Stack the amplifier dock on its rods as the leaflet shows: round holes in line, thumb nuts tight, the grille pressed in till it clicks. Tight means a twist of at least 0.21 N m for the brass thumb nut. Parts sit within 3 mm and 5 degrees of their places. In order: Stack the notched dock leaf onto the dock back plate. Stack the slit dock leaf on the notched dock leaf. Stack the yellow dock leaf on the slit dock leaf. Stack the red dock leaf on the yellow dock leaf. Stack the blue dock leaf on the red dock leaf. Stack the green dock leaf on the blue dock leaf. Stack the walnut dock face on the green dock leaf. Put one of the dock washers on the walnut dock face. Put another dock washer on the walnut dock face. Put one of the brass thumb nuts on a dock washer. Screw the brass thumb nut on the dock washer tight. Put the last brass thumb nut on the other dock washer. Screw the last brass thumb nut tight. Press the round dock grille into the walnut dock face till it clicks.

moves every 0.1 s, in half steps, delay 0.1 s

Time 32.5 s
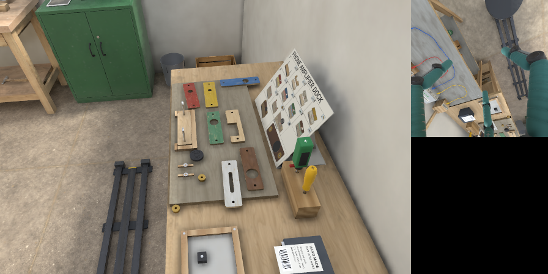C545 R469644191503600499407502464128e429559150

hold
B505500500
B517500500
B533500500
B547500500
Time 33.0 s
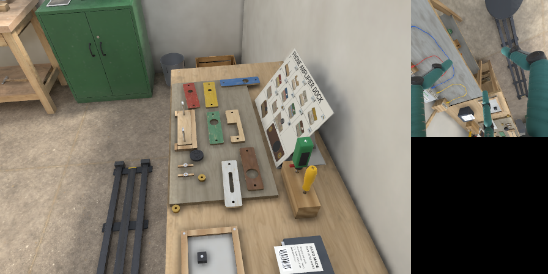C545 R469644195503600500407503464128e428559153

B554500500
B553499500
B545499500
B532500500
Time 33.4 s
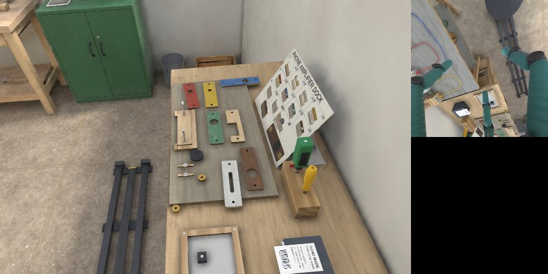C545 R468644219503600499407502464128e427559174

B516501500
B505500500
B501499498
B504500496
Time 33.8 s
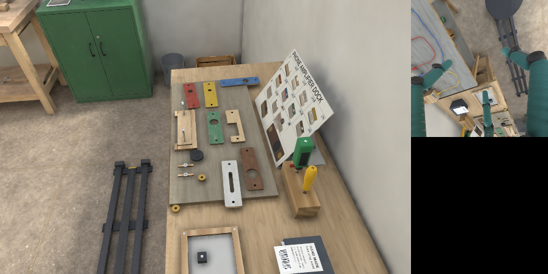C545 R467644225503600499407503464128e427559184

B509501493
B513500491
B517500490
B519500488
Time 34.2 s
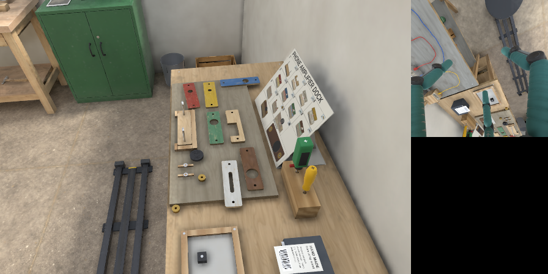C545 R468644227503600499406503466128e427559185

B522500486
B525501483
B528502481
B530502480
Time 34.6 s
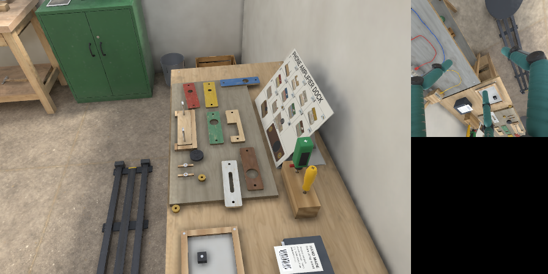C545 R472644232503600499405502470128e428559192

B534502478
B536503477
B539504475
B542505473
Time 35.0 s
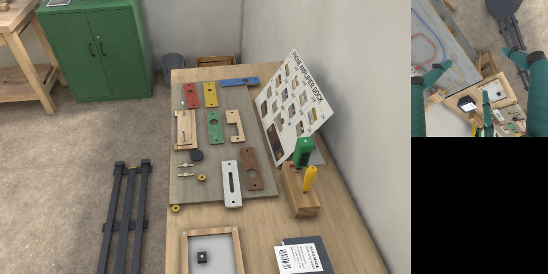C545 R476644239503600499403502477128e430559202

B546506471
B548508470
B550510468
B553511466
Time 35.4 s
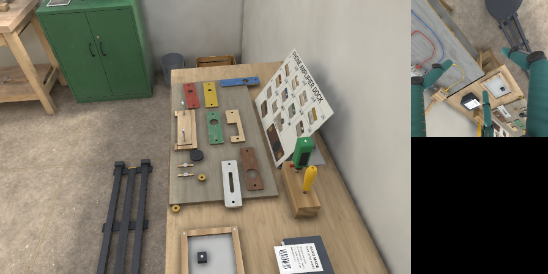C545 R481644250503600498401502485128e432559216

B555512465
B557515464
B559518463
B561519462
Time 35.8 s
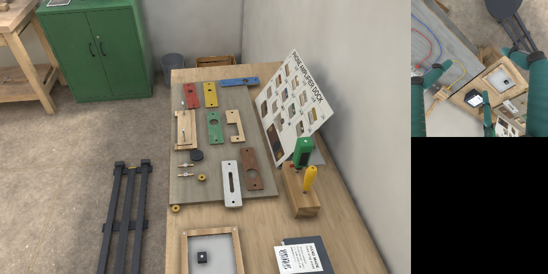C545 R485644262502600498400502496128e433559233

B562521461
B563524460
B564527458
B566530457
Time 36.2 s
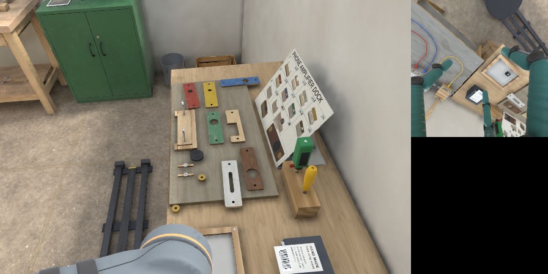C545 R489644276502600498400502507128e434559253

B565532457
B565535457
B565538455
B563540455
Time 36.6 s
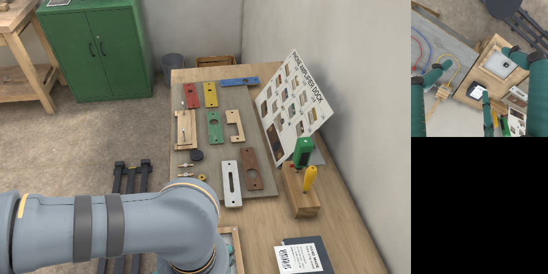C545 R490644291502600498402502520128e434559275

B563542455
B563544454
B561547453
B559549453
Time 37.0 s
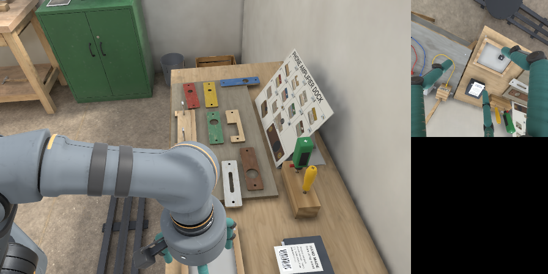C545 R490644306502600497406502534128e432559298

B556550454
B554552454
B552553454
B549554454
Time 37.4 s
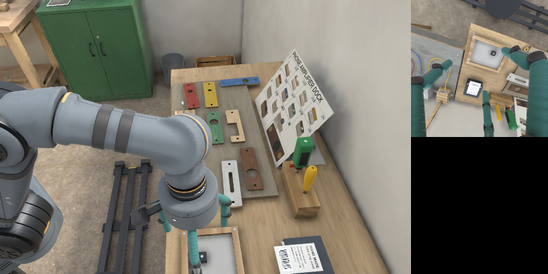C545 R487644320501600497411502546128e429559320

B546554454
B543554455
B540555455
B537554456
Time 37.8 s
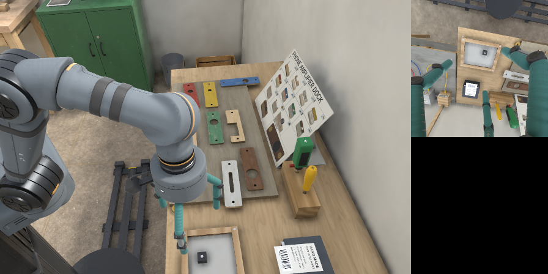C545 R481644333501600497419502558128e425559341

B535553456
B531552457
B528551459
B525550460
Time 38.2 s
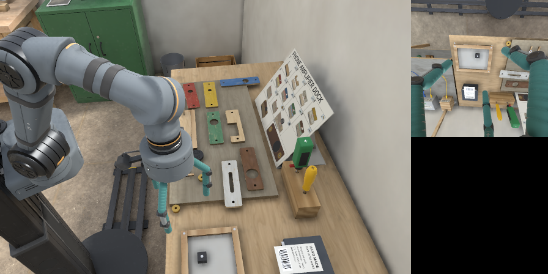C545 R474644344500600497427502568128e420559360

B523549460
B521547461
B518545462
B515542464
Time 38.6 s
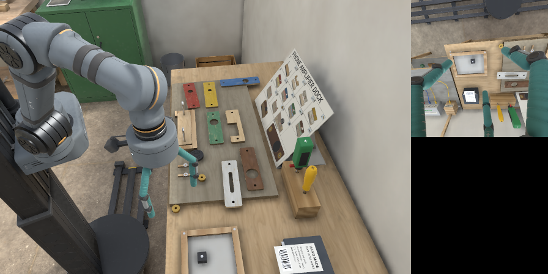C545 R466644353500600497435502576128e414559376

B514541464
B512538466
B510537467
B508534470
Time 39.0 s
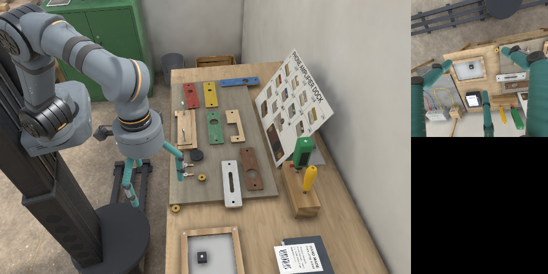C545 R458644359500600497444502583128e409559388

B507532471
B506529472
B505526474
B504524476
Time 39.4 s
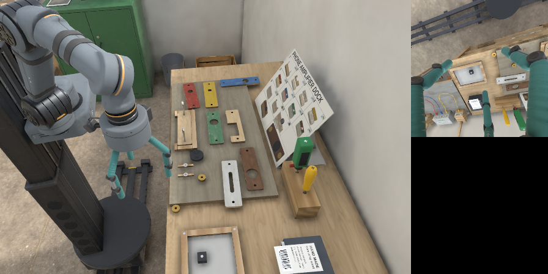C545 R450644364500600497451502587128e404559397

B503522478
B502521479
B502518481
B502516483
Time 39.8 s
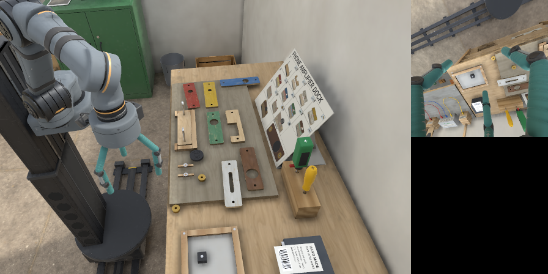C545 R444644367499600497457502590128e400559403

B501513485
B500512487
B500510489
B501508491
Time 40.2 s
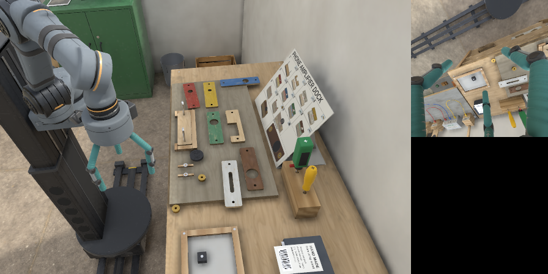C545 R439644368499600497461502592128e397559407

B501506493
B500504495
B499503497
hold
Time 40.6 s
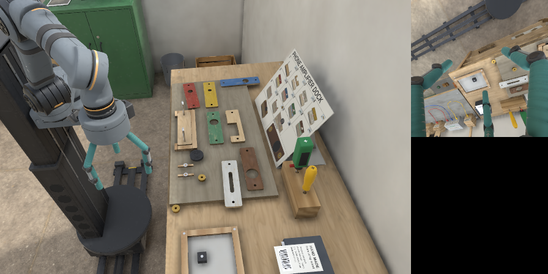C545 R438644369499600497462502593128e395559409

hold
hold
hold
hold
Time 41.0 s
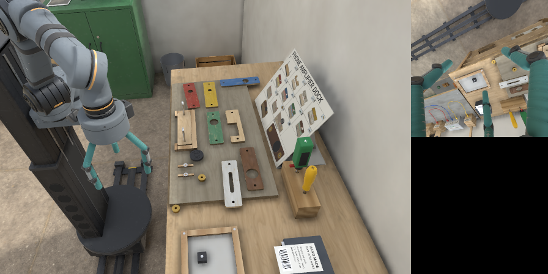C545 R437644369499600497463502593128e395559409

R519504521500492497460
R545508544501484492460
R569512568501474489460
R583514582502468486460
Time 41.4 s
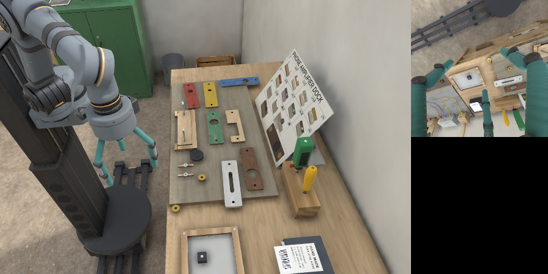C545 R443645375503600497455504589119e396559411

R591516592500466484460
R593518595499466483460
R594516596498464481460
R596516595498464481462
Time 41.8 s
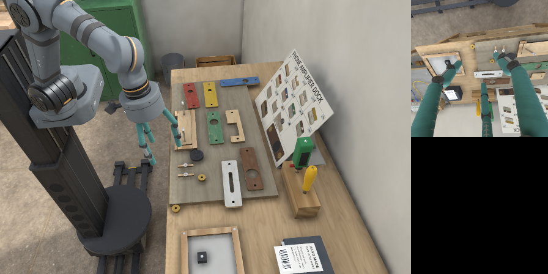C545 R462649395514599499435510575084e401558418

R596516595497464480500
R596516595497466480500
R594516596495466481500
R593516595492466481500
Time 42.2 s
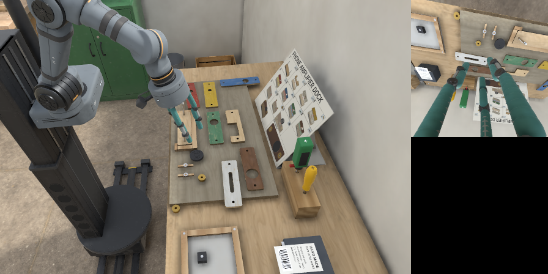C545 R482653415527596502420522556050e409559424

R595516593491466479500
R596516595491466479500
R595516593491466479500
R596516595488466479500
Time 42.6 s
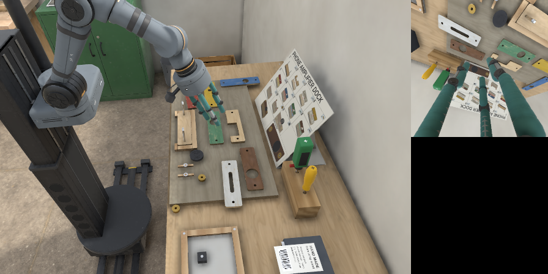C545 R502656435539592504412536532051e420562432

R593516595485468478500
R593514595485468478500e554534546
R583512585488472482500
R570510569489478483500
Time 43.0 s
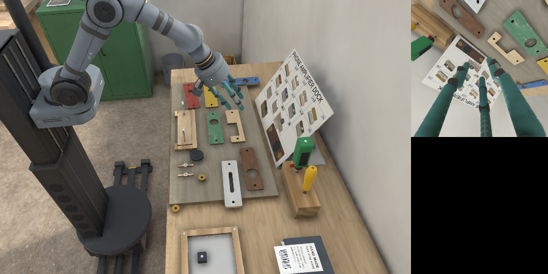C545 R522660455551586505414550507051e432567442

R551508549492484486500
R532506531495490491500
R517500512
R506498501500498497500
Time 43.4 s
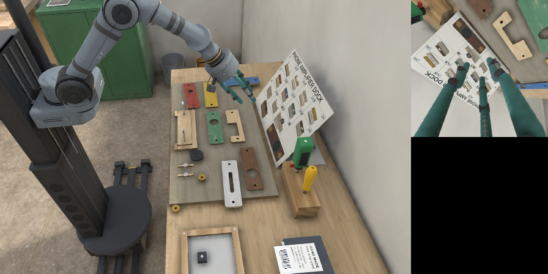C545 R531662465556582506418556495051e439572449

hold
hold
R501502502
R501510502e501508502
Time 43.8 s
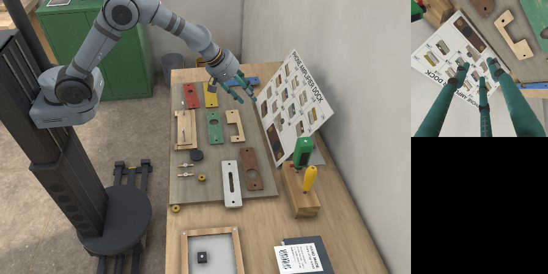C545 R531661465557582507418557495051e440573449

R500522500e500524500
R499538498e499538498
R499550498e503546500
R500556500e504548502
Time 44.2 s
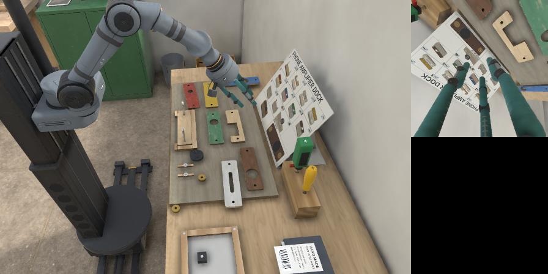C545 R531668465557582507418557495051e440577449

R501552502e501548502
R501546502e500548500
R500544500e500546500
R499544498e500546500
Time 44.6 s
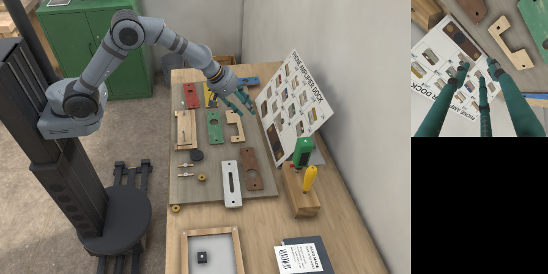C545 R532679465557582507418557495051e440587449

R500538500e497542500
R500526500e494534499
hold
hold
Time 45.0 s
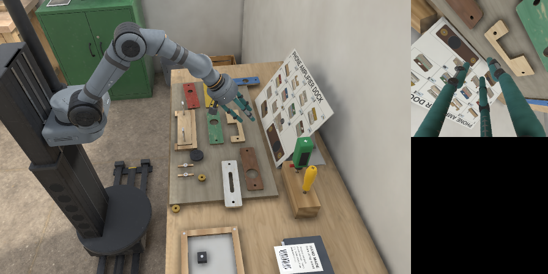C545 R531686465557582507418557495051e440596449

hold
hold
hold
R498516507497500515500
R496532514495502532500
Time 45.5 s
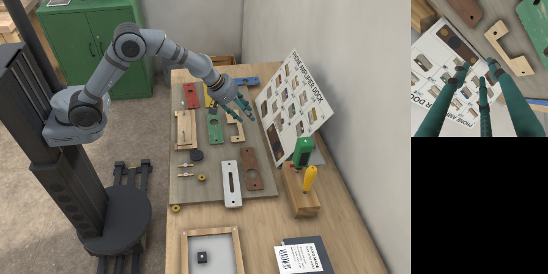C545 R532686465557582507418557495051e440597449

R495544522495502542500
R493546523493502546500
R490546523495500548500
R490544523495500545500
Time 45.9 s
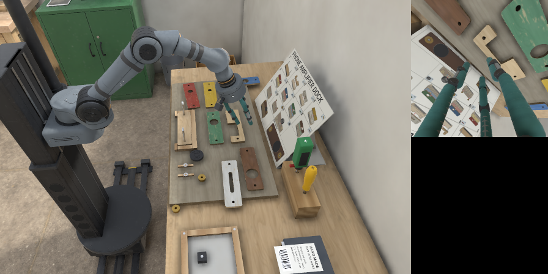C545 R530693469532595504405532494051e453604456

R492546519494502538500
R492548516495502529500
R493546508496502518500
R497540502498500507500
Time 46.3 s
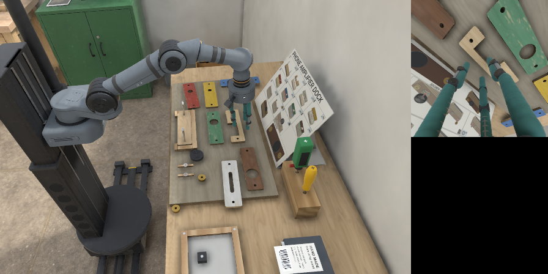C545 R528703473503600501400503494051e468621465

R499526498498500501500
R499512498500500500472
R498504501
R496502501
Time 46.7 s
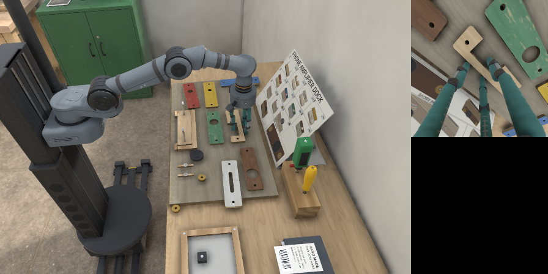C545 R528709473500600500400500494050e471627467

hold
hold
hold
hold
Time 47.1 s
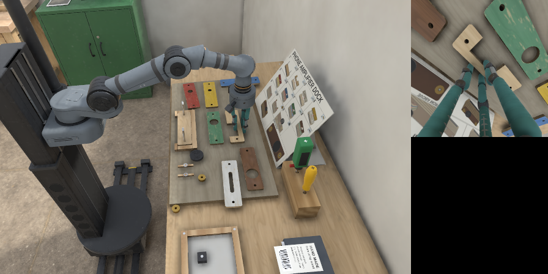C545 R527709473500600500400500494029e470626466

R497472500500504500500
R491446502500512500490
R468438505500538500500
R445446508500568500500
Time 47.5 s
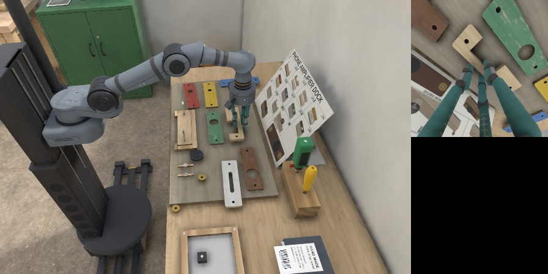C545 R527703474500600500400500498029e469622467

R431452509500586500500
R425456508501592502500
R428460509501596502500
R432466508501598502500e449448490
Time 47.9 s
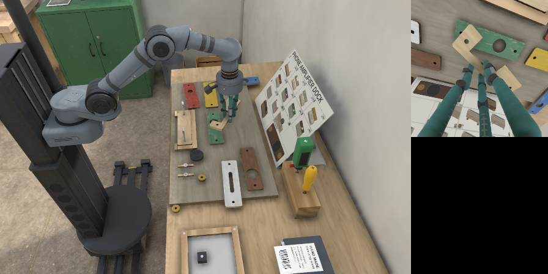C545 R513693475501600500415501553028e457605465

R442476508501596502500e457462491
R449482507501596502500
R454486506501596502500
R457490506501594502500
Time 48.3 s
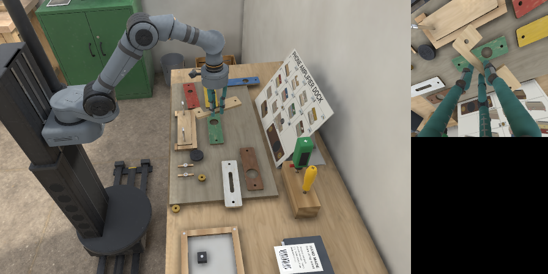C545 R500687477501600500472500596028e446595463

R457490506501596502500
R457490506500598500500
R457490506500596500500
R457490506500596500500
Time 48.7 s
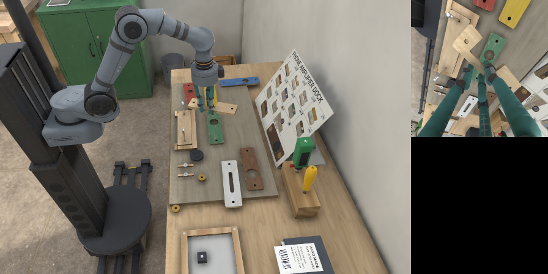C545 R491685478500600500541500591028e439589463

R458488505500594500500
R460490504500592500500
R464492506501580502500
R471494505501566502500
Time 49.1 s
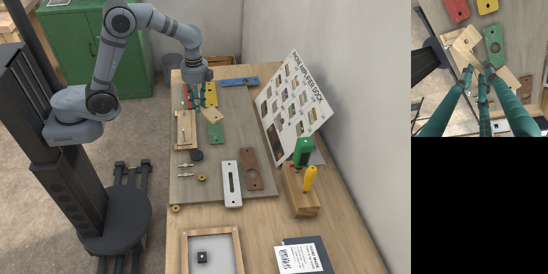C545 R482683479501600500590499543028e431584463

R481494502500546500500
R488496502500526500500
R493498501500512500500
hold
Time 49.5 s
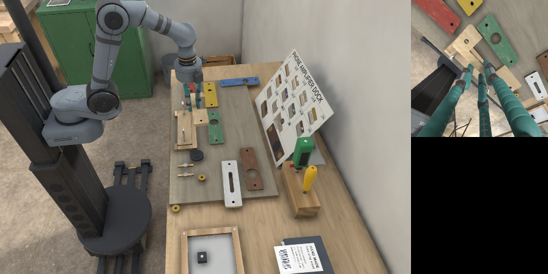C545 R477682480500600500600499508028e427582464

hold
hold
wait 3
R473502498e483496488
R446506497
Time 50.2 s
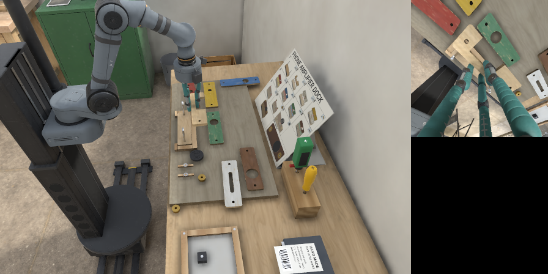C545 R477682480500600500600500507028e427582464

R431506493500502500500
R434506494
R452508497
R472510500
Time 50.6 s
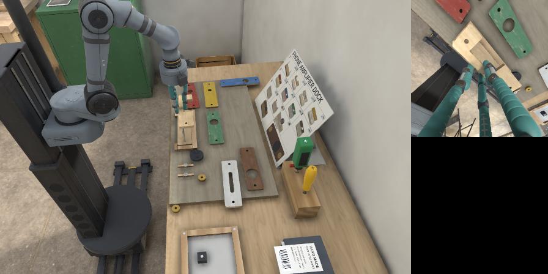C545 R463684478501600500600499506028e417579460

R487514500
R497516500
R500516500
R500514500
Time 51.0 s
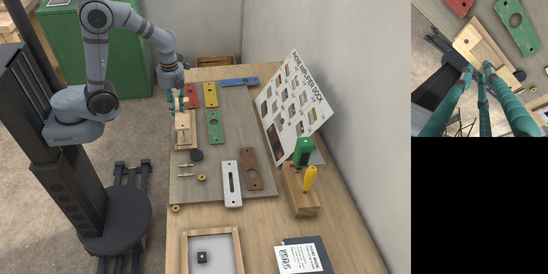C545 R460687478500600500600500506028e416579460

R500510500
hold
hold
R500500500
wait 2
R500526500
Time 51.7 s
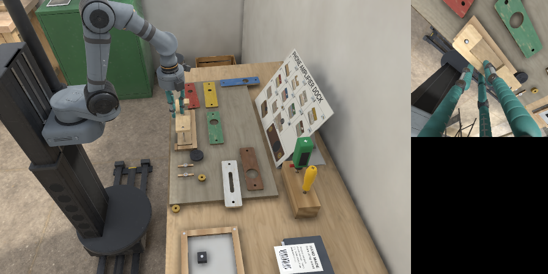C545 R461688478500600500600500506028e418579460

R500552500
R500564500
R500560500
R499546498
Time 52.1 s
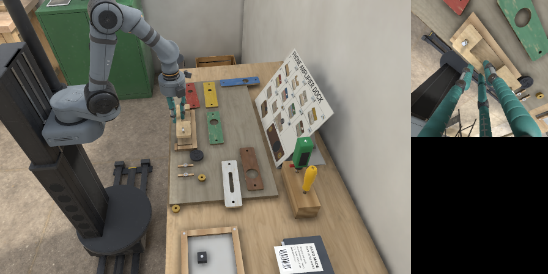C545 R461698478499600500600501506028e424581463

R499530498
R499514498
hold
hold
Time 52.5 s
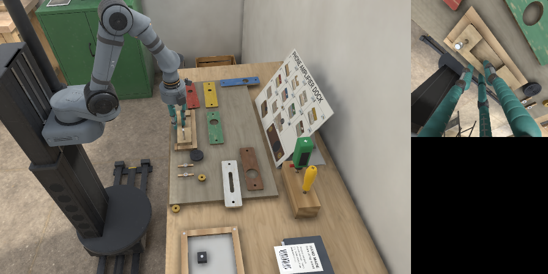C545 R461705478500600500600500506028e429584465

R500502500500500500516
hold
R501500502
hold
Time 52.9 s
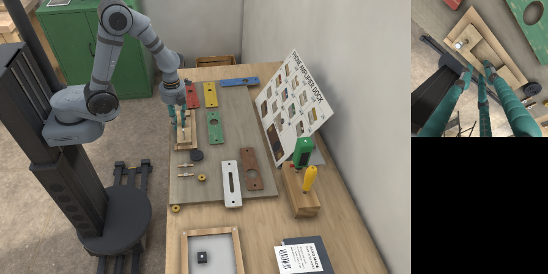C545 R460705478500600500600500506033e429584465

hold
hold
hold
hold
R500468500
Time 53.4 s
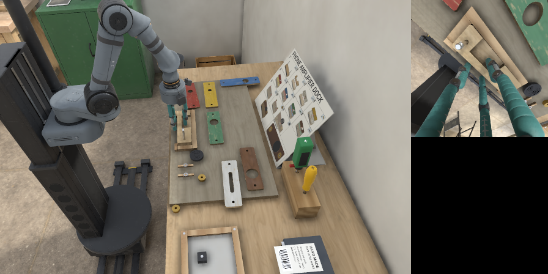C545 R461705478500600500600500506044e429584465

R502432496
R507404489499500498500
R514398476498500497540
R538432445494502489540
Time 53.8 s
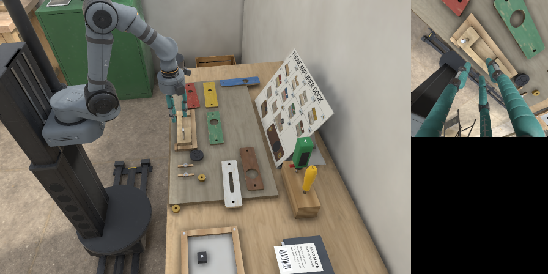C545 R461689477502600500600498506044e420580461

R560474412491502482540
R571500393491502479540
R573504389490502477538
R571504390490502477500
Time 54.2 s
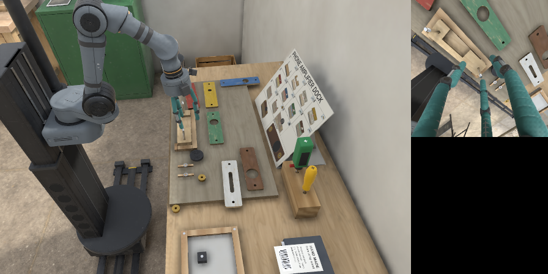C545 R474684458514599495599486505073e415579454

R571504393491502476500e515508458
R572504392490502475500e518510455
R571504390490502475500
R571504393490502475500
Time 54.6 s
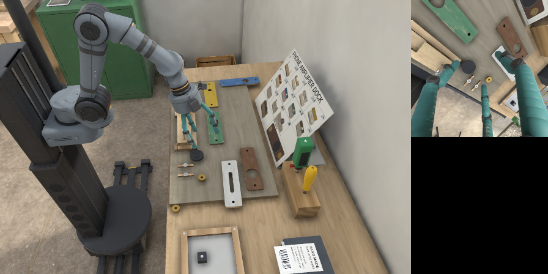C545 R489685435530595488595470505098e419581445

R569504397491502476500
R562502407493502478500
R551500419494502479500
R536498443495500484500
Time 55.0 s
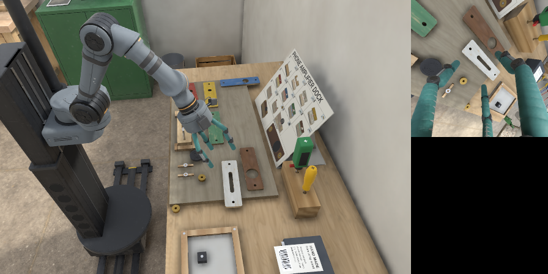C545 R503686415544588483590456505098e425584437

R524498466
R512498483496500495500
hold
hold
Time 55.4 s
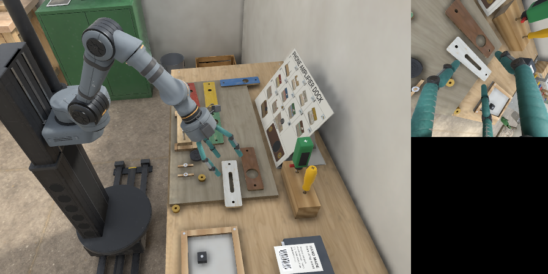C545 R507686408549585480587451506098e428586433

hold
hold
hold
hold
R503516490506502513500
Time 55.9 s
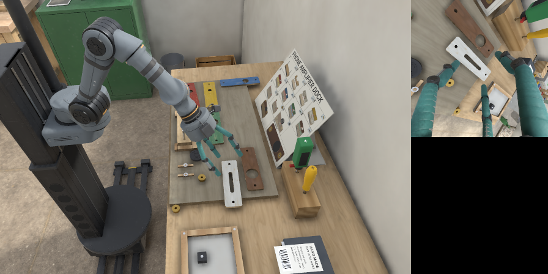C545 R507686408549585480587451506098e428586433

R504532486511502530500
R503544488517500538500
R504546492518500539500
R504546492517500540500
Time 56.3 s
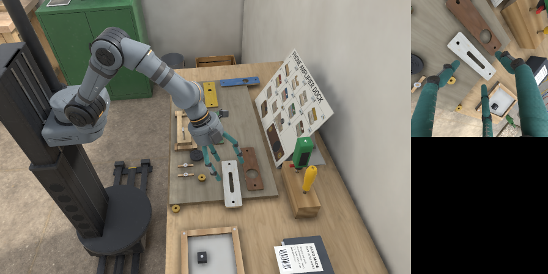C545 R508692406533593486594467503098e435592428

R503546490515500539500
R500546490512500531500
R499544493509500524500
R500540497504500512500
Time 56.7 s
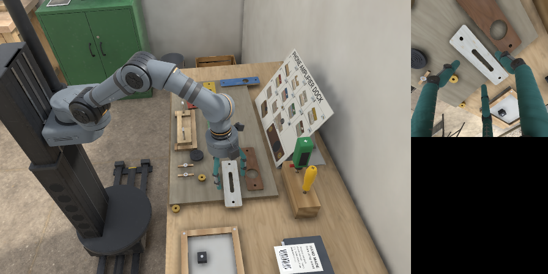C545 R508701404506600498600494501098e452608423

R502536499501500504500
R502524499
R502510499499500498477
R503502500
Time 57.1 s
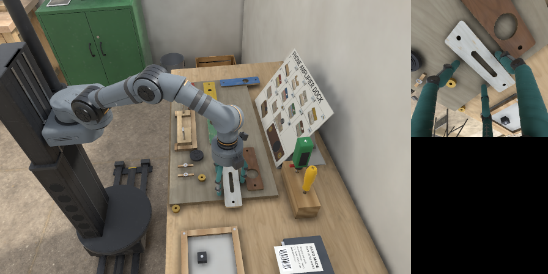C545 R509709404499600500600501501098e457616422

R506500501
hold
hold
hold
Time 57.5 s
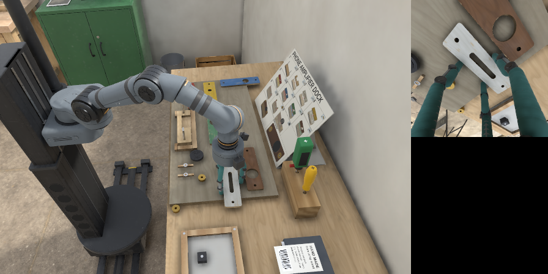C545 R509709404500600500600500501082e457617422

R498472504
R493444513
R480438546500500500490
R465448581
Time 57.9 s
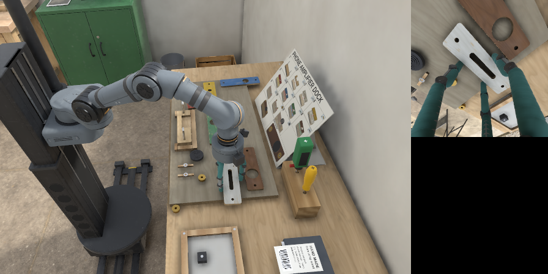C545 R509703405500600500600500501081e455613423

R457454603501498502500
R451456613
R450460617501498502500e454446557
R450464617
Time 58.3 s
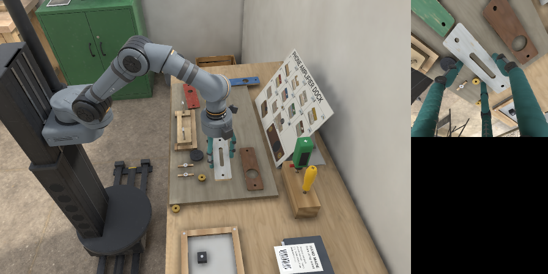C545 R500693425501600500600499502082e446598435

R448472615500498503500
R450478617502496503500
R449480619
R450480617501498502500
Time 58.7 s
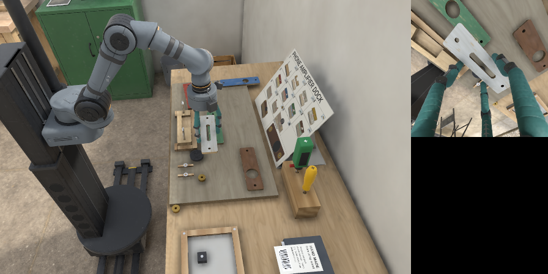C545 R489687449501600500600499504080e436588447

R454484606
R461486592501498502500
R474490567
R484494541501498502500
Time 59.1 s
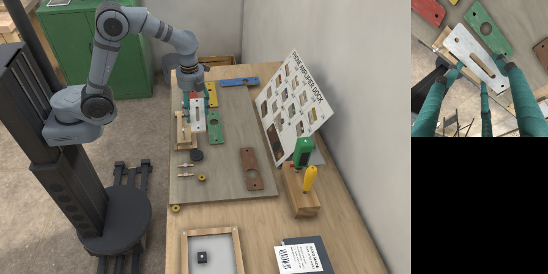C545 R479683472501600500600499505080e428583458

R492498519
hold
R498500501
hold
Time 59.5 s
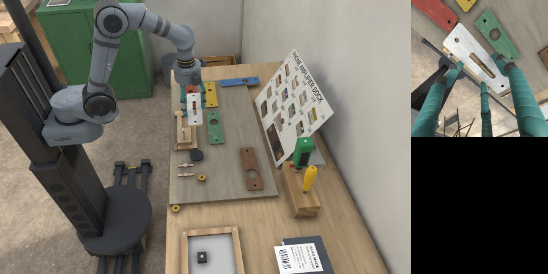C545 R476683477500600500600500506080e427583460

hold
hold
hold
R472500494500500503500
R446502489498500504500
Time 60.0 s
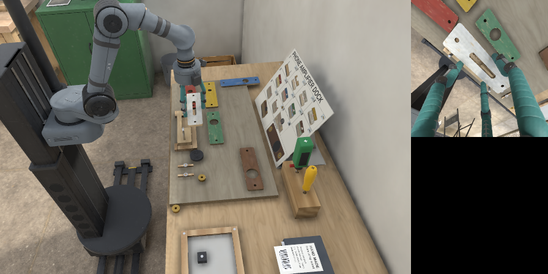C545 R476683477500600500600500506080e427583460

R442502488
R453504489500498503500
R474512493
R490516497500500503500
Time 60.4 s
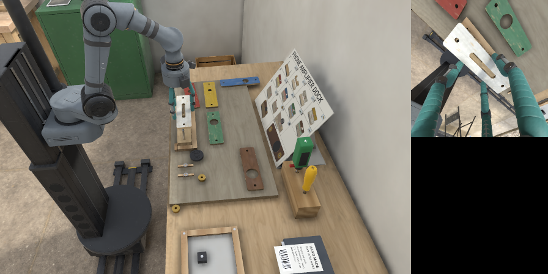C545 R465684475498600500600502506080e420580457

R497516500
R498514501
R500512500
R500508500
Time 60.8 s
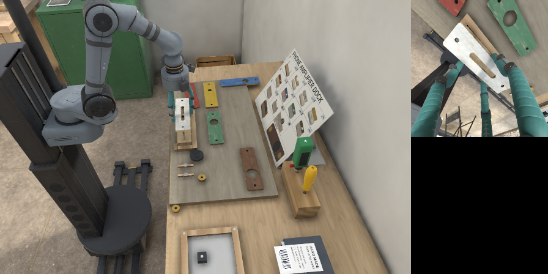C545 R464687475497600499600503506080e421581458

hold
hold
hold
R500522500
R500546500
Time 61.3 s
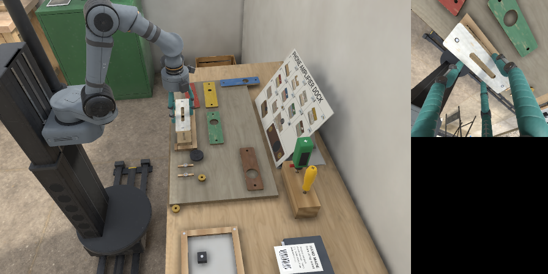C545 R464688475498600499600502506080e421581458

R500556500
R500550500e528518503
R499538498
R499524498
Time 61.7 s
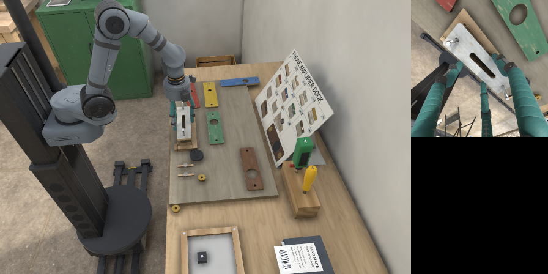C545 R464700475497600499600503506080e428584460

R500512500
hold
hold
R500502500500500503516
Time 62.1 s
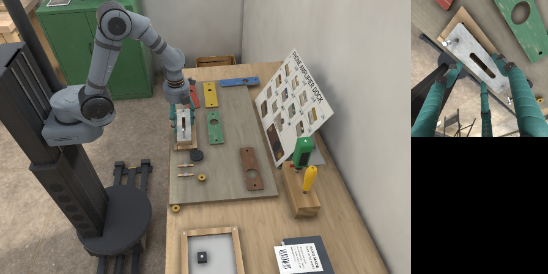C545 R464702474498600499600502506080e429585460

hold
R501500502
hold
hold
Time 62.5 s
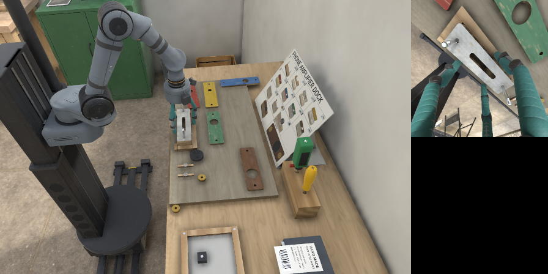C545 R464702475497600499600503506096e430585460

hold
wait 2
R499466498
R501430502500496500506
R507414512502476496500
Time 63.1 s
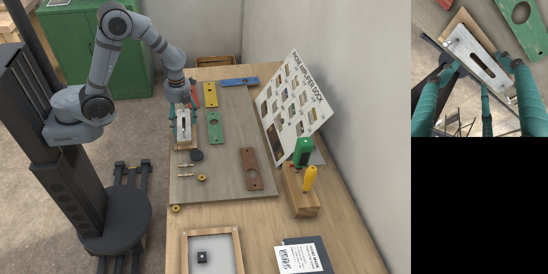C545 R464699475497600499600503506096e428584460

R514418527504452492500
R521444542504426489500
R525472551503410488500
R526486556502404486500
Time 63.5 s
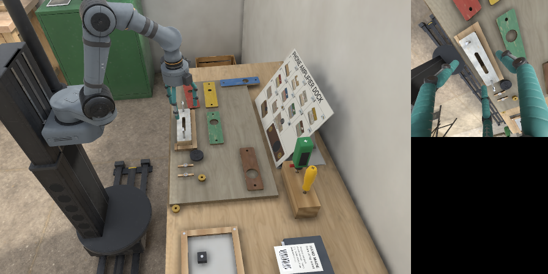C545 R467683480503600502592497538102e419580457

R526488556502402483500
R525488554499402480500
R524490553497404480500
R525496554493404478500
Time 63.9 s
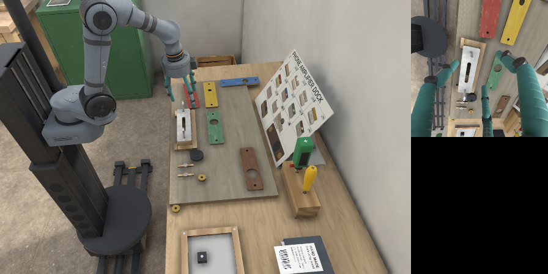C545 R472680491512599507543488589102e418580460

R528500554491406476500
R525504554490406475500
R525506554489406473500
R524512553485408471500
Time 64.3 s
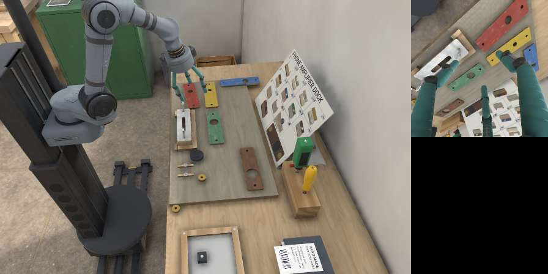C545 R478680503522597513472493596102e419581463

R527516553482408471500
R525518554478408469500
R524516553480412468500
R521516549478420469500
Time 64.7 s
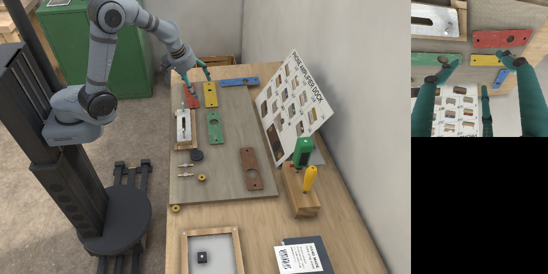C545 R483683514532593519419516556102e422583468

R520514541480432472500
R515510532485450478500
R508506517490468487500
R503502508495484494500
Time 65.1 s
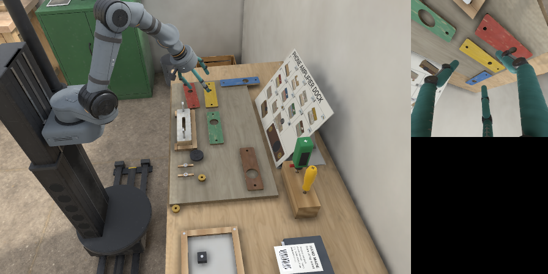C545 R487686523539589524408539506102e425586473

R502500503
hold
hold
hold
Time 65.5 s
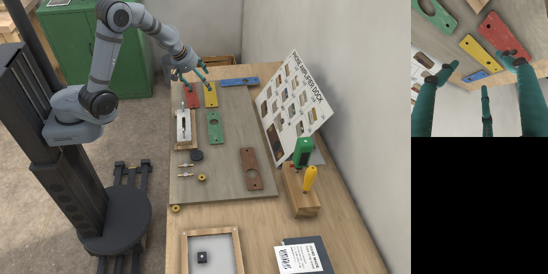C545 R488687524540588525409541499102e425586474

R513516507493502511500
R526534517485502522500
R535546528479500532500
R538548529479502535500
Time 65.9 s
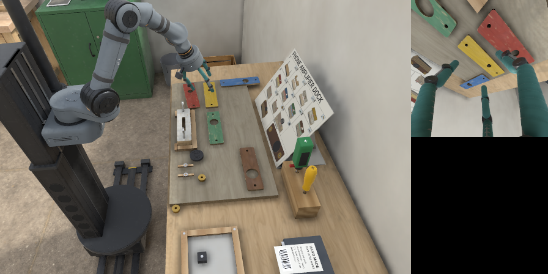C545 R491691527530594518405531497102e431589479

R534546527479502535500
R531546524479502532500
R522544518485500522500
R514542512492500512500
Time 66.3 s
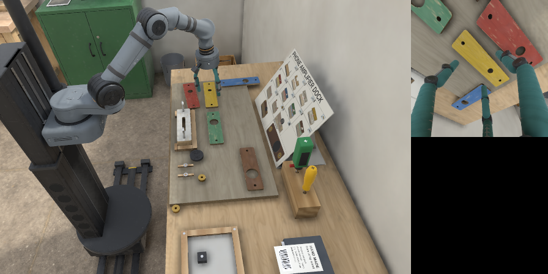C545 R498701533504600503400504495102e449604497

R507536502495500504500
R503530500
R501520502
R500510500502500499472
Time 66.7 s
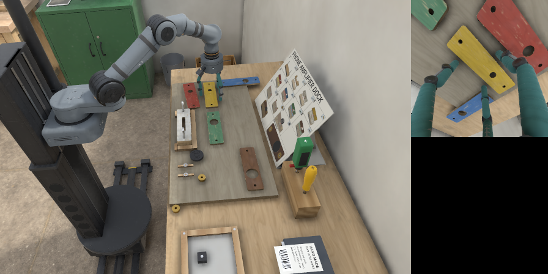C545 R500709534500600500400500494102e455613503

R497500500
R497498500
hold
hold
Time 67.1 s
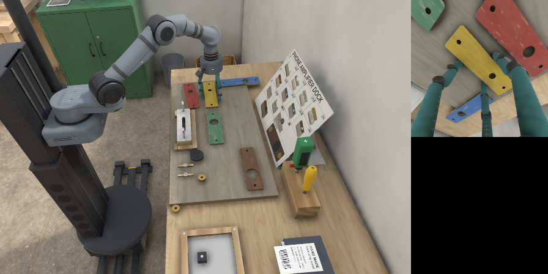C545 R499709534501600501400501494083e454613502

hold
R499472498500502500500
R498440494500508500500
R492412481500522500490
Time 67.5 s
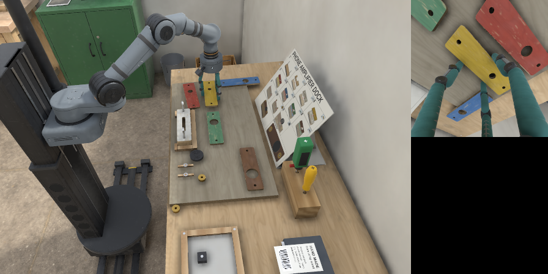C545 R499705533501600501400501495081e454612502

R484404464498542501500
R479412448498566501500
R476426440500586500500
R473456437501596502500e472462448
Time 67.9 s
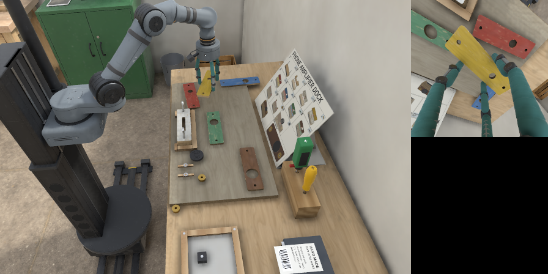C545 R496686525501600500406501533080e448600495

R473482440500600503500e476472453
R476496440500598503500e479476458
R475500443500598500500
R474500441500600500500
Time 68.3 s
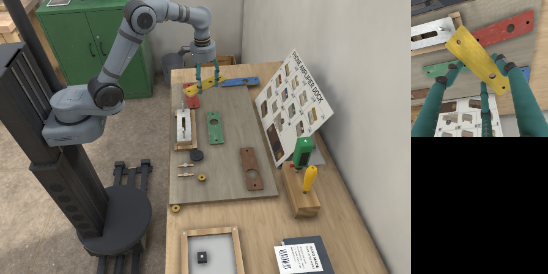C545 R490682512500600500452500588080e442593485

R475498443500600500500
R475498443500600500500
R475500443500600500500
R474500441500600500500
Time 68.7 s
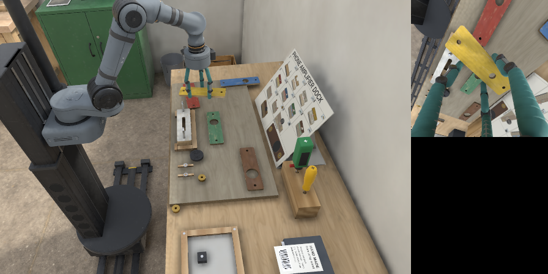C545 R485682500501600500524500597080e436588477

R475498443500598500500
R475498443500598500500
R475500443500596500500
R477500449500588500500
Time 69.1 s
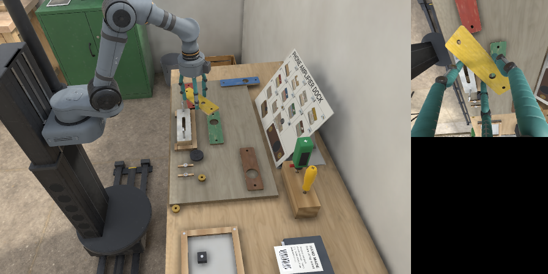C545 R480682487501600500583499556080e431584470

R482500458498574501500
R488500472498552501500
R492500483498532501500
R495498491500516500500
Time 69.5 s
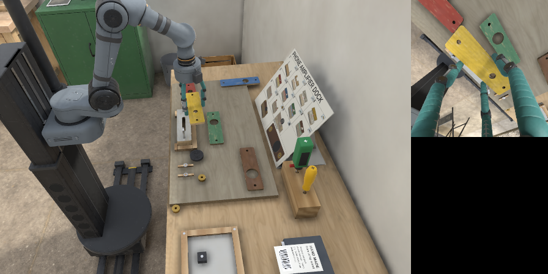C545 R476682479500600500599500510080e427582466

hold
hold
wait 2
R500500500
hold
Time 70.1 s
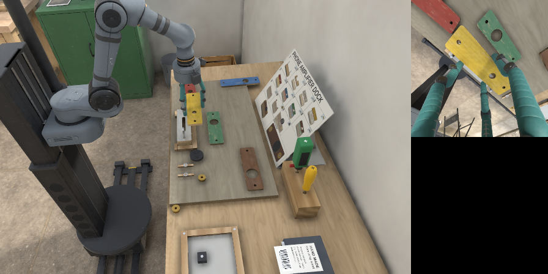C545 R476682479500600500600500506080e426581465

hold
R472502494
R446506487
R442506485
R454506490e472494481
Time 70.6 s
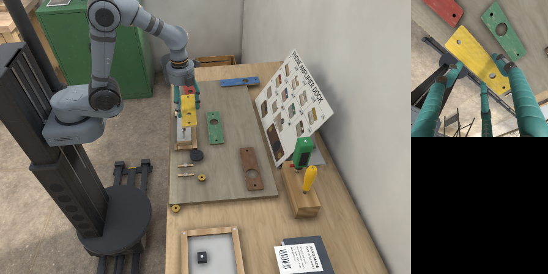C545 R469683477501600500600499506080e422580464

R475512494e490498487
R490516497
R497516500
R500516500
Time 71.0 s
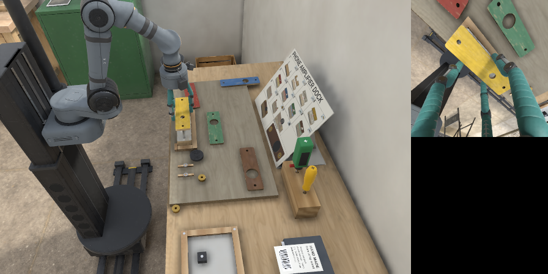C545 R464686476500600500600500506080e418579462

R500512500
R500506500
hold
hold
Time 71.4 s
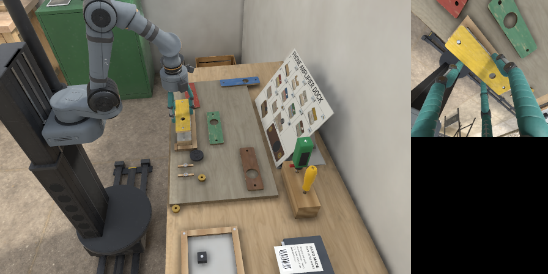C545 R464688476500600500600500506080e419579462

hold
R500520500
R500540500
R500548500
R500542500
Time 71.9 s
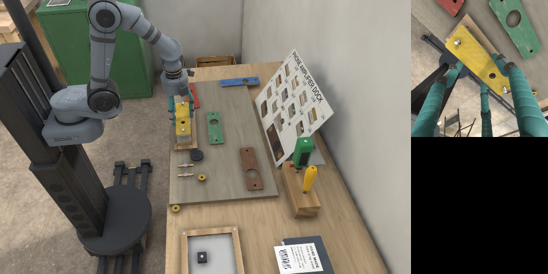C545 R464694476500600500600500506080e422580463

R498530501
R498518501
R500508500
hold
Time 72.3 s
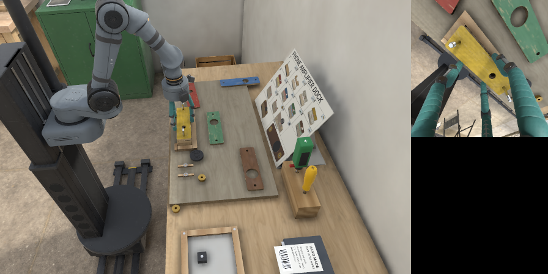C545 R464700476500600500600500506080e427582465

hold
R500502500500502500516
hold
hold
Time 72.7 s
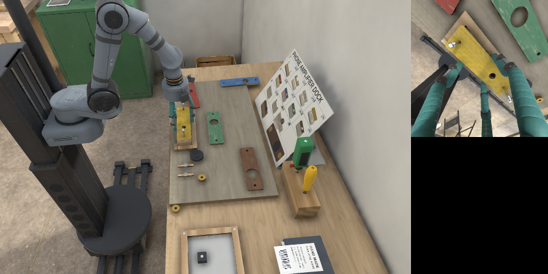C545 R464700476500600501600500505082e427582464

R500498500
R500498500
hold
hold
hold
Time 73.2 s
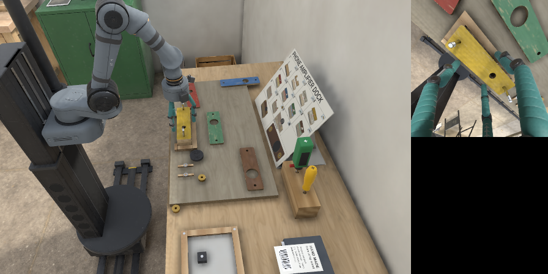C545 R464700476500600500600500505096e427582464

R500466500
R501430502500494500506
R503410513502468496500
R502414529502440493500
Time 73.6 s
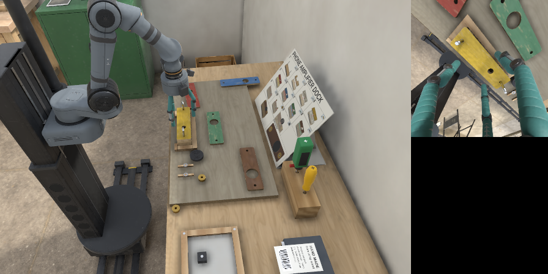C545 R464690476501600501600499510098e422580463

R505434542503418490500
R506452549503406488500
R506460549500402484500
R504462550499402483500
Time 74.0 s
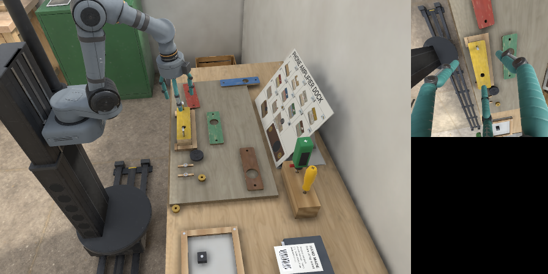C545 R465677485508600505575491565102e412578460

R505468552496402482500
R507476551495402481500
R506488549494402479500
R504498547491404479500
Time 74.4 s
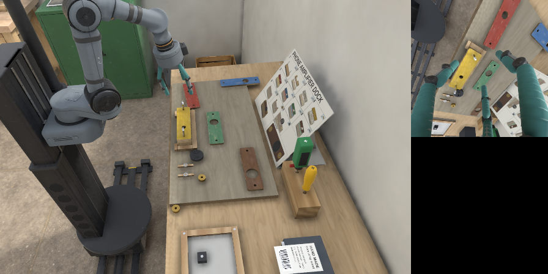C545 R466671496517598511510487599102e408577459

R504508550489404476500
R504518550487404474500
R504530550486404473500
R503538549485406471500
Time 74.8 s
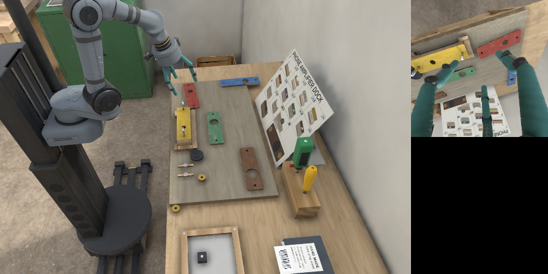C545 R467673506525595517441501581102e408577460

R501542550481408469500
R501544550480410468500
R502542547479418471500
R501536540482428474500
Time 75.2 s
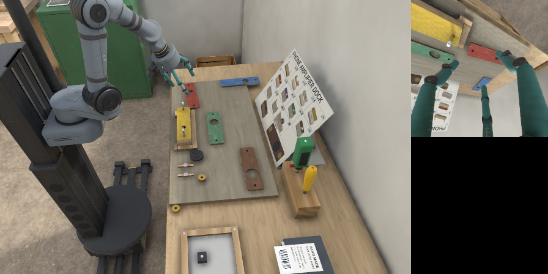C545 R468683517533592523407528524102e412578465

R500526528487448480500
R498516517492466486500
R499506508495484494500
R500502503499496498500
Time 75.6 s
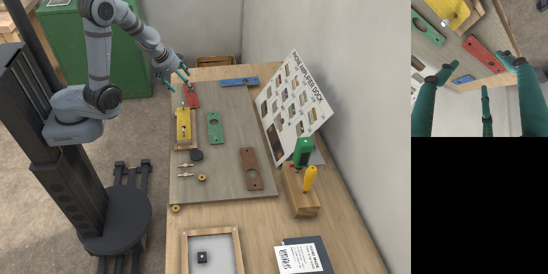C545 R468687522537589526410541488102e415580471

hold
hold
hold
R512514508492502509500
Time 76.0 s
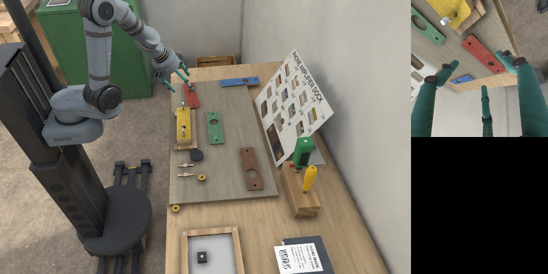C545 R468687522537589526410541488102e415580472

R521528517485502520500
R525540529481502528500
R529548533476500534500
R527552534475500536500
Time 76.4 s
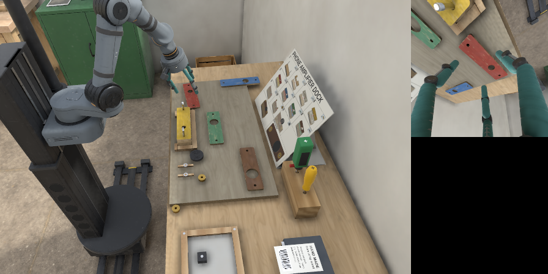C545 R472694527522596516404525485102e423583481

R523554533478500533500
R519550523483502524500
R510546513490502510500
R504538505497500502500
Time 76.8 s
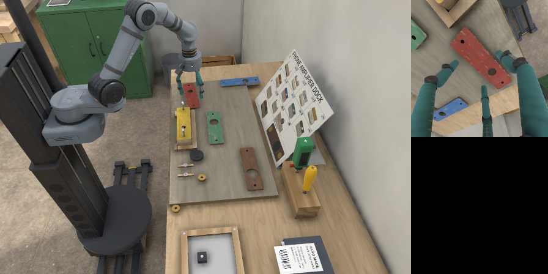C545 R476705533500600500401500484102e440597499

R501522502
R500508500502500499472
R497502500
R496500498
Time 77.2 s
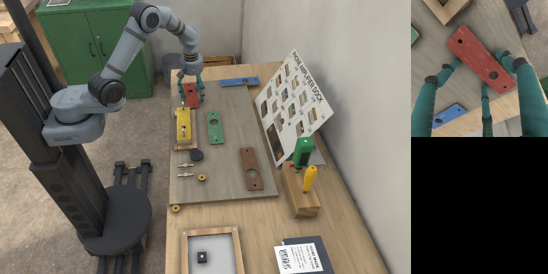C545 R476709533499600500401499484100e443600502

hold
hold
hold
R500470500500502500500
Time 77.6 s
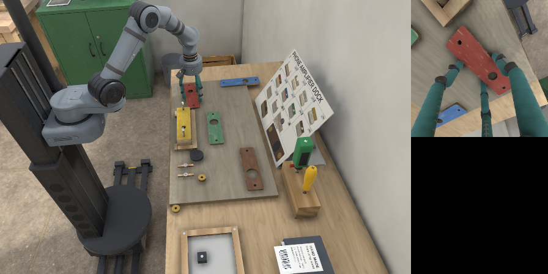C545 R476709533500600500401500484081e442600502

R501438494500508500500
R501412482502524499490
R500402464500546500500
R500412449498570501500
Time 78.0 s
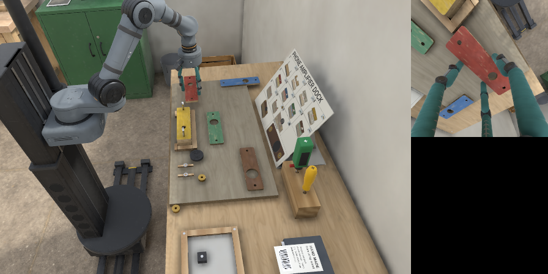C545 R476695531500600501400500496080e438594497

R501428440498590501500
R500460439498598501500
R500484442500600500500
R501498443500602500500
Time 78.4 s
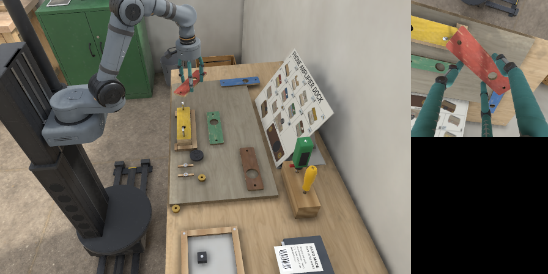C545 R476682518500600501419500559080e433587487

R501500443500602500500
R499500444498600501500
R499500444498600501500
R499498444499600498500e491494469
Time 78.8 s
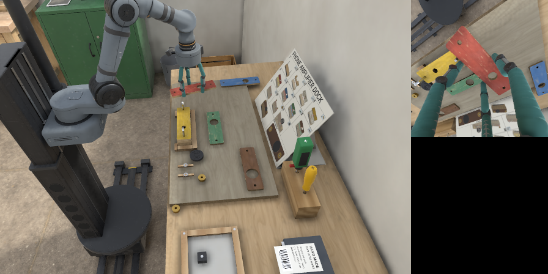C545 R476682506500600500482500598080e430584481

R499498444499600498500
R499498444500600500500
R499500447500600500500
R499500447499600498500
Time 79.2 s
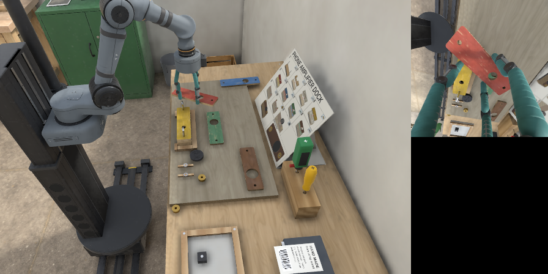C545 R476682494500600500554500584080e428583474

R499500447499598498500
R499500450500590500500
R499500457500576500500
R501500469497554500500
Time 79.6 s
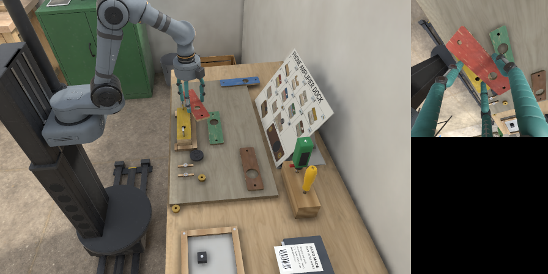C545 R476682483500600500595500530080e427581470

R501498482497536500500
R499500493500518500500
R499500496500508500500
R500500497
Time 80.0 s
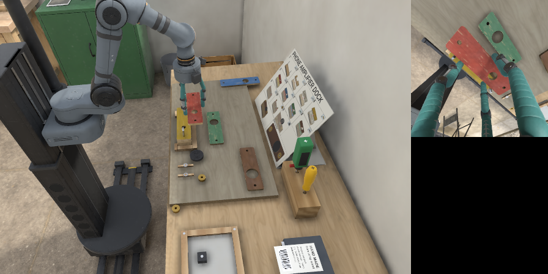C545 R476682480500600500600500507080e426581469

hold
hold
hold
hold
R472500494
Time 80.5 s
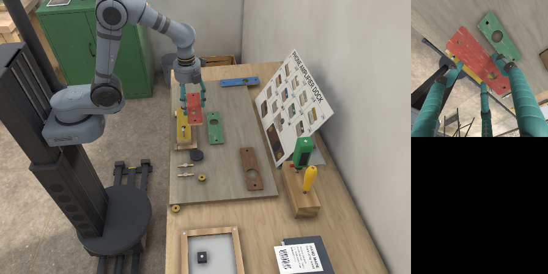C545 R476682480500600500600500506080e426581469

R446502487502500499500
R441504483
R453506486
R474510493
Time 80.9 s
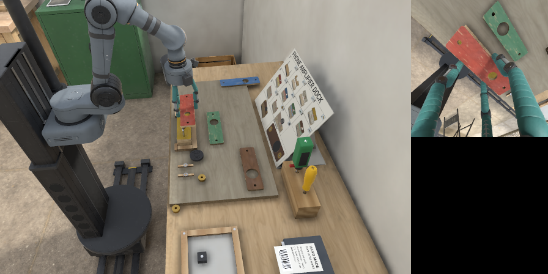C545 R468683477501600500600499506080e418579467

R490516497
R497516500
R498516501
R498512501
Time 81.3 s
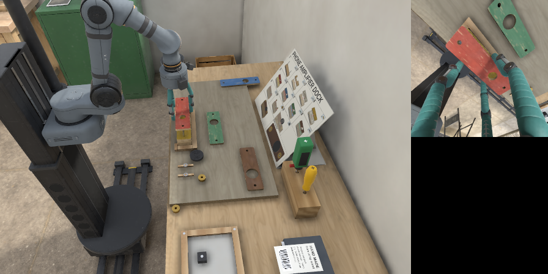C545 R464686476500600500600500506080e417579466

R500506500
hold
R500500500
hold
hold
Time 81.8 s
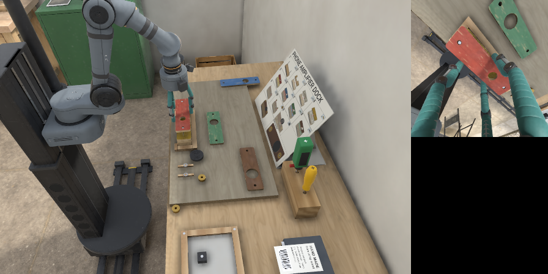C545 R464688476500600500600500506080e418579466

R500526500
R500548500
R500548500
R500532500
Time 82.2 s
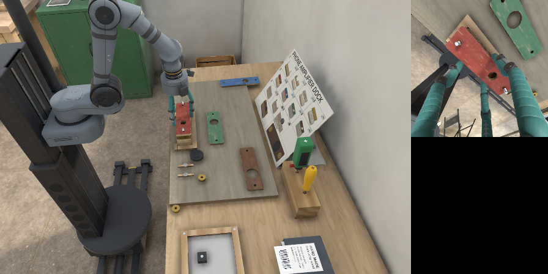C545 R464694476500600500600500506080e422580467

R497514500
hold
R500500500500502500500
hold
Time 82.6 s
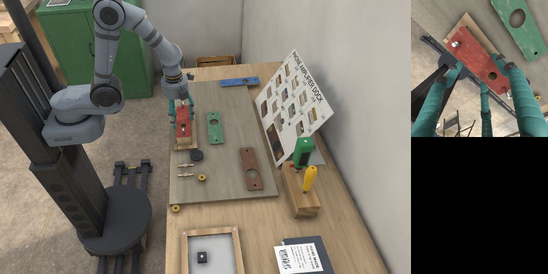C545 R464697476501600500600499506080e425580468

hold
R499500498500500500516
hold
R500498500
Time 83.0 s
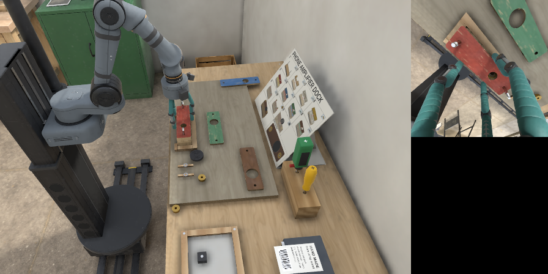C545 R464697476500600500600500506085e425581468

hold
hold
hold
R502468499
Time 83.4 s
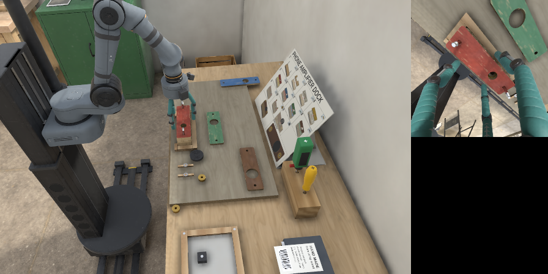C545 R464697476500600500600500506096e425580468

R507440502500494497506
R535434515501470489500
R566446529501446482500
R591468540499428476500
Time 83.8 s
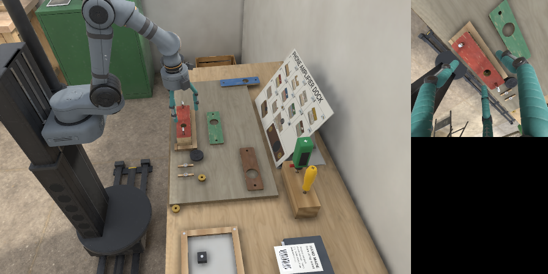C545 R469686478506600502598494520102e418579467

R597488545498420471500
R597498545492420468500
R599500544490420465500
R600502546486420463500
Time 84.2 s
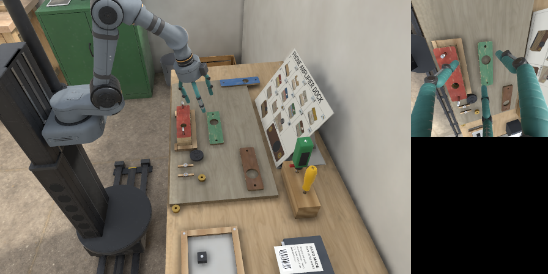C545 R489683488525597506568478570102e423580468

R599506544481424464500
R593508543479428463500
R588510543477432465500
R571508535481446469500
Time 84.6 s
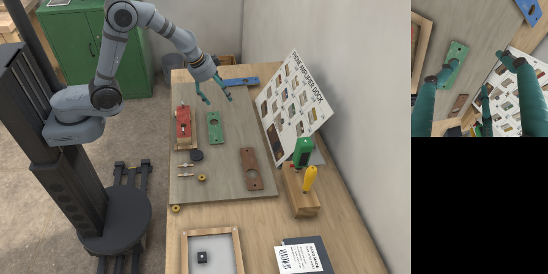C545 R509685497543589511514481597102e432584471

R550506524485464478500
R526502513492480486500
hold
R502500499
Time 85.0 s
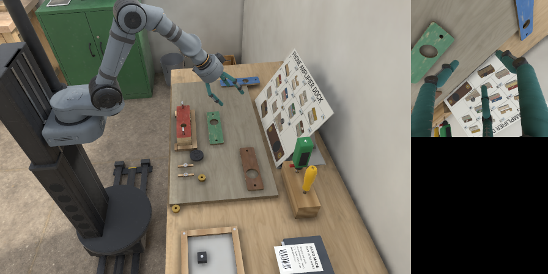C545 R518686501552584514489490599102e437587474

hold
hold
B501507500
B501519500
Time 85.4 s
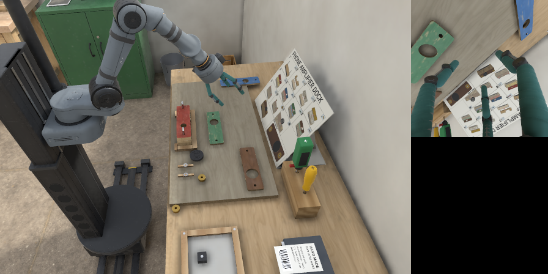C545 R518686501552584514490490599102e437587474

B500533500
B500546500
B501555500
B502560500
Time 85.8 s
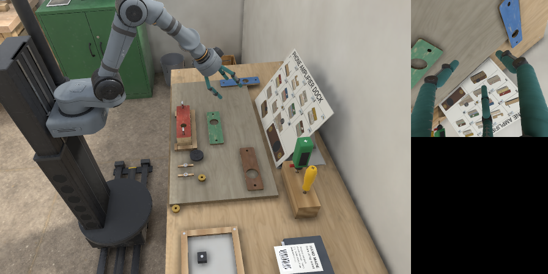C545 R517686517552584514490489599102e436587487

B501562500
B501561499
B501557499
B500549500
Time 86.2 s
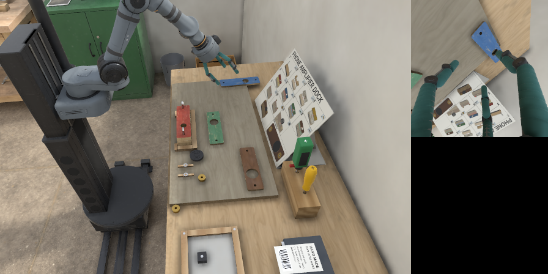C545 R516686543553584514490490599102e435587513

B501539500
B501527500
B500513500
hold
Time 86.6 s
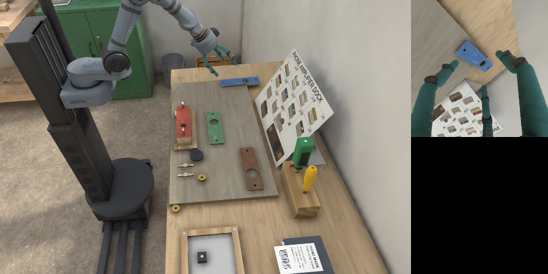C545 R515686559552584514490490599102e434587531

hold
hold
hold
hold
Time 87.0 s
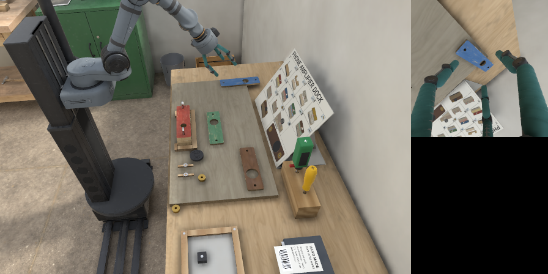C545 R515686558552584514490490599102e434587531

hold
hold
R511516494496500514500
R520534489491500530500
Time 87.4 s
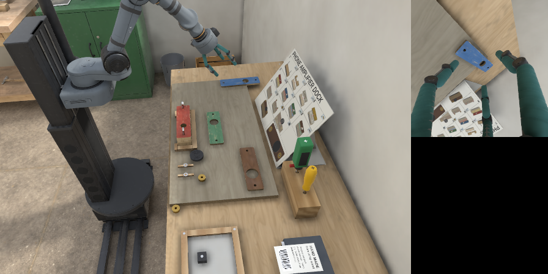C545 R515686558552585514490490599102e434587531

R521546488490500542500
R523548490488500543500
R521544494490500542500
R521544491488500540500
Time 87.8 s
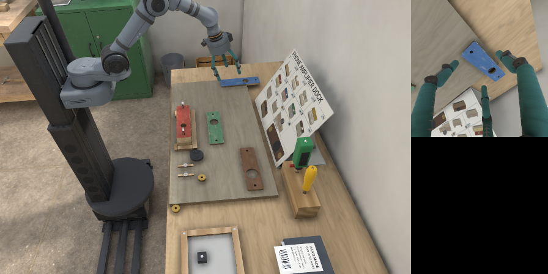C545 R519695556524597506492496600102e448599534

R517544489490500533500
R512544493493500523500
R506542495496500514500
R503538498
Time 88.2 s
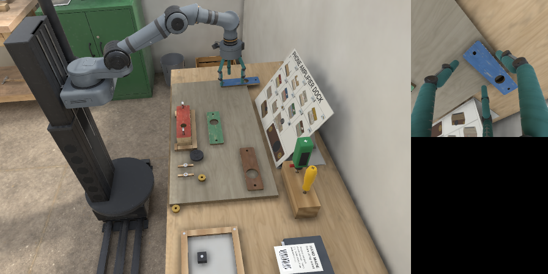C545 R523705554501600501492499600102e464620540

R504526499
R501512502500500500472
R501502504
R501500504
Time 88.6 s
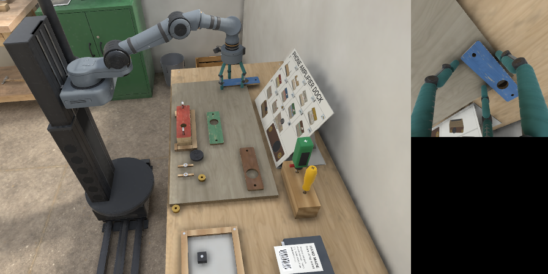C545 R523709554500600500492499600099e467627541

hold
hold
R500500500
hold
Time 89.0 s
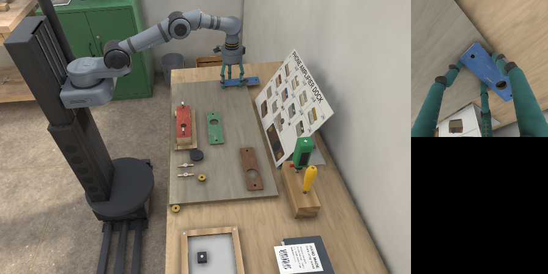C545 R523709555500600501492499600081e467627541

hold
R498472497499502498490
R493444488499508498500
R470436460500520500500
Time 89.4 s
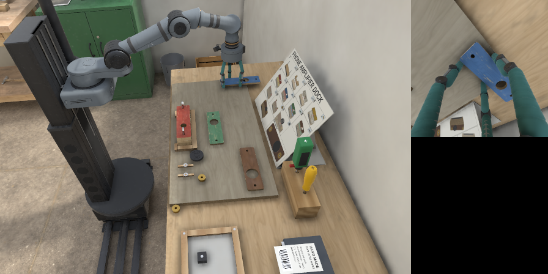C545 R523706555501600500493500600080e466625541

R447446430501534502500
R434452410501544502500
R426456403501548502500
R424460404500554503500
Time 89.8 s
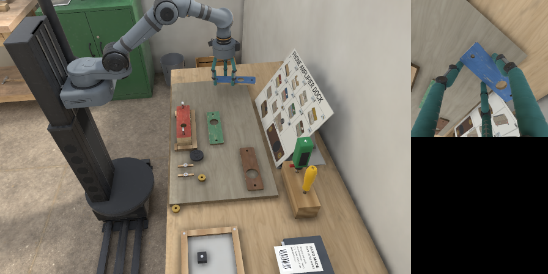C545 R512694539501600500519499598080e457607531

R423462403500562503500
R422470398500572503500
R422476396500582503500
R424480397500588503500
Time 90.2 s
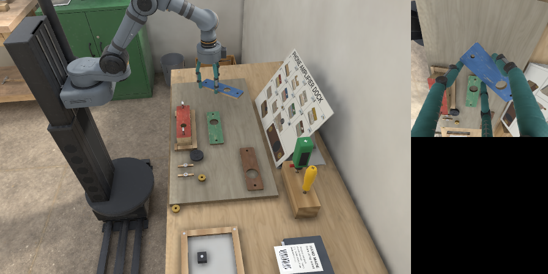C545 R495687518501600501563499578080e443592518

R423480400500590503500
R431482409500580503500
R441486422498568501500
R461492444498550501500
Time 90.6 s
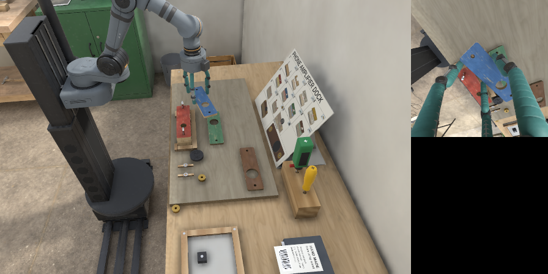C545 R480683498501600501596499527080e429584508

R477494467498530501500
R489496483500514503500
R497500492498506501500
hold
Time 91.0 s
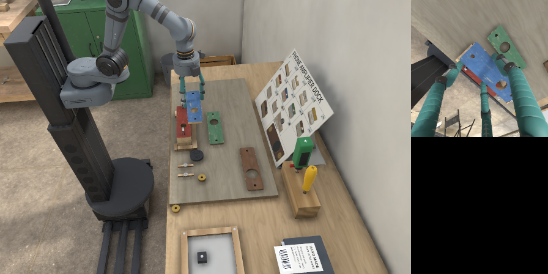C545 R475682491500600500600500507080e425582505

hold
hold
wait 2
R474502490
R448504480
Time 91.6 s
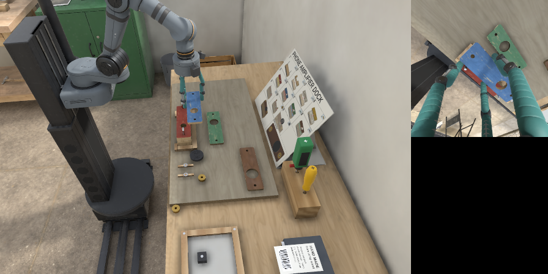C545 R475682491500600500600500506080e425583505

R440504476
R452506482501498502500
R474512490
R492516496
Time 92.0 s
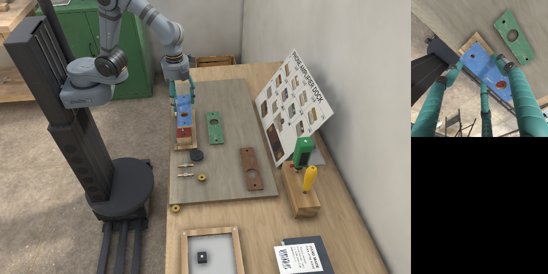C545 R465684487501600500600499507080e417580504

R497518500
R498516501
R500510500
R500506500
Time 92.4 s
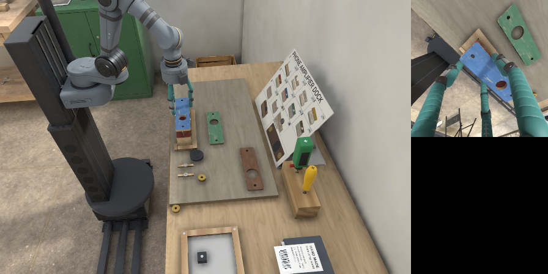C545 R463687486500600500600500507080e418581503

R500504500
hold
hold
hold
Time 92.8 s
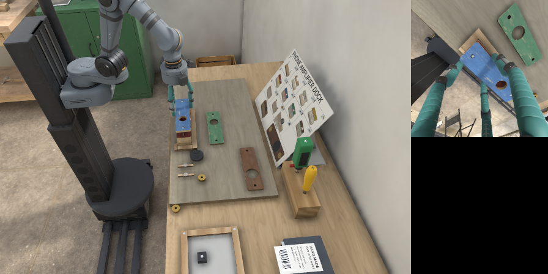C545 R463688486500600500600500507080e419581503

R500518500
R500536500
R500536500
R500524500
R500510500
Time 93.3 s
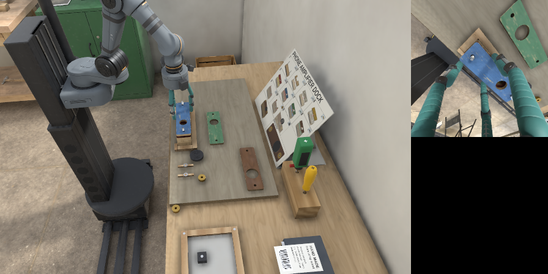C545 R463694486500600500600500507080e422582502

hold
hold
R500500500500500500516
hold
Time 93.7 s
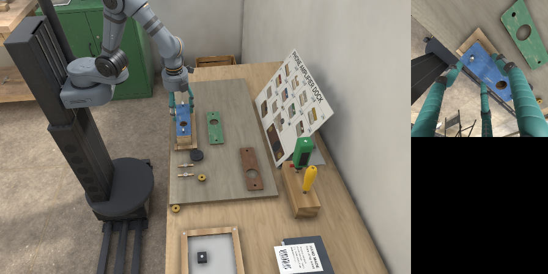C545 R463695486500600500600500507080e423582502

R500498500
hold
hold
hold
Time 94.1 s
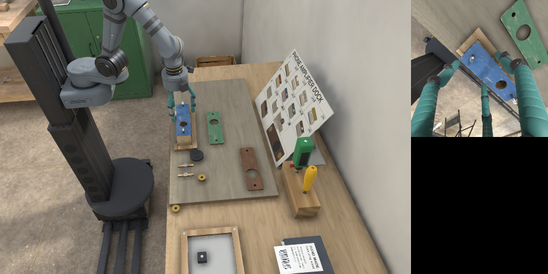C545 R463695486500600500600500507096e423582502

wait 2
R500468500500498500500
R504438499499490498506
R515438493496458495500
R524460486494426492500
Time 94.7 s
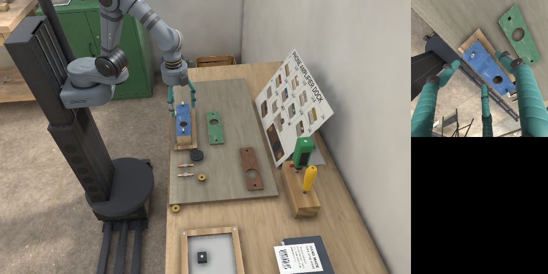C545 R464687486501600499599499514100e419581503

R532480482491410489500
R533492484488406489500
R532496485485408491500
R532496485484408492500
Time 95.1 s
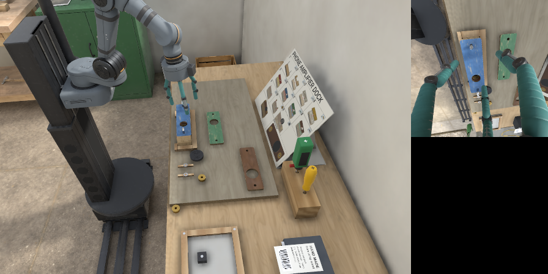C545 R471683483511599495569496572102e415580502

R532496482481408492500
R532498482478408492500
R530500486477410493500
R530502486475410494500
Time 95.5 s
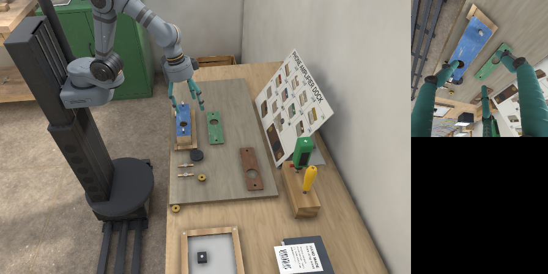C545 R477683479521597491507507599102e414580499

R532504485472412497500
R530506484469412496500
R532506485466412496500
R532508485465412497500
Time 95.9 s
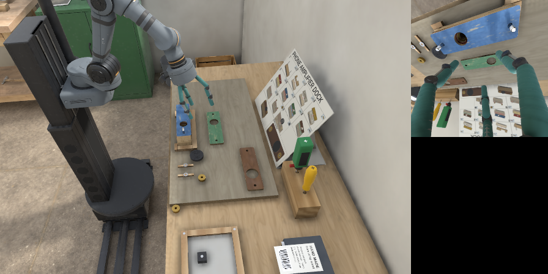C545 R484684476531594487446528579102e414581496

R532510485463414499500
R532510485462418500500
R526508487464426500500
R521506491469440499500
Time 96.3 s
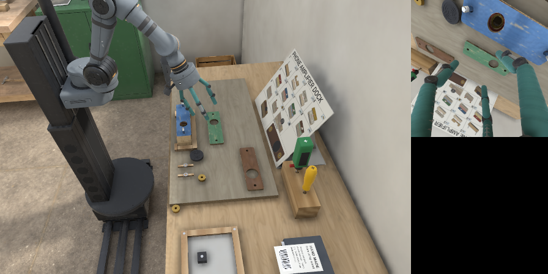C545 R491686473541590484412543522102e416582492

R514504492477458500500
R510502497484474500500
R506500498
R502500499497496500500
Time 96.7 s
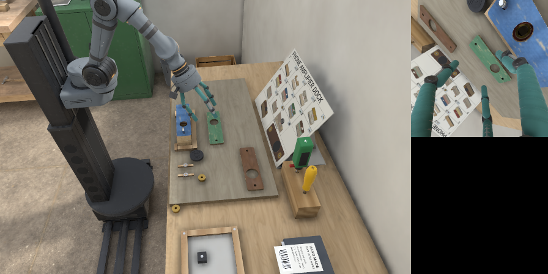C545 R494687471545587483411544489102e417583491

R499500498500500500500
hold
R500500500
hold
hold
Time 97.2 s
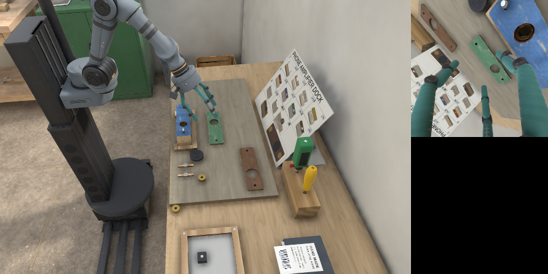C545 R494687471546587482411544489102e417583491

R510516500506502513500
R520534502510502528500
R527544509513500536500
R528546513514500537500
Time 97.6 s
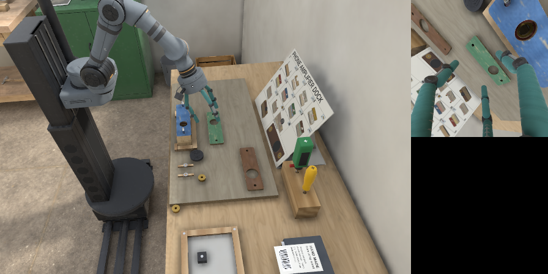C545 R496691472533593487406532492102e423587490

R526546513517502538500
R523546510516502536500
R519544508511502527500
R512542506506502518500
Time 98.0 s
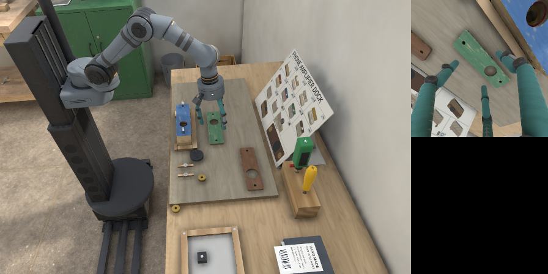C545 R502701475506600498400506494102e443601487

R507538502502500509500
R503534500
R502522499500500500500
R500508500502500499472
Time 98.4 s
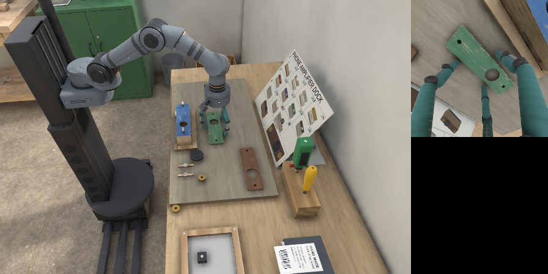C545 R503709475499600500400499495102e452610487

R497500500
R494500499
hold
hold
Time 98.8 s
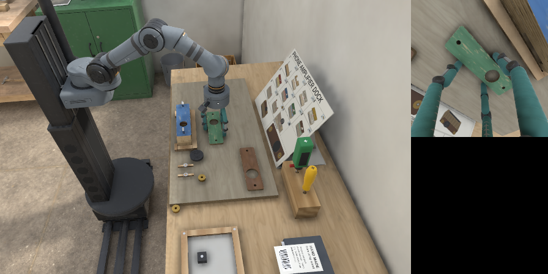C545 R503709475500600501400500495083e451610487

hold
R500472500500502500500
R498440501500508500500
R491410502499524498490
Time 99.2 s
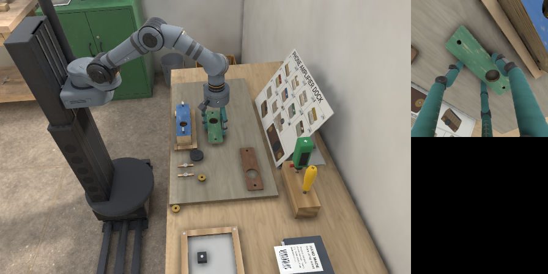C545 R503705475500600501400500496081e451609487

R481400502498544501500
R474408503498570501500
R471430502501588502500
R470460504501596502500
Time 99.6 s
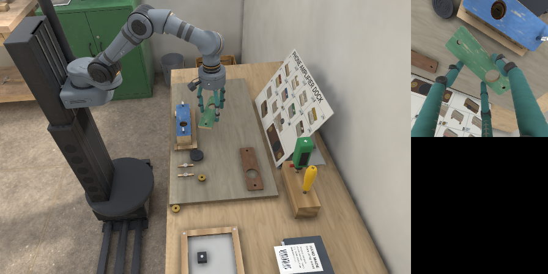C545 R498686476501600500406501535080e444599489

R471482502501600502500
R472498504500598500500
R474500503500598500500
R471500502500598500500
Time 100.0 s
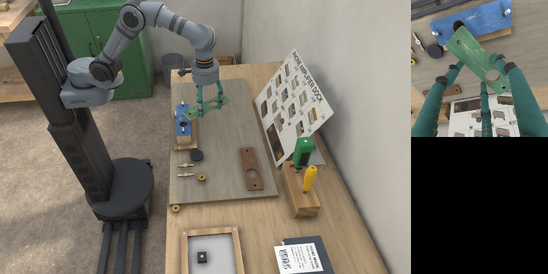C545 R492682476501600500454500589080e438593491

R471498502500598500500
R472498504500598500500
R472500504500598500500
R474500503500598500500e481488505
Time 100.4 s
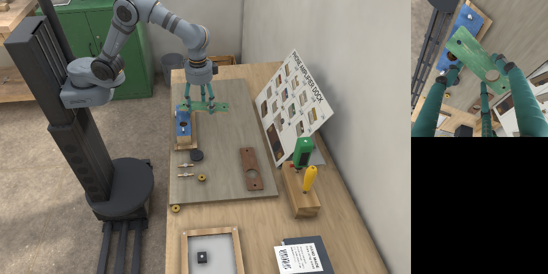C545 R486682477501600500526500597080e434589493

R474498503500598500500
R471498502500598500500
R472500504500594500500
R478500505500582500500
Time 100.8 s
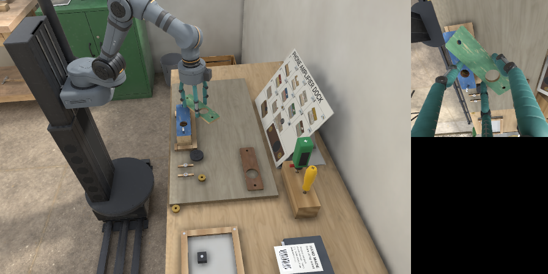C545 R480682477501600500584499555080e430587495

R481500502500570500500
R486500501498550501500
R490500500498530501500
R496500501500516500500
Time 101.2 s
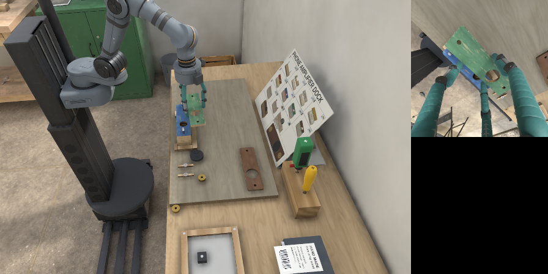C545 R477682478500600499599500512080e427585497

hold
hold
R500500500500500500500
hold
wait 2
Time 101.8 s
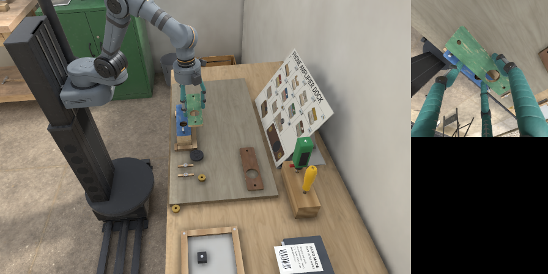C545 R477682478500600500600500507080e427585498

R472500497
R444504494501502502500
R438504493
R452506495
R473512498
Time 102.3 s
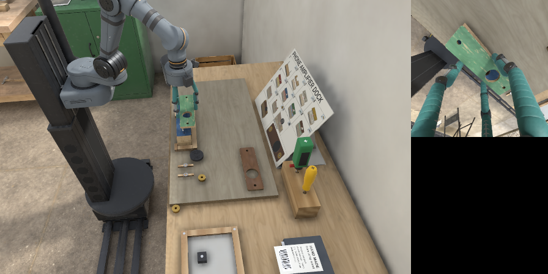C545 R468683477501600500600499506080e420582498

R490516500
R497516500
R500516500
R500512500
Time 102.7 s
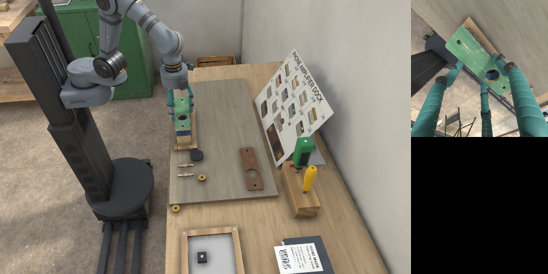C545 R464686476499600500600501506080e419582497

R500506500
hold
hold
R500500500
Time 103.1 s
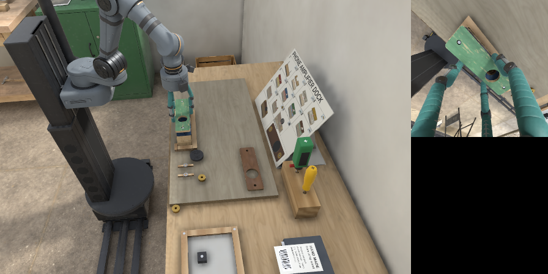C545 R464688476500600500600500506080e420582497

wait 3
R500512500
R500524500
R500526500
R500520500
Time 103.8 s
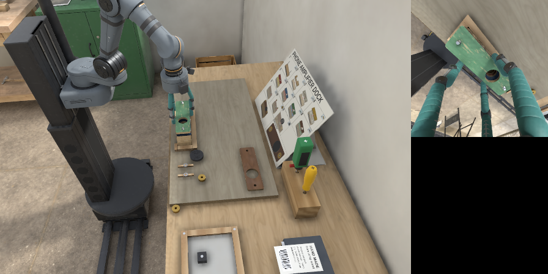C545 R464691476500600500600500506080e421582497

hold
hold
hold
R500502500500500500516
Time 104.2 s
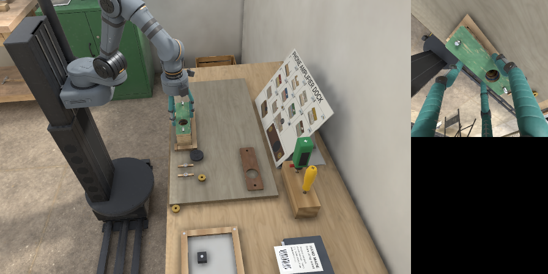C545 R464693476500600500600500506080e423583496

R500500500
hold
hold
hold
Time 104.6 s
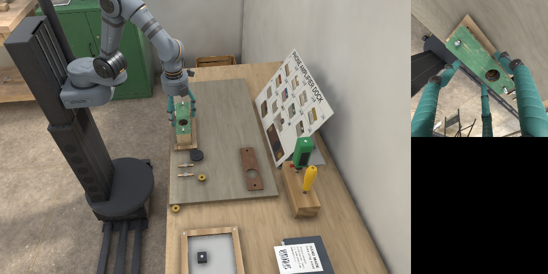C545 R464693476500600501600500506097e423583496

hold
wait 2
R507466502499500498500
R519436508499500496506
R557446526498500484500
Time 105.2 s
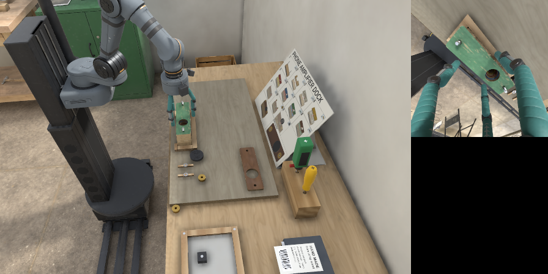C545 R465690476500600500600500506096e421582497

R597476545498500471500
R622498557498500466500
R624506560497500464500
R623508558497500461500
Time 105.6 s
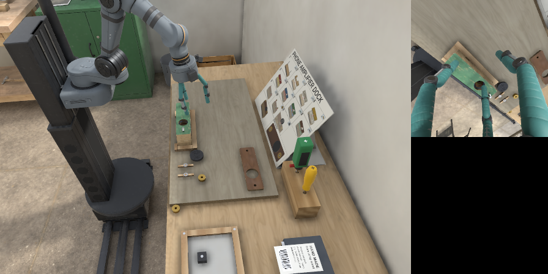C545 R482683485517598499598483506102e422582503

R622506557497500461500
R615506552499500463500
R604506548500500467500
R581504538499500473500
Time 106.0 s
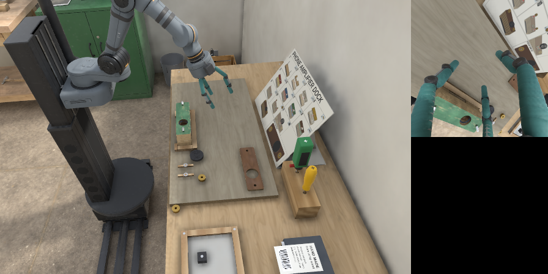C545 R508685496542591497591459506102e430584509

R555502528499500480500
R528500513
R508498504499500496500
hold
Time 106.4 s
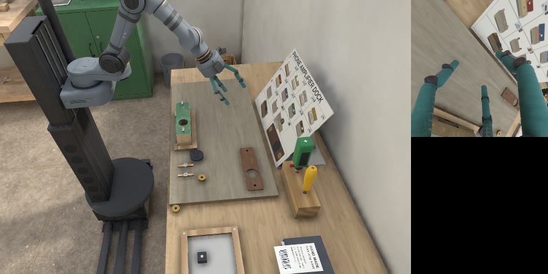C545 R520686502553585496585447506102e435587512

hold
R502500499 B500499500
B500494500
B500484500
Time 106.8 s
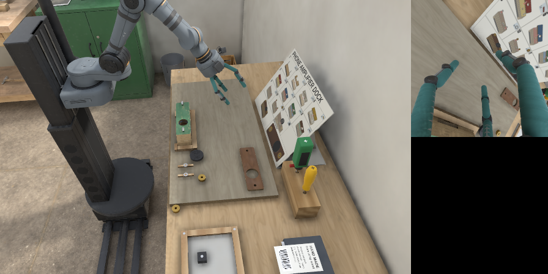C545 R520685502554584496584446507102e435587512

B499473500
B499462500
R499500496 B500452500
B499445500
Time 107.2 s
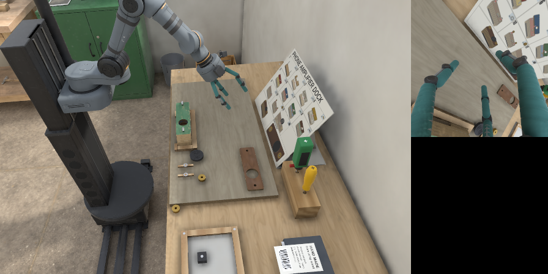C545 R521685492554584496584446507102e436587502

B498439500
B499435500
B500433501
B499433501
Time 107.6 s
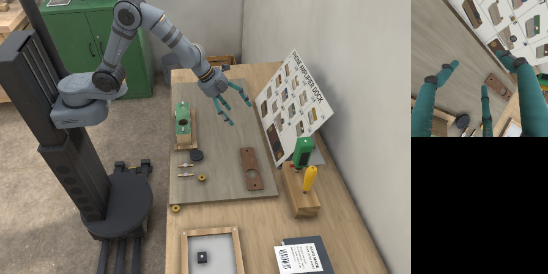C545 R522685466554584496584446507102e438587477

B498435500
B499438500
B500445500
B499452500
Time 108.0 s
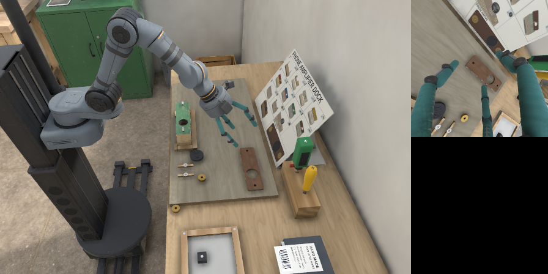C545 R524685438554584496584446506102e439587449

B499461500
B500470500
B500481500
hold
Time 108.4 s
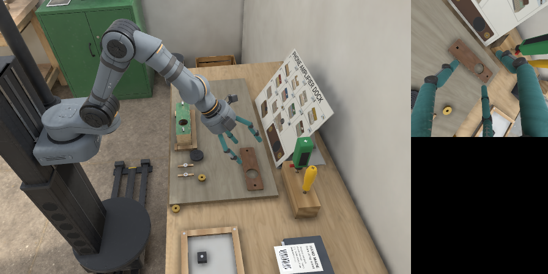C545 R525685421554584496584446507102e441587431

hold
hold
hold
hold
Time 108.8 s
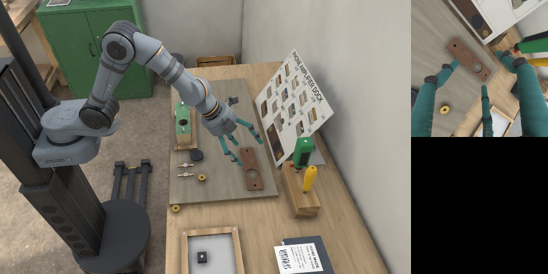C545 R526685420554584496584446507102e441587429

hold
hold
hold
hold
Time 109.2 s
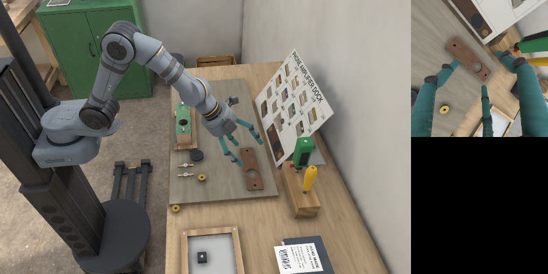C545 R526686419554584496584446507102e441587429

R504516502501500514500
R505534503502500532500
R508546504502500542500
R507548499502500544500
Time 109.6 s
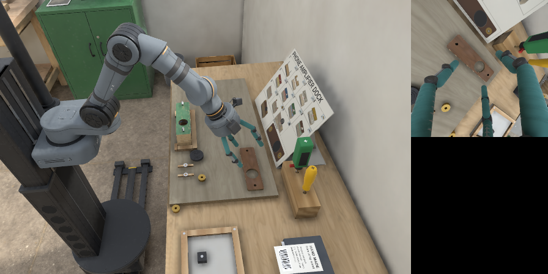C545 R526689420544590497589456507102e446590430

R506546498502500544500
R506544501502500542500
R505546503502500534500
R504546502503502526500
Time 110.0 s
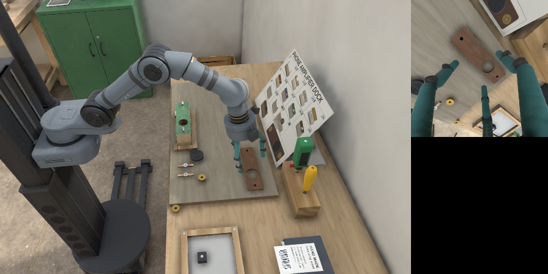C545 R528698420513599499599487507102e463607429

R502542503501500514500
R503538500501500504500
R501524502500500500500
R500510500500500500472
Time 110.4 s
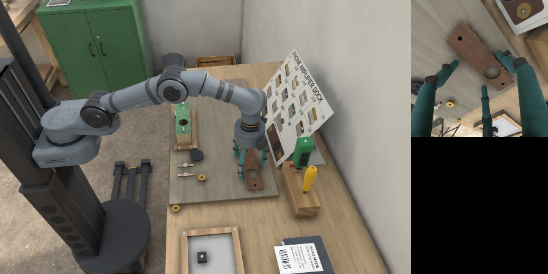C545 R528708420500600500600500507102e471622428

R503502500
R506500501
hold
hold
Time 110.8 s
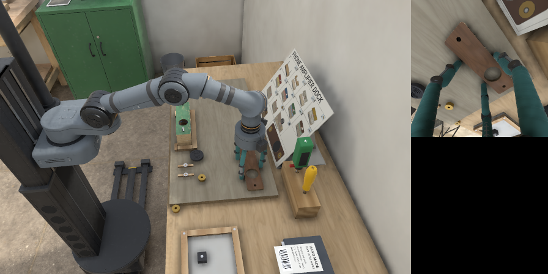C545 R529709421500600500600500507087e472623428

hold
R497474502
R490446510
R470436536500500500490
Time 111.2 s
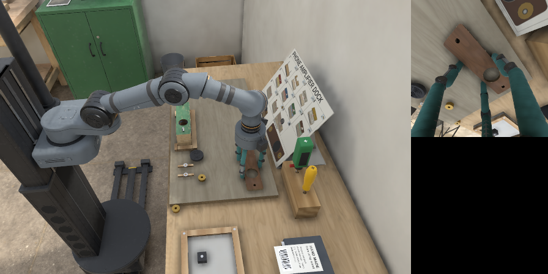C545 R529707421500600500600500507081e472622428

R443446563
R427454581
R420456589
R417458592
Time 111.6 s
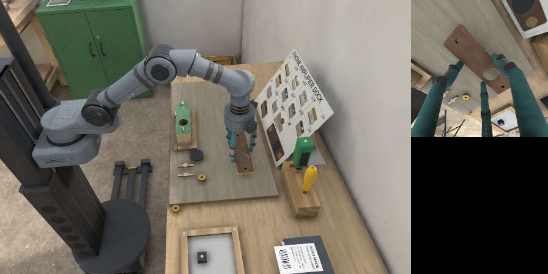C545 R518696432501600500600499507080e462605436

R417462592
R417470594
R415476596
R415478596
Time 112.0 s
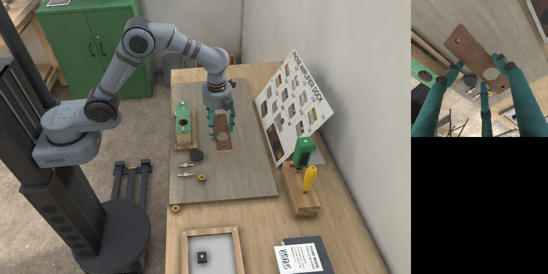C545 R501688451501600500600499506080e447591447

R417480592501500502500
R427484581
R438486570
R457490549
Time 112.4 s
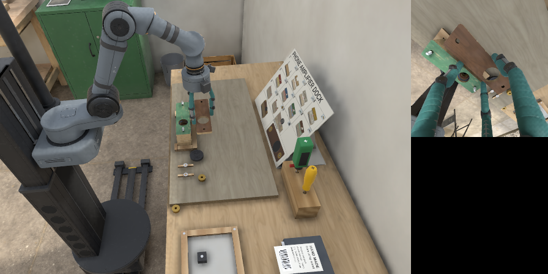C545 R483684470501600500600499506080e432583457

R475494530
R488498514
hold
hold
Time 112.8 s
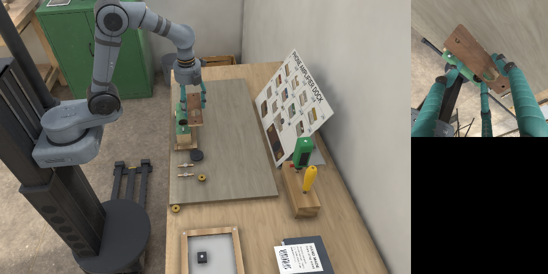C545 R476682478500600500600500506080e427582460

hold
hold
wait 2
R472502494
R446504489
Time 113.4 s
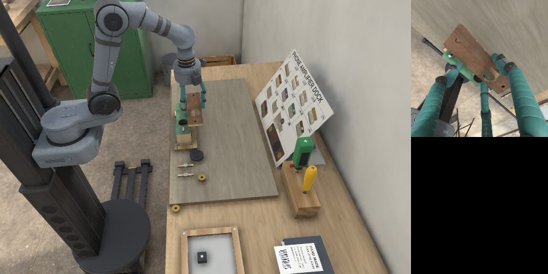C545 R476682478500600500600500506080e428582460

R439504487
R451506490e469490486
R473512496e488496492
R490516497e503502498
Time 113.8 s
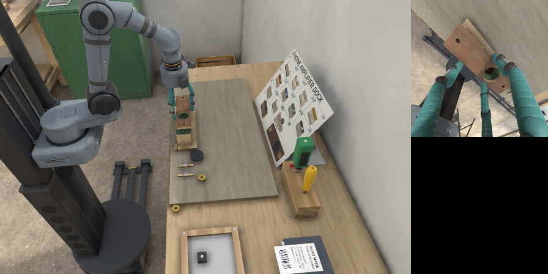C545 R465684475501600500600499506080e419579458

R497516500
R499516498
R500512500
R500506500
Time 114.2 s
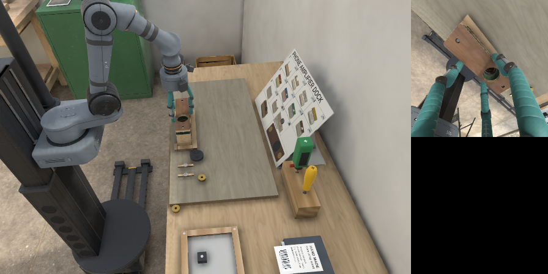C545 R464687475500600500600500506080e420579458

hold
R500500500
hold
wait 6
R500510503
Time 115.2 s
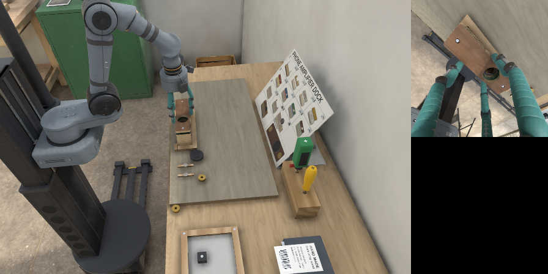C545 R464688475500600500600500506080e420580458

R500520503
hold
R500508500
hold
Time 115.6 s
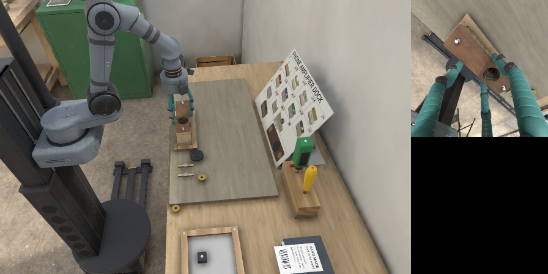C545 R464691475500600500600500506080e422580459

hold
R500500500500500500516
hold
R500498500
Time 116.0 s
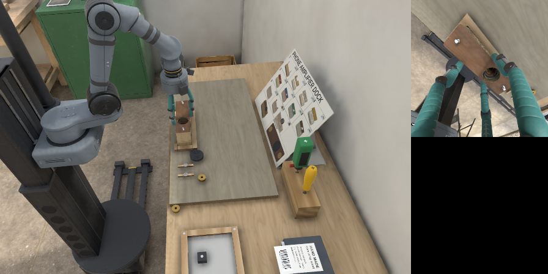C545 R464691475500600500600500506082e422580459

hold
hold
hold
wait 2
R502468496
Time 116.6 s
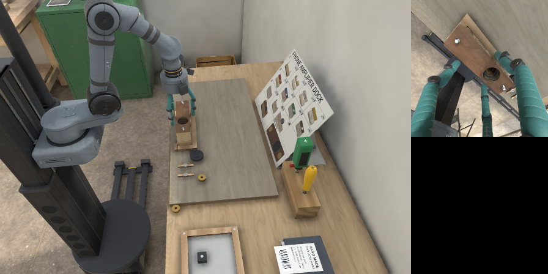C545 R464691475500600500600500506096e422580459

R502438483499500498460
R502438445500500500460
R504462402498500501460
R508490379500500503460
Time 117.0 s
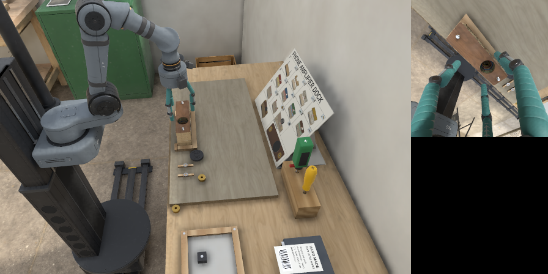C545 R464681471501600500600499507091e416578454

R507516377500500503460
R504536379500500500460
R503548385500500500462
R505558394
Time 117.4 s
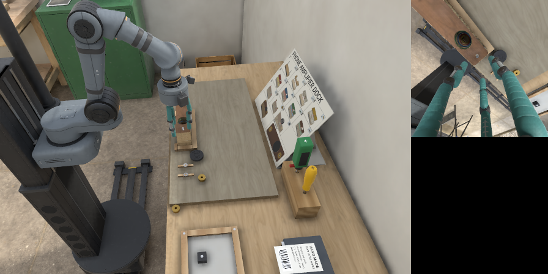C545 R466683445500600501600500507057e417578442

R505562407
R504554428
R500540449
R502524470
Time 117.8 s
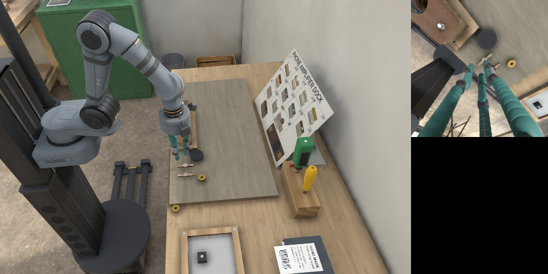C545 R467696425499600501600501507028e426581431

R500510487
hold
R499500498
hold
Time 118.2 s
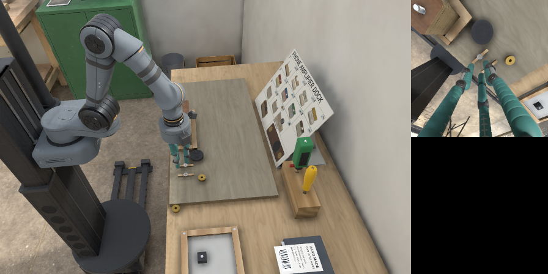C545 R467699421500600500600500507028e429582429

hold
hold
R512514516
R523528525
R520532522
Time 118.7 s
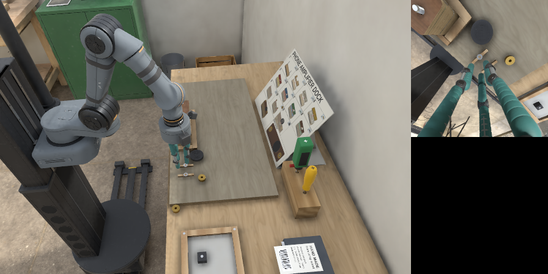C545 R468700421500600500600500506028e430582429

R512526511
R502520503
R498518501
R501514502
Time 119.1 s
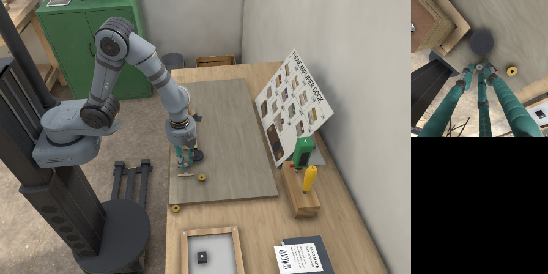C545 R471706424500600500600500506028e437585430

hold
R500502500500500500481
hold
R500504500
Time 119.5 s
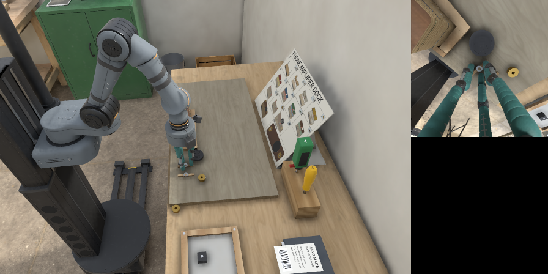C545 R471707425500600500600500506027e438586430

R497502500
hold
hold
hold
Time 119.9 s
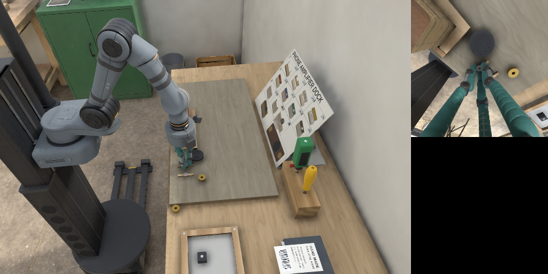C545 R471708425500600500600500506014e438586430

hold
hold
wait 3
R500468500
R500436500
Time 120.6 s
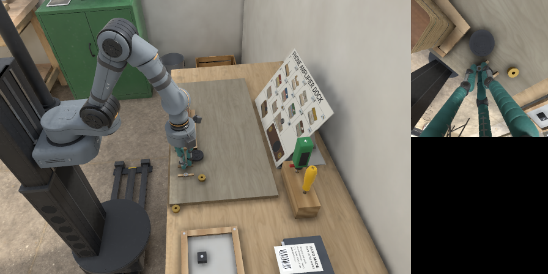C545 R471708425500600500600500506014e438586430

R499416506
R499412518
R495416552
R492428586
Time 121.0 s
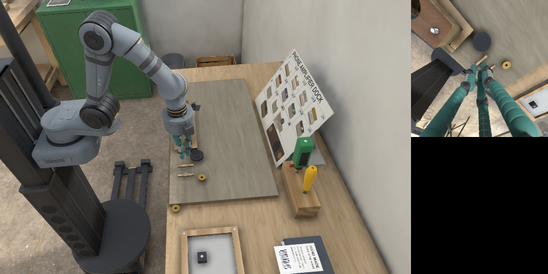C545 R471692426501600500600499506014e426580433

R487456610498500501500
R486484624
R485500632
R485502632e499500554
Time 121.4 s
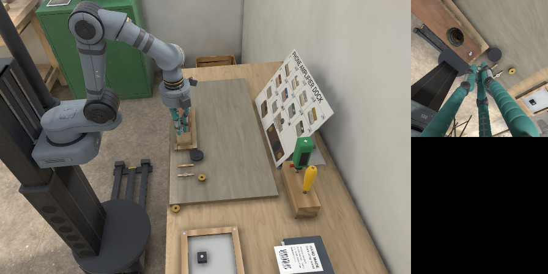C545 R468681448500600499600500506014e417578444

R485502629
R484502625
R485502614
R489500596
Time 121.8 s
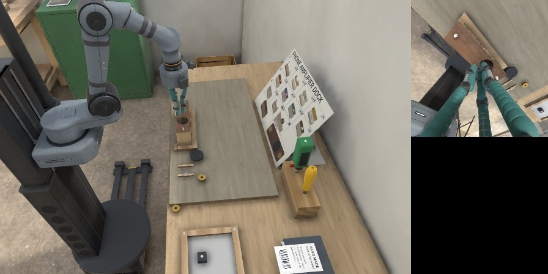C545 R464682475500600499600500506014e418579457

R491500566
R495500539
R498500520
hold
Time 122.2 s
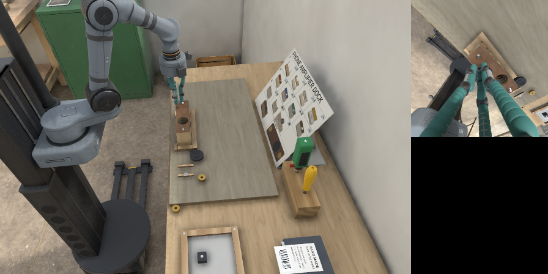C545 R462682490500600499600500507014e418580466

hold
R500500500
hold
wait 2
R512508511
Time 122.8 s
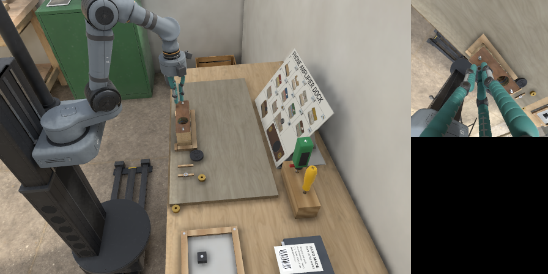C545 R462682492500600500600500507014e418580466

R523514523
R519518521
R509516511
R501512502
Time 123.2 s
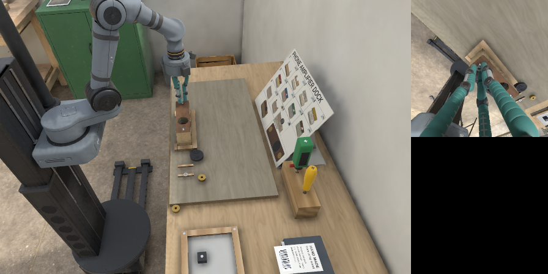C545 R466685495499600499600501507014e423581469

R502510499
R502510499502500499500
R500510500
R498508501
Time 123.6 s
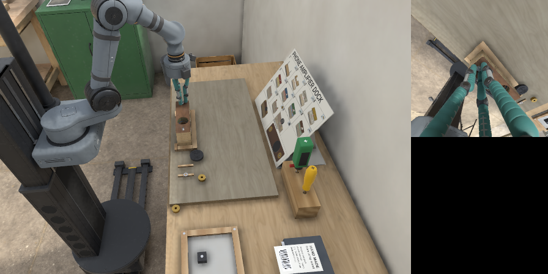C545 R466687495500600500600500507014e424582470

R500508500
hold
hold
hold
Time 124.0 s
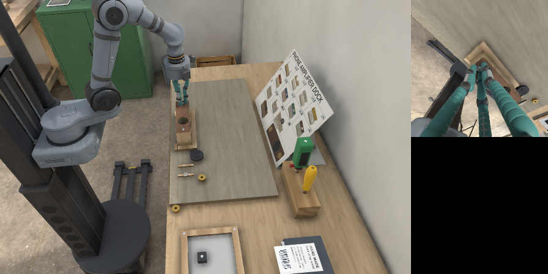C545 R466689495500600500600500507014e424582470

R500500500500500500510
R500500500500500500509
hold
hold
hold
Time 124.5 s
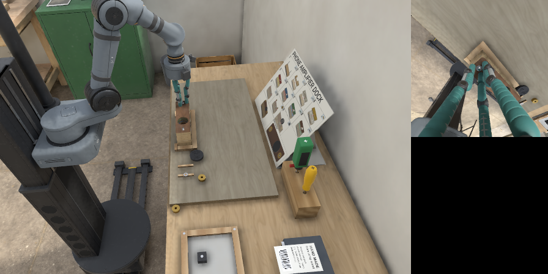C545 R466688495500600500600500507023e424582470

hold
R499468493
R501440479500500500505
R503444436
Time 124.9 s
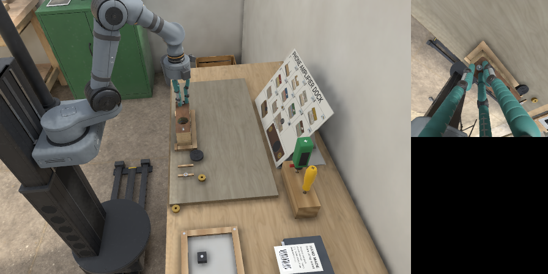C545 R466686495500600500600500507023e423582469

R502470396498500501500
R505488374
R502496371
R502506371
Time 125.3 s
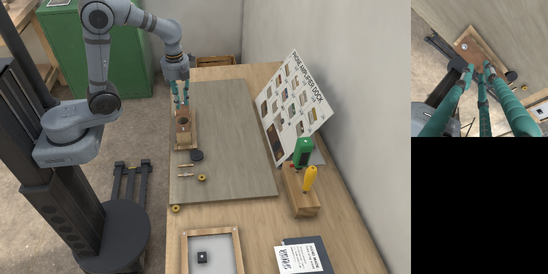C545 R467678476500600500600500507028e417579457

R502514374
R502526374
R501536376
R501544382
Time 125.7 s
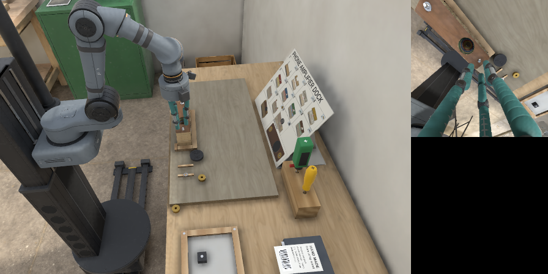C545 R467681449500600501600500507028e417578444

R502550384
R504554389
R502552396
R501544418
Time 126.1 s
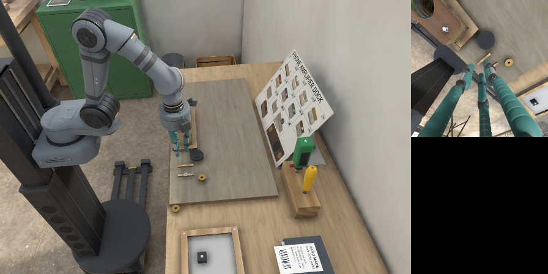C545 R468692424500600500600500507028e424580431

R501530440
R501516466
R500508484
hold
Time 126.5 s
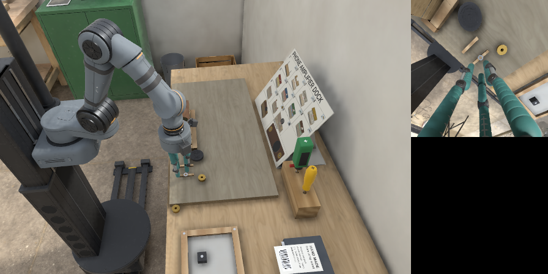C545 R468699410500600500600500507028e430582422

hold
hold
hold
R502500499
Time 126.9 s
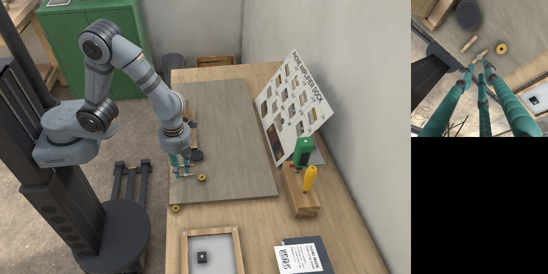C545 R468699409500600500600500507028e430582422

hold
R500500500
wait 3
R511516514501498502500
R520530525
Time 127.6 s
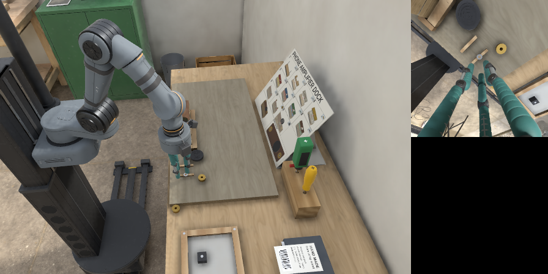C545 R468699410500600500600500507028e430582422

R517530522
R509524511
R502520503
R500520500
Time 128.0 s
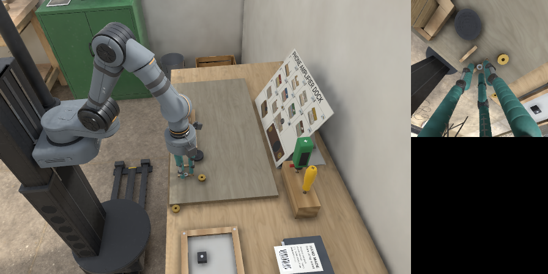C545 R471706414499600500600501507028e437585423

R500514500
hold
R498504501501500502481
R500506500501500502500
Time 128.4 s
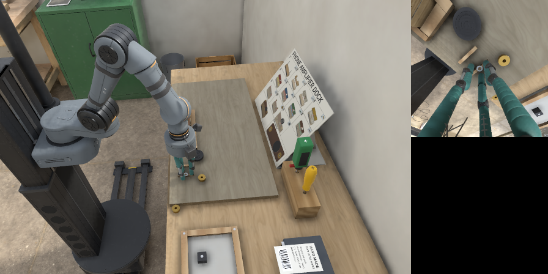C545 R471707413500600500600500507028e438586423

hold
hold
hold
hold
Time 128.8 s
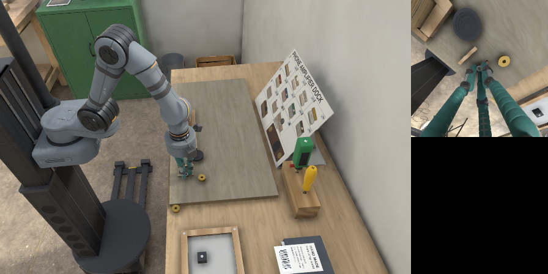C545 R472708414500600501600500507015e438586423

hold
hold
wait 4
R498472504
R498440514
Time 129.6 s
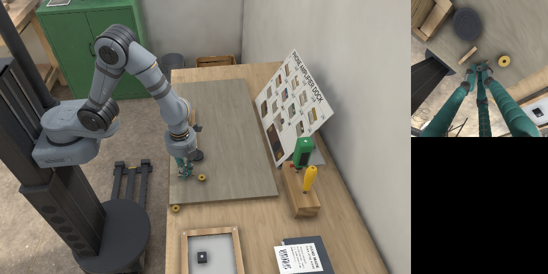C545 R471708414500600501600500507014e439586423

R500420541
R498418571
R499428595498500501500
R498442607e460486552
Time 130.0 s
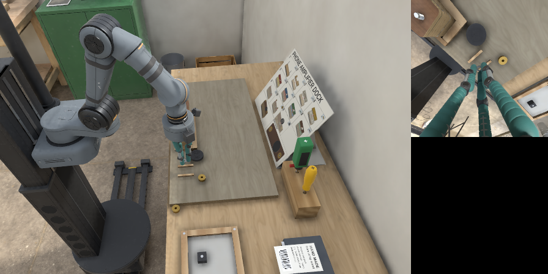C545 R471693422501600501600499507014e427581430

R498458604
R497472589
R498484565
R500492541
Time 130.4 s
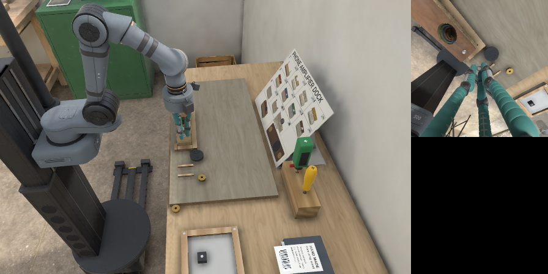C545 R470683442500600500600500507014e421579441

R499496518
hold
hold
hold
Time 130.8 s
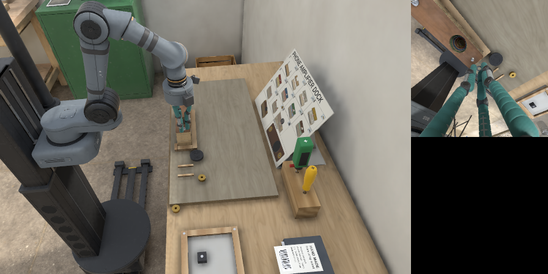C545 R470682448500600500600500507014e420579443

hold
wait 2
R496508521
R491514537
R492516535499500498500
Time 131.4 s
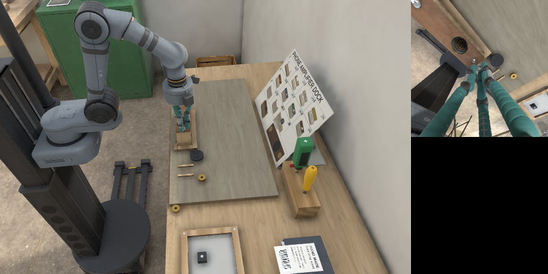C545 R470683450499600501600500507014e420579444

R496516518
R498514504
R500512500
R500510500
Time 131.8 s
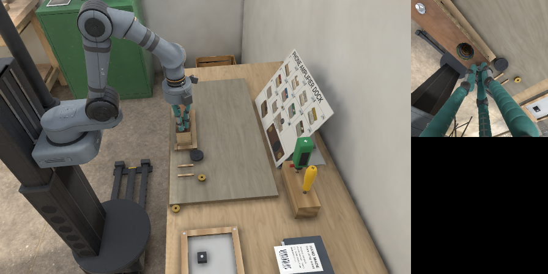C545 R469686454500600500600500507014e421579447

R498510501
R500510500
R500508500
hold
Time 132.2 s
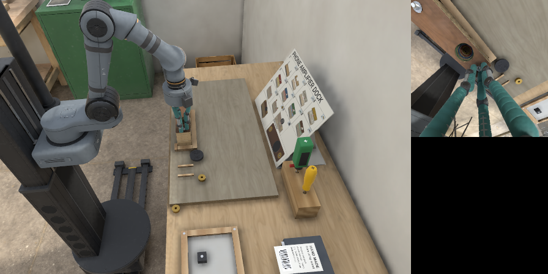C545 R469688454500600500600500507014e422579447

hold
hold
R500500500500500500510
R500500500500500500509
hold
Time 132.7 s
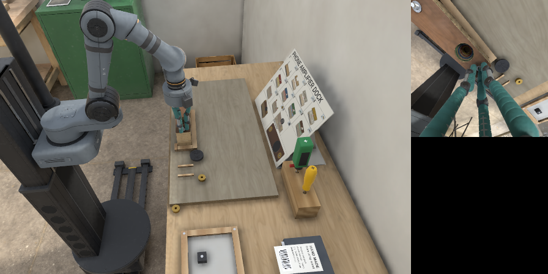C545 R469689454500600500600500507017e423579447

hold
hold
hold
R503470495500492500500
R510446484500478500519
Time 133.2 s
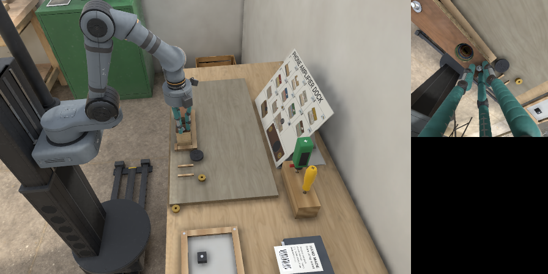C545 R469688454500600500600500508023e423579447

R520466458500448500500
R531506437500418503500
R538528426500406503500
R540534425500404500500
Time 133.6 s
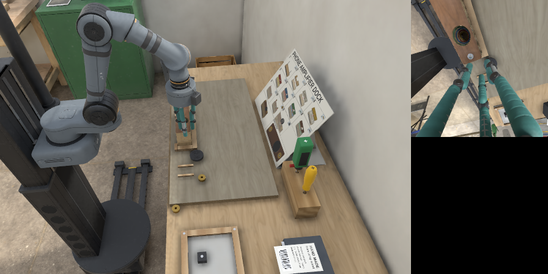C545 R474684444499600500586501550040e423579441

R537532427502402499500
R537532427500402500500
R539534423500402500500
R538534426500404500500
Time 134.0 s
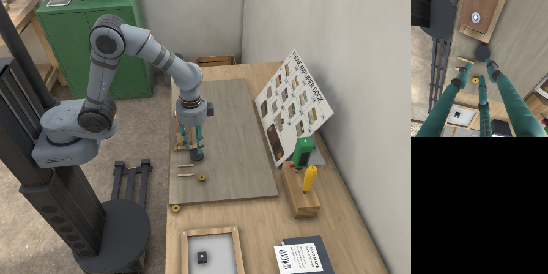C545 R482691429499600500531500595042e433583431

R535532431502408499500
R533528435500412497500
R526522449499430498500
R520516464499452498500
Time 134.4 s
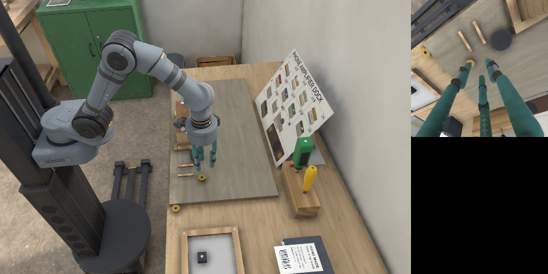C545 R490697414500600500466500594042e442589420

R512510480500472500500
R504504489500486500500
hold
R500500500
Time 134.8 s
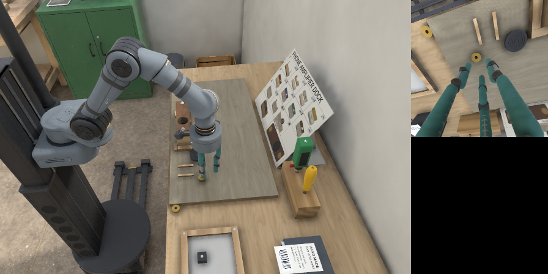C545 R492699410499600500449499586042e445592417

hold
hold
hold
R482518496
R468534495499498498500
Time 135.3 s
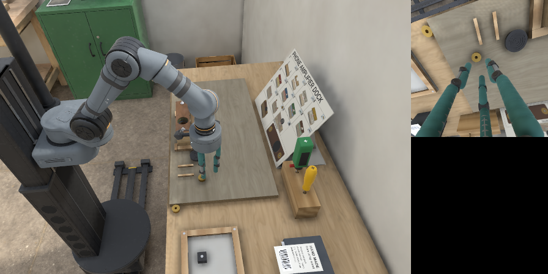C545 R492699410500600500449500586042e445592417

R472538494
R485532497
R493528501
R498522501
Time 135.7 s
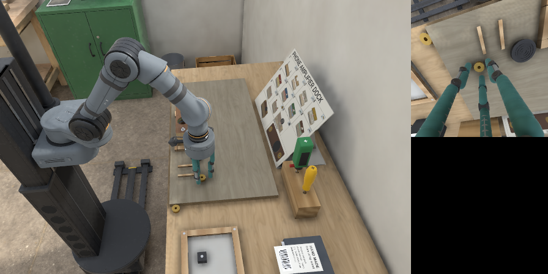C545 R487707409500600499449501586042e445592416

R498514501
R500506500
hold
R500506500500500500478
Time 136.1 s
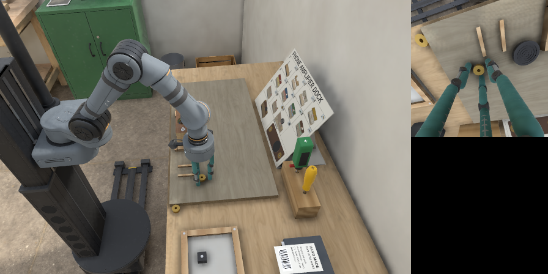C545 R486709409500600500448500586042e446593415

hold
R500506500
hold
hold
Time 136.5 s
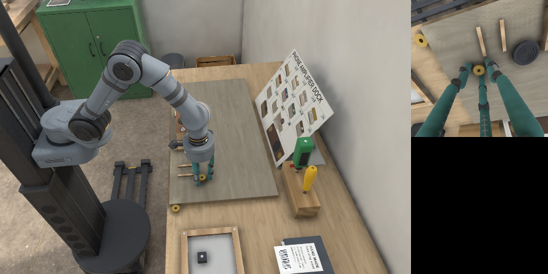C545 R486709409500600500448500586042e446594415

hold
hold
hold
hold
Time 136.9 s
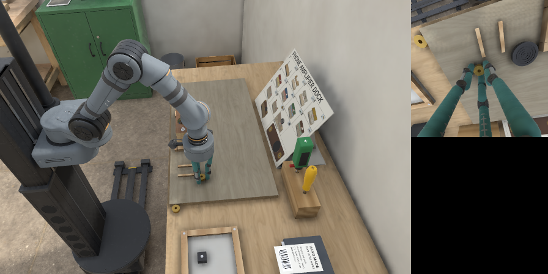C545 R486709410500600500448500586026e446594415

hold
hold
R500504497500500500492
hold
hold
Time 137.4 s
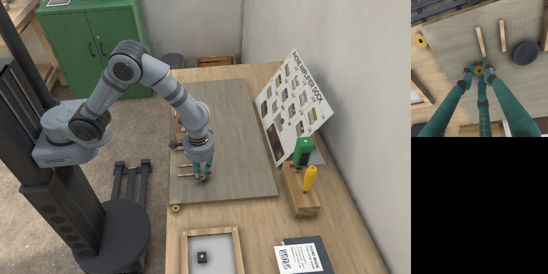C545 R486709409500600501449500586025e446594415

hold
hold
R500474500
R499442506500494500500
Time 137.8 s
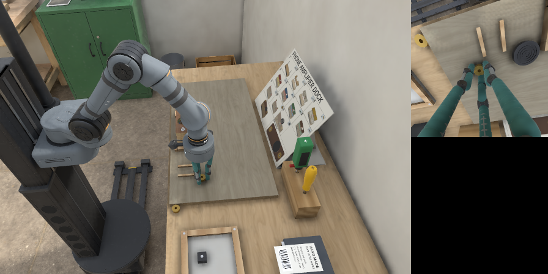C545 R486709409500600501449500586025e446594415

R492422532500472500500
R483422562498446501500
R479426586498428501500
R476432598498416501500
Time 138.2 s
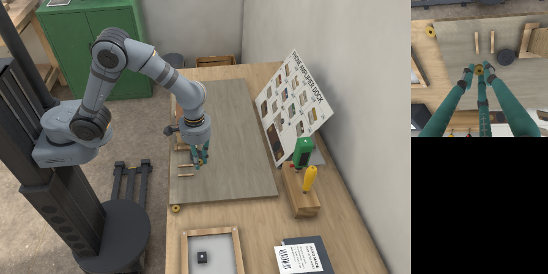C545 R484693418501600500428501569025e437587419

R472446606500408503500
R470462610500402503500
R471482615500402503500
R470494616500402503500
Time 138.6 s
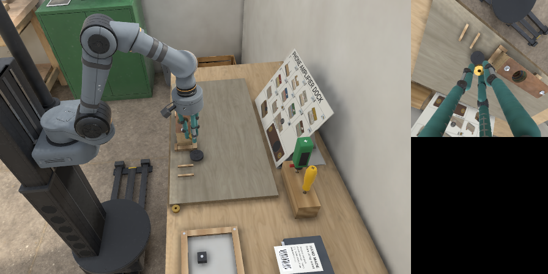C545 R478683440501600500400501508025e427582429

R468498615501402502500
R470498613501402502500
R471498612501404502500
R471498612501404502500
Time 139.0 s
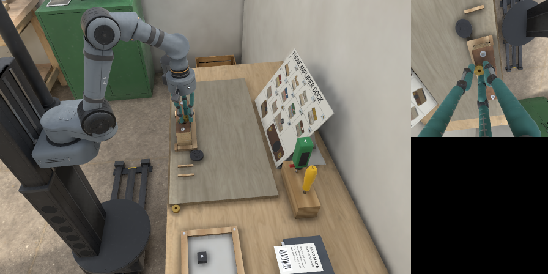C545 R471682464501600499421500439025e425581439

R469498612501404502500
R471498608501406502500
R475498594501418502500
R480498577501432502500
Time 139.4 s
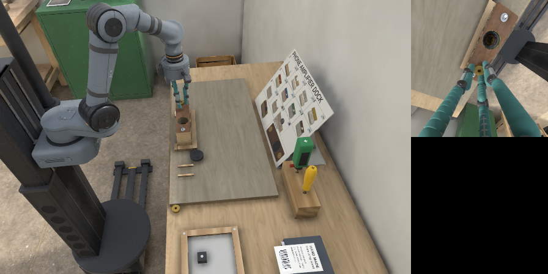C545 R465682487500600499479499402025e426583451

R487498554502452499500
R492500532502472499500
R497500515503486500500
R498500504
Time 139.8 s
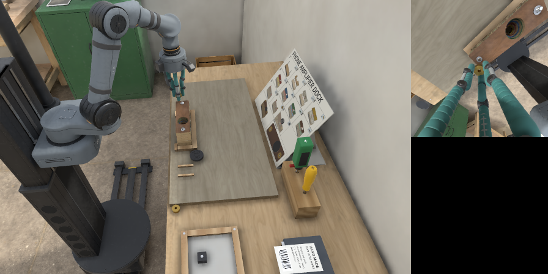C545 R462682498500600500510500400025e426584459

R500500500500500500500
hold
hold
hold
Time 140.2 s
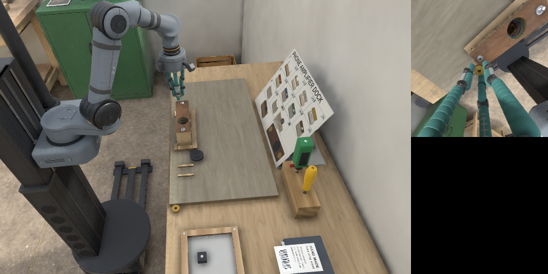C545 R462682498500600500511500401025e426584459

hold
R513508487
R521516478
R518518481
R508514494
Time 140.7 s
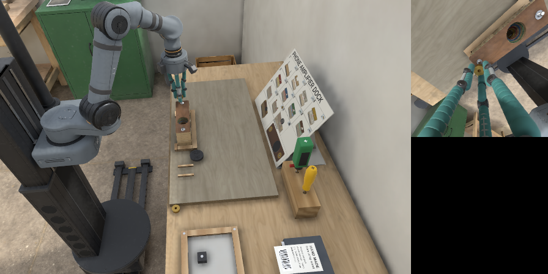C545 R464684496500600500511500401025e428585458

R502512499
R500510500500508500500
R500506500500548500500
R498502501500592500500
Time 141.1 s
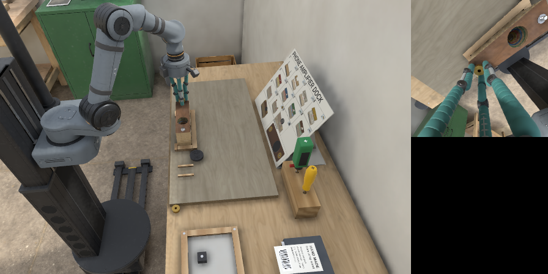C545 R465686495500600500508500400025e429585459

R497502500500612500500
R498502501500616500500
R498502501500618500500
R498502501502618499500
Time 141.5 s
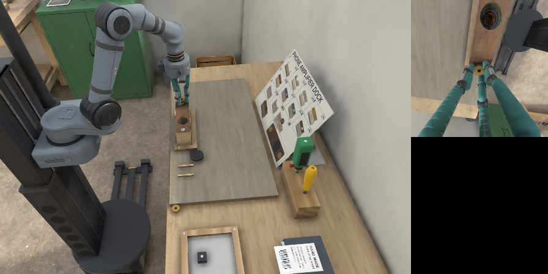C545 R465686495500600500438500421025e429585459

R500502500502616499500
R500502500502618499500
R500502500500618500500
R499502498500618500500
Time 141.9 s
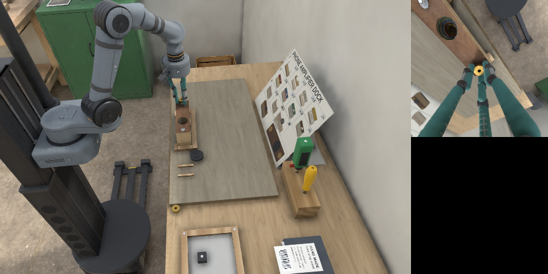C545 R465686495500600500400500497025e428584460

R499502498502616499500e499500498
R499502498502618499500
R499502498502616499500
R499502498500616500500
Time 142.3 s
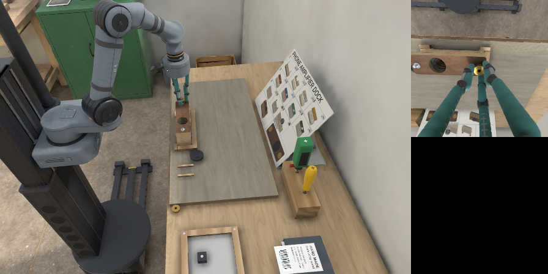C545 R465687495500600500434500575025e428584461

R499502498500618500500
R499502498500618500500
R498502497500618500500
R498502497500618500500
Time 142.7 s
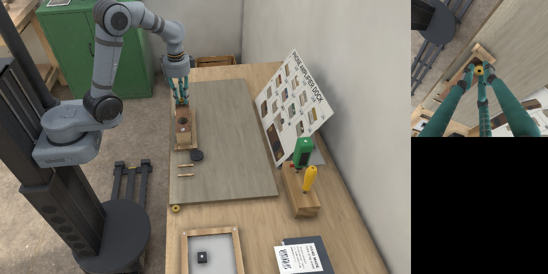C545 R466687495500600500514500599025e427583463

R498502497499618498500
R498502497499616498500
R498502497500616500500
R498502497500618500500
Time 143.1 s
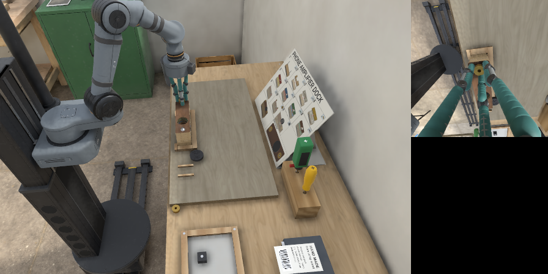C545 R466687495500600500585500553025e426582465

R496502498500620500500
R496502498500618500500
R496502498500616500500
R496502498498610501500
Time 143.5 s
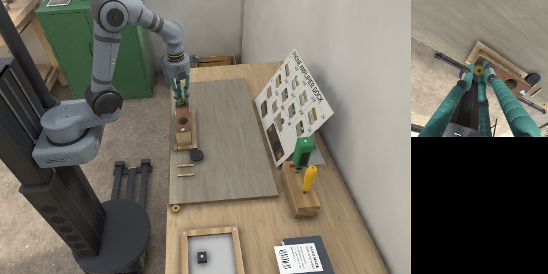C545 R466687495500600500595500469025e424582467

R497502500498570501500
hold
R497502500498504501500
hold
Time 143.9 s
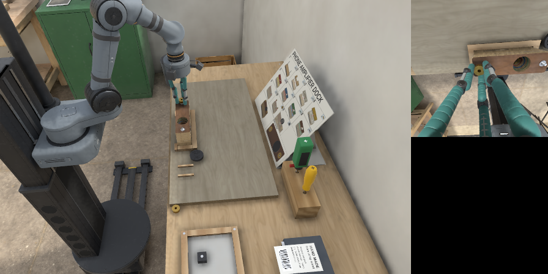C545 R466687495500600500567500426025e424582469

hold
R497502500498448501510
R497502500498398501500
R497502500498380501500
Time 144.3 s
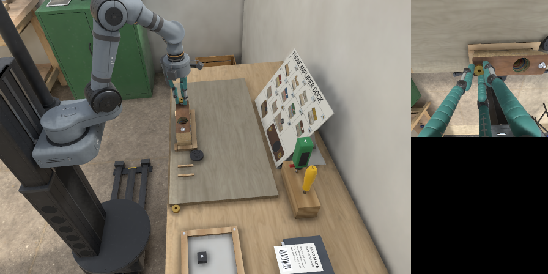C545 R466687495500600500576500435026e424582469

R500498500500378500500
R502498499501380502500
R502500499501378502500
R500500500500378500500
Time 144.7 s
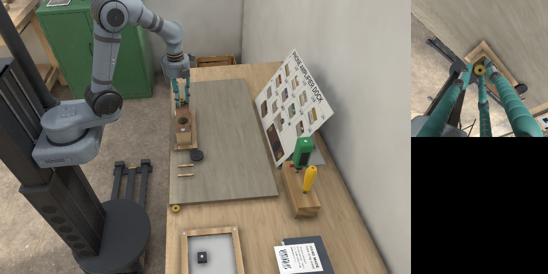C545 R465687495500600500598500519035e425582466

R500500500500378500500
R500498500498380501500
R500500500498380501500
R501500502500378500500
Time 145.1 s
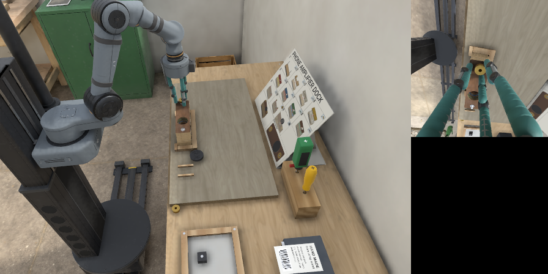C545 R465687495501600500546500589035e426583464

R501500502501380502500
R500498500500380503500
R502500499498378501500
R502500499500380500500
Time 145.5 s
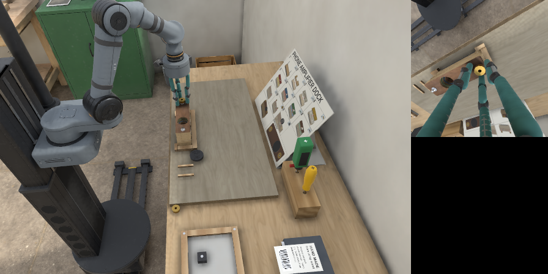C545 R465687495500600500459500591035e427583462

R500500500498378501500
R500500500498380501500
R501500502498380501500
R500500500501378502500
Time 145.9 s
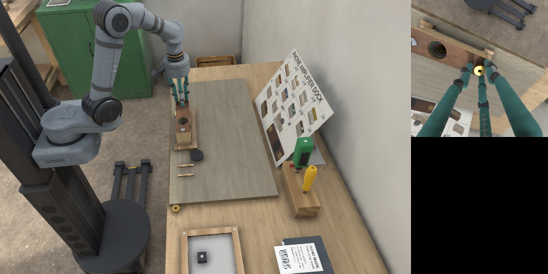C545 R465687495500600500403500525035e428584461

R499500498501380502500
R500500500498378501500
R501500502498378501500
R500500500500378500500
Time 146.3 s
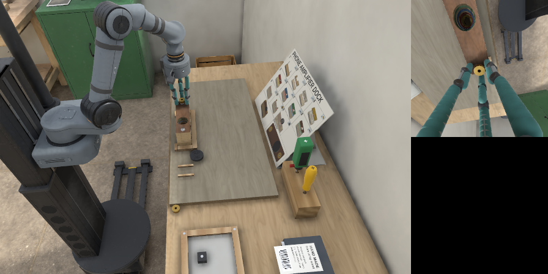C545 R465686495500600500420500440035e428585460

R502498499500380500500
R500498497500378500500
R500500500498386501485
R500500500500428500500
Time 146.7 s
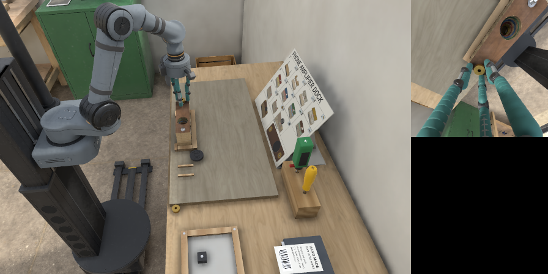C545 R465686495500600500498500400035e429585459

R501500502500474500500
hold
R499500498
hold
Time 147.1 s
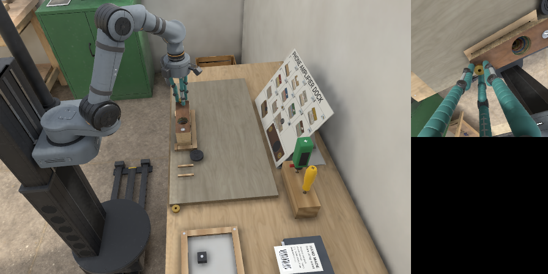C545 R466686495500600500530500405026e429586459

hold
R499500498500500500490
R499500498500510500500
R499500498500550500500
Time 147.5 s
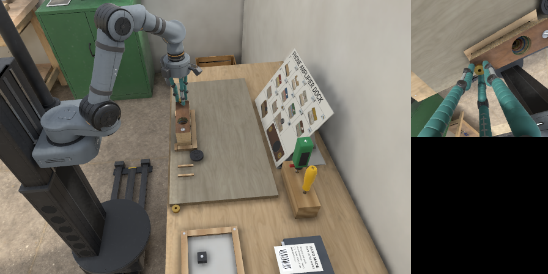C545 R466686495500600500529500404025e429586459

R499500498500596500500
R499500498500618500500
R499500498500620500500
R499500498500622500500
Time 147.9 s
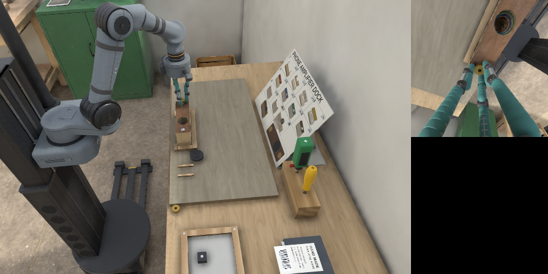C545 R466686495500600500462500408025e429585459

R499500498500622500500
R498500501502620499500e499500498
R498500501502620499500
R500500500502620499500
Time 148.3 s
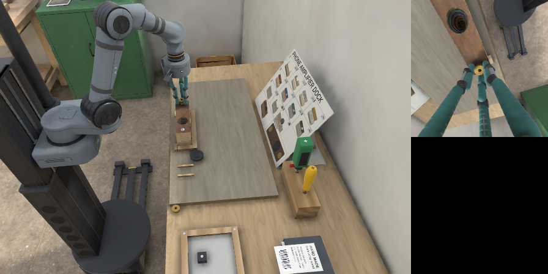C545 R465686495500600500404500473025e428585459

R500500500500622500500
R500500500500622500500
R500500500500620500500
R500500500499622498500
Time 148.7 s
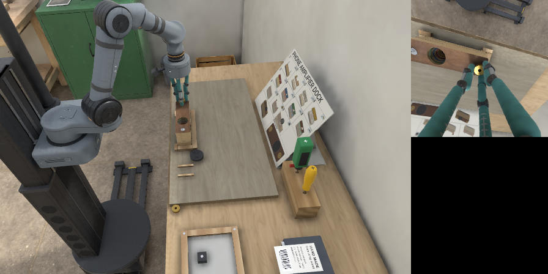C545 R466686495500600500419499559025e428584460

R500500500500622497500
R500500500500620497500
R500500500499622498500
R500500500500622500500
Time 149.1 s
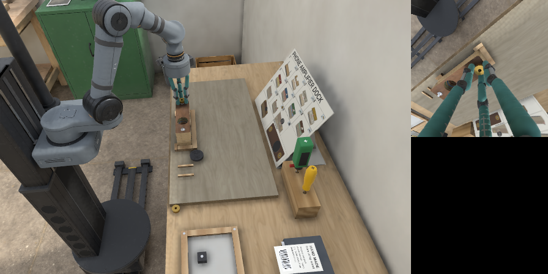C545 R465686495500600500495500600025e427583462

R500500500500622497500
R500500500499620498500
R500500500499620498500
R499500498499620498500
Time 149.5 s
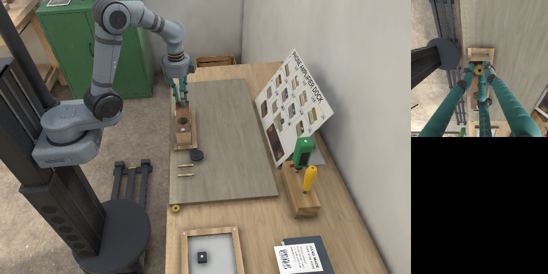C545 R465687495500600500575500566025e426583464

R499500498499622498500
R500502497499622498500
R499502498499622498500
R499502498499622498500
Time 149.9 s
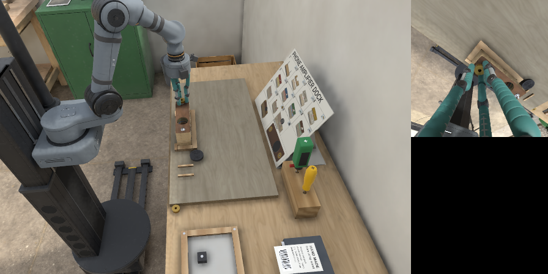C545 R466687495499600500598501482025e425582467

R499502498499612498500
R499502498500572500500
hold
hold
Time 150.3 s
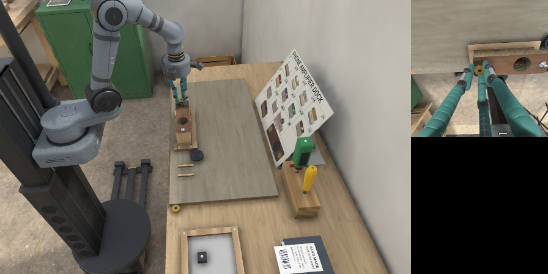C545 R466687495500600501567501426025e424582469

hold
R499502498497450500510
R499502498497400500500e509502485
R499500498498378501500
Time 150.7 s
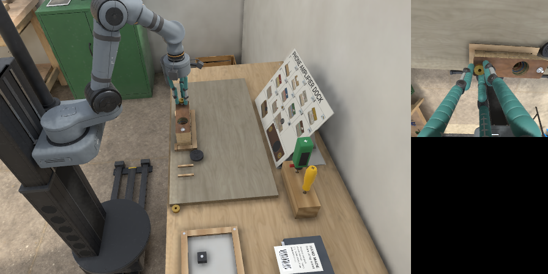C545 R465687495500600499583500444030e424582469

R502498499501378502500
R501500502501376502500
R500500503500380500500
R500500500500380500500
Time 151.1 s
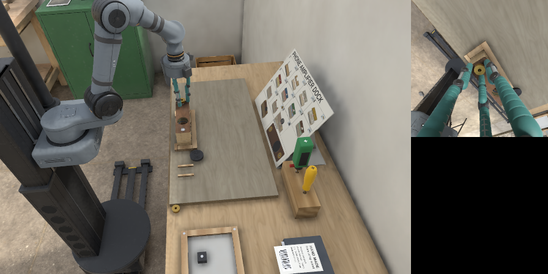C545 R465687495500600499595500531035e426582465

R502500499501380502500
R500500500500380503500
R500500500498378501500
R500500500500380500500
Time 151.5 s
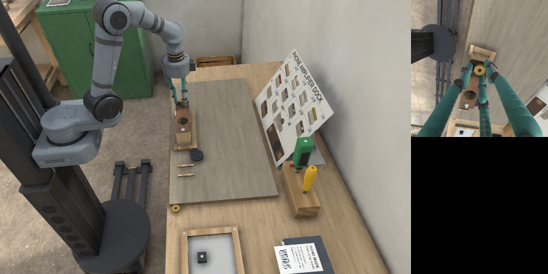C545 R465687495500600499536500593035e427583463

R500500500501378502500
R500500500500378503500
R500500500498380501500
R500500500500378500500
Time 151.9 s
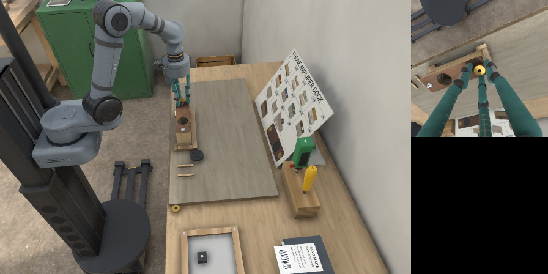C545 R465687495500600500449500586035e427583462

R500498500500380500500
R500498500498380501500
R500500500498380501500
R501502502500380503500
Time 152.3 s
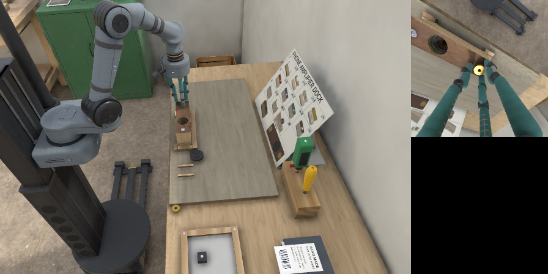C545 R465686495501600500401501513035e428584460

R502500499500380503500
R500500500500378500500
R500500500500378500500
R500500500500378500500
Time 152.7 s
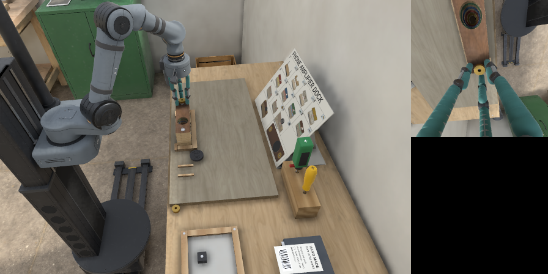C545 R465687495500600501427500431035e429585459

R502500499498378501500
R500500500498380501500
R500500500500386500485
R500500500500428500500
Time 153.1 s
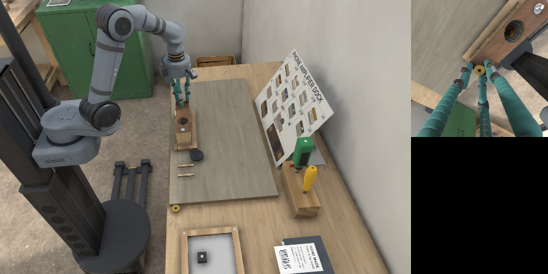C545 R465686495499600500508500400035e429586459

R500500500500474500500
hold
hold
hold
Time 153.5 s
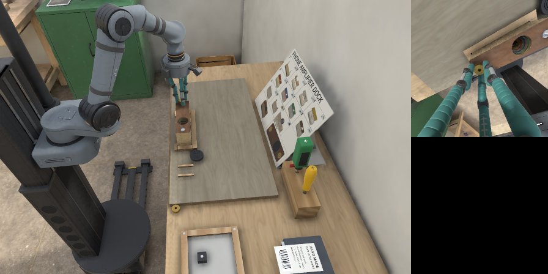C545 R465686495499600500530500405025e429586458

hold
R500500500500502500492
R500500500500510500500
R500500500500550500500
R500500500500594500500
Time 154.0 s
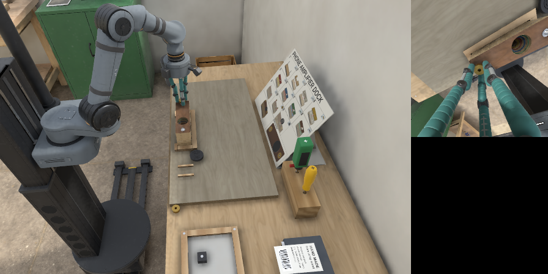C545 R465686495499600500527500404025e429586458

R500500500502616499500
R500500500502620499500
R500500500500620500500
R500500500500622500500
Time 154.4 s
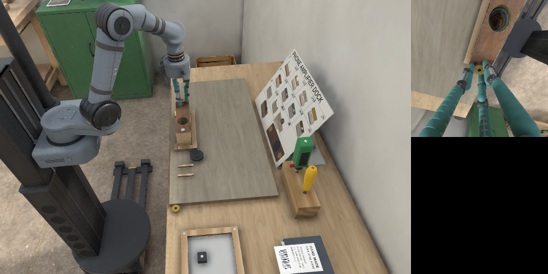C545 R465687495500600501451500413025e429585459

R500500500500620500500
R499500498500622500500
R499500498500622500500
R499500498500622500500
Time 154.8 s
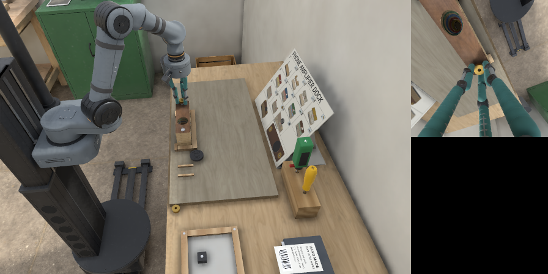C545 R466687495500600501401500484025e428584460

R499500498500622500500
R497500500499622498500e498500501
R497500500499622498500
R497500500502620499500
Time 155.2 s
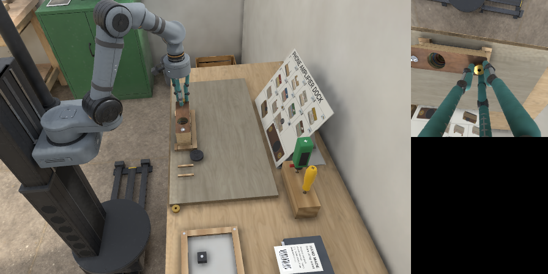C545 R466687495500600500426500568025e428584461

R498502501502620499500
R498502501500620500500
R498502501502622499500
R498502501502620499500
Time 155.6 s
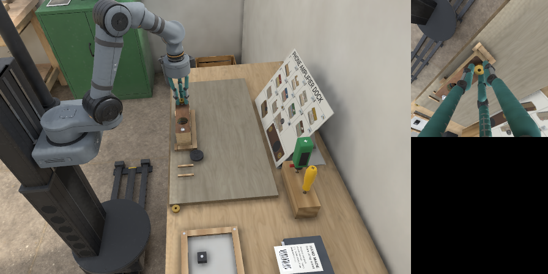C545 R466687495500600500507500600025e427583462

R498502501500622500500
R498502501500620500500
R498502501499620498500
R498502501499620498500
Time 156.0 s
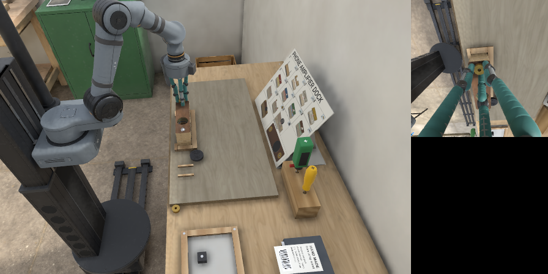C545 R466687495499600500582500557025e427583464

R498502501499620498500
R498502501499622498500
R498502501499620498500
R498502501499612498500
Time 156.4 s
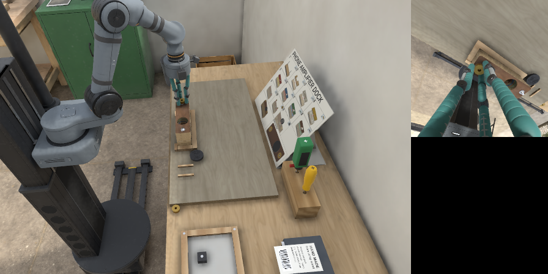C545 R465687495500600500596500470025e425582466

R500502500500570500500
R500502500500526500500
hold
hold
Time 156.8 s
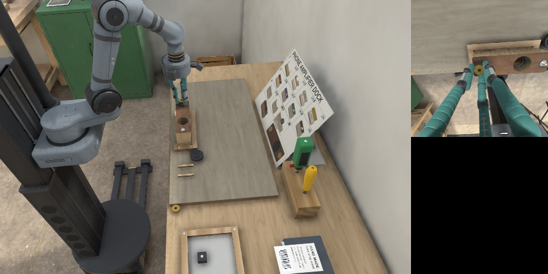C545 R466687495499600500567500426025e425582468

R500502500500450500510
R500500500500400500500
R500500500500378500500
R500500500500378500500
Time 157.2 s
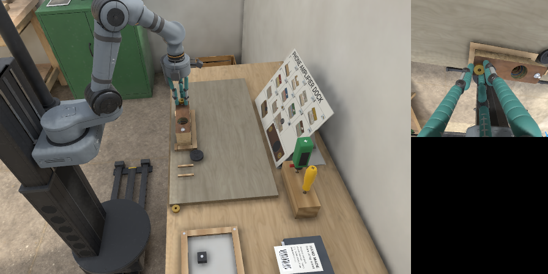C545 R465687495499600500588501453032e425582467

R501500502500378500500
R501500502500380500500
R500500500500380500500
R500500500500378500500
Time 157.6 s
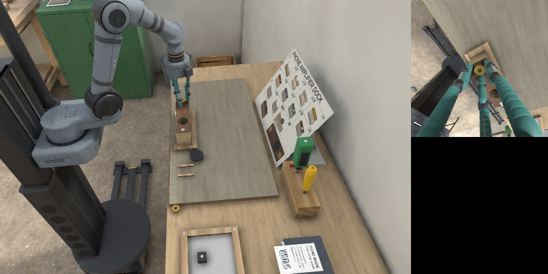C545 R465687495500600499592500540035e426582465

R502500499501378502500
R502500499500380503500
R500500500498378501500
R498500501500378500500
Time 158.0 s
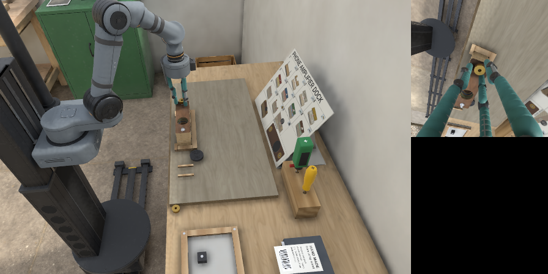C545 R466687495500600500526500597035e427583463

R500500500500380500500
R502500499498380501500
R501500502500378503500
R500500503500380503500
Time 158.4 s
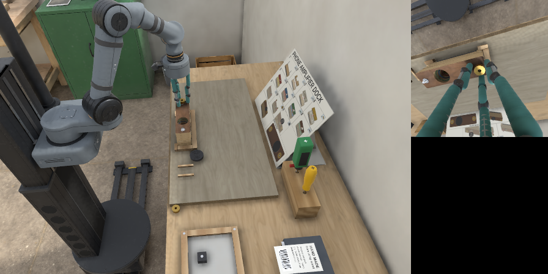C545 R465687495501600500440501580035e427584461

R500500500500380500500
R500500497500380500500
R499500498498380501500
R500500500498378501500
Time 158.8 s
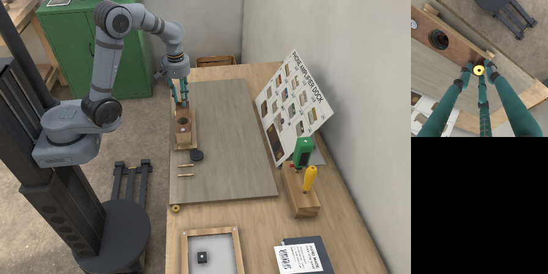C545 R465687495501600501400501503035e428584460

R501500502498378501500
R500500500498380501500
R500500500500378500500
R502500499500380500500
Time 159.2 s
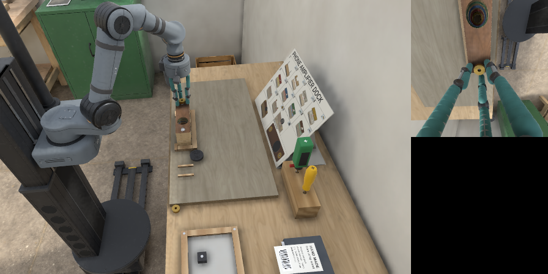C545 R465687495500600500436500423035e429585459

R500500500498378501500
R500500500498386501485
R500500500500428500500
R500500500500474500500
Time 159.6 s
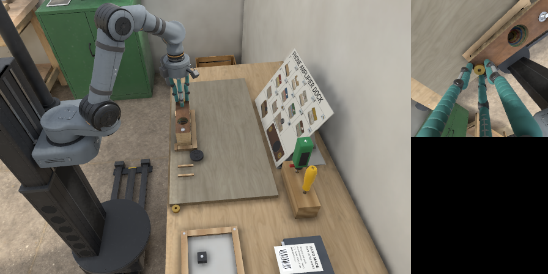C545 R465687495500600500518500402034e429586459

hold
hold
hold
hold
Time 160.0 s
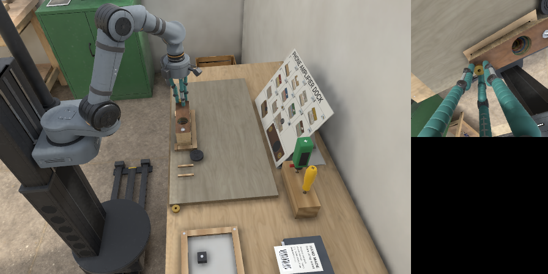C545 R466687495500600500529500404025e429586459

R498500501501500502492
R498500501501508502500
R498500501500550500500
R498500501500596500500
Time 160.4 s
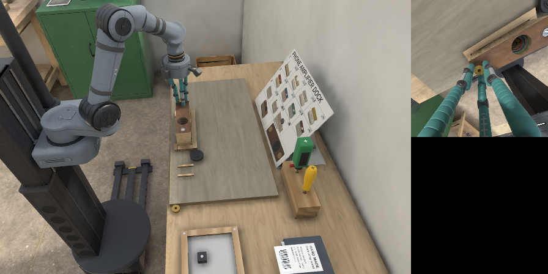C545 R466687495500600500523500403025e429586459

R498500501502618499500
R498500501502622499500
R500500503502622499500
R501500502502622499500
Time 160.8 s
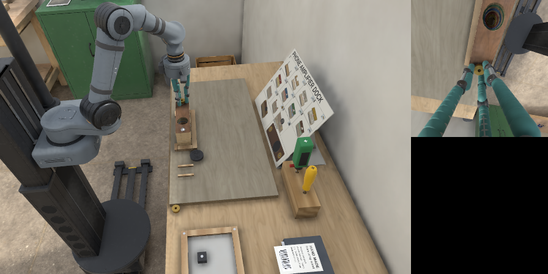C545 R465687495500600500442500419025e429585459

R501500502502620499500
R501500502502620499500e499500498
R501500502502622499500
R500500500502620499500
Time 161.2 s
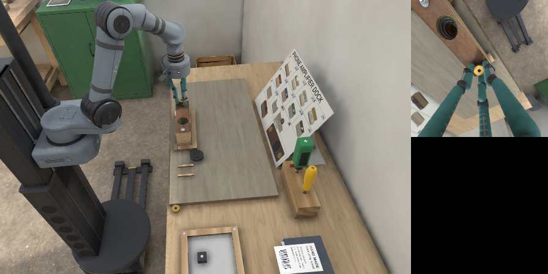C545 R465687495500600500400500495025e429585460

R500500500502620499500
R500500500502622499500
R500500500502622499500
R500500500502622499500
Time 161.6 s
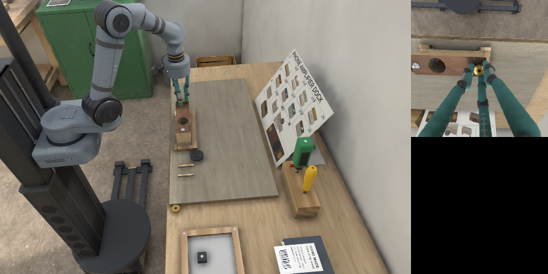C545 R465687495500600500434500575025e428584461

R500500500500620497500
R500500500500622497500
R499500498502622499500
R499500498500620500500
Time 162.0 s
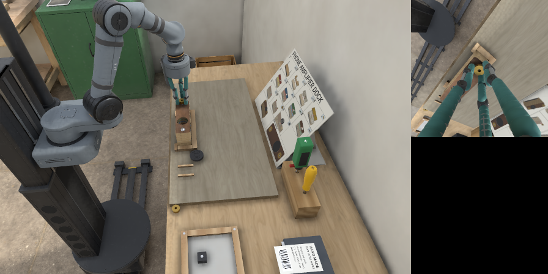C545 R465687495500600500518500598025e427583463

R499500498500622500500
R499500498499622498500
R499500498499620498500
R499500498500622500500
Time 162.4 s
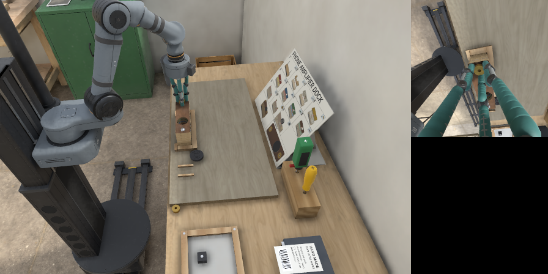C545 R466687495500600500588500547025e426583465

R499500498500620500500e498500507
R497500500500622500500
R497500500499622498500
R497500500500614500500
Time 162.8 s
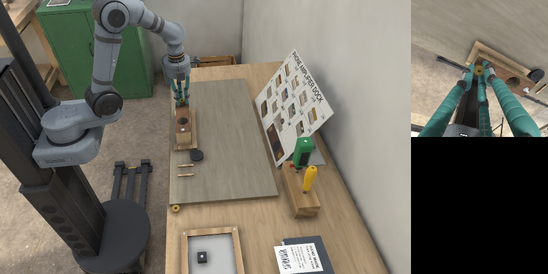C545 R466687495500600500592500460025e425582466

R497500500500570500500
R497500500498526501500
hold
hold
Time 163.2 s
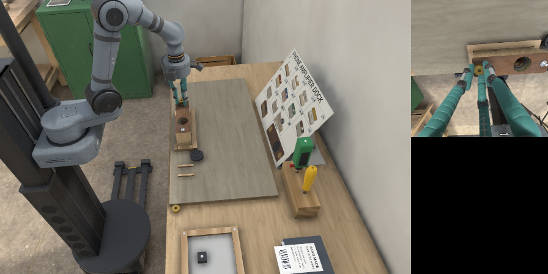C545 R466687495500600500566500425025e424582468

R498500501498450501510
R498500501498398501500
R500500500498378501500
R502500499500378500500
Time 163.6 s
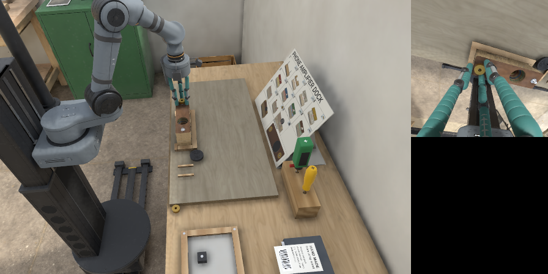C545 R465687495500600499593500464035e425582468

R500500500501378502500
R500500500501380502500
R500500500500380500500
R500500500500380500500
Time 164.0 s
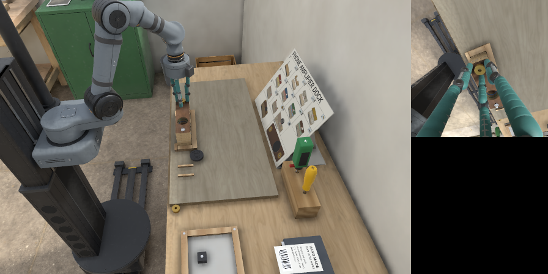C545 R465687495500600500586500551035e426583465

R500500500498380501500
R500500500498378501500
R501500502501380502500
R500500500501380502500
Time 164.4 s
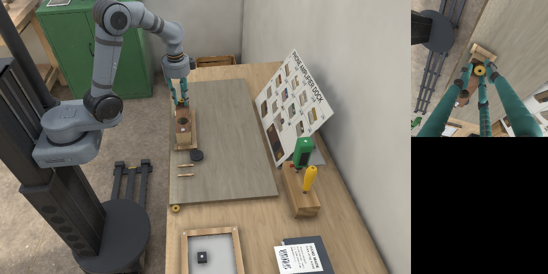C545 R465687495501600499514500599035e427583463

R502500499498380501500
R500500500498380501500
R501500502500378503500
R500500500501378502500
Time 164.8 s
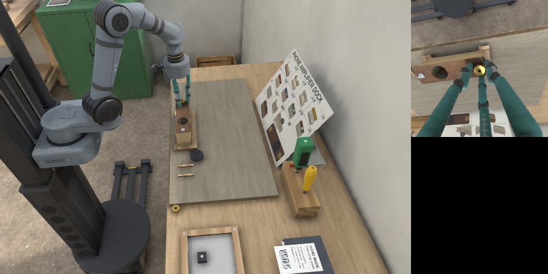C545 R465687495500600500432500573035e428584462

R502500499500378500500
R500500500500380500500
R498500501498380501500
R500500500498378501500
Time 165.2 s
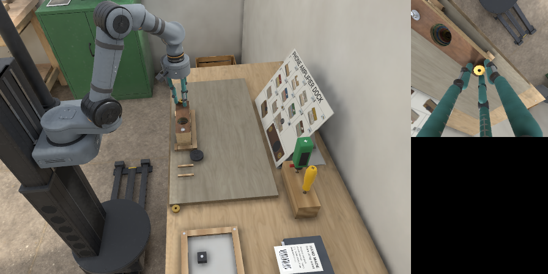C545 R465687495500600501400500492035e428585460

R500500500500378500500
R500500500500380500500
R500500500498380501500
R502500499498378501500
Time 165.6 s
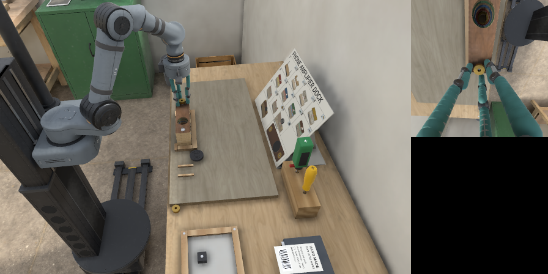C545 R465687495500600501445500417035e429585459

R500500500498380501500
R500500500500388500485
R500498500500428500500
R500500500500474500500
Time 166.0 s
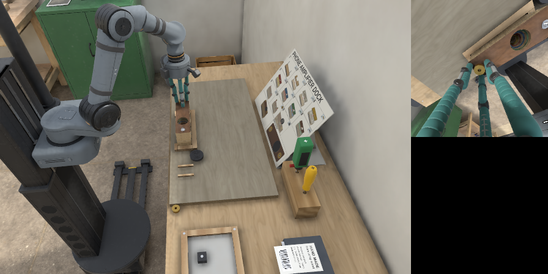C545 R465687495500600500524500403034e429586459

hold
hold
hold
hold
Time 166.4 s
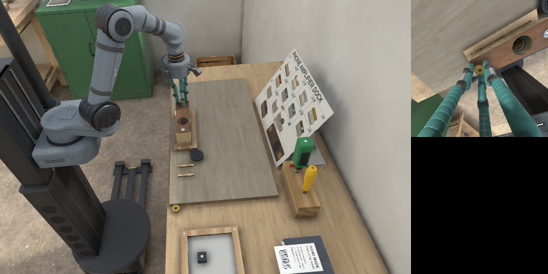C545 R465687495500600500529500404025e429586459

R500500500500500500490
R500500500500508500500
R500500500500550500500
R500500500500596500500
R500500500500618500500
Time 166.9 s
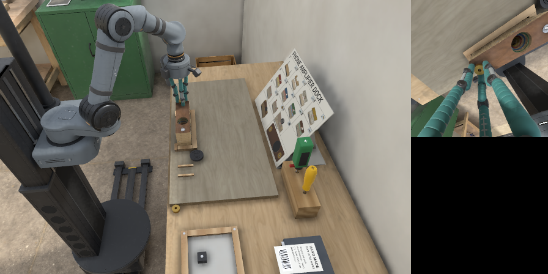C545 R465687495500600500515500401025e429586459

R500500500502620499500
R500500500502622499500
R500500500502620499500
R500502500500622500500
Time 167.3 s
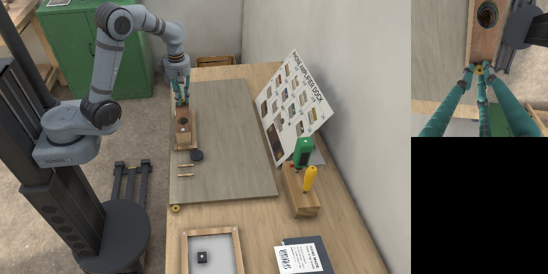C545 R466687495500600500433500426025e429585459

R498502501502622499500e499500498
R498500501502622499500
R498500501502620499500
R500502500500622500500
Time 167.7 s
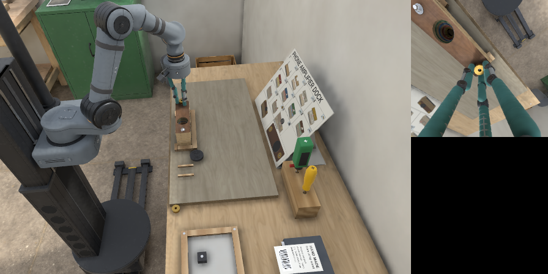C545 R466687495500600500400500506025e429585460

R498502501502620499500
R498502501502622499500
R498502501502620499500
R500502500500622500500
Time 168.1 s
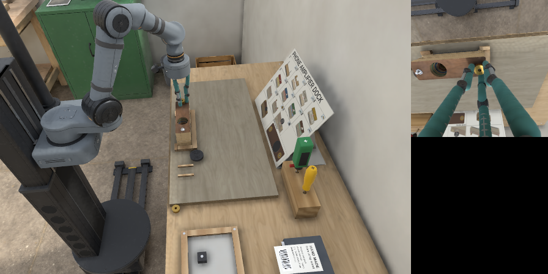C545 R465687495500600500443500582025e428584461

R500502500500620500500
R498502501499622498500
R498502501500622497500
R498502501499622498500
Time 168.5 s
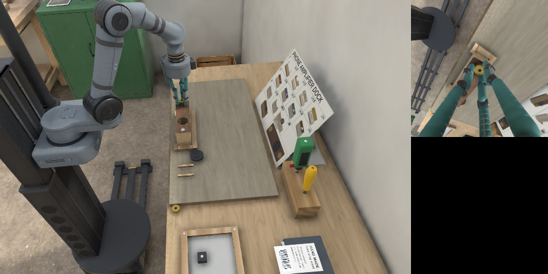C545 R466687495500600500528500596025e427583463

R500502500499622498500
R500502500499622498500
R500502500499620498500
R500502500499620498500
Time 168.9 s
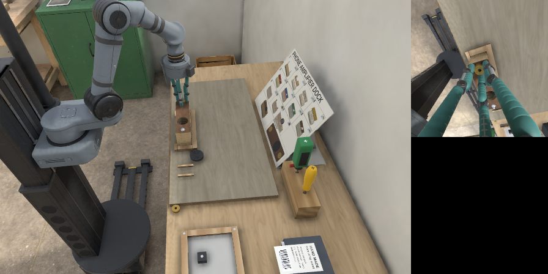C545 R465687495500600500593500536025e426583465

R500502500499620498500
R500502500499620498500
R499502498499614498500e497498505
R499502498499570498500
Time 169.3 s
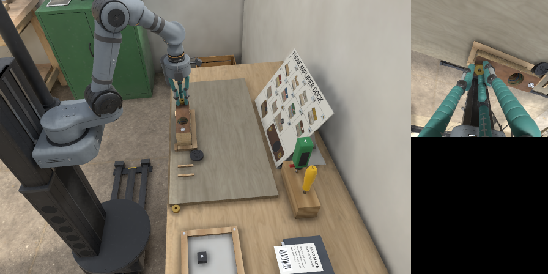C545 R466687495499600500587501450025e425582467

R499502498500528500500
hold
hold
R499502498500448500510
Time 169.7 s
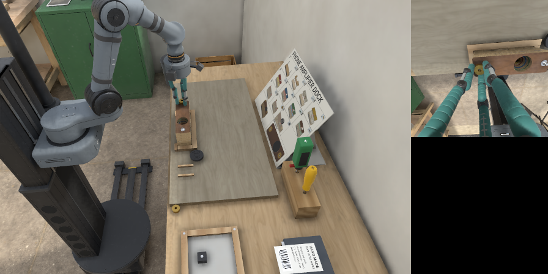C545 R466687495500600500566500425025e425582467

R499502498498398501500
R500500500500378500500
R501498502500378500500
R501500502500378500500
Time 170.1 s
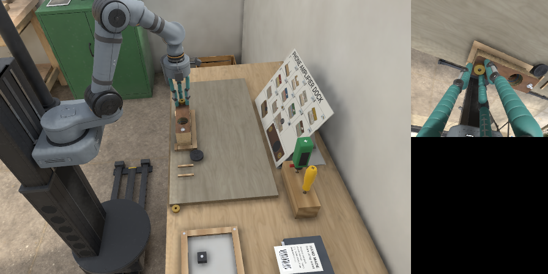C545 R465688495500600500597500474035e426582466

R500500500500380500500
R502500499500378500500
R502500499498380501500
R500500500500378503500
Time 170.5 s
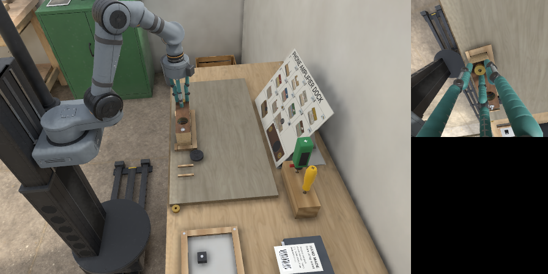C545 R465688495501600500580500560035e426583464

R501500502500380503500
R500500500500380500500
R500500500500378500500
R500500500501378502500
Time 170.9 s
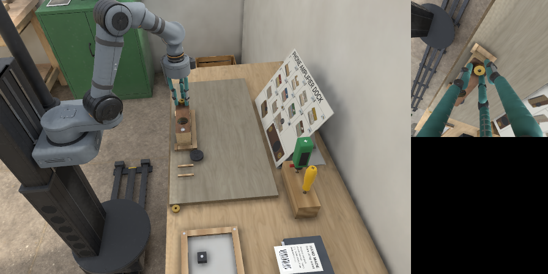C545 R465688495501600500503500600035e427583463

R500500500500380503500
R500500500498378501500
R500500500500380500500
R500500500500380500500
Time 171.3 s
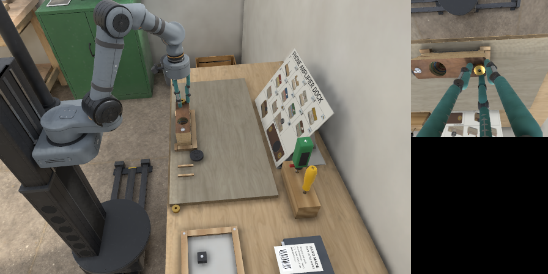C545 R465688495500600500424500564035e428584461

R500500500498378501500
R500500500498378501500
R501500502498378501500
R500500500500378500500
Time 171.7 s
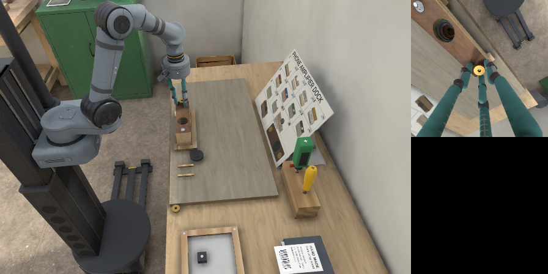C545 R465688495500600500402500481035e429585460

R500500500498378501500
R502500499498380501500
R500500500498378501500
R500500500500380500500
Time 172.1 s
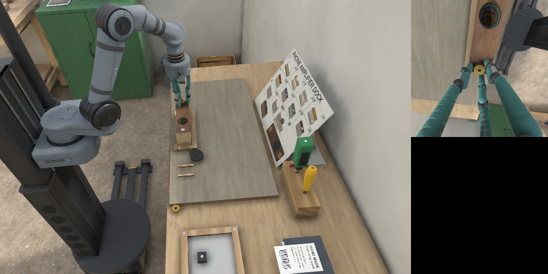C545 R465687495500600500455500411035e429586459

R500500500500388500485
R500500500500430500500
R500500500500474500500
hold
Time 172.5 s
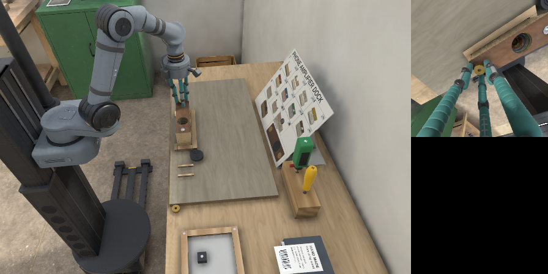C545 R465687495500600500527500404030e429586459

hold
hold
hold
R500500500500500500492
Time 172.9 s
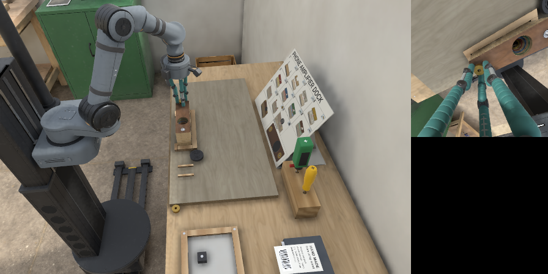C545 R465687495500600500529500404025e429586459

R500500500500508500500
R500500500500550500500
R500500500500594500500
R500500500500618500500
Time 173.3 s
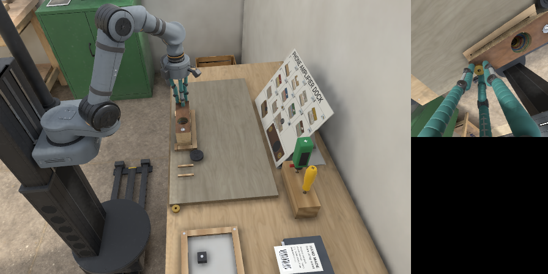C545 R465687495500600500515500401025e429586459

R500500500502620499500
R500500500502620499500
R500500500502622499500
R500500500500624500500
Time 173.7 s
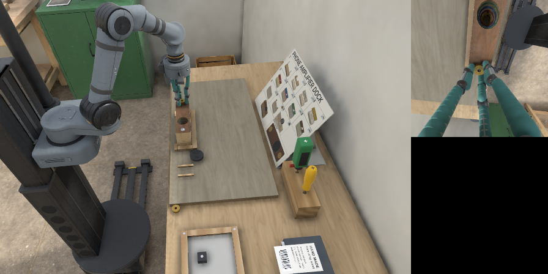C545 R465688495500600500434500425025e429585459

R500500500502622499500
R500500500502622499500
R500500500502622499500e500500497
R500500500502622499500
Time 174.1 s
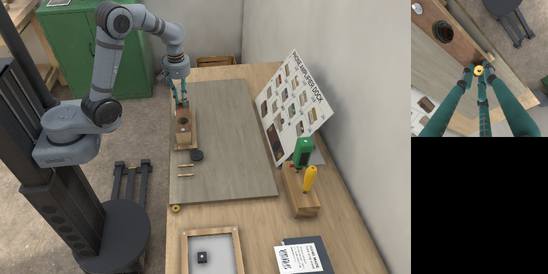C545 R465688495500600500400500506025e428584461

R500500500502620499500
R500500500502622499500
R499500498502622499500
R499500498502622499500
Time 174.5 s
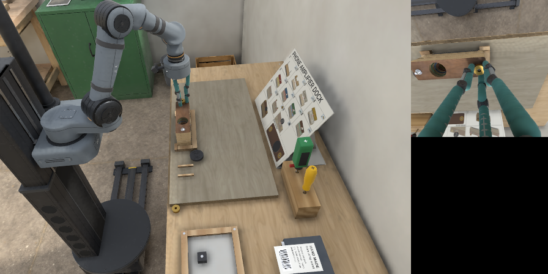C545 R466688495500600500442500582025e428584461

R499500498502622499500
R499500498502624499500
R499500498500624500500
R499500498500622500500
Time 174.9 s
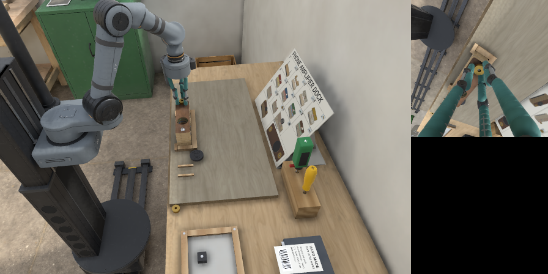C545 R466688495500600500528500596025e428583462

R499500498500622500500
R497500500499624498500
R497500500499622498500
R497500500500624500500
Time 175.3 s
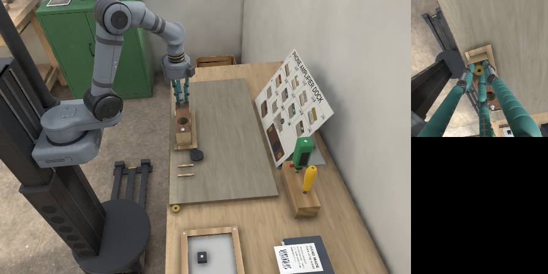C545 R466688495500600500592500538025e427583464

R497502500500624500500
R497502500500626500500
R498500501500620500504
R497500500498580501490
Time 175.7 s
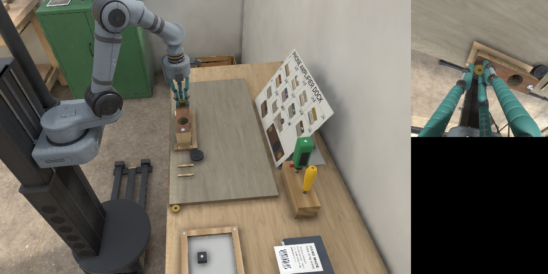C545 R466688495501600501589500454026e425582467

R496502498498536501500
R497500500500510500490
hold
hold
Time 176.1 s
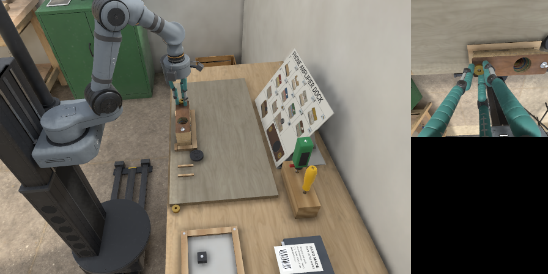C545 R466688495500600500568500426025e425582468

hold
R499500498500502500512
hold
hold
R500498500
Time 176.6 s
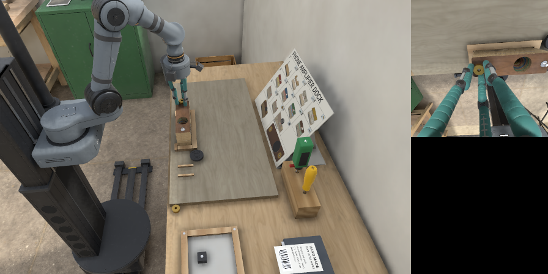C545 R465688495500600500567500426031e425582468

hold
hold
hold
hold
R501468494500494500500
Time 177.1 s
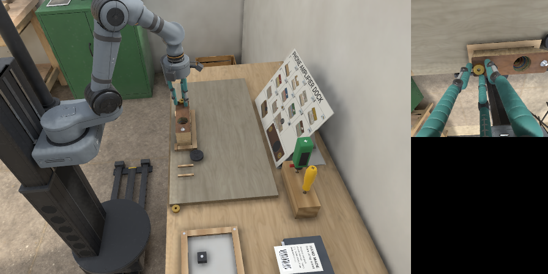C545 R465688495500600500567500426037e425582468

R501442482498484501503
R501454446498452501500
R502484412498420501500
R504502392500404503500
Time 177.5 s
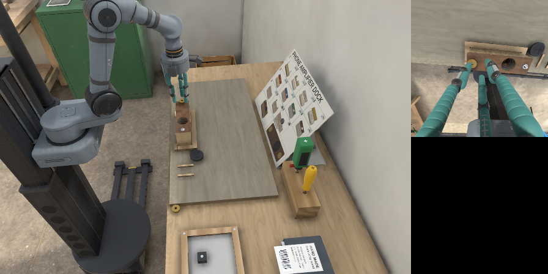C545 R465679487500600499583499445040e421580462

R503506391500402503500
R501508392500400503500
R499508393500400500500
R502510393500402500500
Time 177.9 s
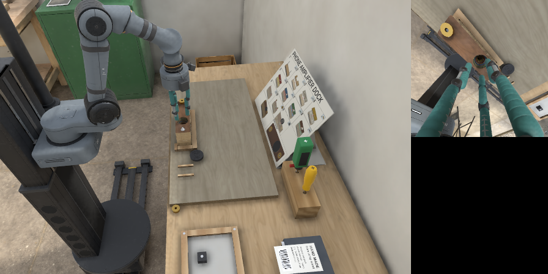C545 R466681464500600500599500515040e419579447

R501512392498402501500e498502430
R499516393498402501500e501504433
R502520393498402501500e501506438
R501524395498402501500
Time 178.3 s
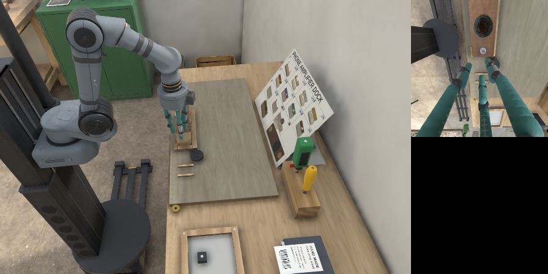C545 R466684441501600500564500577040e418579432

R502526393498402501500
R502530393501402502500
R501534395500402500500
R499536393500402500500
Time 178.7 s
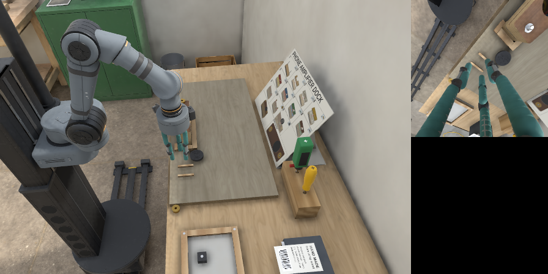C545 R467690418500600501496499600040e420581419

R499536393498402501500
R502534396497404500500
R501532402499408498500
R500526423499426498500
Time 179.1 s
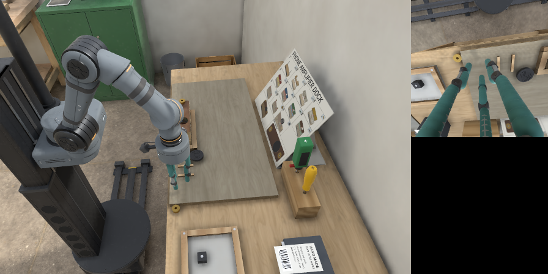C545 R467698396500600501432499573040e424585406

R500520442499446498500
R501510469497468500500
R500504484498484501500
hold
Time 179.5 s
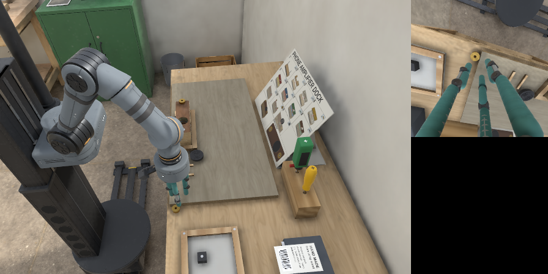C545 R467701385500600501411500545040e426588397

hold
R500500500
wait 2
R491516482
R481532467499500498500
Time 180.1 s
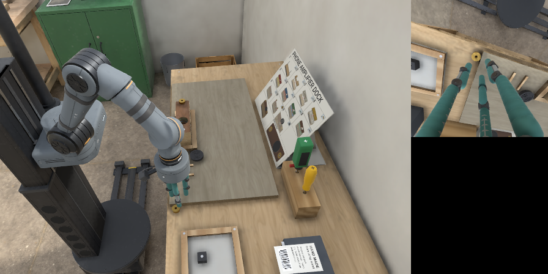C545 R467701385500600500410500544040e426589397

R481536467
R488528479
R494524492
R499524498
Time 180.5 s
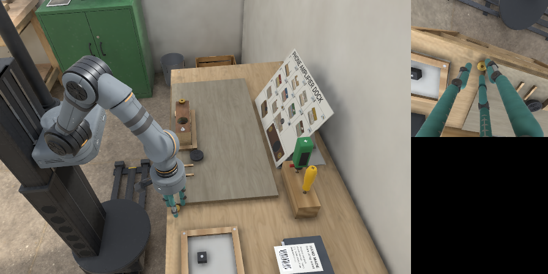C545 R464708378500600500410500544040e427591392

R500522500
R500518500
R500512500
R500504500
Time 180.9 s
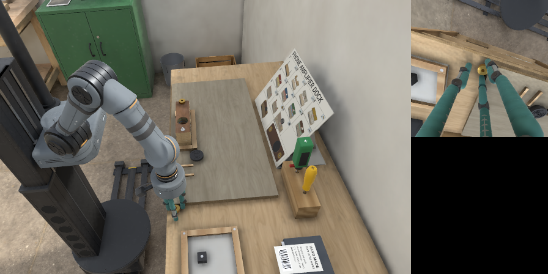C545 R464713378500600500410500544040e430593391

hold
R500500500500500500490
hold
hold
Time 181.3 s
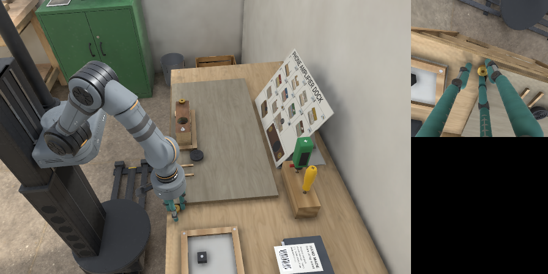C545 R464713378500600500410500544038e430594391

hold
R500500500500500500497
hold
hold
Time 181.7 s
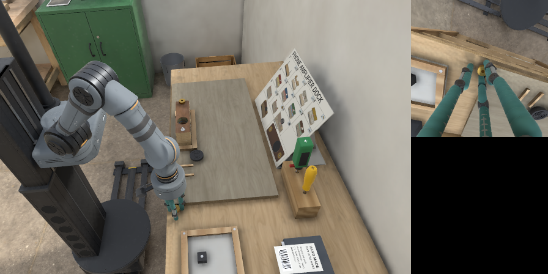C545 R464713378500600500410500544031e430594391

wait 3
R501500494
R500498487
R500498484
R500500484500500500508
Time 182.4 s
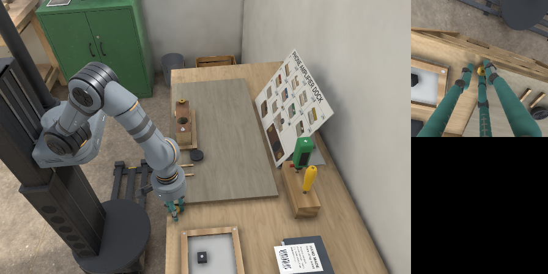C545 R464713376500600500410500544031e430594390

hold
hold
hold
hold
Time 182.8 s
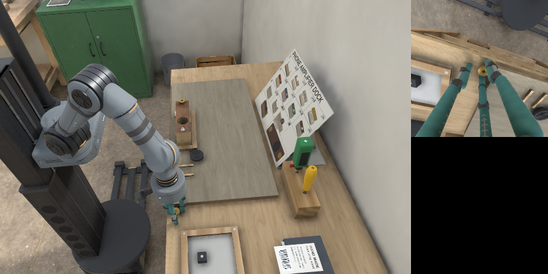C545 R464713375500600500410500544039e430594389

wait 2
R501500507
R500500513
R500500513
R499500508
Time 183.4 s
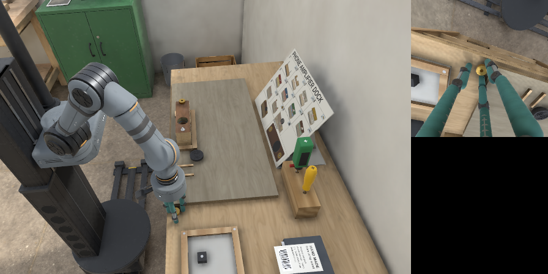C545 R464713377500600500410500544039e430594390

hold
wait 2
R500502503
R498504504503500500481
hold
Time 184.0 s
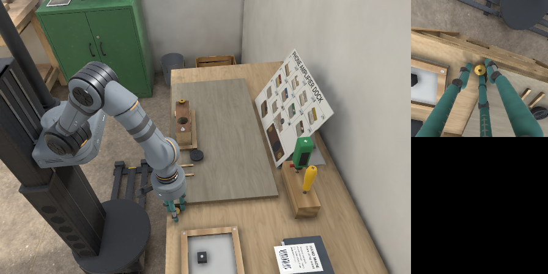C545 R464713377500600500410500544039e430594391

R500502500500500500500
hold
hold
hold
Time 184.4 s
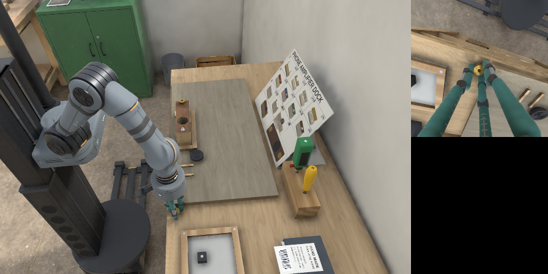C545 R464714378500600500410500544026e430594391

hold
R500502500500500500492
hold
hold
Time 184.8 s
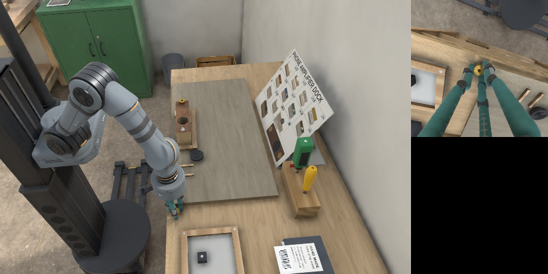C545 R464714378500600500410500544025e430594391

hold
hold
R501470507500494500500
R501440520500486500500
R501424553500466500500
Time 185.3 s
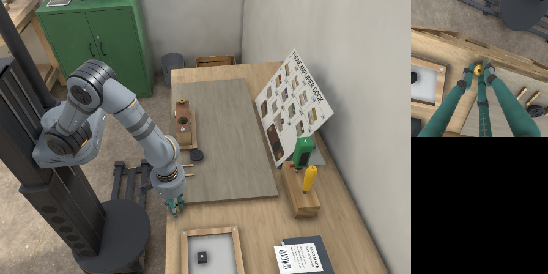C545 R464710379500600500409500541025e429593391

R500428584501444502500
R501432604500430503500
R503432613500424503500
R501440617501422502500
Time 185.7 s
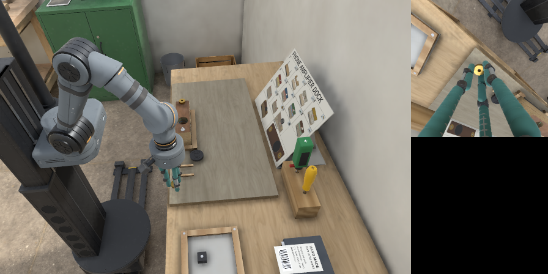C545 R464694397500600500400500501025e420584402

R500452620501420502500
R503468626501414502500
R504480630501412502500
R502486631501412502500
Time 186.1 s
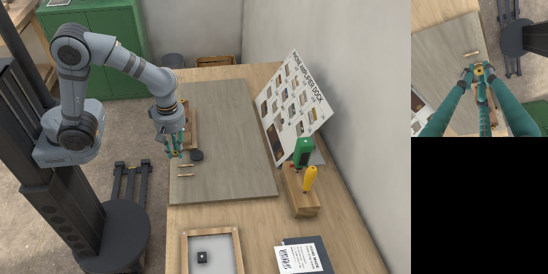C545 R464685422500600500418500443025e415581414

R501486627501416502500
R501488614501424502500
R500490597501434502500
R501492568502454499500
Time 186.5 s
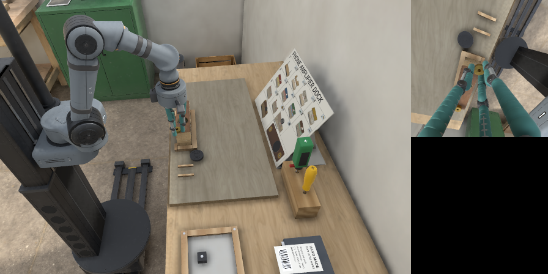C545 R464683448499600499464499407025e418581426

R500496541502472499500
R499498518503486500500
R501500507
hold
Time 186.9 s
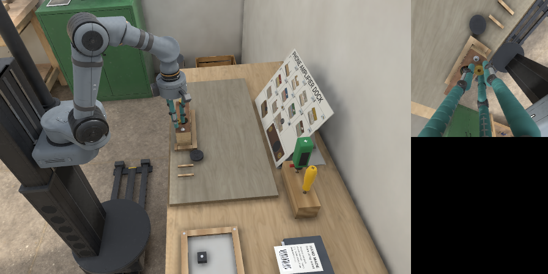C545 R464682456499600500482500402025e419581431

hold
hold
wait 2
R515508490
R528514483499500498500
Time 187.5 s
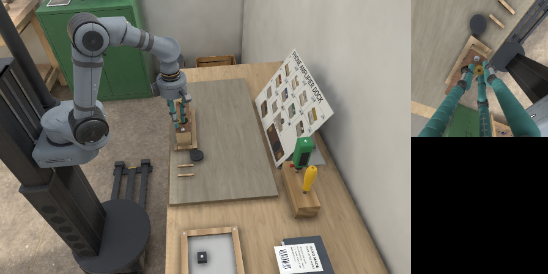C545 R464682456499600500482500402025e419581431

R522518485
R509516493
R502512499
R498510501502508499500
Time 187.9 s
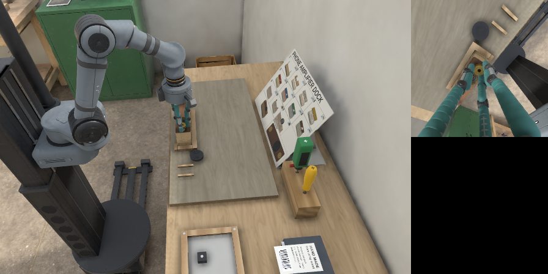C545 R468685454500600500482500402025e423582431

R500506500502548499500
R500502500500592500500
R500502500500614500500
R499502498500618500500
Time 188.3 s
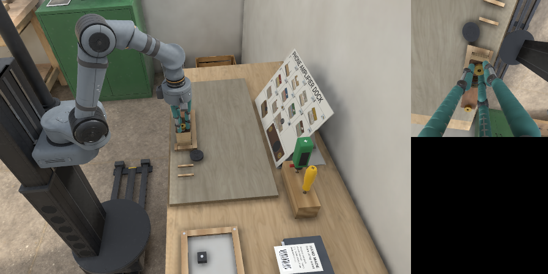C545 R468686454500600500441500419025e423582432

R499502498500618500500e500502497
R499502498500618500500
R499502498502618499500
R500502500502616499500
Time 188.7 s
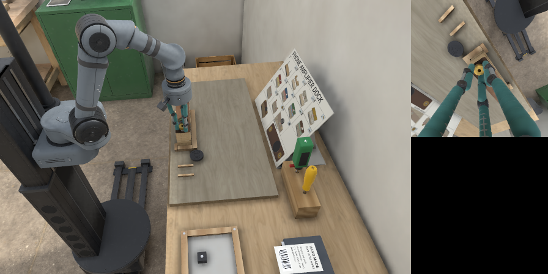C545 R468686454500600500400500494025e424583432

R500502500500616500500
R499502498500618500500
R499502498502618499500
R499502498499616498500
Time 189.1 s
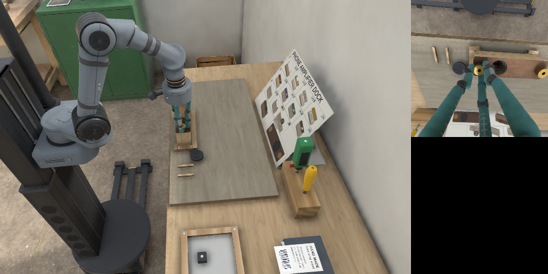C545 R468687454500600500431500573025e424582433

R499502498499616498500
R499502498500618500500
R497500500502618499500
R497500500500620497500
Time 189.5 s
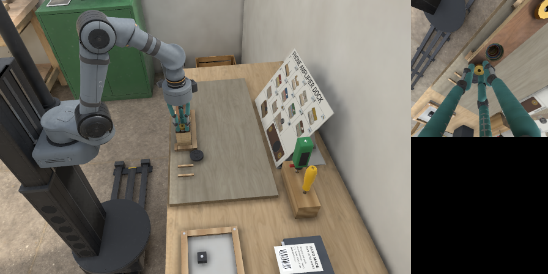C545 R468687454500600500510500599025e424581434

R498502501500618500500
R500502500500616500500
R498502501500618500500e500498503
R498500501499618498500
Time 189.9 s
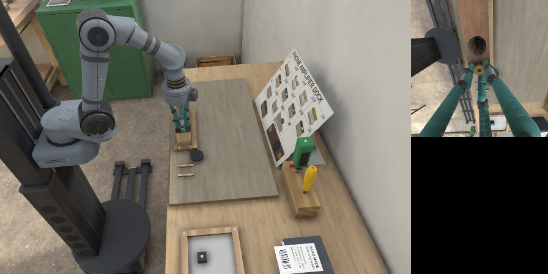C545 R468687454500600500583500556025e423580436

R498500501499618498500
R498500501499618498500
R498500501500618500500
R498500501500618500500
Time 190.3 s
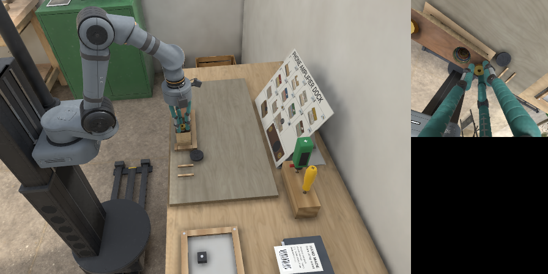C545 R468687454500600501596500472025e423580437

R498500501500618500500
R498500501500608500500
R498500501498568501500
R498500501498526501500
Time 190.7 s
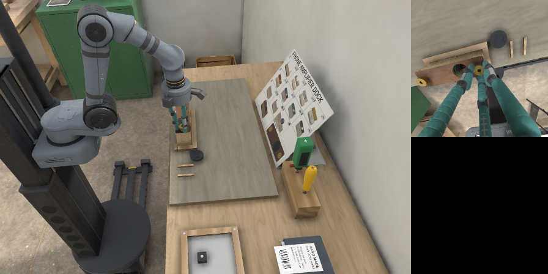C545 R468687454500600501546500411025e422579440

hold
hold
R498500501500450500510
R498500501500400500500
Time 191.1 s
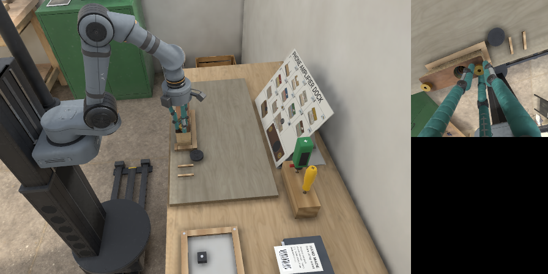C545 R468687454500600500545500411025e422579441

R500500500499380498500
R503500500498378501500
R502500499498378501500e505506481
R502500499500378500500
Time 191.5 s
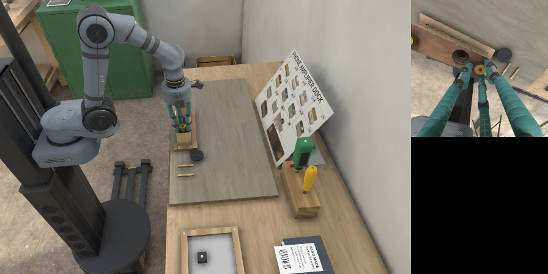C545 R468687454500600500598500478035e423580439

R500500497501378502500
R500498500501378502500
R501500502501378502500
R500500500500380500500
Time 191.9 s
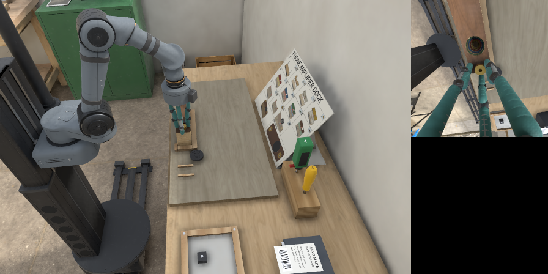C545 R468687454500600500577500564035e423581435

R500500500500380500500
R500500500501378502500
R500500500500380503500
R502500499498380501500
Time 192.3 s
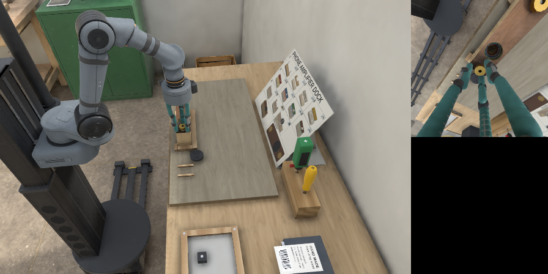C545 R468687454500600500499500600035e423581434

R500498500500378500500
R500498500501380502500
R500500500501378502500
R500500500498380501500
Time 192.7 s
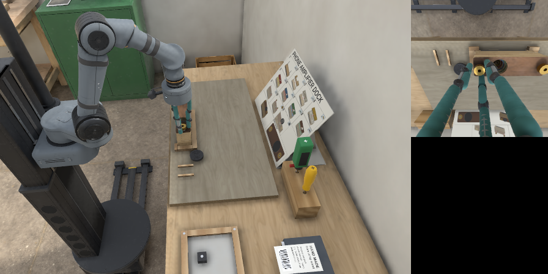C545 R468686454500600500421500561035e423582433

R500500500498380501500
R500500500500378500500
R502500499500380500500
R500498500500380500500
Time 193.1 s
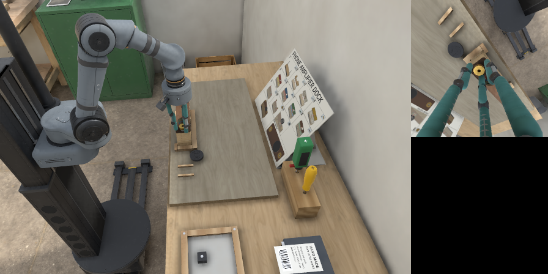C545 R468686454500600500403500476035e423582432

R500500500498378501500
R500500500498378501500
R500500500498380501500
R500500500501388502485
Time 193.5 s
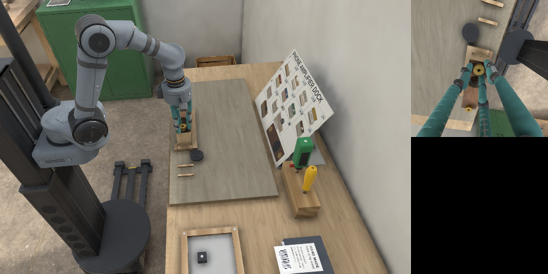C545 R468686454500600500459500409035e423583431

R500500500501430502500
R500500500500474500500
hold
hold
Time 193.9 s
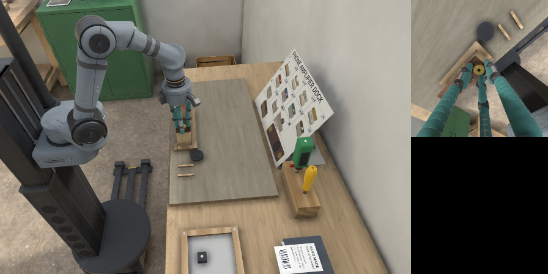C545 R468686454500600500500500400034e423583431

hold
R500500500
hold
hold
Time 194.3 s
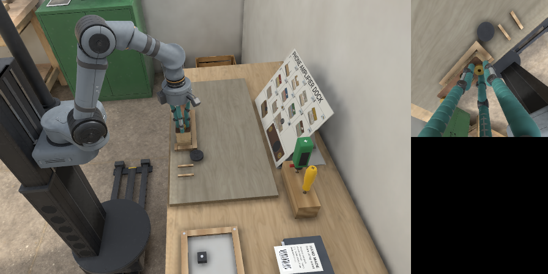C545 R468686454500600500500500400025e423583431

R500500500500500500492
R500500500500508500500
R500500500500550500500
R500500500500596500500
R500500500500618500500
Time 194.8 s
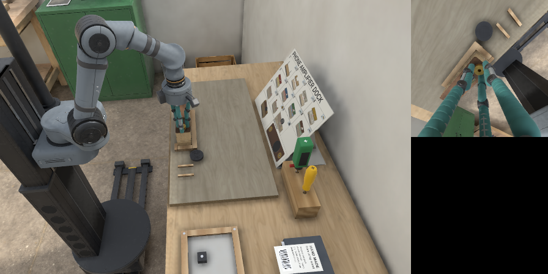C545 R468686454500600500485500401025e423583431

R500500500502622499500
R500500500502622499500e500500497
R500500500500620500500
R500500500500620500500
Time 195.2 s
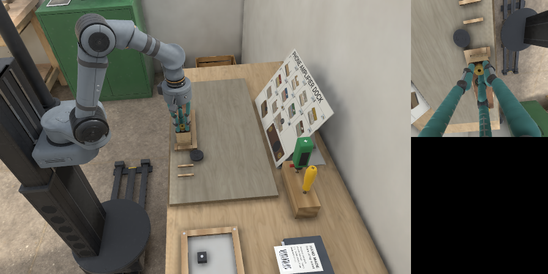C545 R468686454500600500414500449025e424582431

R500500500499620498500
R502500499499620498500
R502500499502622499500
R502500499500622497500
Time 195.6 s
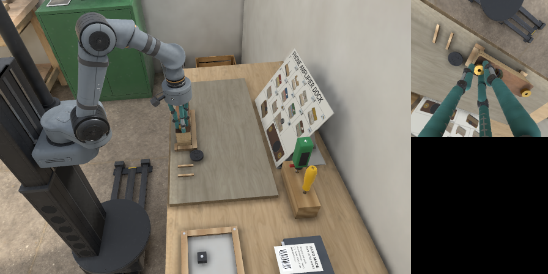C545 R468686454500600500406500535025e424582432

R502500499499620498500
R502500499500622500500
R500500500500620497500
R499500498499622498500
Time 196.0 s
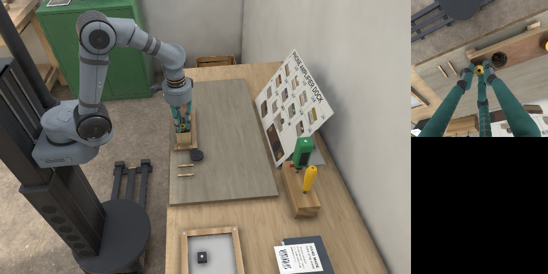C545 R468686454499600500469500595025e424581434

R499500498500622500500e498500501
R500500500500622500500
R500500500500620497500
R500500500499622498500
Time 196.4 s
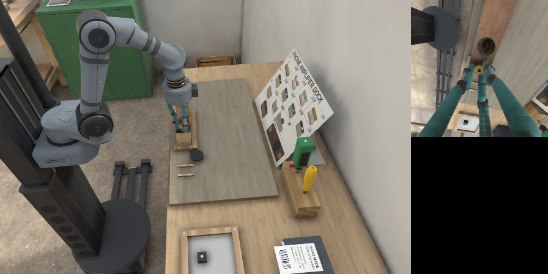C545 R468687454500600500555500583025e423581435

R499500498499620498500
R499500498500620500500
R497500500499620498500
R498500501499622498500
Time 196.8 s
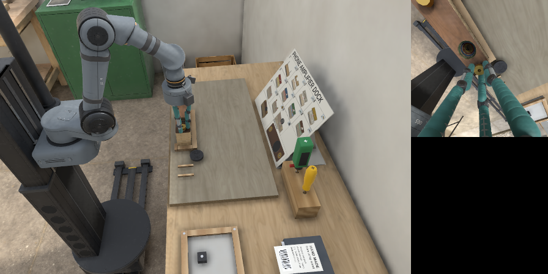C545 R468687454500600500600500509025e423580437

R498500501500622500500e498498507
R498500501500620500500
R498500501500612500500
R498500501499570498500
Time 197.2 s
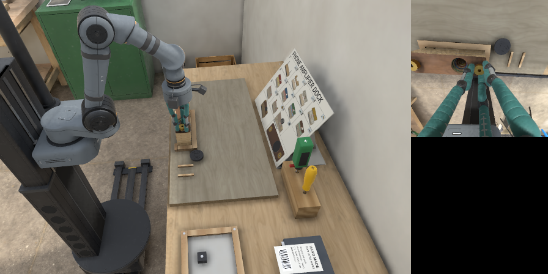C545 R468687453500600500568500427025e422580439

R498500501500528500500
hold
hold
R498500501500450500510
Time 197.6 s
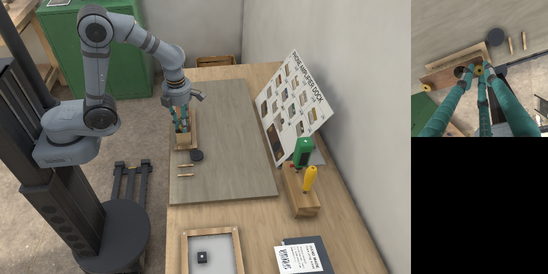C545 R468687453500600500542500409025e422580440

R498500501500400500500
R498500501498378501500
R502500499500378500500
R502500499501380502500
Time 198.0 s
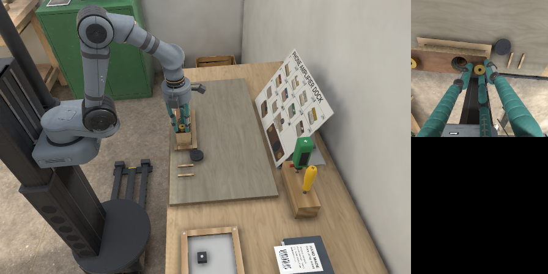C545 R468687454500600500585500447035e422580439

R500500500501378502500
R500500500500380500500
R500500500500378500500
R500500500500380500500
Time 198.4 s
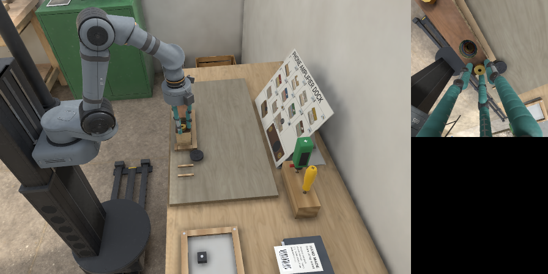C545 R468687454500600500594500534035e423580436

R500500500501380502500
R502500499500380503500
R502500499498378501500
R500500500500380500500
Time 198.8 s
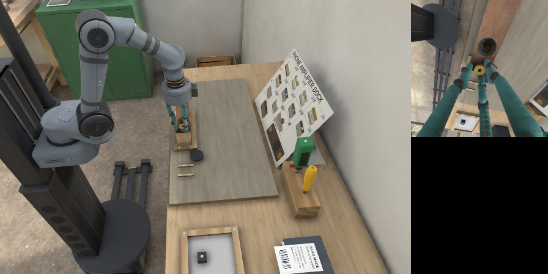C545 R468687453500600500532500595035e423581435

R500500500501380502500
R500500500501378502500
R501500502500380500500
R500500500500378500500
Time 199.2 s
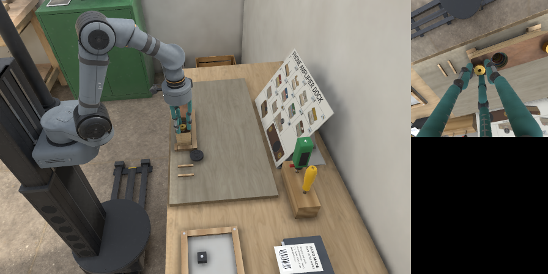C545 R468687453500600500446500584035e423581433

R500500500498378501500
R500500500498378501500
R500500500498380501500
R500500500501380502500
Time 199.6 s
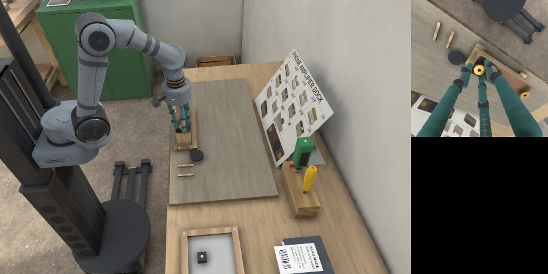C545 R468687454500600500400500509035e423582432

R500498500501378502500
R500500500500378500500
R500500500498380501500
R500500500498378501500
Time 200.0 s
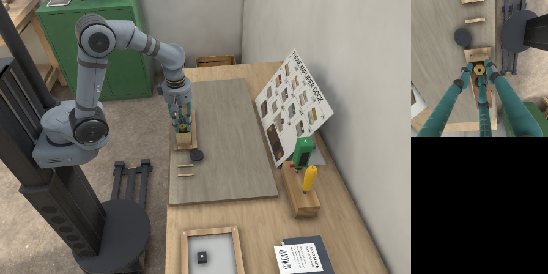C545 R468686453500600500430500428035e423582431

R500500500500386500485
R500500500500428500500
hold
hold
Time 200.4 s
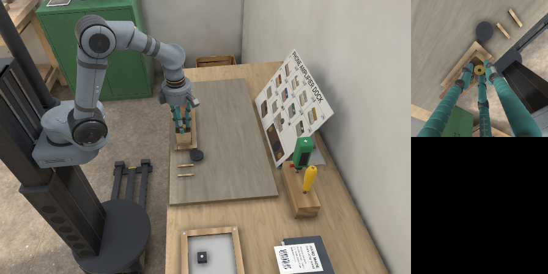C545 R468686453500600500499500400028e423583431

hold
hold
hold
R500500500500500500490
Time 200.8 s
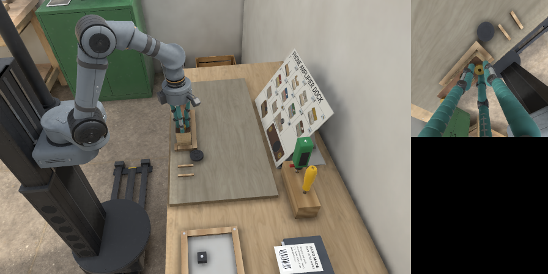C545 R468686454500600500500500400025e424583431

R500500500500508500500
R500500500500550500500
R500500500502594499500
R500500500502616499500e499502496
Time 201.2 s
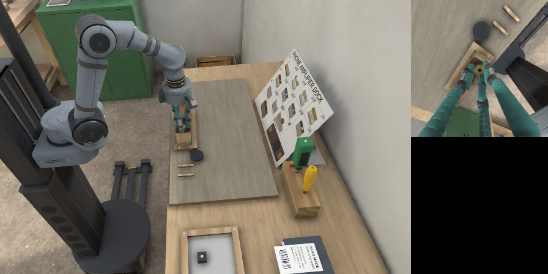C545 R468686454500600500475500403025e424583431

R500500500500622500500
R500500500500622500500
R498500501502622499500
R498500501500622497500
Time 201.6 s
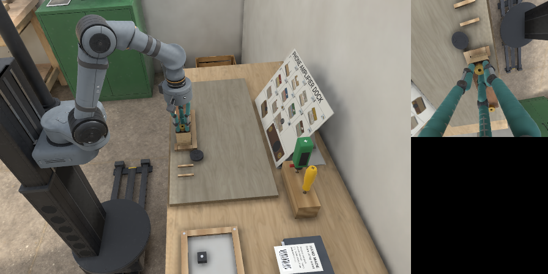C545 R468686453500600500409500458025e424583431

R498500501500622500500
R500502500500620500500
R500502500500622500500
R498500501502620499500
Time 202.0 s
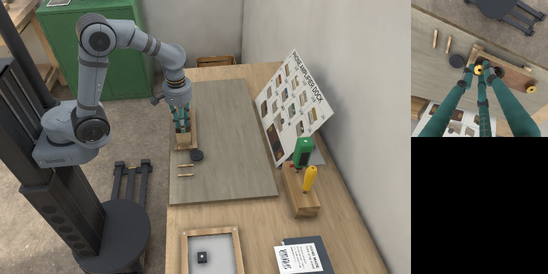C545 R468687453500600500411500546025e424582432

R498500501500622497500
R500502503499622498500
R501502502500620500500
R501502502502620499500
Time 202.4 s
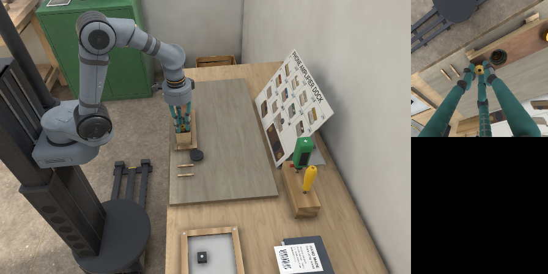C545 R468687453499600500481500598025e424581434

R501502502500620497500e497498500
R501502502500620497500
R501502502500622497500
R501502502499620498500
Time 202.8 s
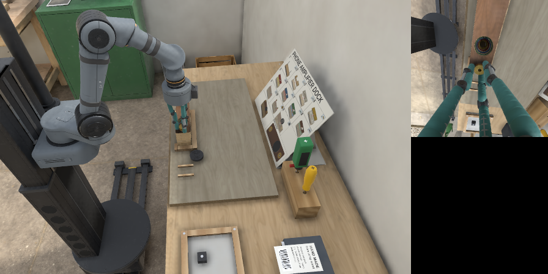C545 R468687453500600500564500577025e424581434

R500502500499622498500
R500502500500622497500
R500502500499622498500
R500502500499622498500
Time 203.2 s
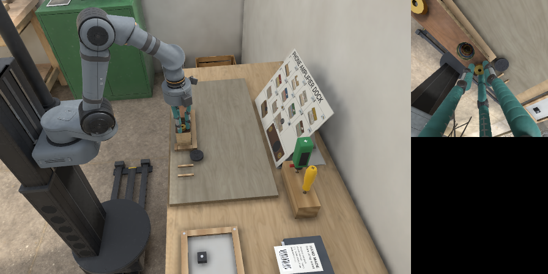C545 R468687454500600500600500497025e423580436

R500502500499622498500
R500502500499620498500
R500502500500612500500e498498507
R499502498500570500500
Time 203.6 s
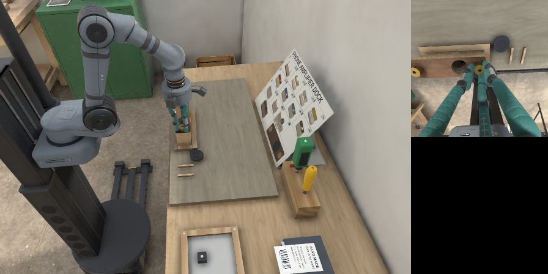C545 R468687454500600500560500420025e422580439

R499502498500526500500
hold
hold
R499502498500450500510
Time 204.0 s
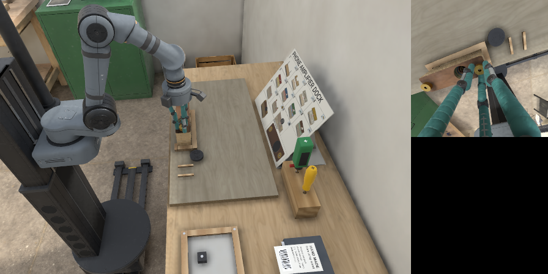C545 R468687454500600500542500409025e423580440

R500502500500400500500
R500500500500378500500
R500498500500378500500
R500500500500378500500
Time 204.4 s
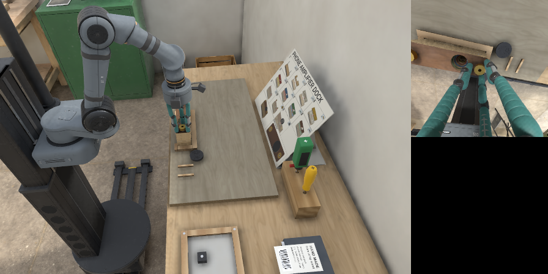C545 R468687454500600500591500458035e423580438

R502500499500380500500
R502500499500380500500
R500500500501378502500
R500500500500378503500
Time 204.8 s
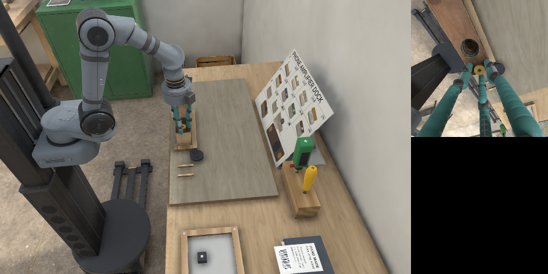C545 R468687454500600500590500544035e423580436

R500500500500380500500
R500500500500378500500
R499500498501380502500
R500500500500378503500
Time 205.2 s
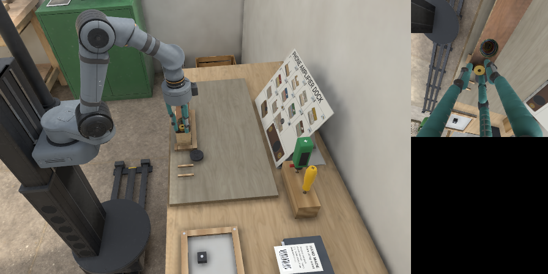C545 R468687454500600500521500598035e423581434

R501500502498380501500
R501500502500380500500
R500500500501380502500
R499500498501380502500
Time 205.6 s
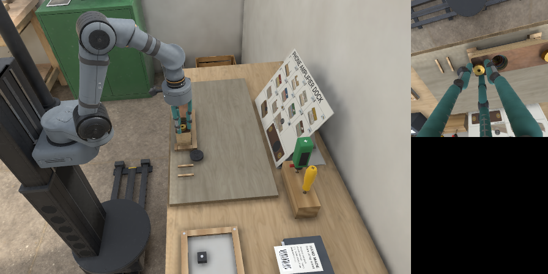C545 R468687454500600500436500577035e424582433

R500500500500380500500
R500500500498380501500
R500500500498378501500
R500500500500380500500
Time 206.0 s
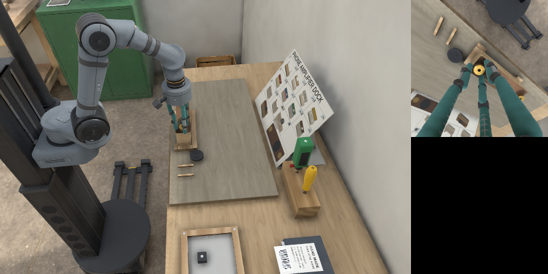C545 R468687454500600500400500499035e424582432

R500500500500378500500
R500500500500380500500
R500500500498378501500
R500500500498378501500
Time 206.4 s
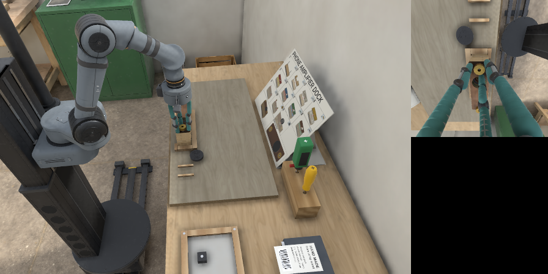C545 R468687454500600500439500421035e423582431

R500500500500388500485
R502500499500430500500
R502500499500474500500
hold
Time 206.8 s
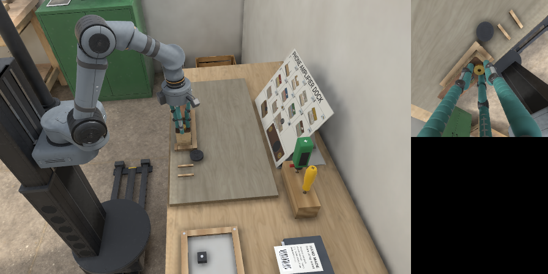C545 R468687453500600500500500400027e423583431

hold
hold
hold
R501500502500500500490
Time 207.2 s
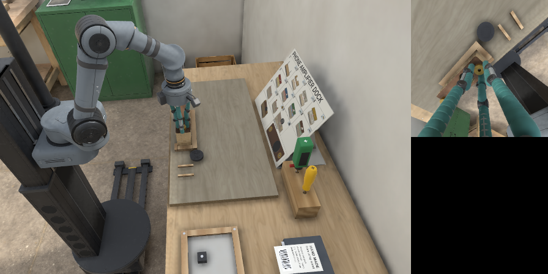C545 R468687453500600500500500400025e424583431

R501500502500508500500
R500500500500550500500
R500500500500596500500
R500500500500616500500e500502497
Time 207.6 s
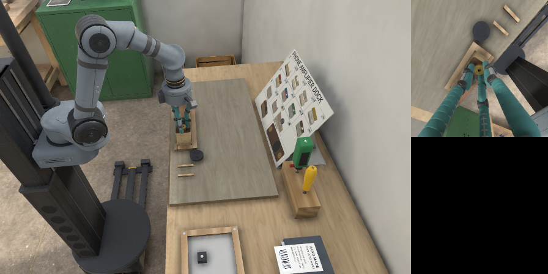C545 R468687453500600500475500403025e424583431

R500500500502620499500
R500500500502620499500
R500500500500622500500
R500500500500620500500
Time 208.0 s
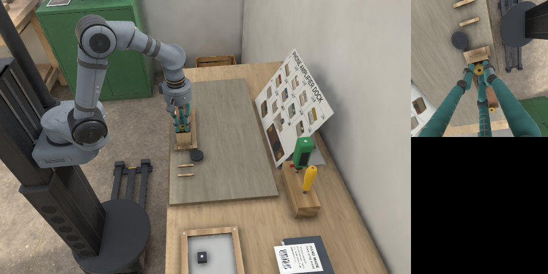C545 R468687454500600500409500459025e424583431

R500500500502620499500
R500500500500620500500
R500500500499622498500
R500500500500622497500
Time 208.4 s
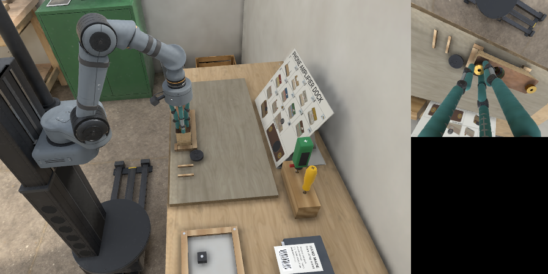C545 R468687454499600500411499545025e424582432

R500500500500622497500
R500500500500622500500
R500500500500620500500
R497500500502620499500
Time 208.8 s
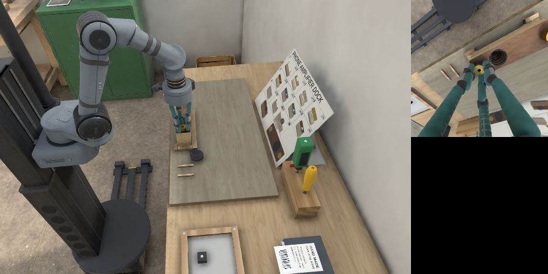C545 R468687454499600500481500598025e424582434

R497500500500620497500e497498500
R498500501499622498500
R500500500500622500500
R500500500500622500500
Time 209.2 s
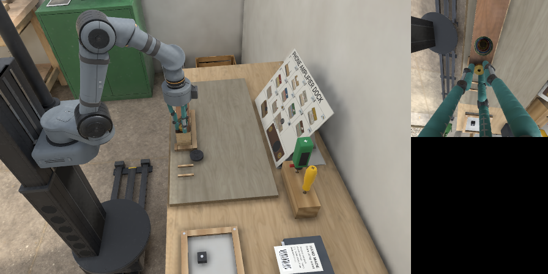C545 R468687453500600500564500577025e424581434

R498500501499622498500
R498500501499622498500
R498500501499622498500
R498500501499620498500
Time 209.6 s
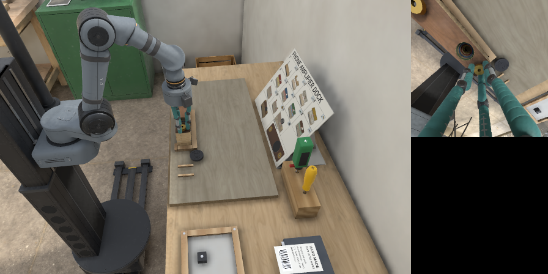C545 R468687453500600501600500496025e423580436

R498500501499620498500
R498500501500622500500
R500502503500612500500e500500510
R500502503500572500500
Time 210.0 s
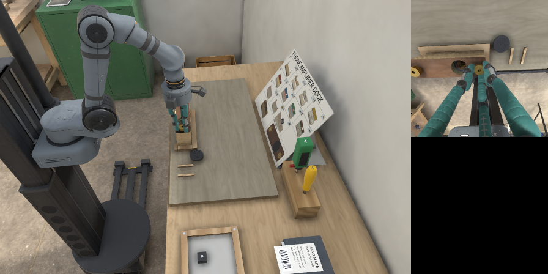C545 R468687453500600500560500420025e423580439

hold
R498500501
R498500501500500500500
hold
R498500501500492500510
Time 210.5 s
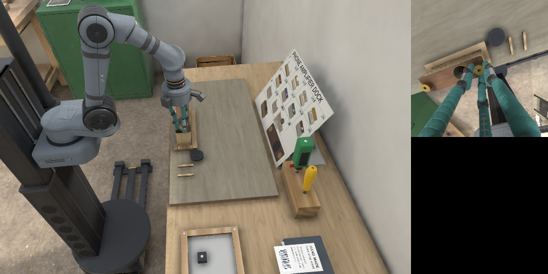C545 R468687453500600500542500409025e423580439

R498500501500450500500
R501500502500404500500
R502500499500382500500
R502500499500378500500
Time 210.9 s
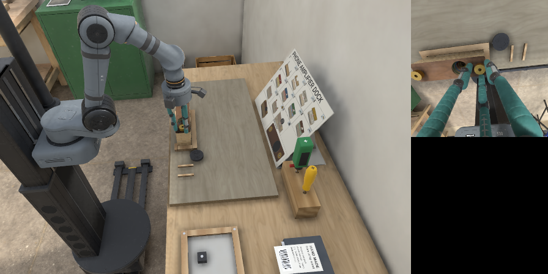C545 R468687454500600500571500430035e423580439

R500500500500378500500
R500500500500380500500
R500500500500380500500
R502500499500378500500
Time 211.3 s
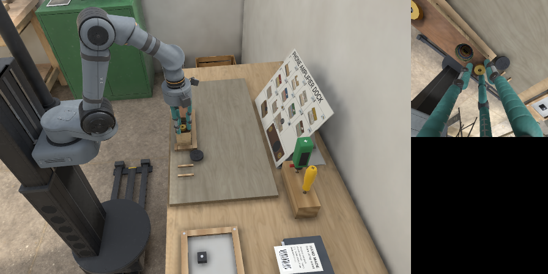C545 R468687454500600500599500512035e423580436

R500500500500380500500
R500500500498380501500
R500500500500380503500
R500500500501378502500
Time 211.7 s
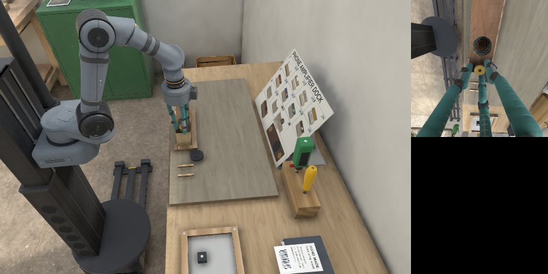C545 R468687454500600500552500585035e423581435

R500500500501380502500
R500500500500378500500
R500500500500380500500
R502500499498380501500
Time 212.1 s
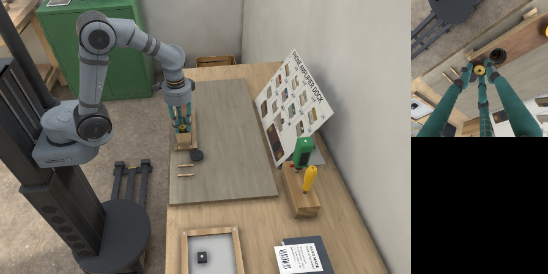C545 R468687454500600500466500594035e424581433

R500500500498378501500
R500500500498380501500
R500500500501380502500
R500500500501378502500
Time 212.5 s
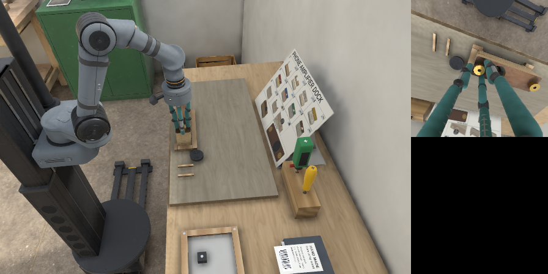C545 R468687453500600500405500532035e424582433

R500500500500378500500
R500500500498378501500
R500500500498380501500
R500500500500380500500
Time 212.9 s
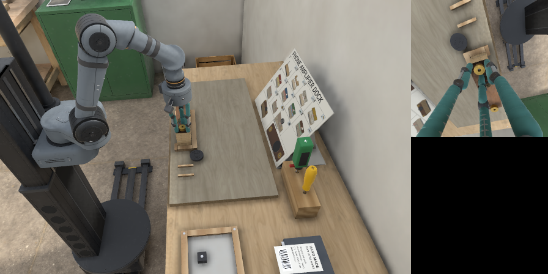C545 R468687453500600500417500445035e424582432

R500500500500380500500
R500500500500388500485
R501500502500430500500
R503500500500474500500
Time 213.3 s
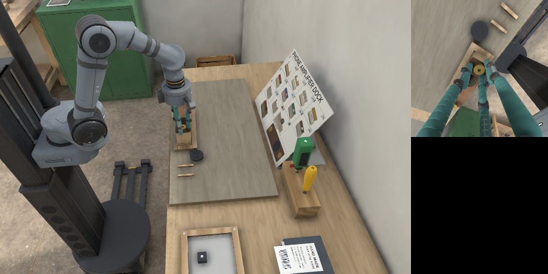C545 R468687453500600500488500401035e424583431

R500500500
hold
hold
hold
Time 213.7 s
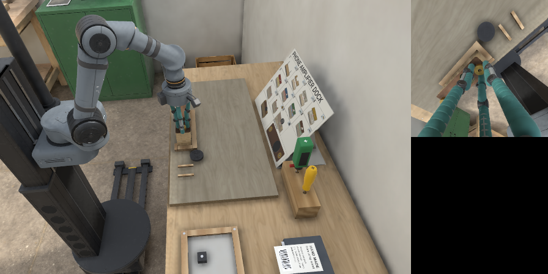C545 R468687454500600500500500400025e424583431

R500500500500500500492
R500500500500508500500
R500500500500550500500
R500500500500596500500e500504497
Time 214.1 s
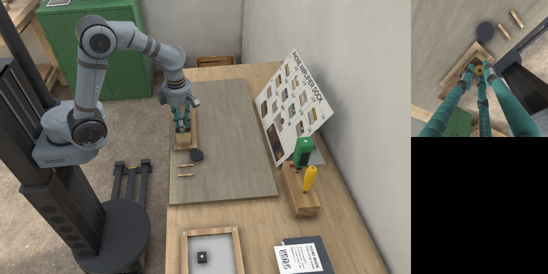C545 R468687454500600500494500400025e424583431

R500500500500618500500
R498500501500620500500
R498500501500620500500
R498500501502622499500
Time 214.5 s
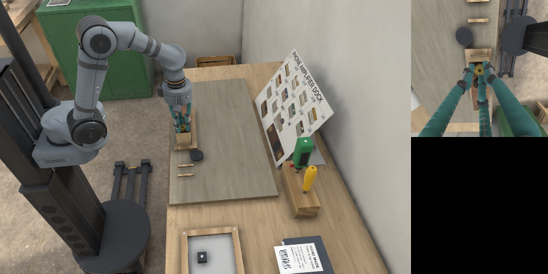C545 R468687453500600500421500439025e424583431

R498500501502622499500
R498500501502622499500
R501500502500620500500
R501500502500622500500
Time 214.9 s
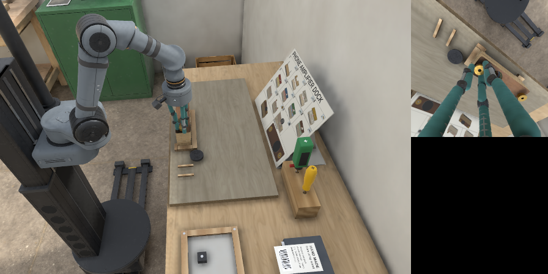C545 R468687453500600500403500525025e424582432

R500500503500620497500
R498500501500622497500
R500500500502620499500
R501500502500620500500
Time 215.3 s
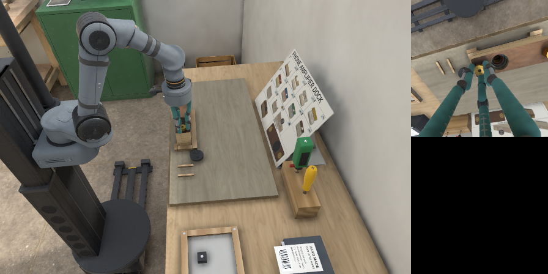C545 R468687453500600500459500591025e424582433

R501500502500622500500
R500500500500622497500e497498500
R500500500500620497500
R500500500500622497500
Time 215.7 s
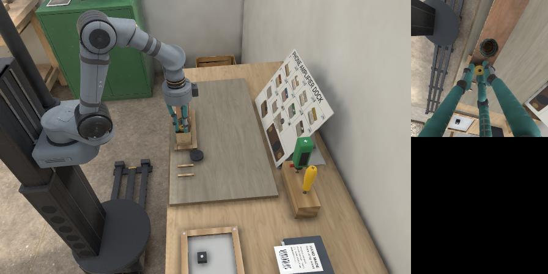C545 R468687454500600500546500589025e424581434

R500500500500622500500
R500500500500622500500
R500500500499622498500
R500500500499622498500
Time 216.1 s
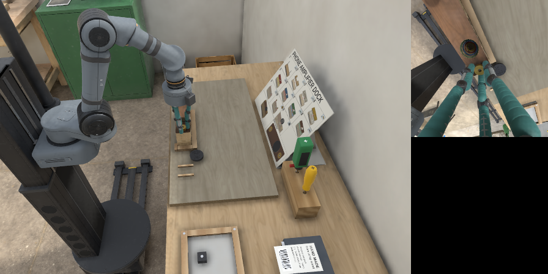C545 R468687454500600500598500520025e424581436

R499500498499622498500
R499500498499622498500
R499500498499620498500
R499500498500612500500e498500507
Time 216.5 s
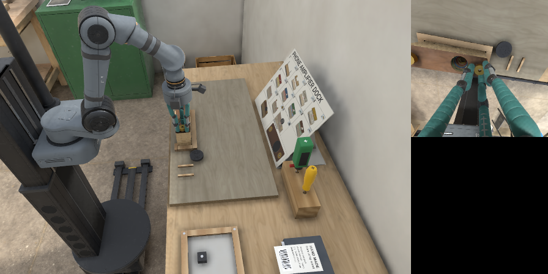C545 R468687454500600500576500435025e423580438

R499500498500572500500
hold
hold
hold
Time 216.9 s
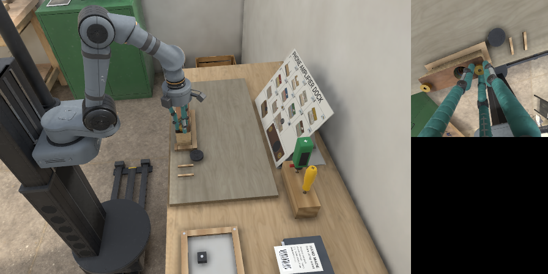C545 R468688454500600500542500409025e423580439

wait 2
R499500498498450501510
R499500498498400501500
R499500498500378500500
R498500501500378500500
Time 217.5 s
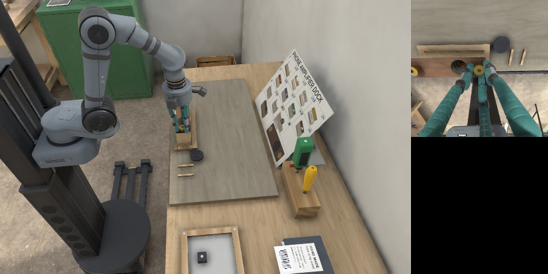C545 R468688453500600500578500438033e423580438

R501500502500378500500
R501500502500378500500
R500500500500380500500
R500500500500380500500
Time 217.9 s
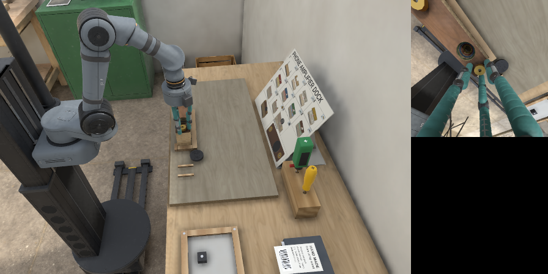C545 R468688454500600500597500523035e423581436

R500500500500378503500
R500500500500378503500
R502500499500380500500
R500500500500380500500
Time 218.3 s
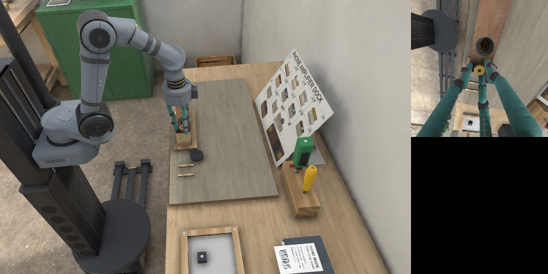C545 R468688454500600500543500591035e424581435

R500500500501378502500
R500500500500380503500
R500500500498378501500
R500500500500380500500
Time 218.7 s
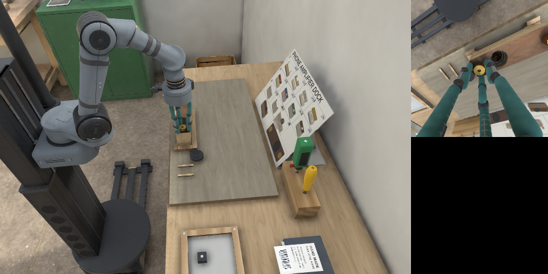C545 R468687454500600500456500590035e424582433

R500500500501378502500
R502500499501380502500
R502500499500378500500
R500500500498378501500
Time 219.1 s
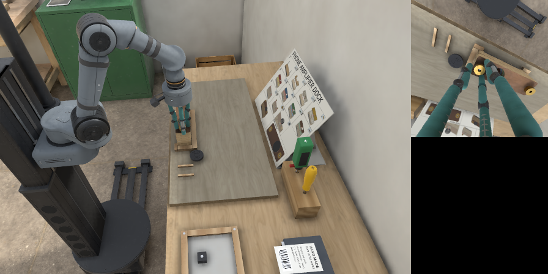C545 R468687453500600500402500521035e424582432

R498500501498380501500
R501500502500380500500
R500500500500378500500
R499500498500378500500
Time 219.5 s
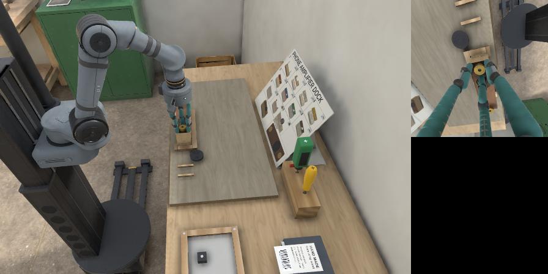C545 R468687454500600500423500437035e424583432

R500500500498378501500
R501500502498388501485
R501500502500430500500
hold
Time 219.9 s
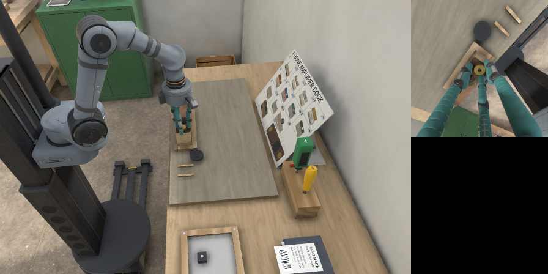C545 R468687454500600500495500400034e424583431

R499500498500496500500
hold
hold
hold
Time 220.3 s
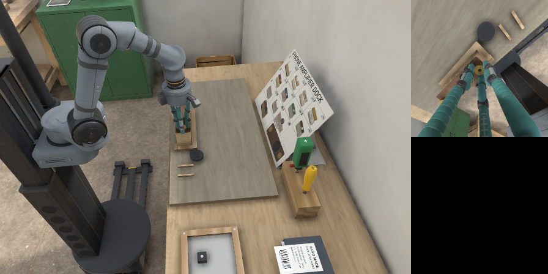C545 R468687454500600500500500400025e424583431

R500500500500500500492
R500500500500508500500
R500500500500550500500
R500500500500596500500
R500500500502616499500e499502496
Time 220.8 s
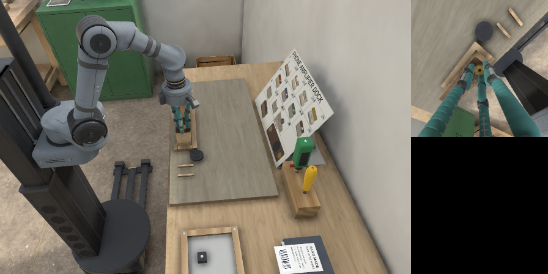C545 R468687454500600500485500401025e424583431

R500500500502620499500
R498500501502622499500
R498500501500622500500
R498500501500622500500
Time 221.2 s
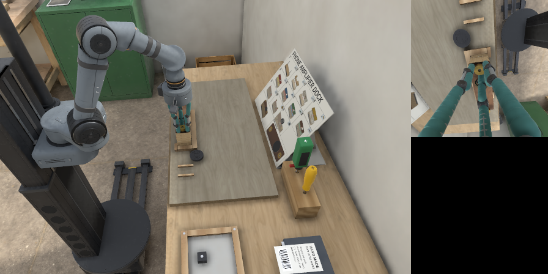C545 R468688453500600500414500448025e424583431

R498500501500622500500
R498500501500620500500
R498500501500622497500
R501500502500620497500
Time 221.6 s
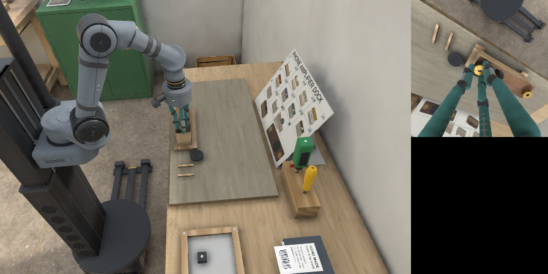C545 R468688453500600500407500536025e424582432

R501500502500622500500
R501500502502622499500
R501500502502622499500
R501500502502622499500
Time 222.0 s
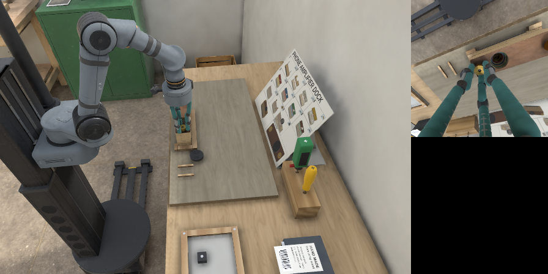C545 R468688453500600500469500595025e424582433

R500500500502622499500e499498498
R500500500502624499500
R500500500500622500500
R500500500500624500500
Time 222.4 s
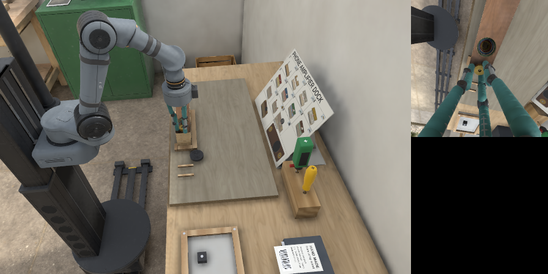C545 R468688454500600500555500584025e424581434

R500500500499622498500
R500500500499622498500
R500500500500624500500
R500500500500624500500
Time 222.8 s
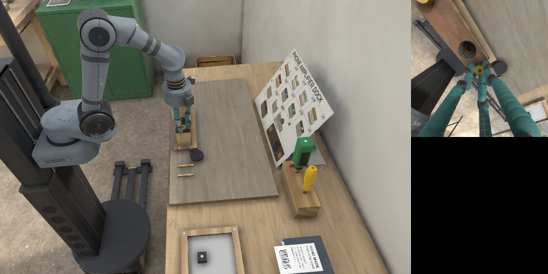C545 R468688454500600500600500509025e424580436

R499500498500624500500e498498507
R499500498499624498500
R497500500500618500500
R497500502500580500504
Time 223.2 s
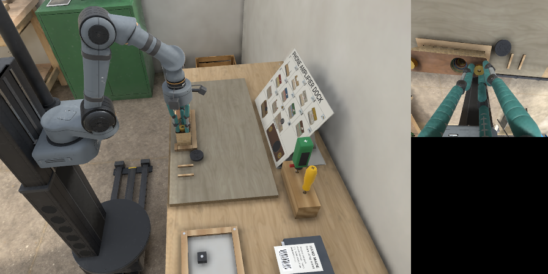C545 R468688453500600500571500430026e423580438

R501500502500538500500
R500500500500512500490
hold
hold
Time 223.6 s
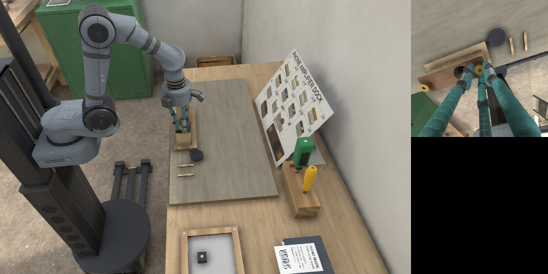C545 R468688454500600500543500410025e423580439

hold
hold
R499500498500502500512
hold
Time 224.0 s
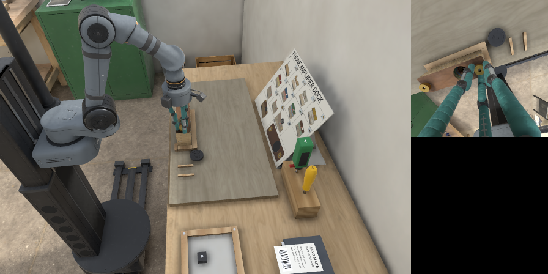C545 R468688454500600500543500410025e423580439

R500498500
hold
hold
R500500500
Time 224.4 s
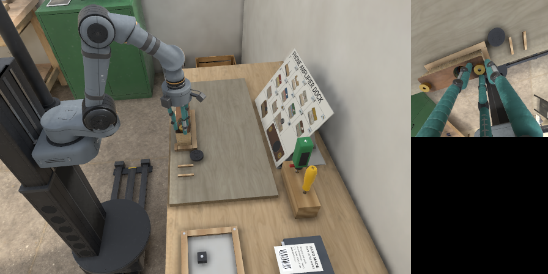C545 R468688454500600500542500409037e423580439

hold
hold
R500500500500450500497
R500500500500400500500
R500500500500382500500
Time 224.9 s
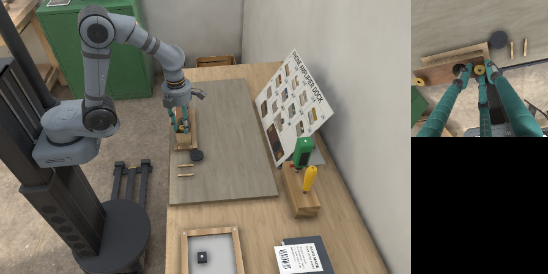C545 R468688454500600500563500422035e423580439

R502500499500380500500
R500500500498378501500
R500500500500380503500
R500500500501380502500
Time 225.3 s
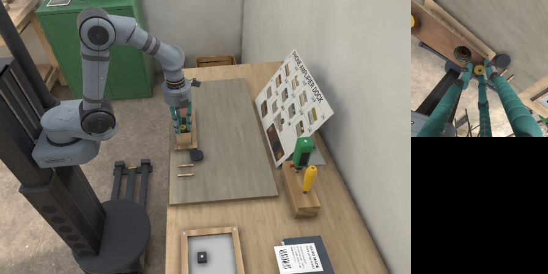C545 R468688454500600499600500501034e423580437

R502500499501382502500
R500500500500380500500
R500500500500388500486
R500500500500430500500
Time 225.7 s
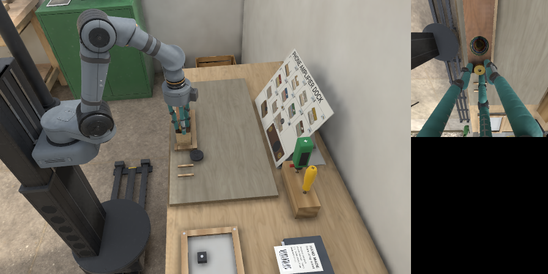C545 R468688454500600500563500578034e424581435

R500500500500474500500
hold
hold
hold
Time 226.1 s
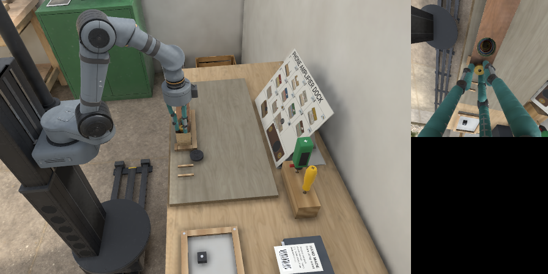C545 R468688454500600500545500589026e424581435

hold
R500500500500502500490
R500500500500510500500e502504493
R500500500500550500500
R500500500502596499500
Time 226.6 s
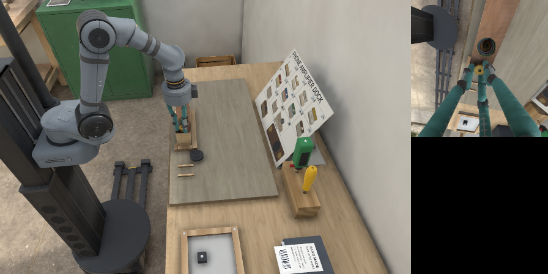C545 R468688454500600500547500589025e424581434

R500500500502622499500
R497500500503630500504
R498500501502632499490
R502500499500632500490
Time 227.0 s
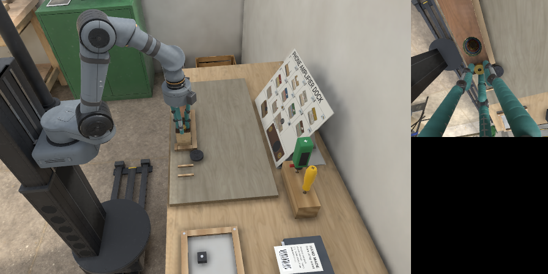C545 R468688454500600501594499534026e423581435

R499502498501630502490
R498502501502632499493
R501502502500630500500
R499502496500622500490
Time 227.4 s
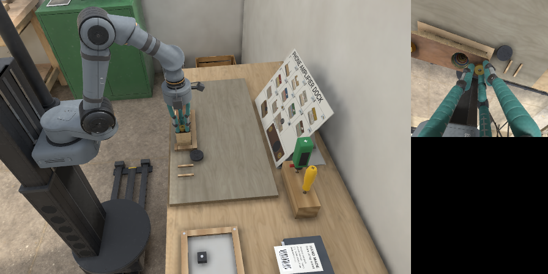C545 R468688454501600500585500447027e423580438

R497500500500580500500
R500500500499536498500
hold
hold
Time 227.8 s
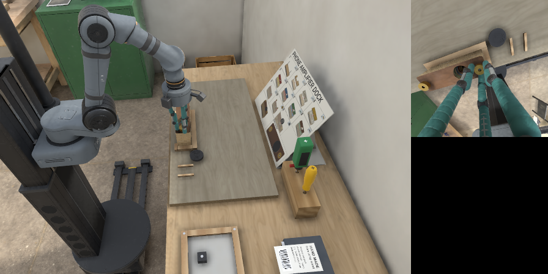C545 R468688454500600500544500410025e423580439

hold
hold
R499500498500502500512
hold
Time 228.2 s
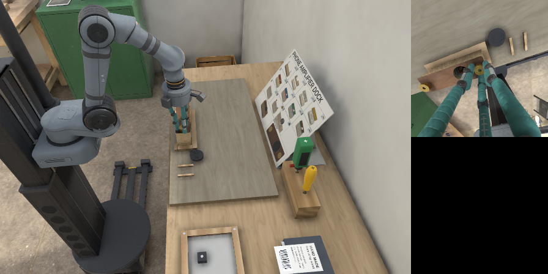C545 R468688454500600500543500410025e423580439

R500498500
hold
hold
hold
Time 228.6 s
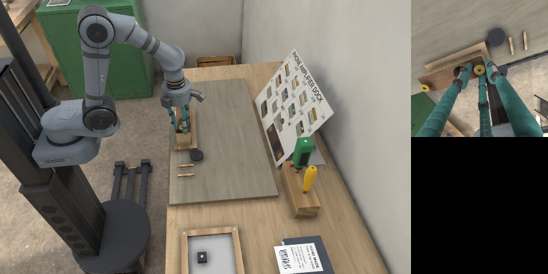C545 R468688454500600500542500409037e423580439

R502472496499498498500
R504450492499498496500
R502460493
R500486497e487498510
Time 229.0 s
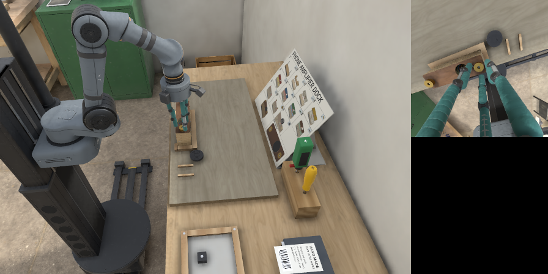C545 R468681453503600500543499410037e419579438

Re494498525
Re494498531
Re494498531
R497498500e495498529
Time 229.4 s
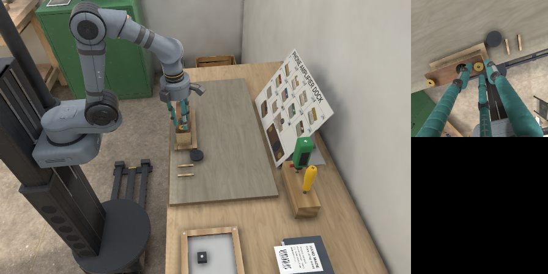C545 R469681453502600500543499410037e417578442

Re495498529
Re495500529
Re496502531
R499500498e496500531
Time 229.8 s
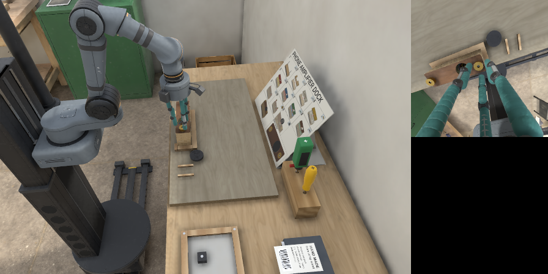C545 R469680453502600501543499410037e416578448

Re498500530
Re498502530
Re500502528
Re498502527
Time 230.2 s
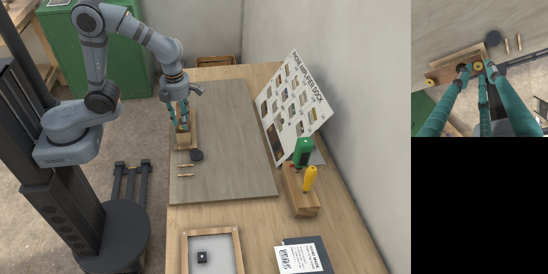C545 R469680453502600501543500410037e416578454

R500500500e500504526
Re500506526
R500500500e499506524
Re499506521
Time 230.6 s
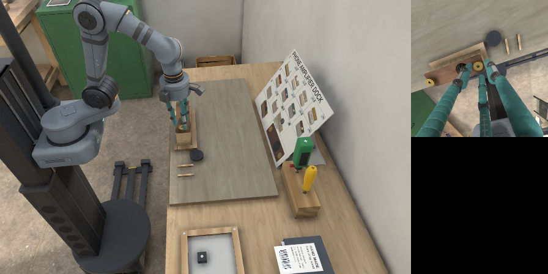C545 R469680453502600501543499410037e416579459

Re498506520
R499500498e499508518
Re498508517
R500504497499498498531
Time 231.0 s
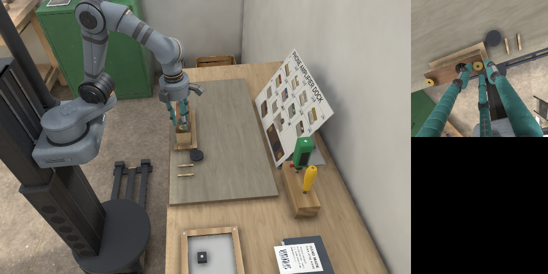C545 R469680453503600500543499410037e415581463

R514520473498490478500e480502503
R529538446498480458500e467498493
R530540441497480454500
R526534449496484460500
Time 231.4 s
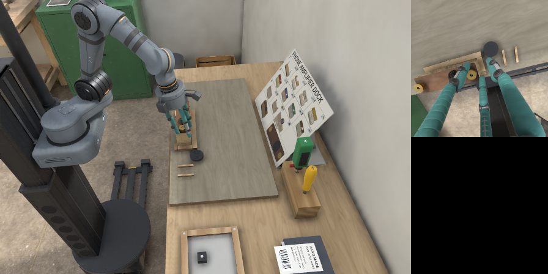C545 R473686446521598501550490414052e412581463

R522530454494486467500
R515526460493490475500
R505518471494494482500
R502510483497498490500
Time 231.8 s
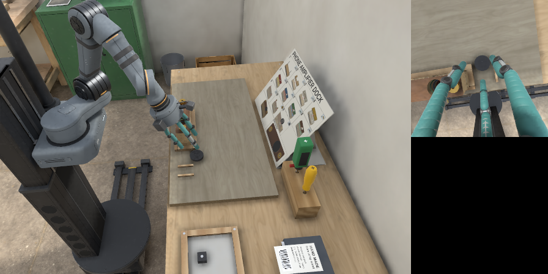C545 R477692437542591501554476419068e411582458

hold
R503502500499500498500
hold
hold
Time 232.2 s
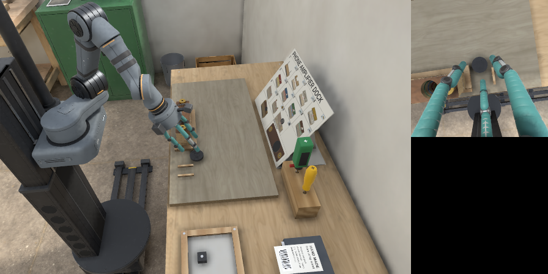C545 R478693436545589500554473420068e411584457

hold
R500500500
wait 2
R507510502498496514500
R514520504498494530500e560502486
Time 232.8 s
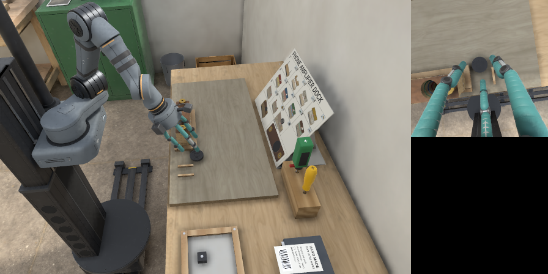C545 R477693436545589500554473420068e410584458

R520530499498492540500
R516532498498490542500
R512530496497492541500
R510528497497492535500
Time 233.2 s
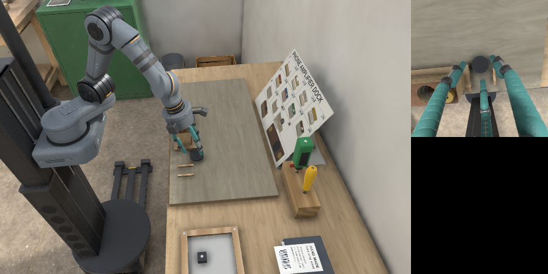C545 R480698436520598501564487424068e426586454

R509528498499494524500
R504528499500496513500
R500524500501500504500
R500520503
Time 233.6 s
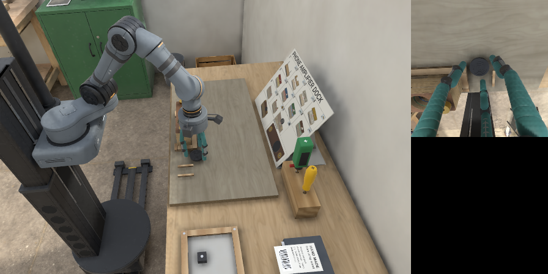C545 R482704436500600500568500427068e439593451

R501512502500500500500
R500504500500498500478
hold
hold
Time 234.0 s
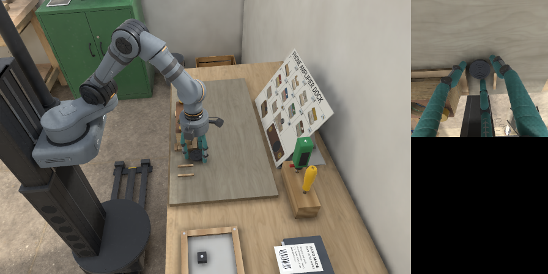C545 R482707436499600500568500427066e441595450

hold
hold
hold
hold
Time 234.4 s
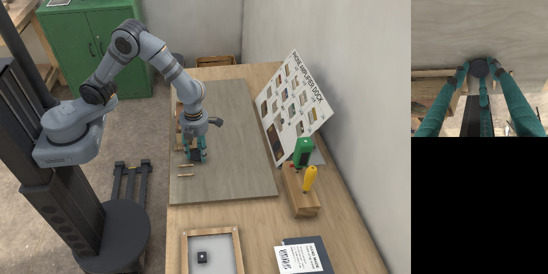C545 R482707436500600500568500427052e441595450

R500500500500500500490
hold
hold
hold
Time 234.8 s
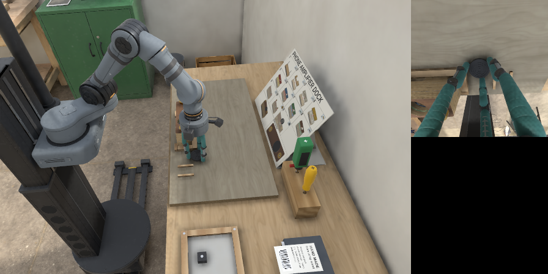C545 R482707436500600500568500427052e441595450

hold
R500472500
R500442500
R500422500
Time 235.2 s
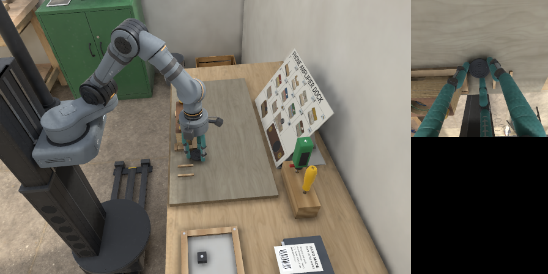C545 R482705436500600500568500427052e440594450

R499418498
R502416499
R497418502
R475438523500498503500
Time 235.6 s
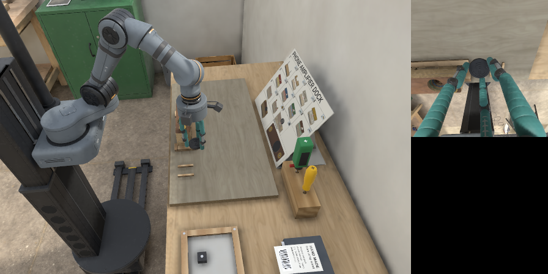C545 R482688436500600500568500427051e432587452

R449460548500494500500
R428486570500492500500
R420504576500492503500
R430510566500492503500
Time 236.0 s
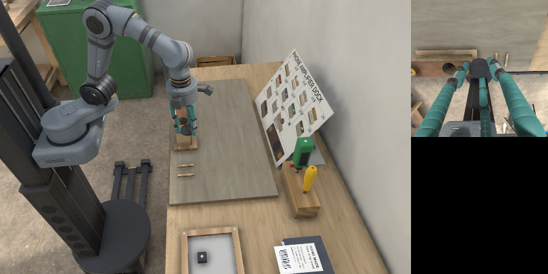C545 R472678445501600500571499430052e420581459

R445510554500492503500
R462506535
R478504520501498502500
R492502509
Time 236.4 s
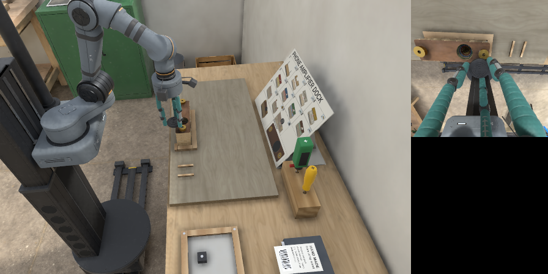C545 R460680457500600499574500433052e409579466

hold
hold
hold
hold
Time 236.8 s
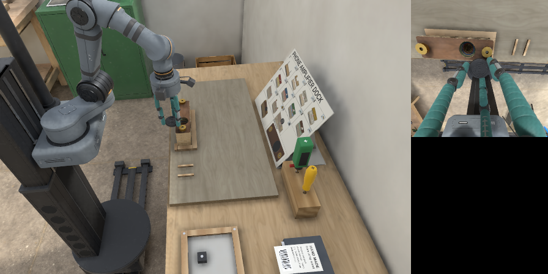C545 R459681458500600500575500433052e408579467

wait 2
R518502519
R536506535
R542508543
R538508539
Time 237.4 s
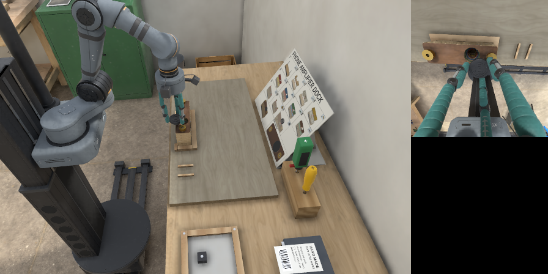C545 R464681462499600500575501433052e412580468

R524512524
R512518511
R502518503
R500516500
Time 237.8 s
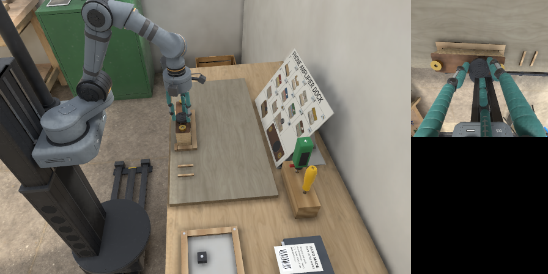C545 R468685467499600500575501434052e417582469

R498514501
R500512500
R500506500
hold
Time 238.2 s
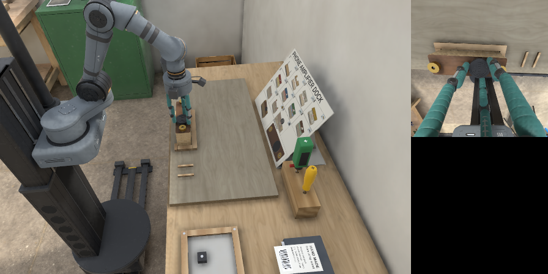C545 R468687467500600500575500433052e418583469

hold
R500504500
R500508500
R500510500
R500512500
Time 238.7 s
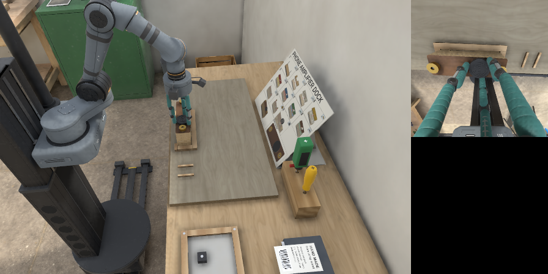C545 R468688467500600500575500433052e419583469

R500516500
R500518500
hold
hold
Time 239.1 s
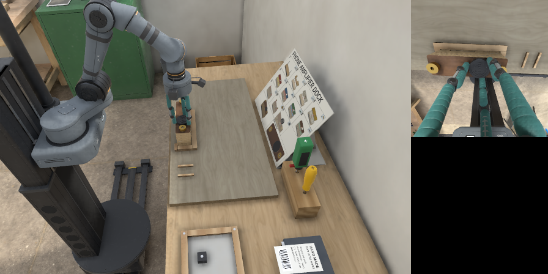C545 R468688467500600500575500433052e419583470

hold
R500512500
R500506500
R500500500
R500496500
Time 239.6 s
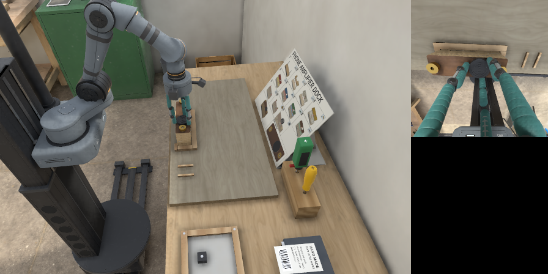C545 R468688467500600500575500433052e419583469

hold
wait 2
R500498500500500500513
hold
hold
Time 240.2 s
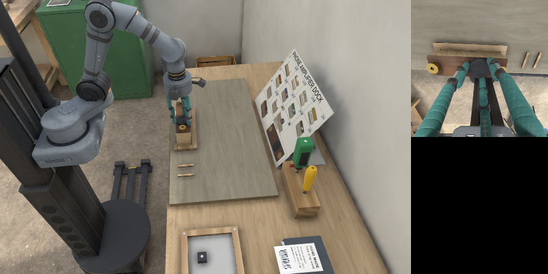C545 R468688467500600500575500433052e419583469

hold
R500502500
hold
R500496500
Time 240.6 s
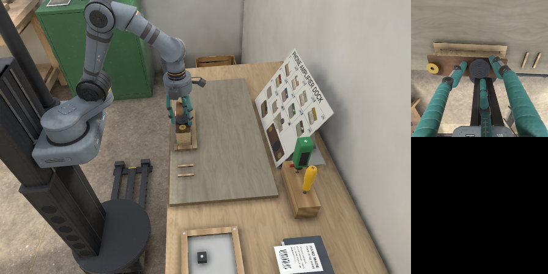C545 R468688467500600500575500433065e419583469

R500474500
R506450501500500497500
R528434500500500487500
R557428501502500473500
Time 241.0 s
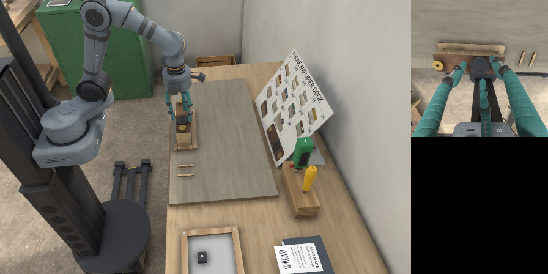C545 R469681467502600500575499433065e416582469

R579434503504500463500
R592438503505500458500
R587446503503500459500
R575454504501500463500
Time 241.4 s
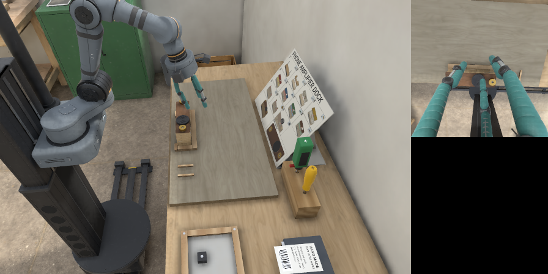C545 R486667468528596503572481433065e409579469

R558464502502500470500
R542474502503500478500
R523488500
hold
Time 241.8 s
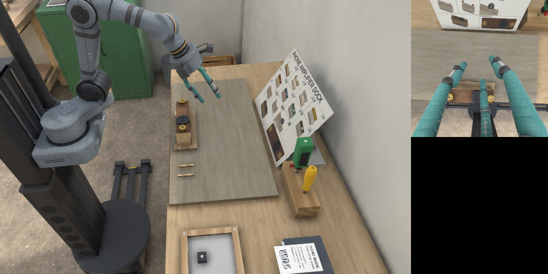C545 R497660469546589504567468433065e407579469

hold
hold
hold
hold
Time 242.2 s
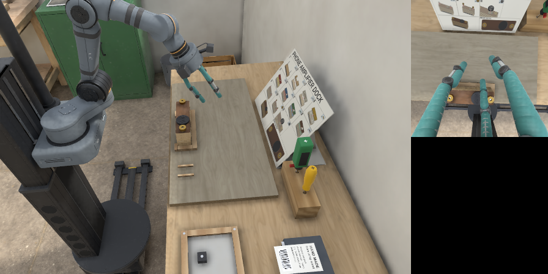C545 R497660469546589504567468433065e407579469

hold
hold
hold
hold
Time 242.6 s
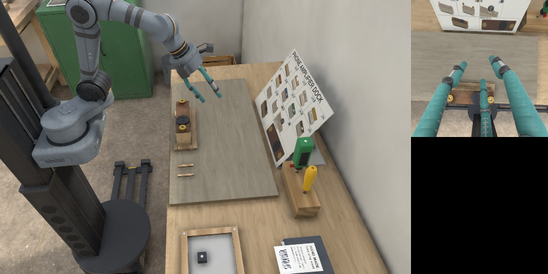C545 R497660469546589504567468433065e407579469

done
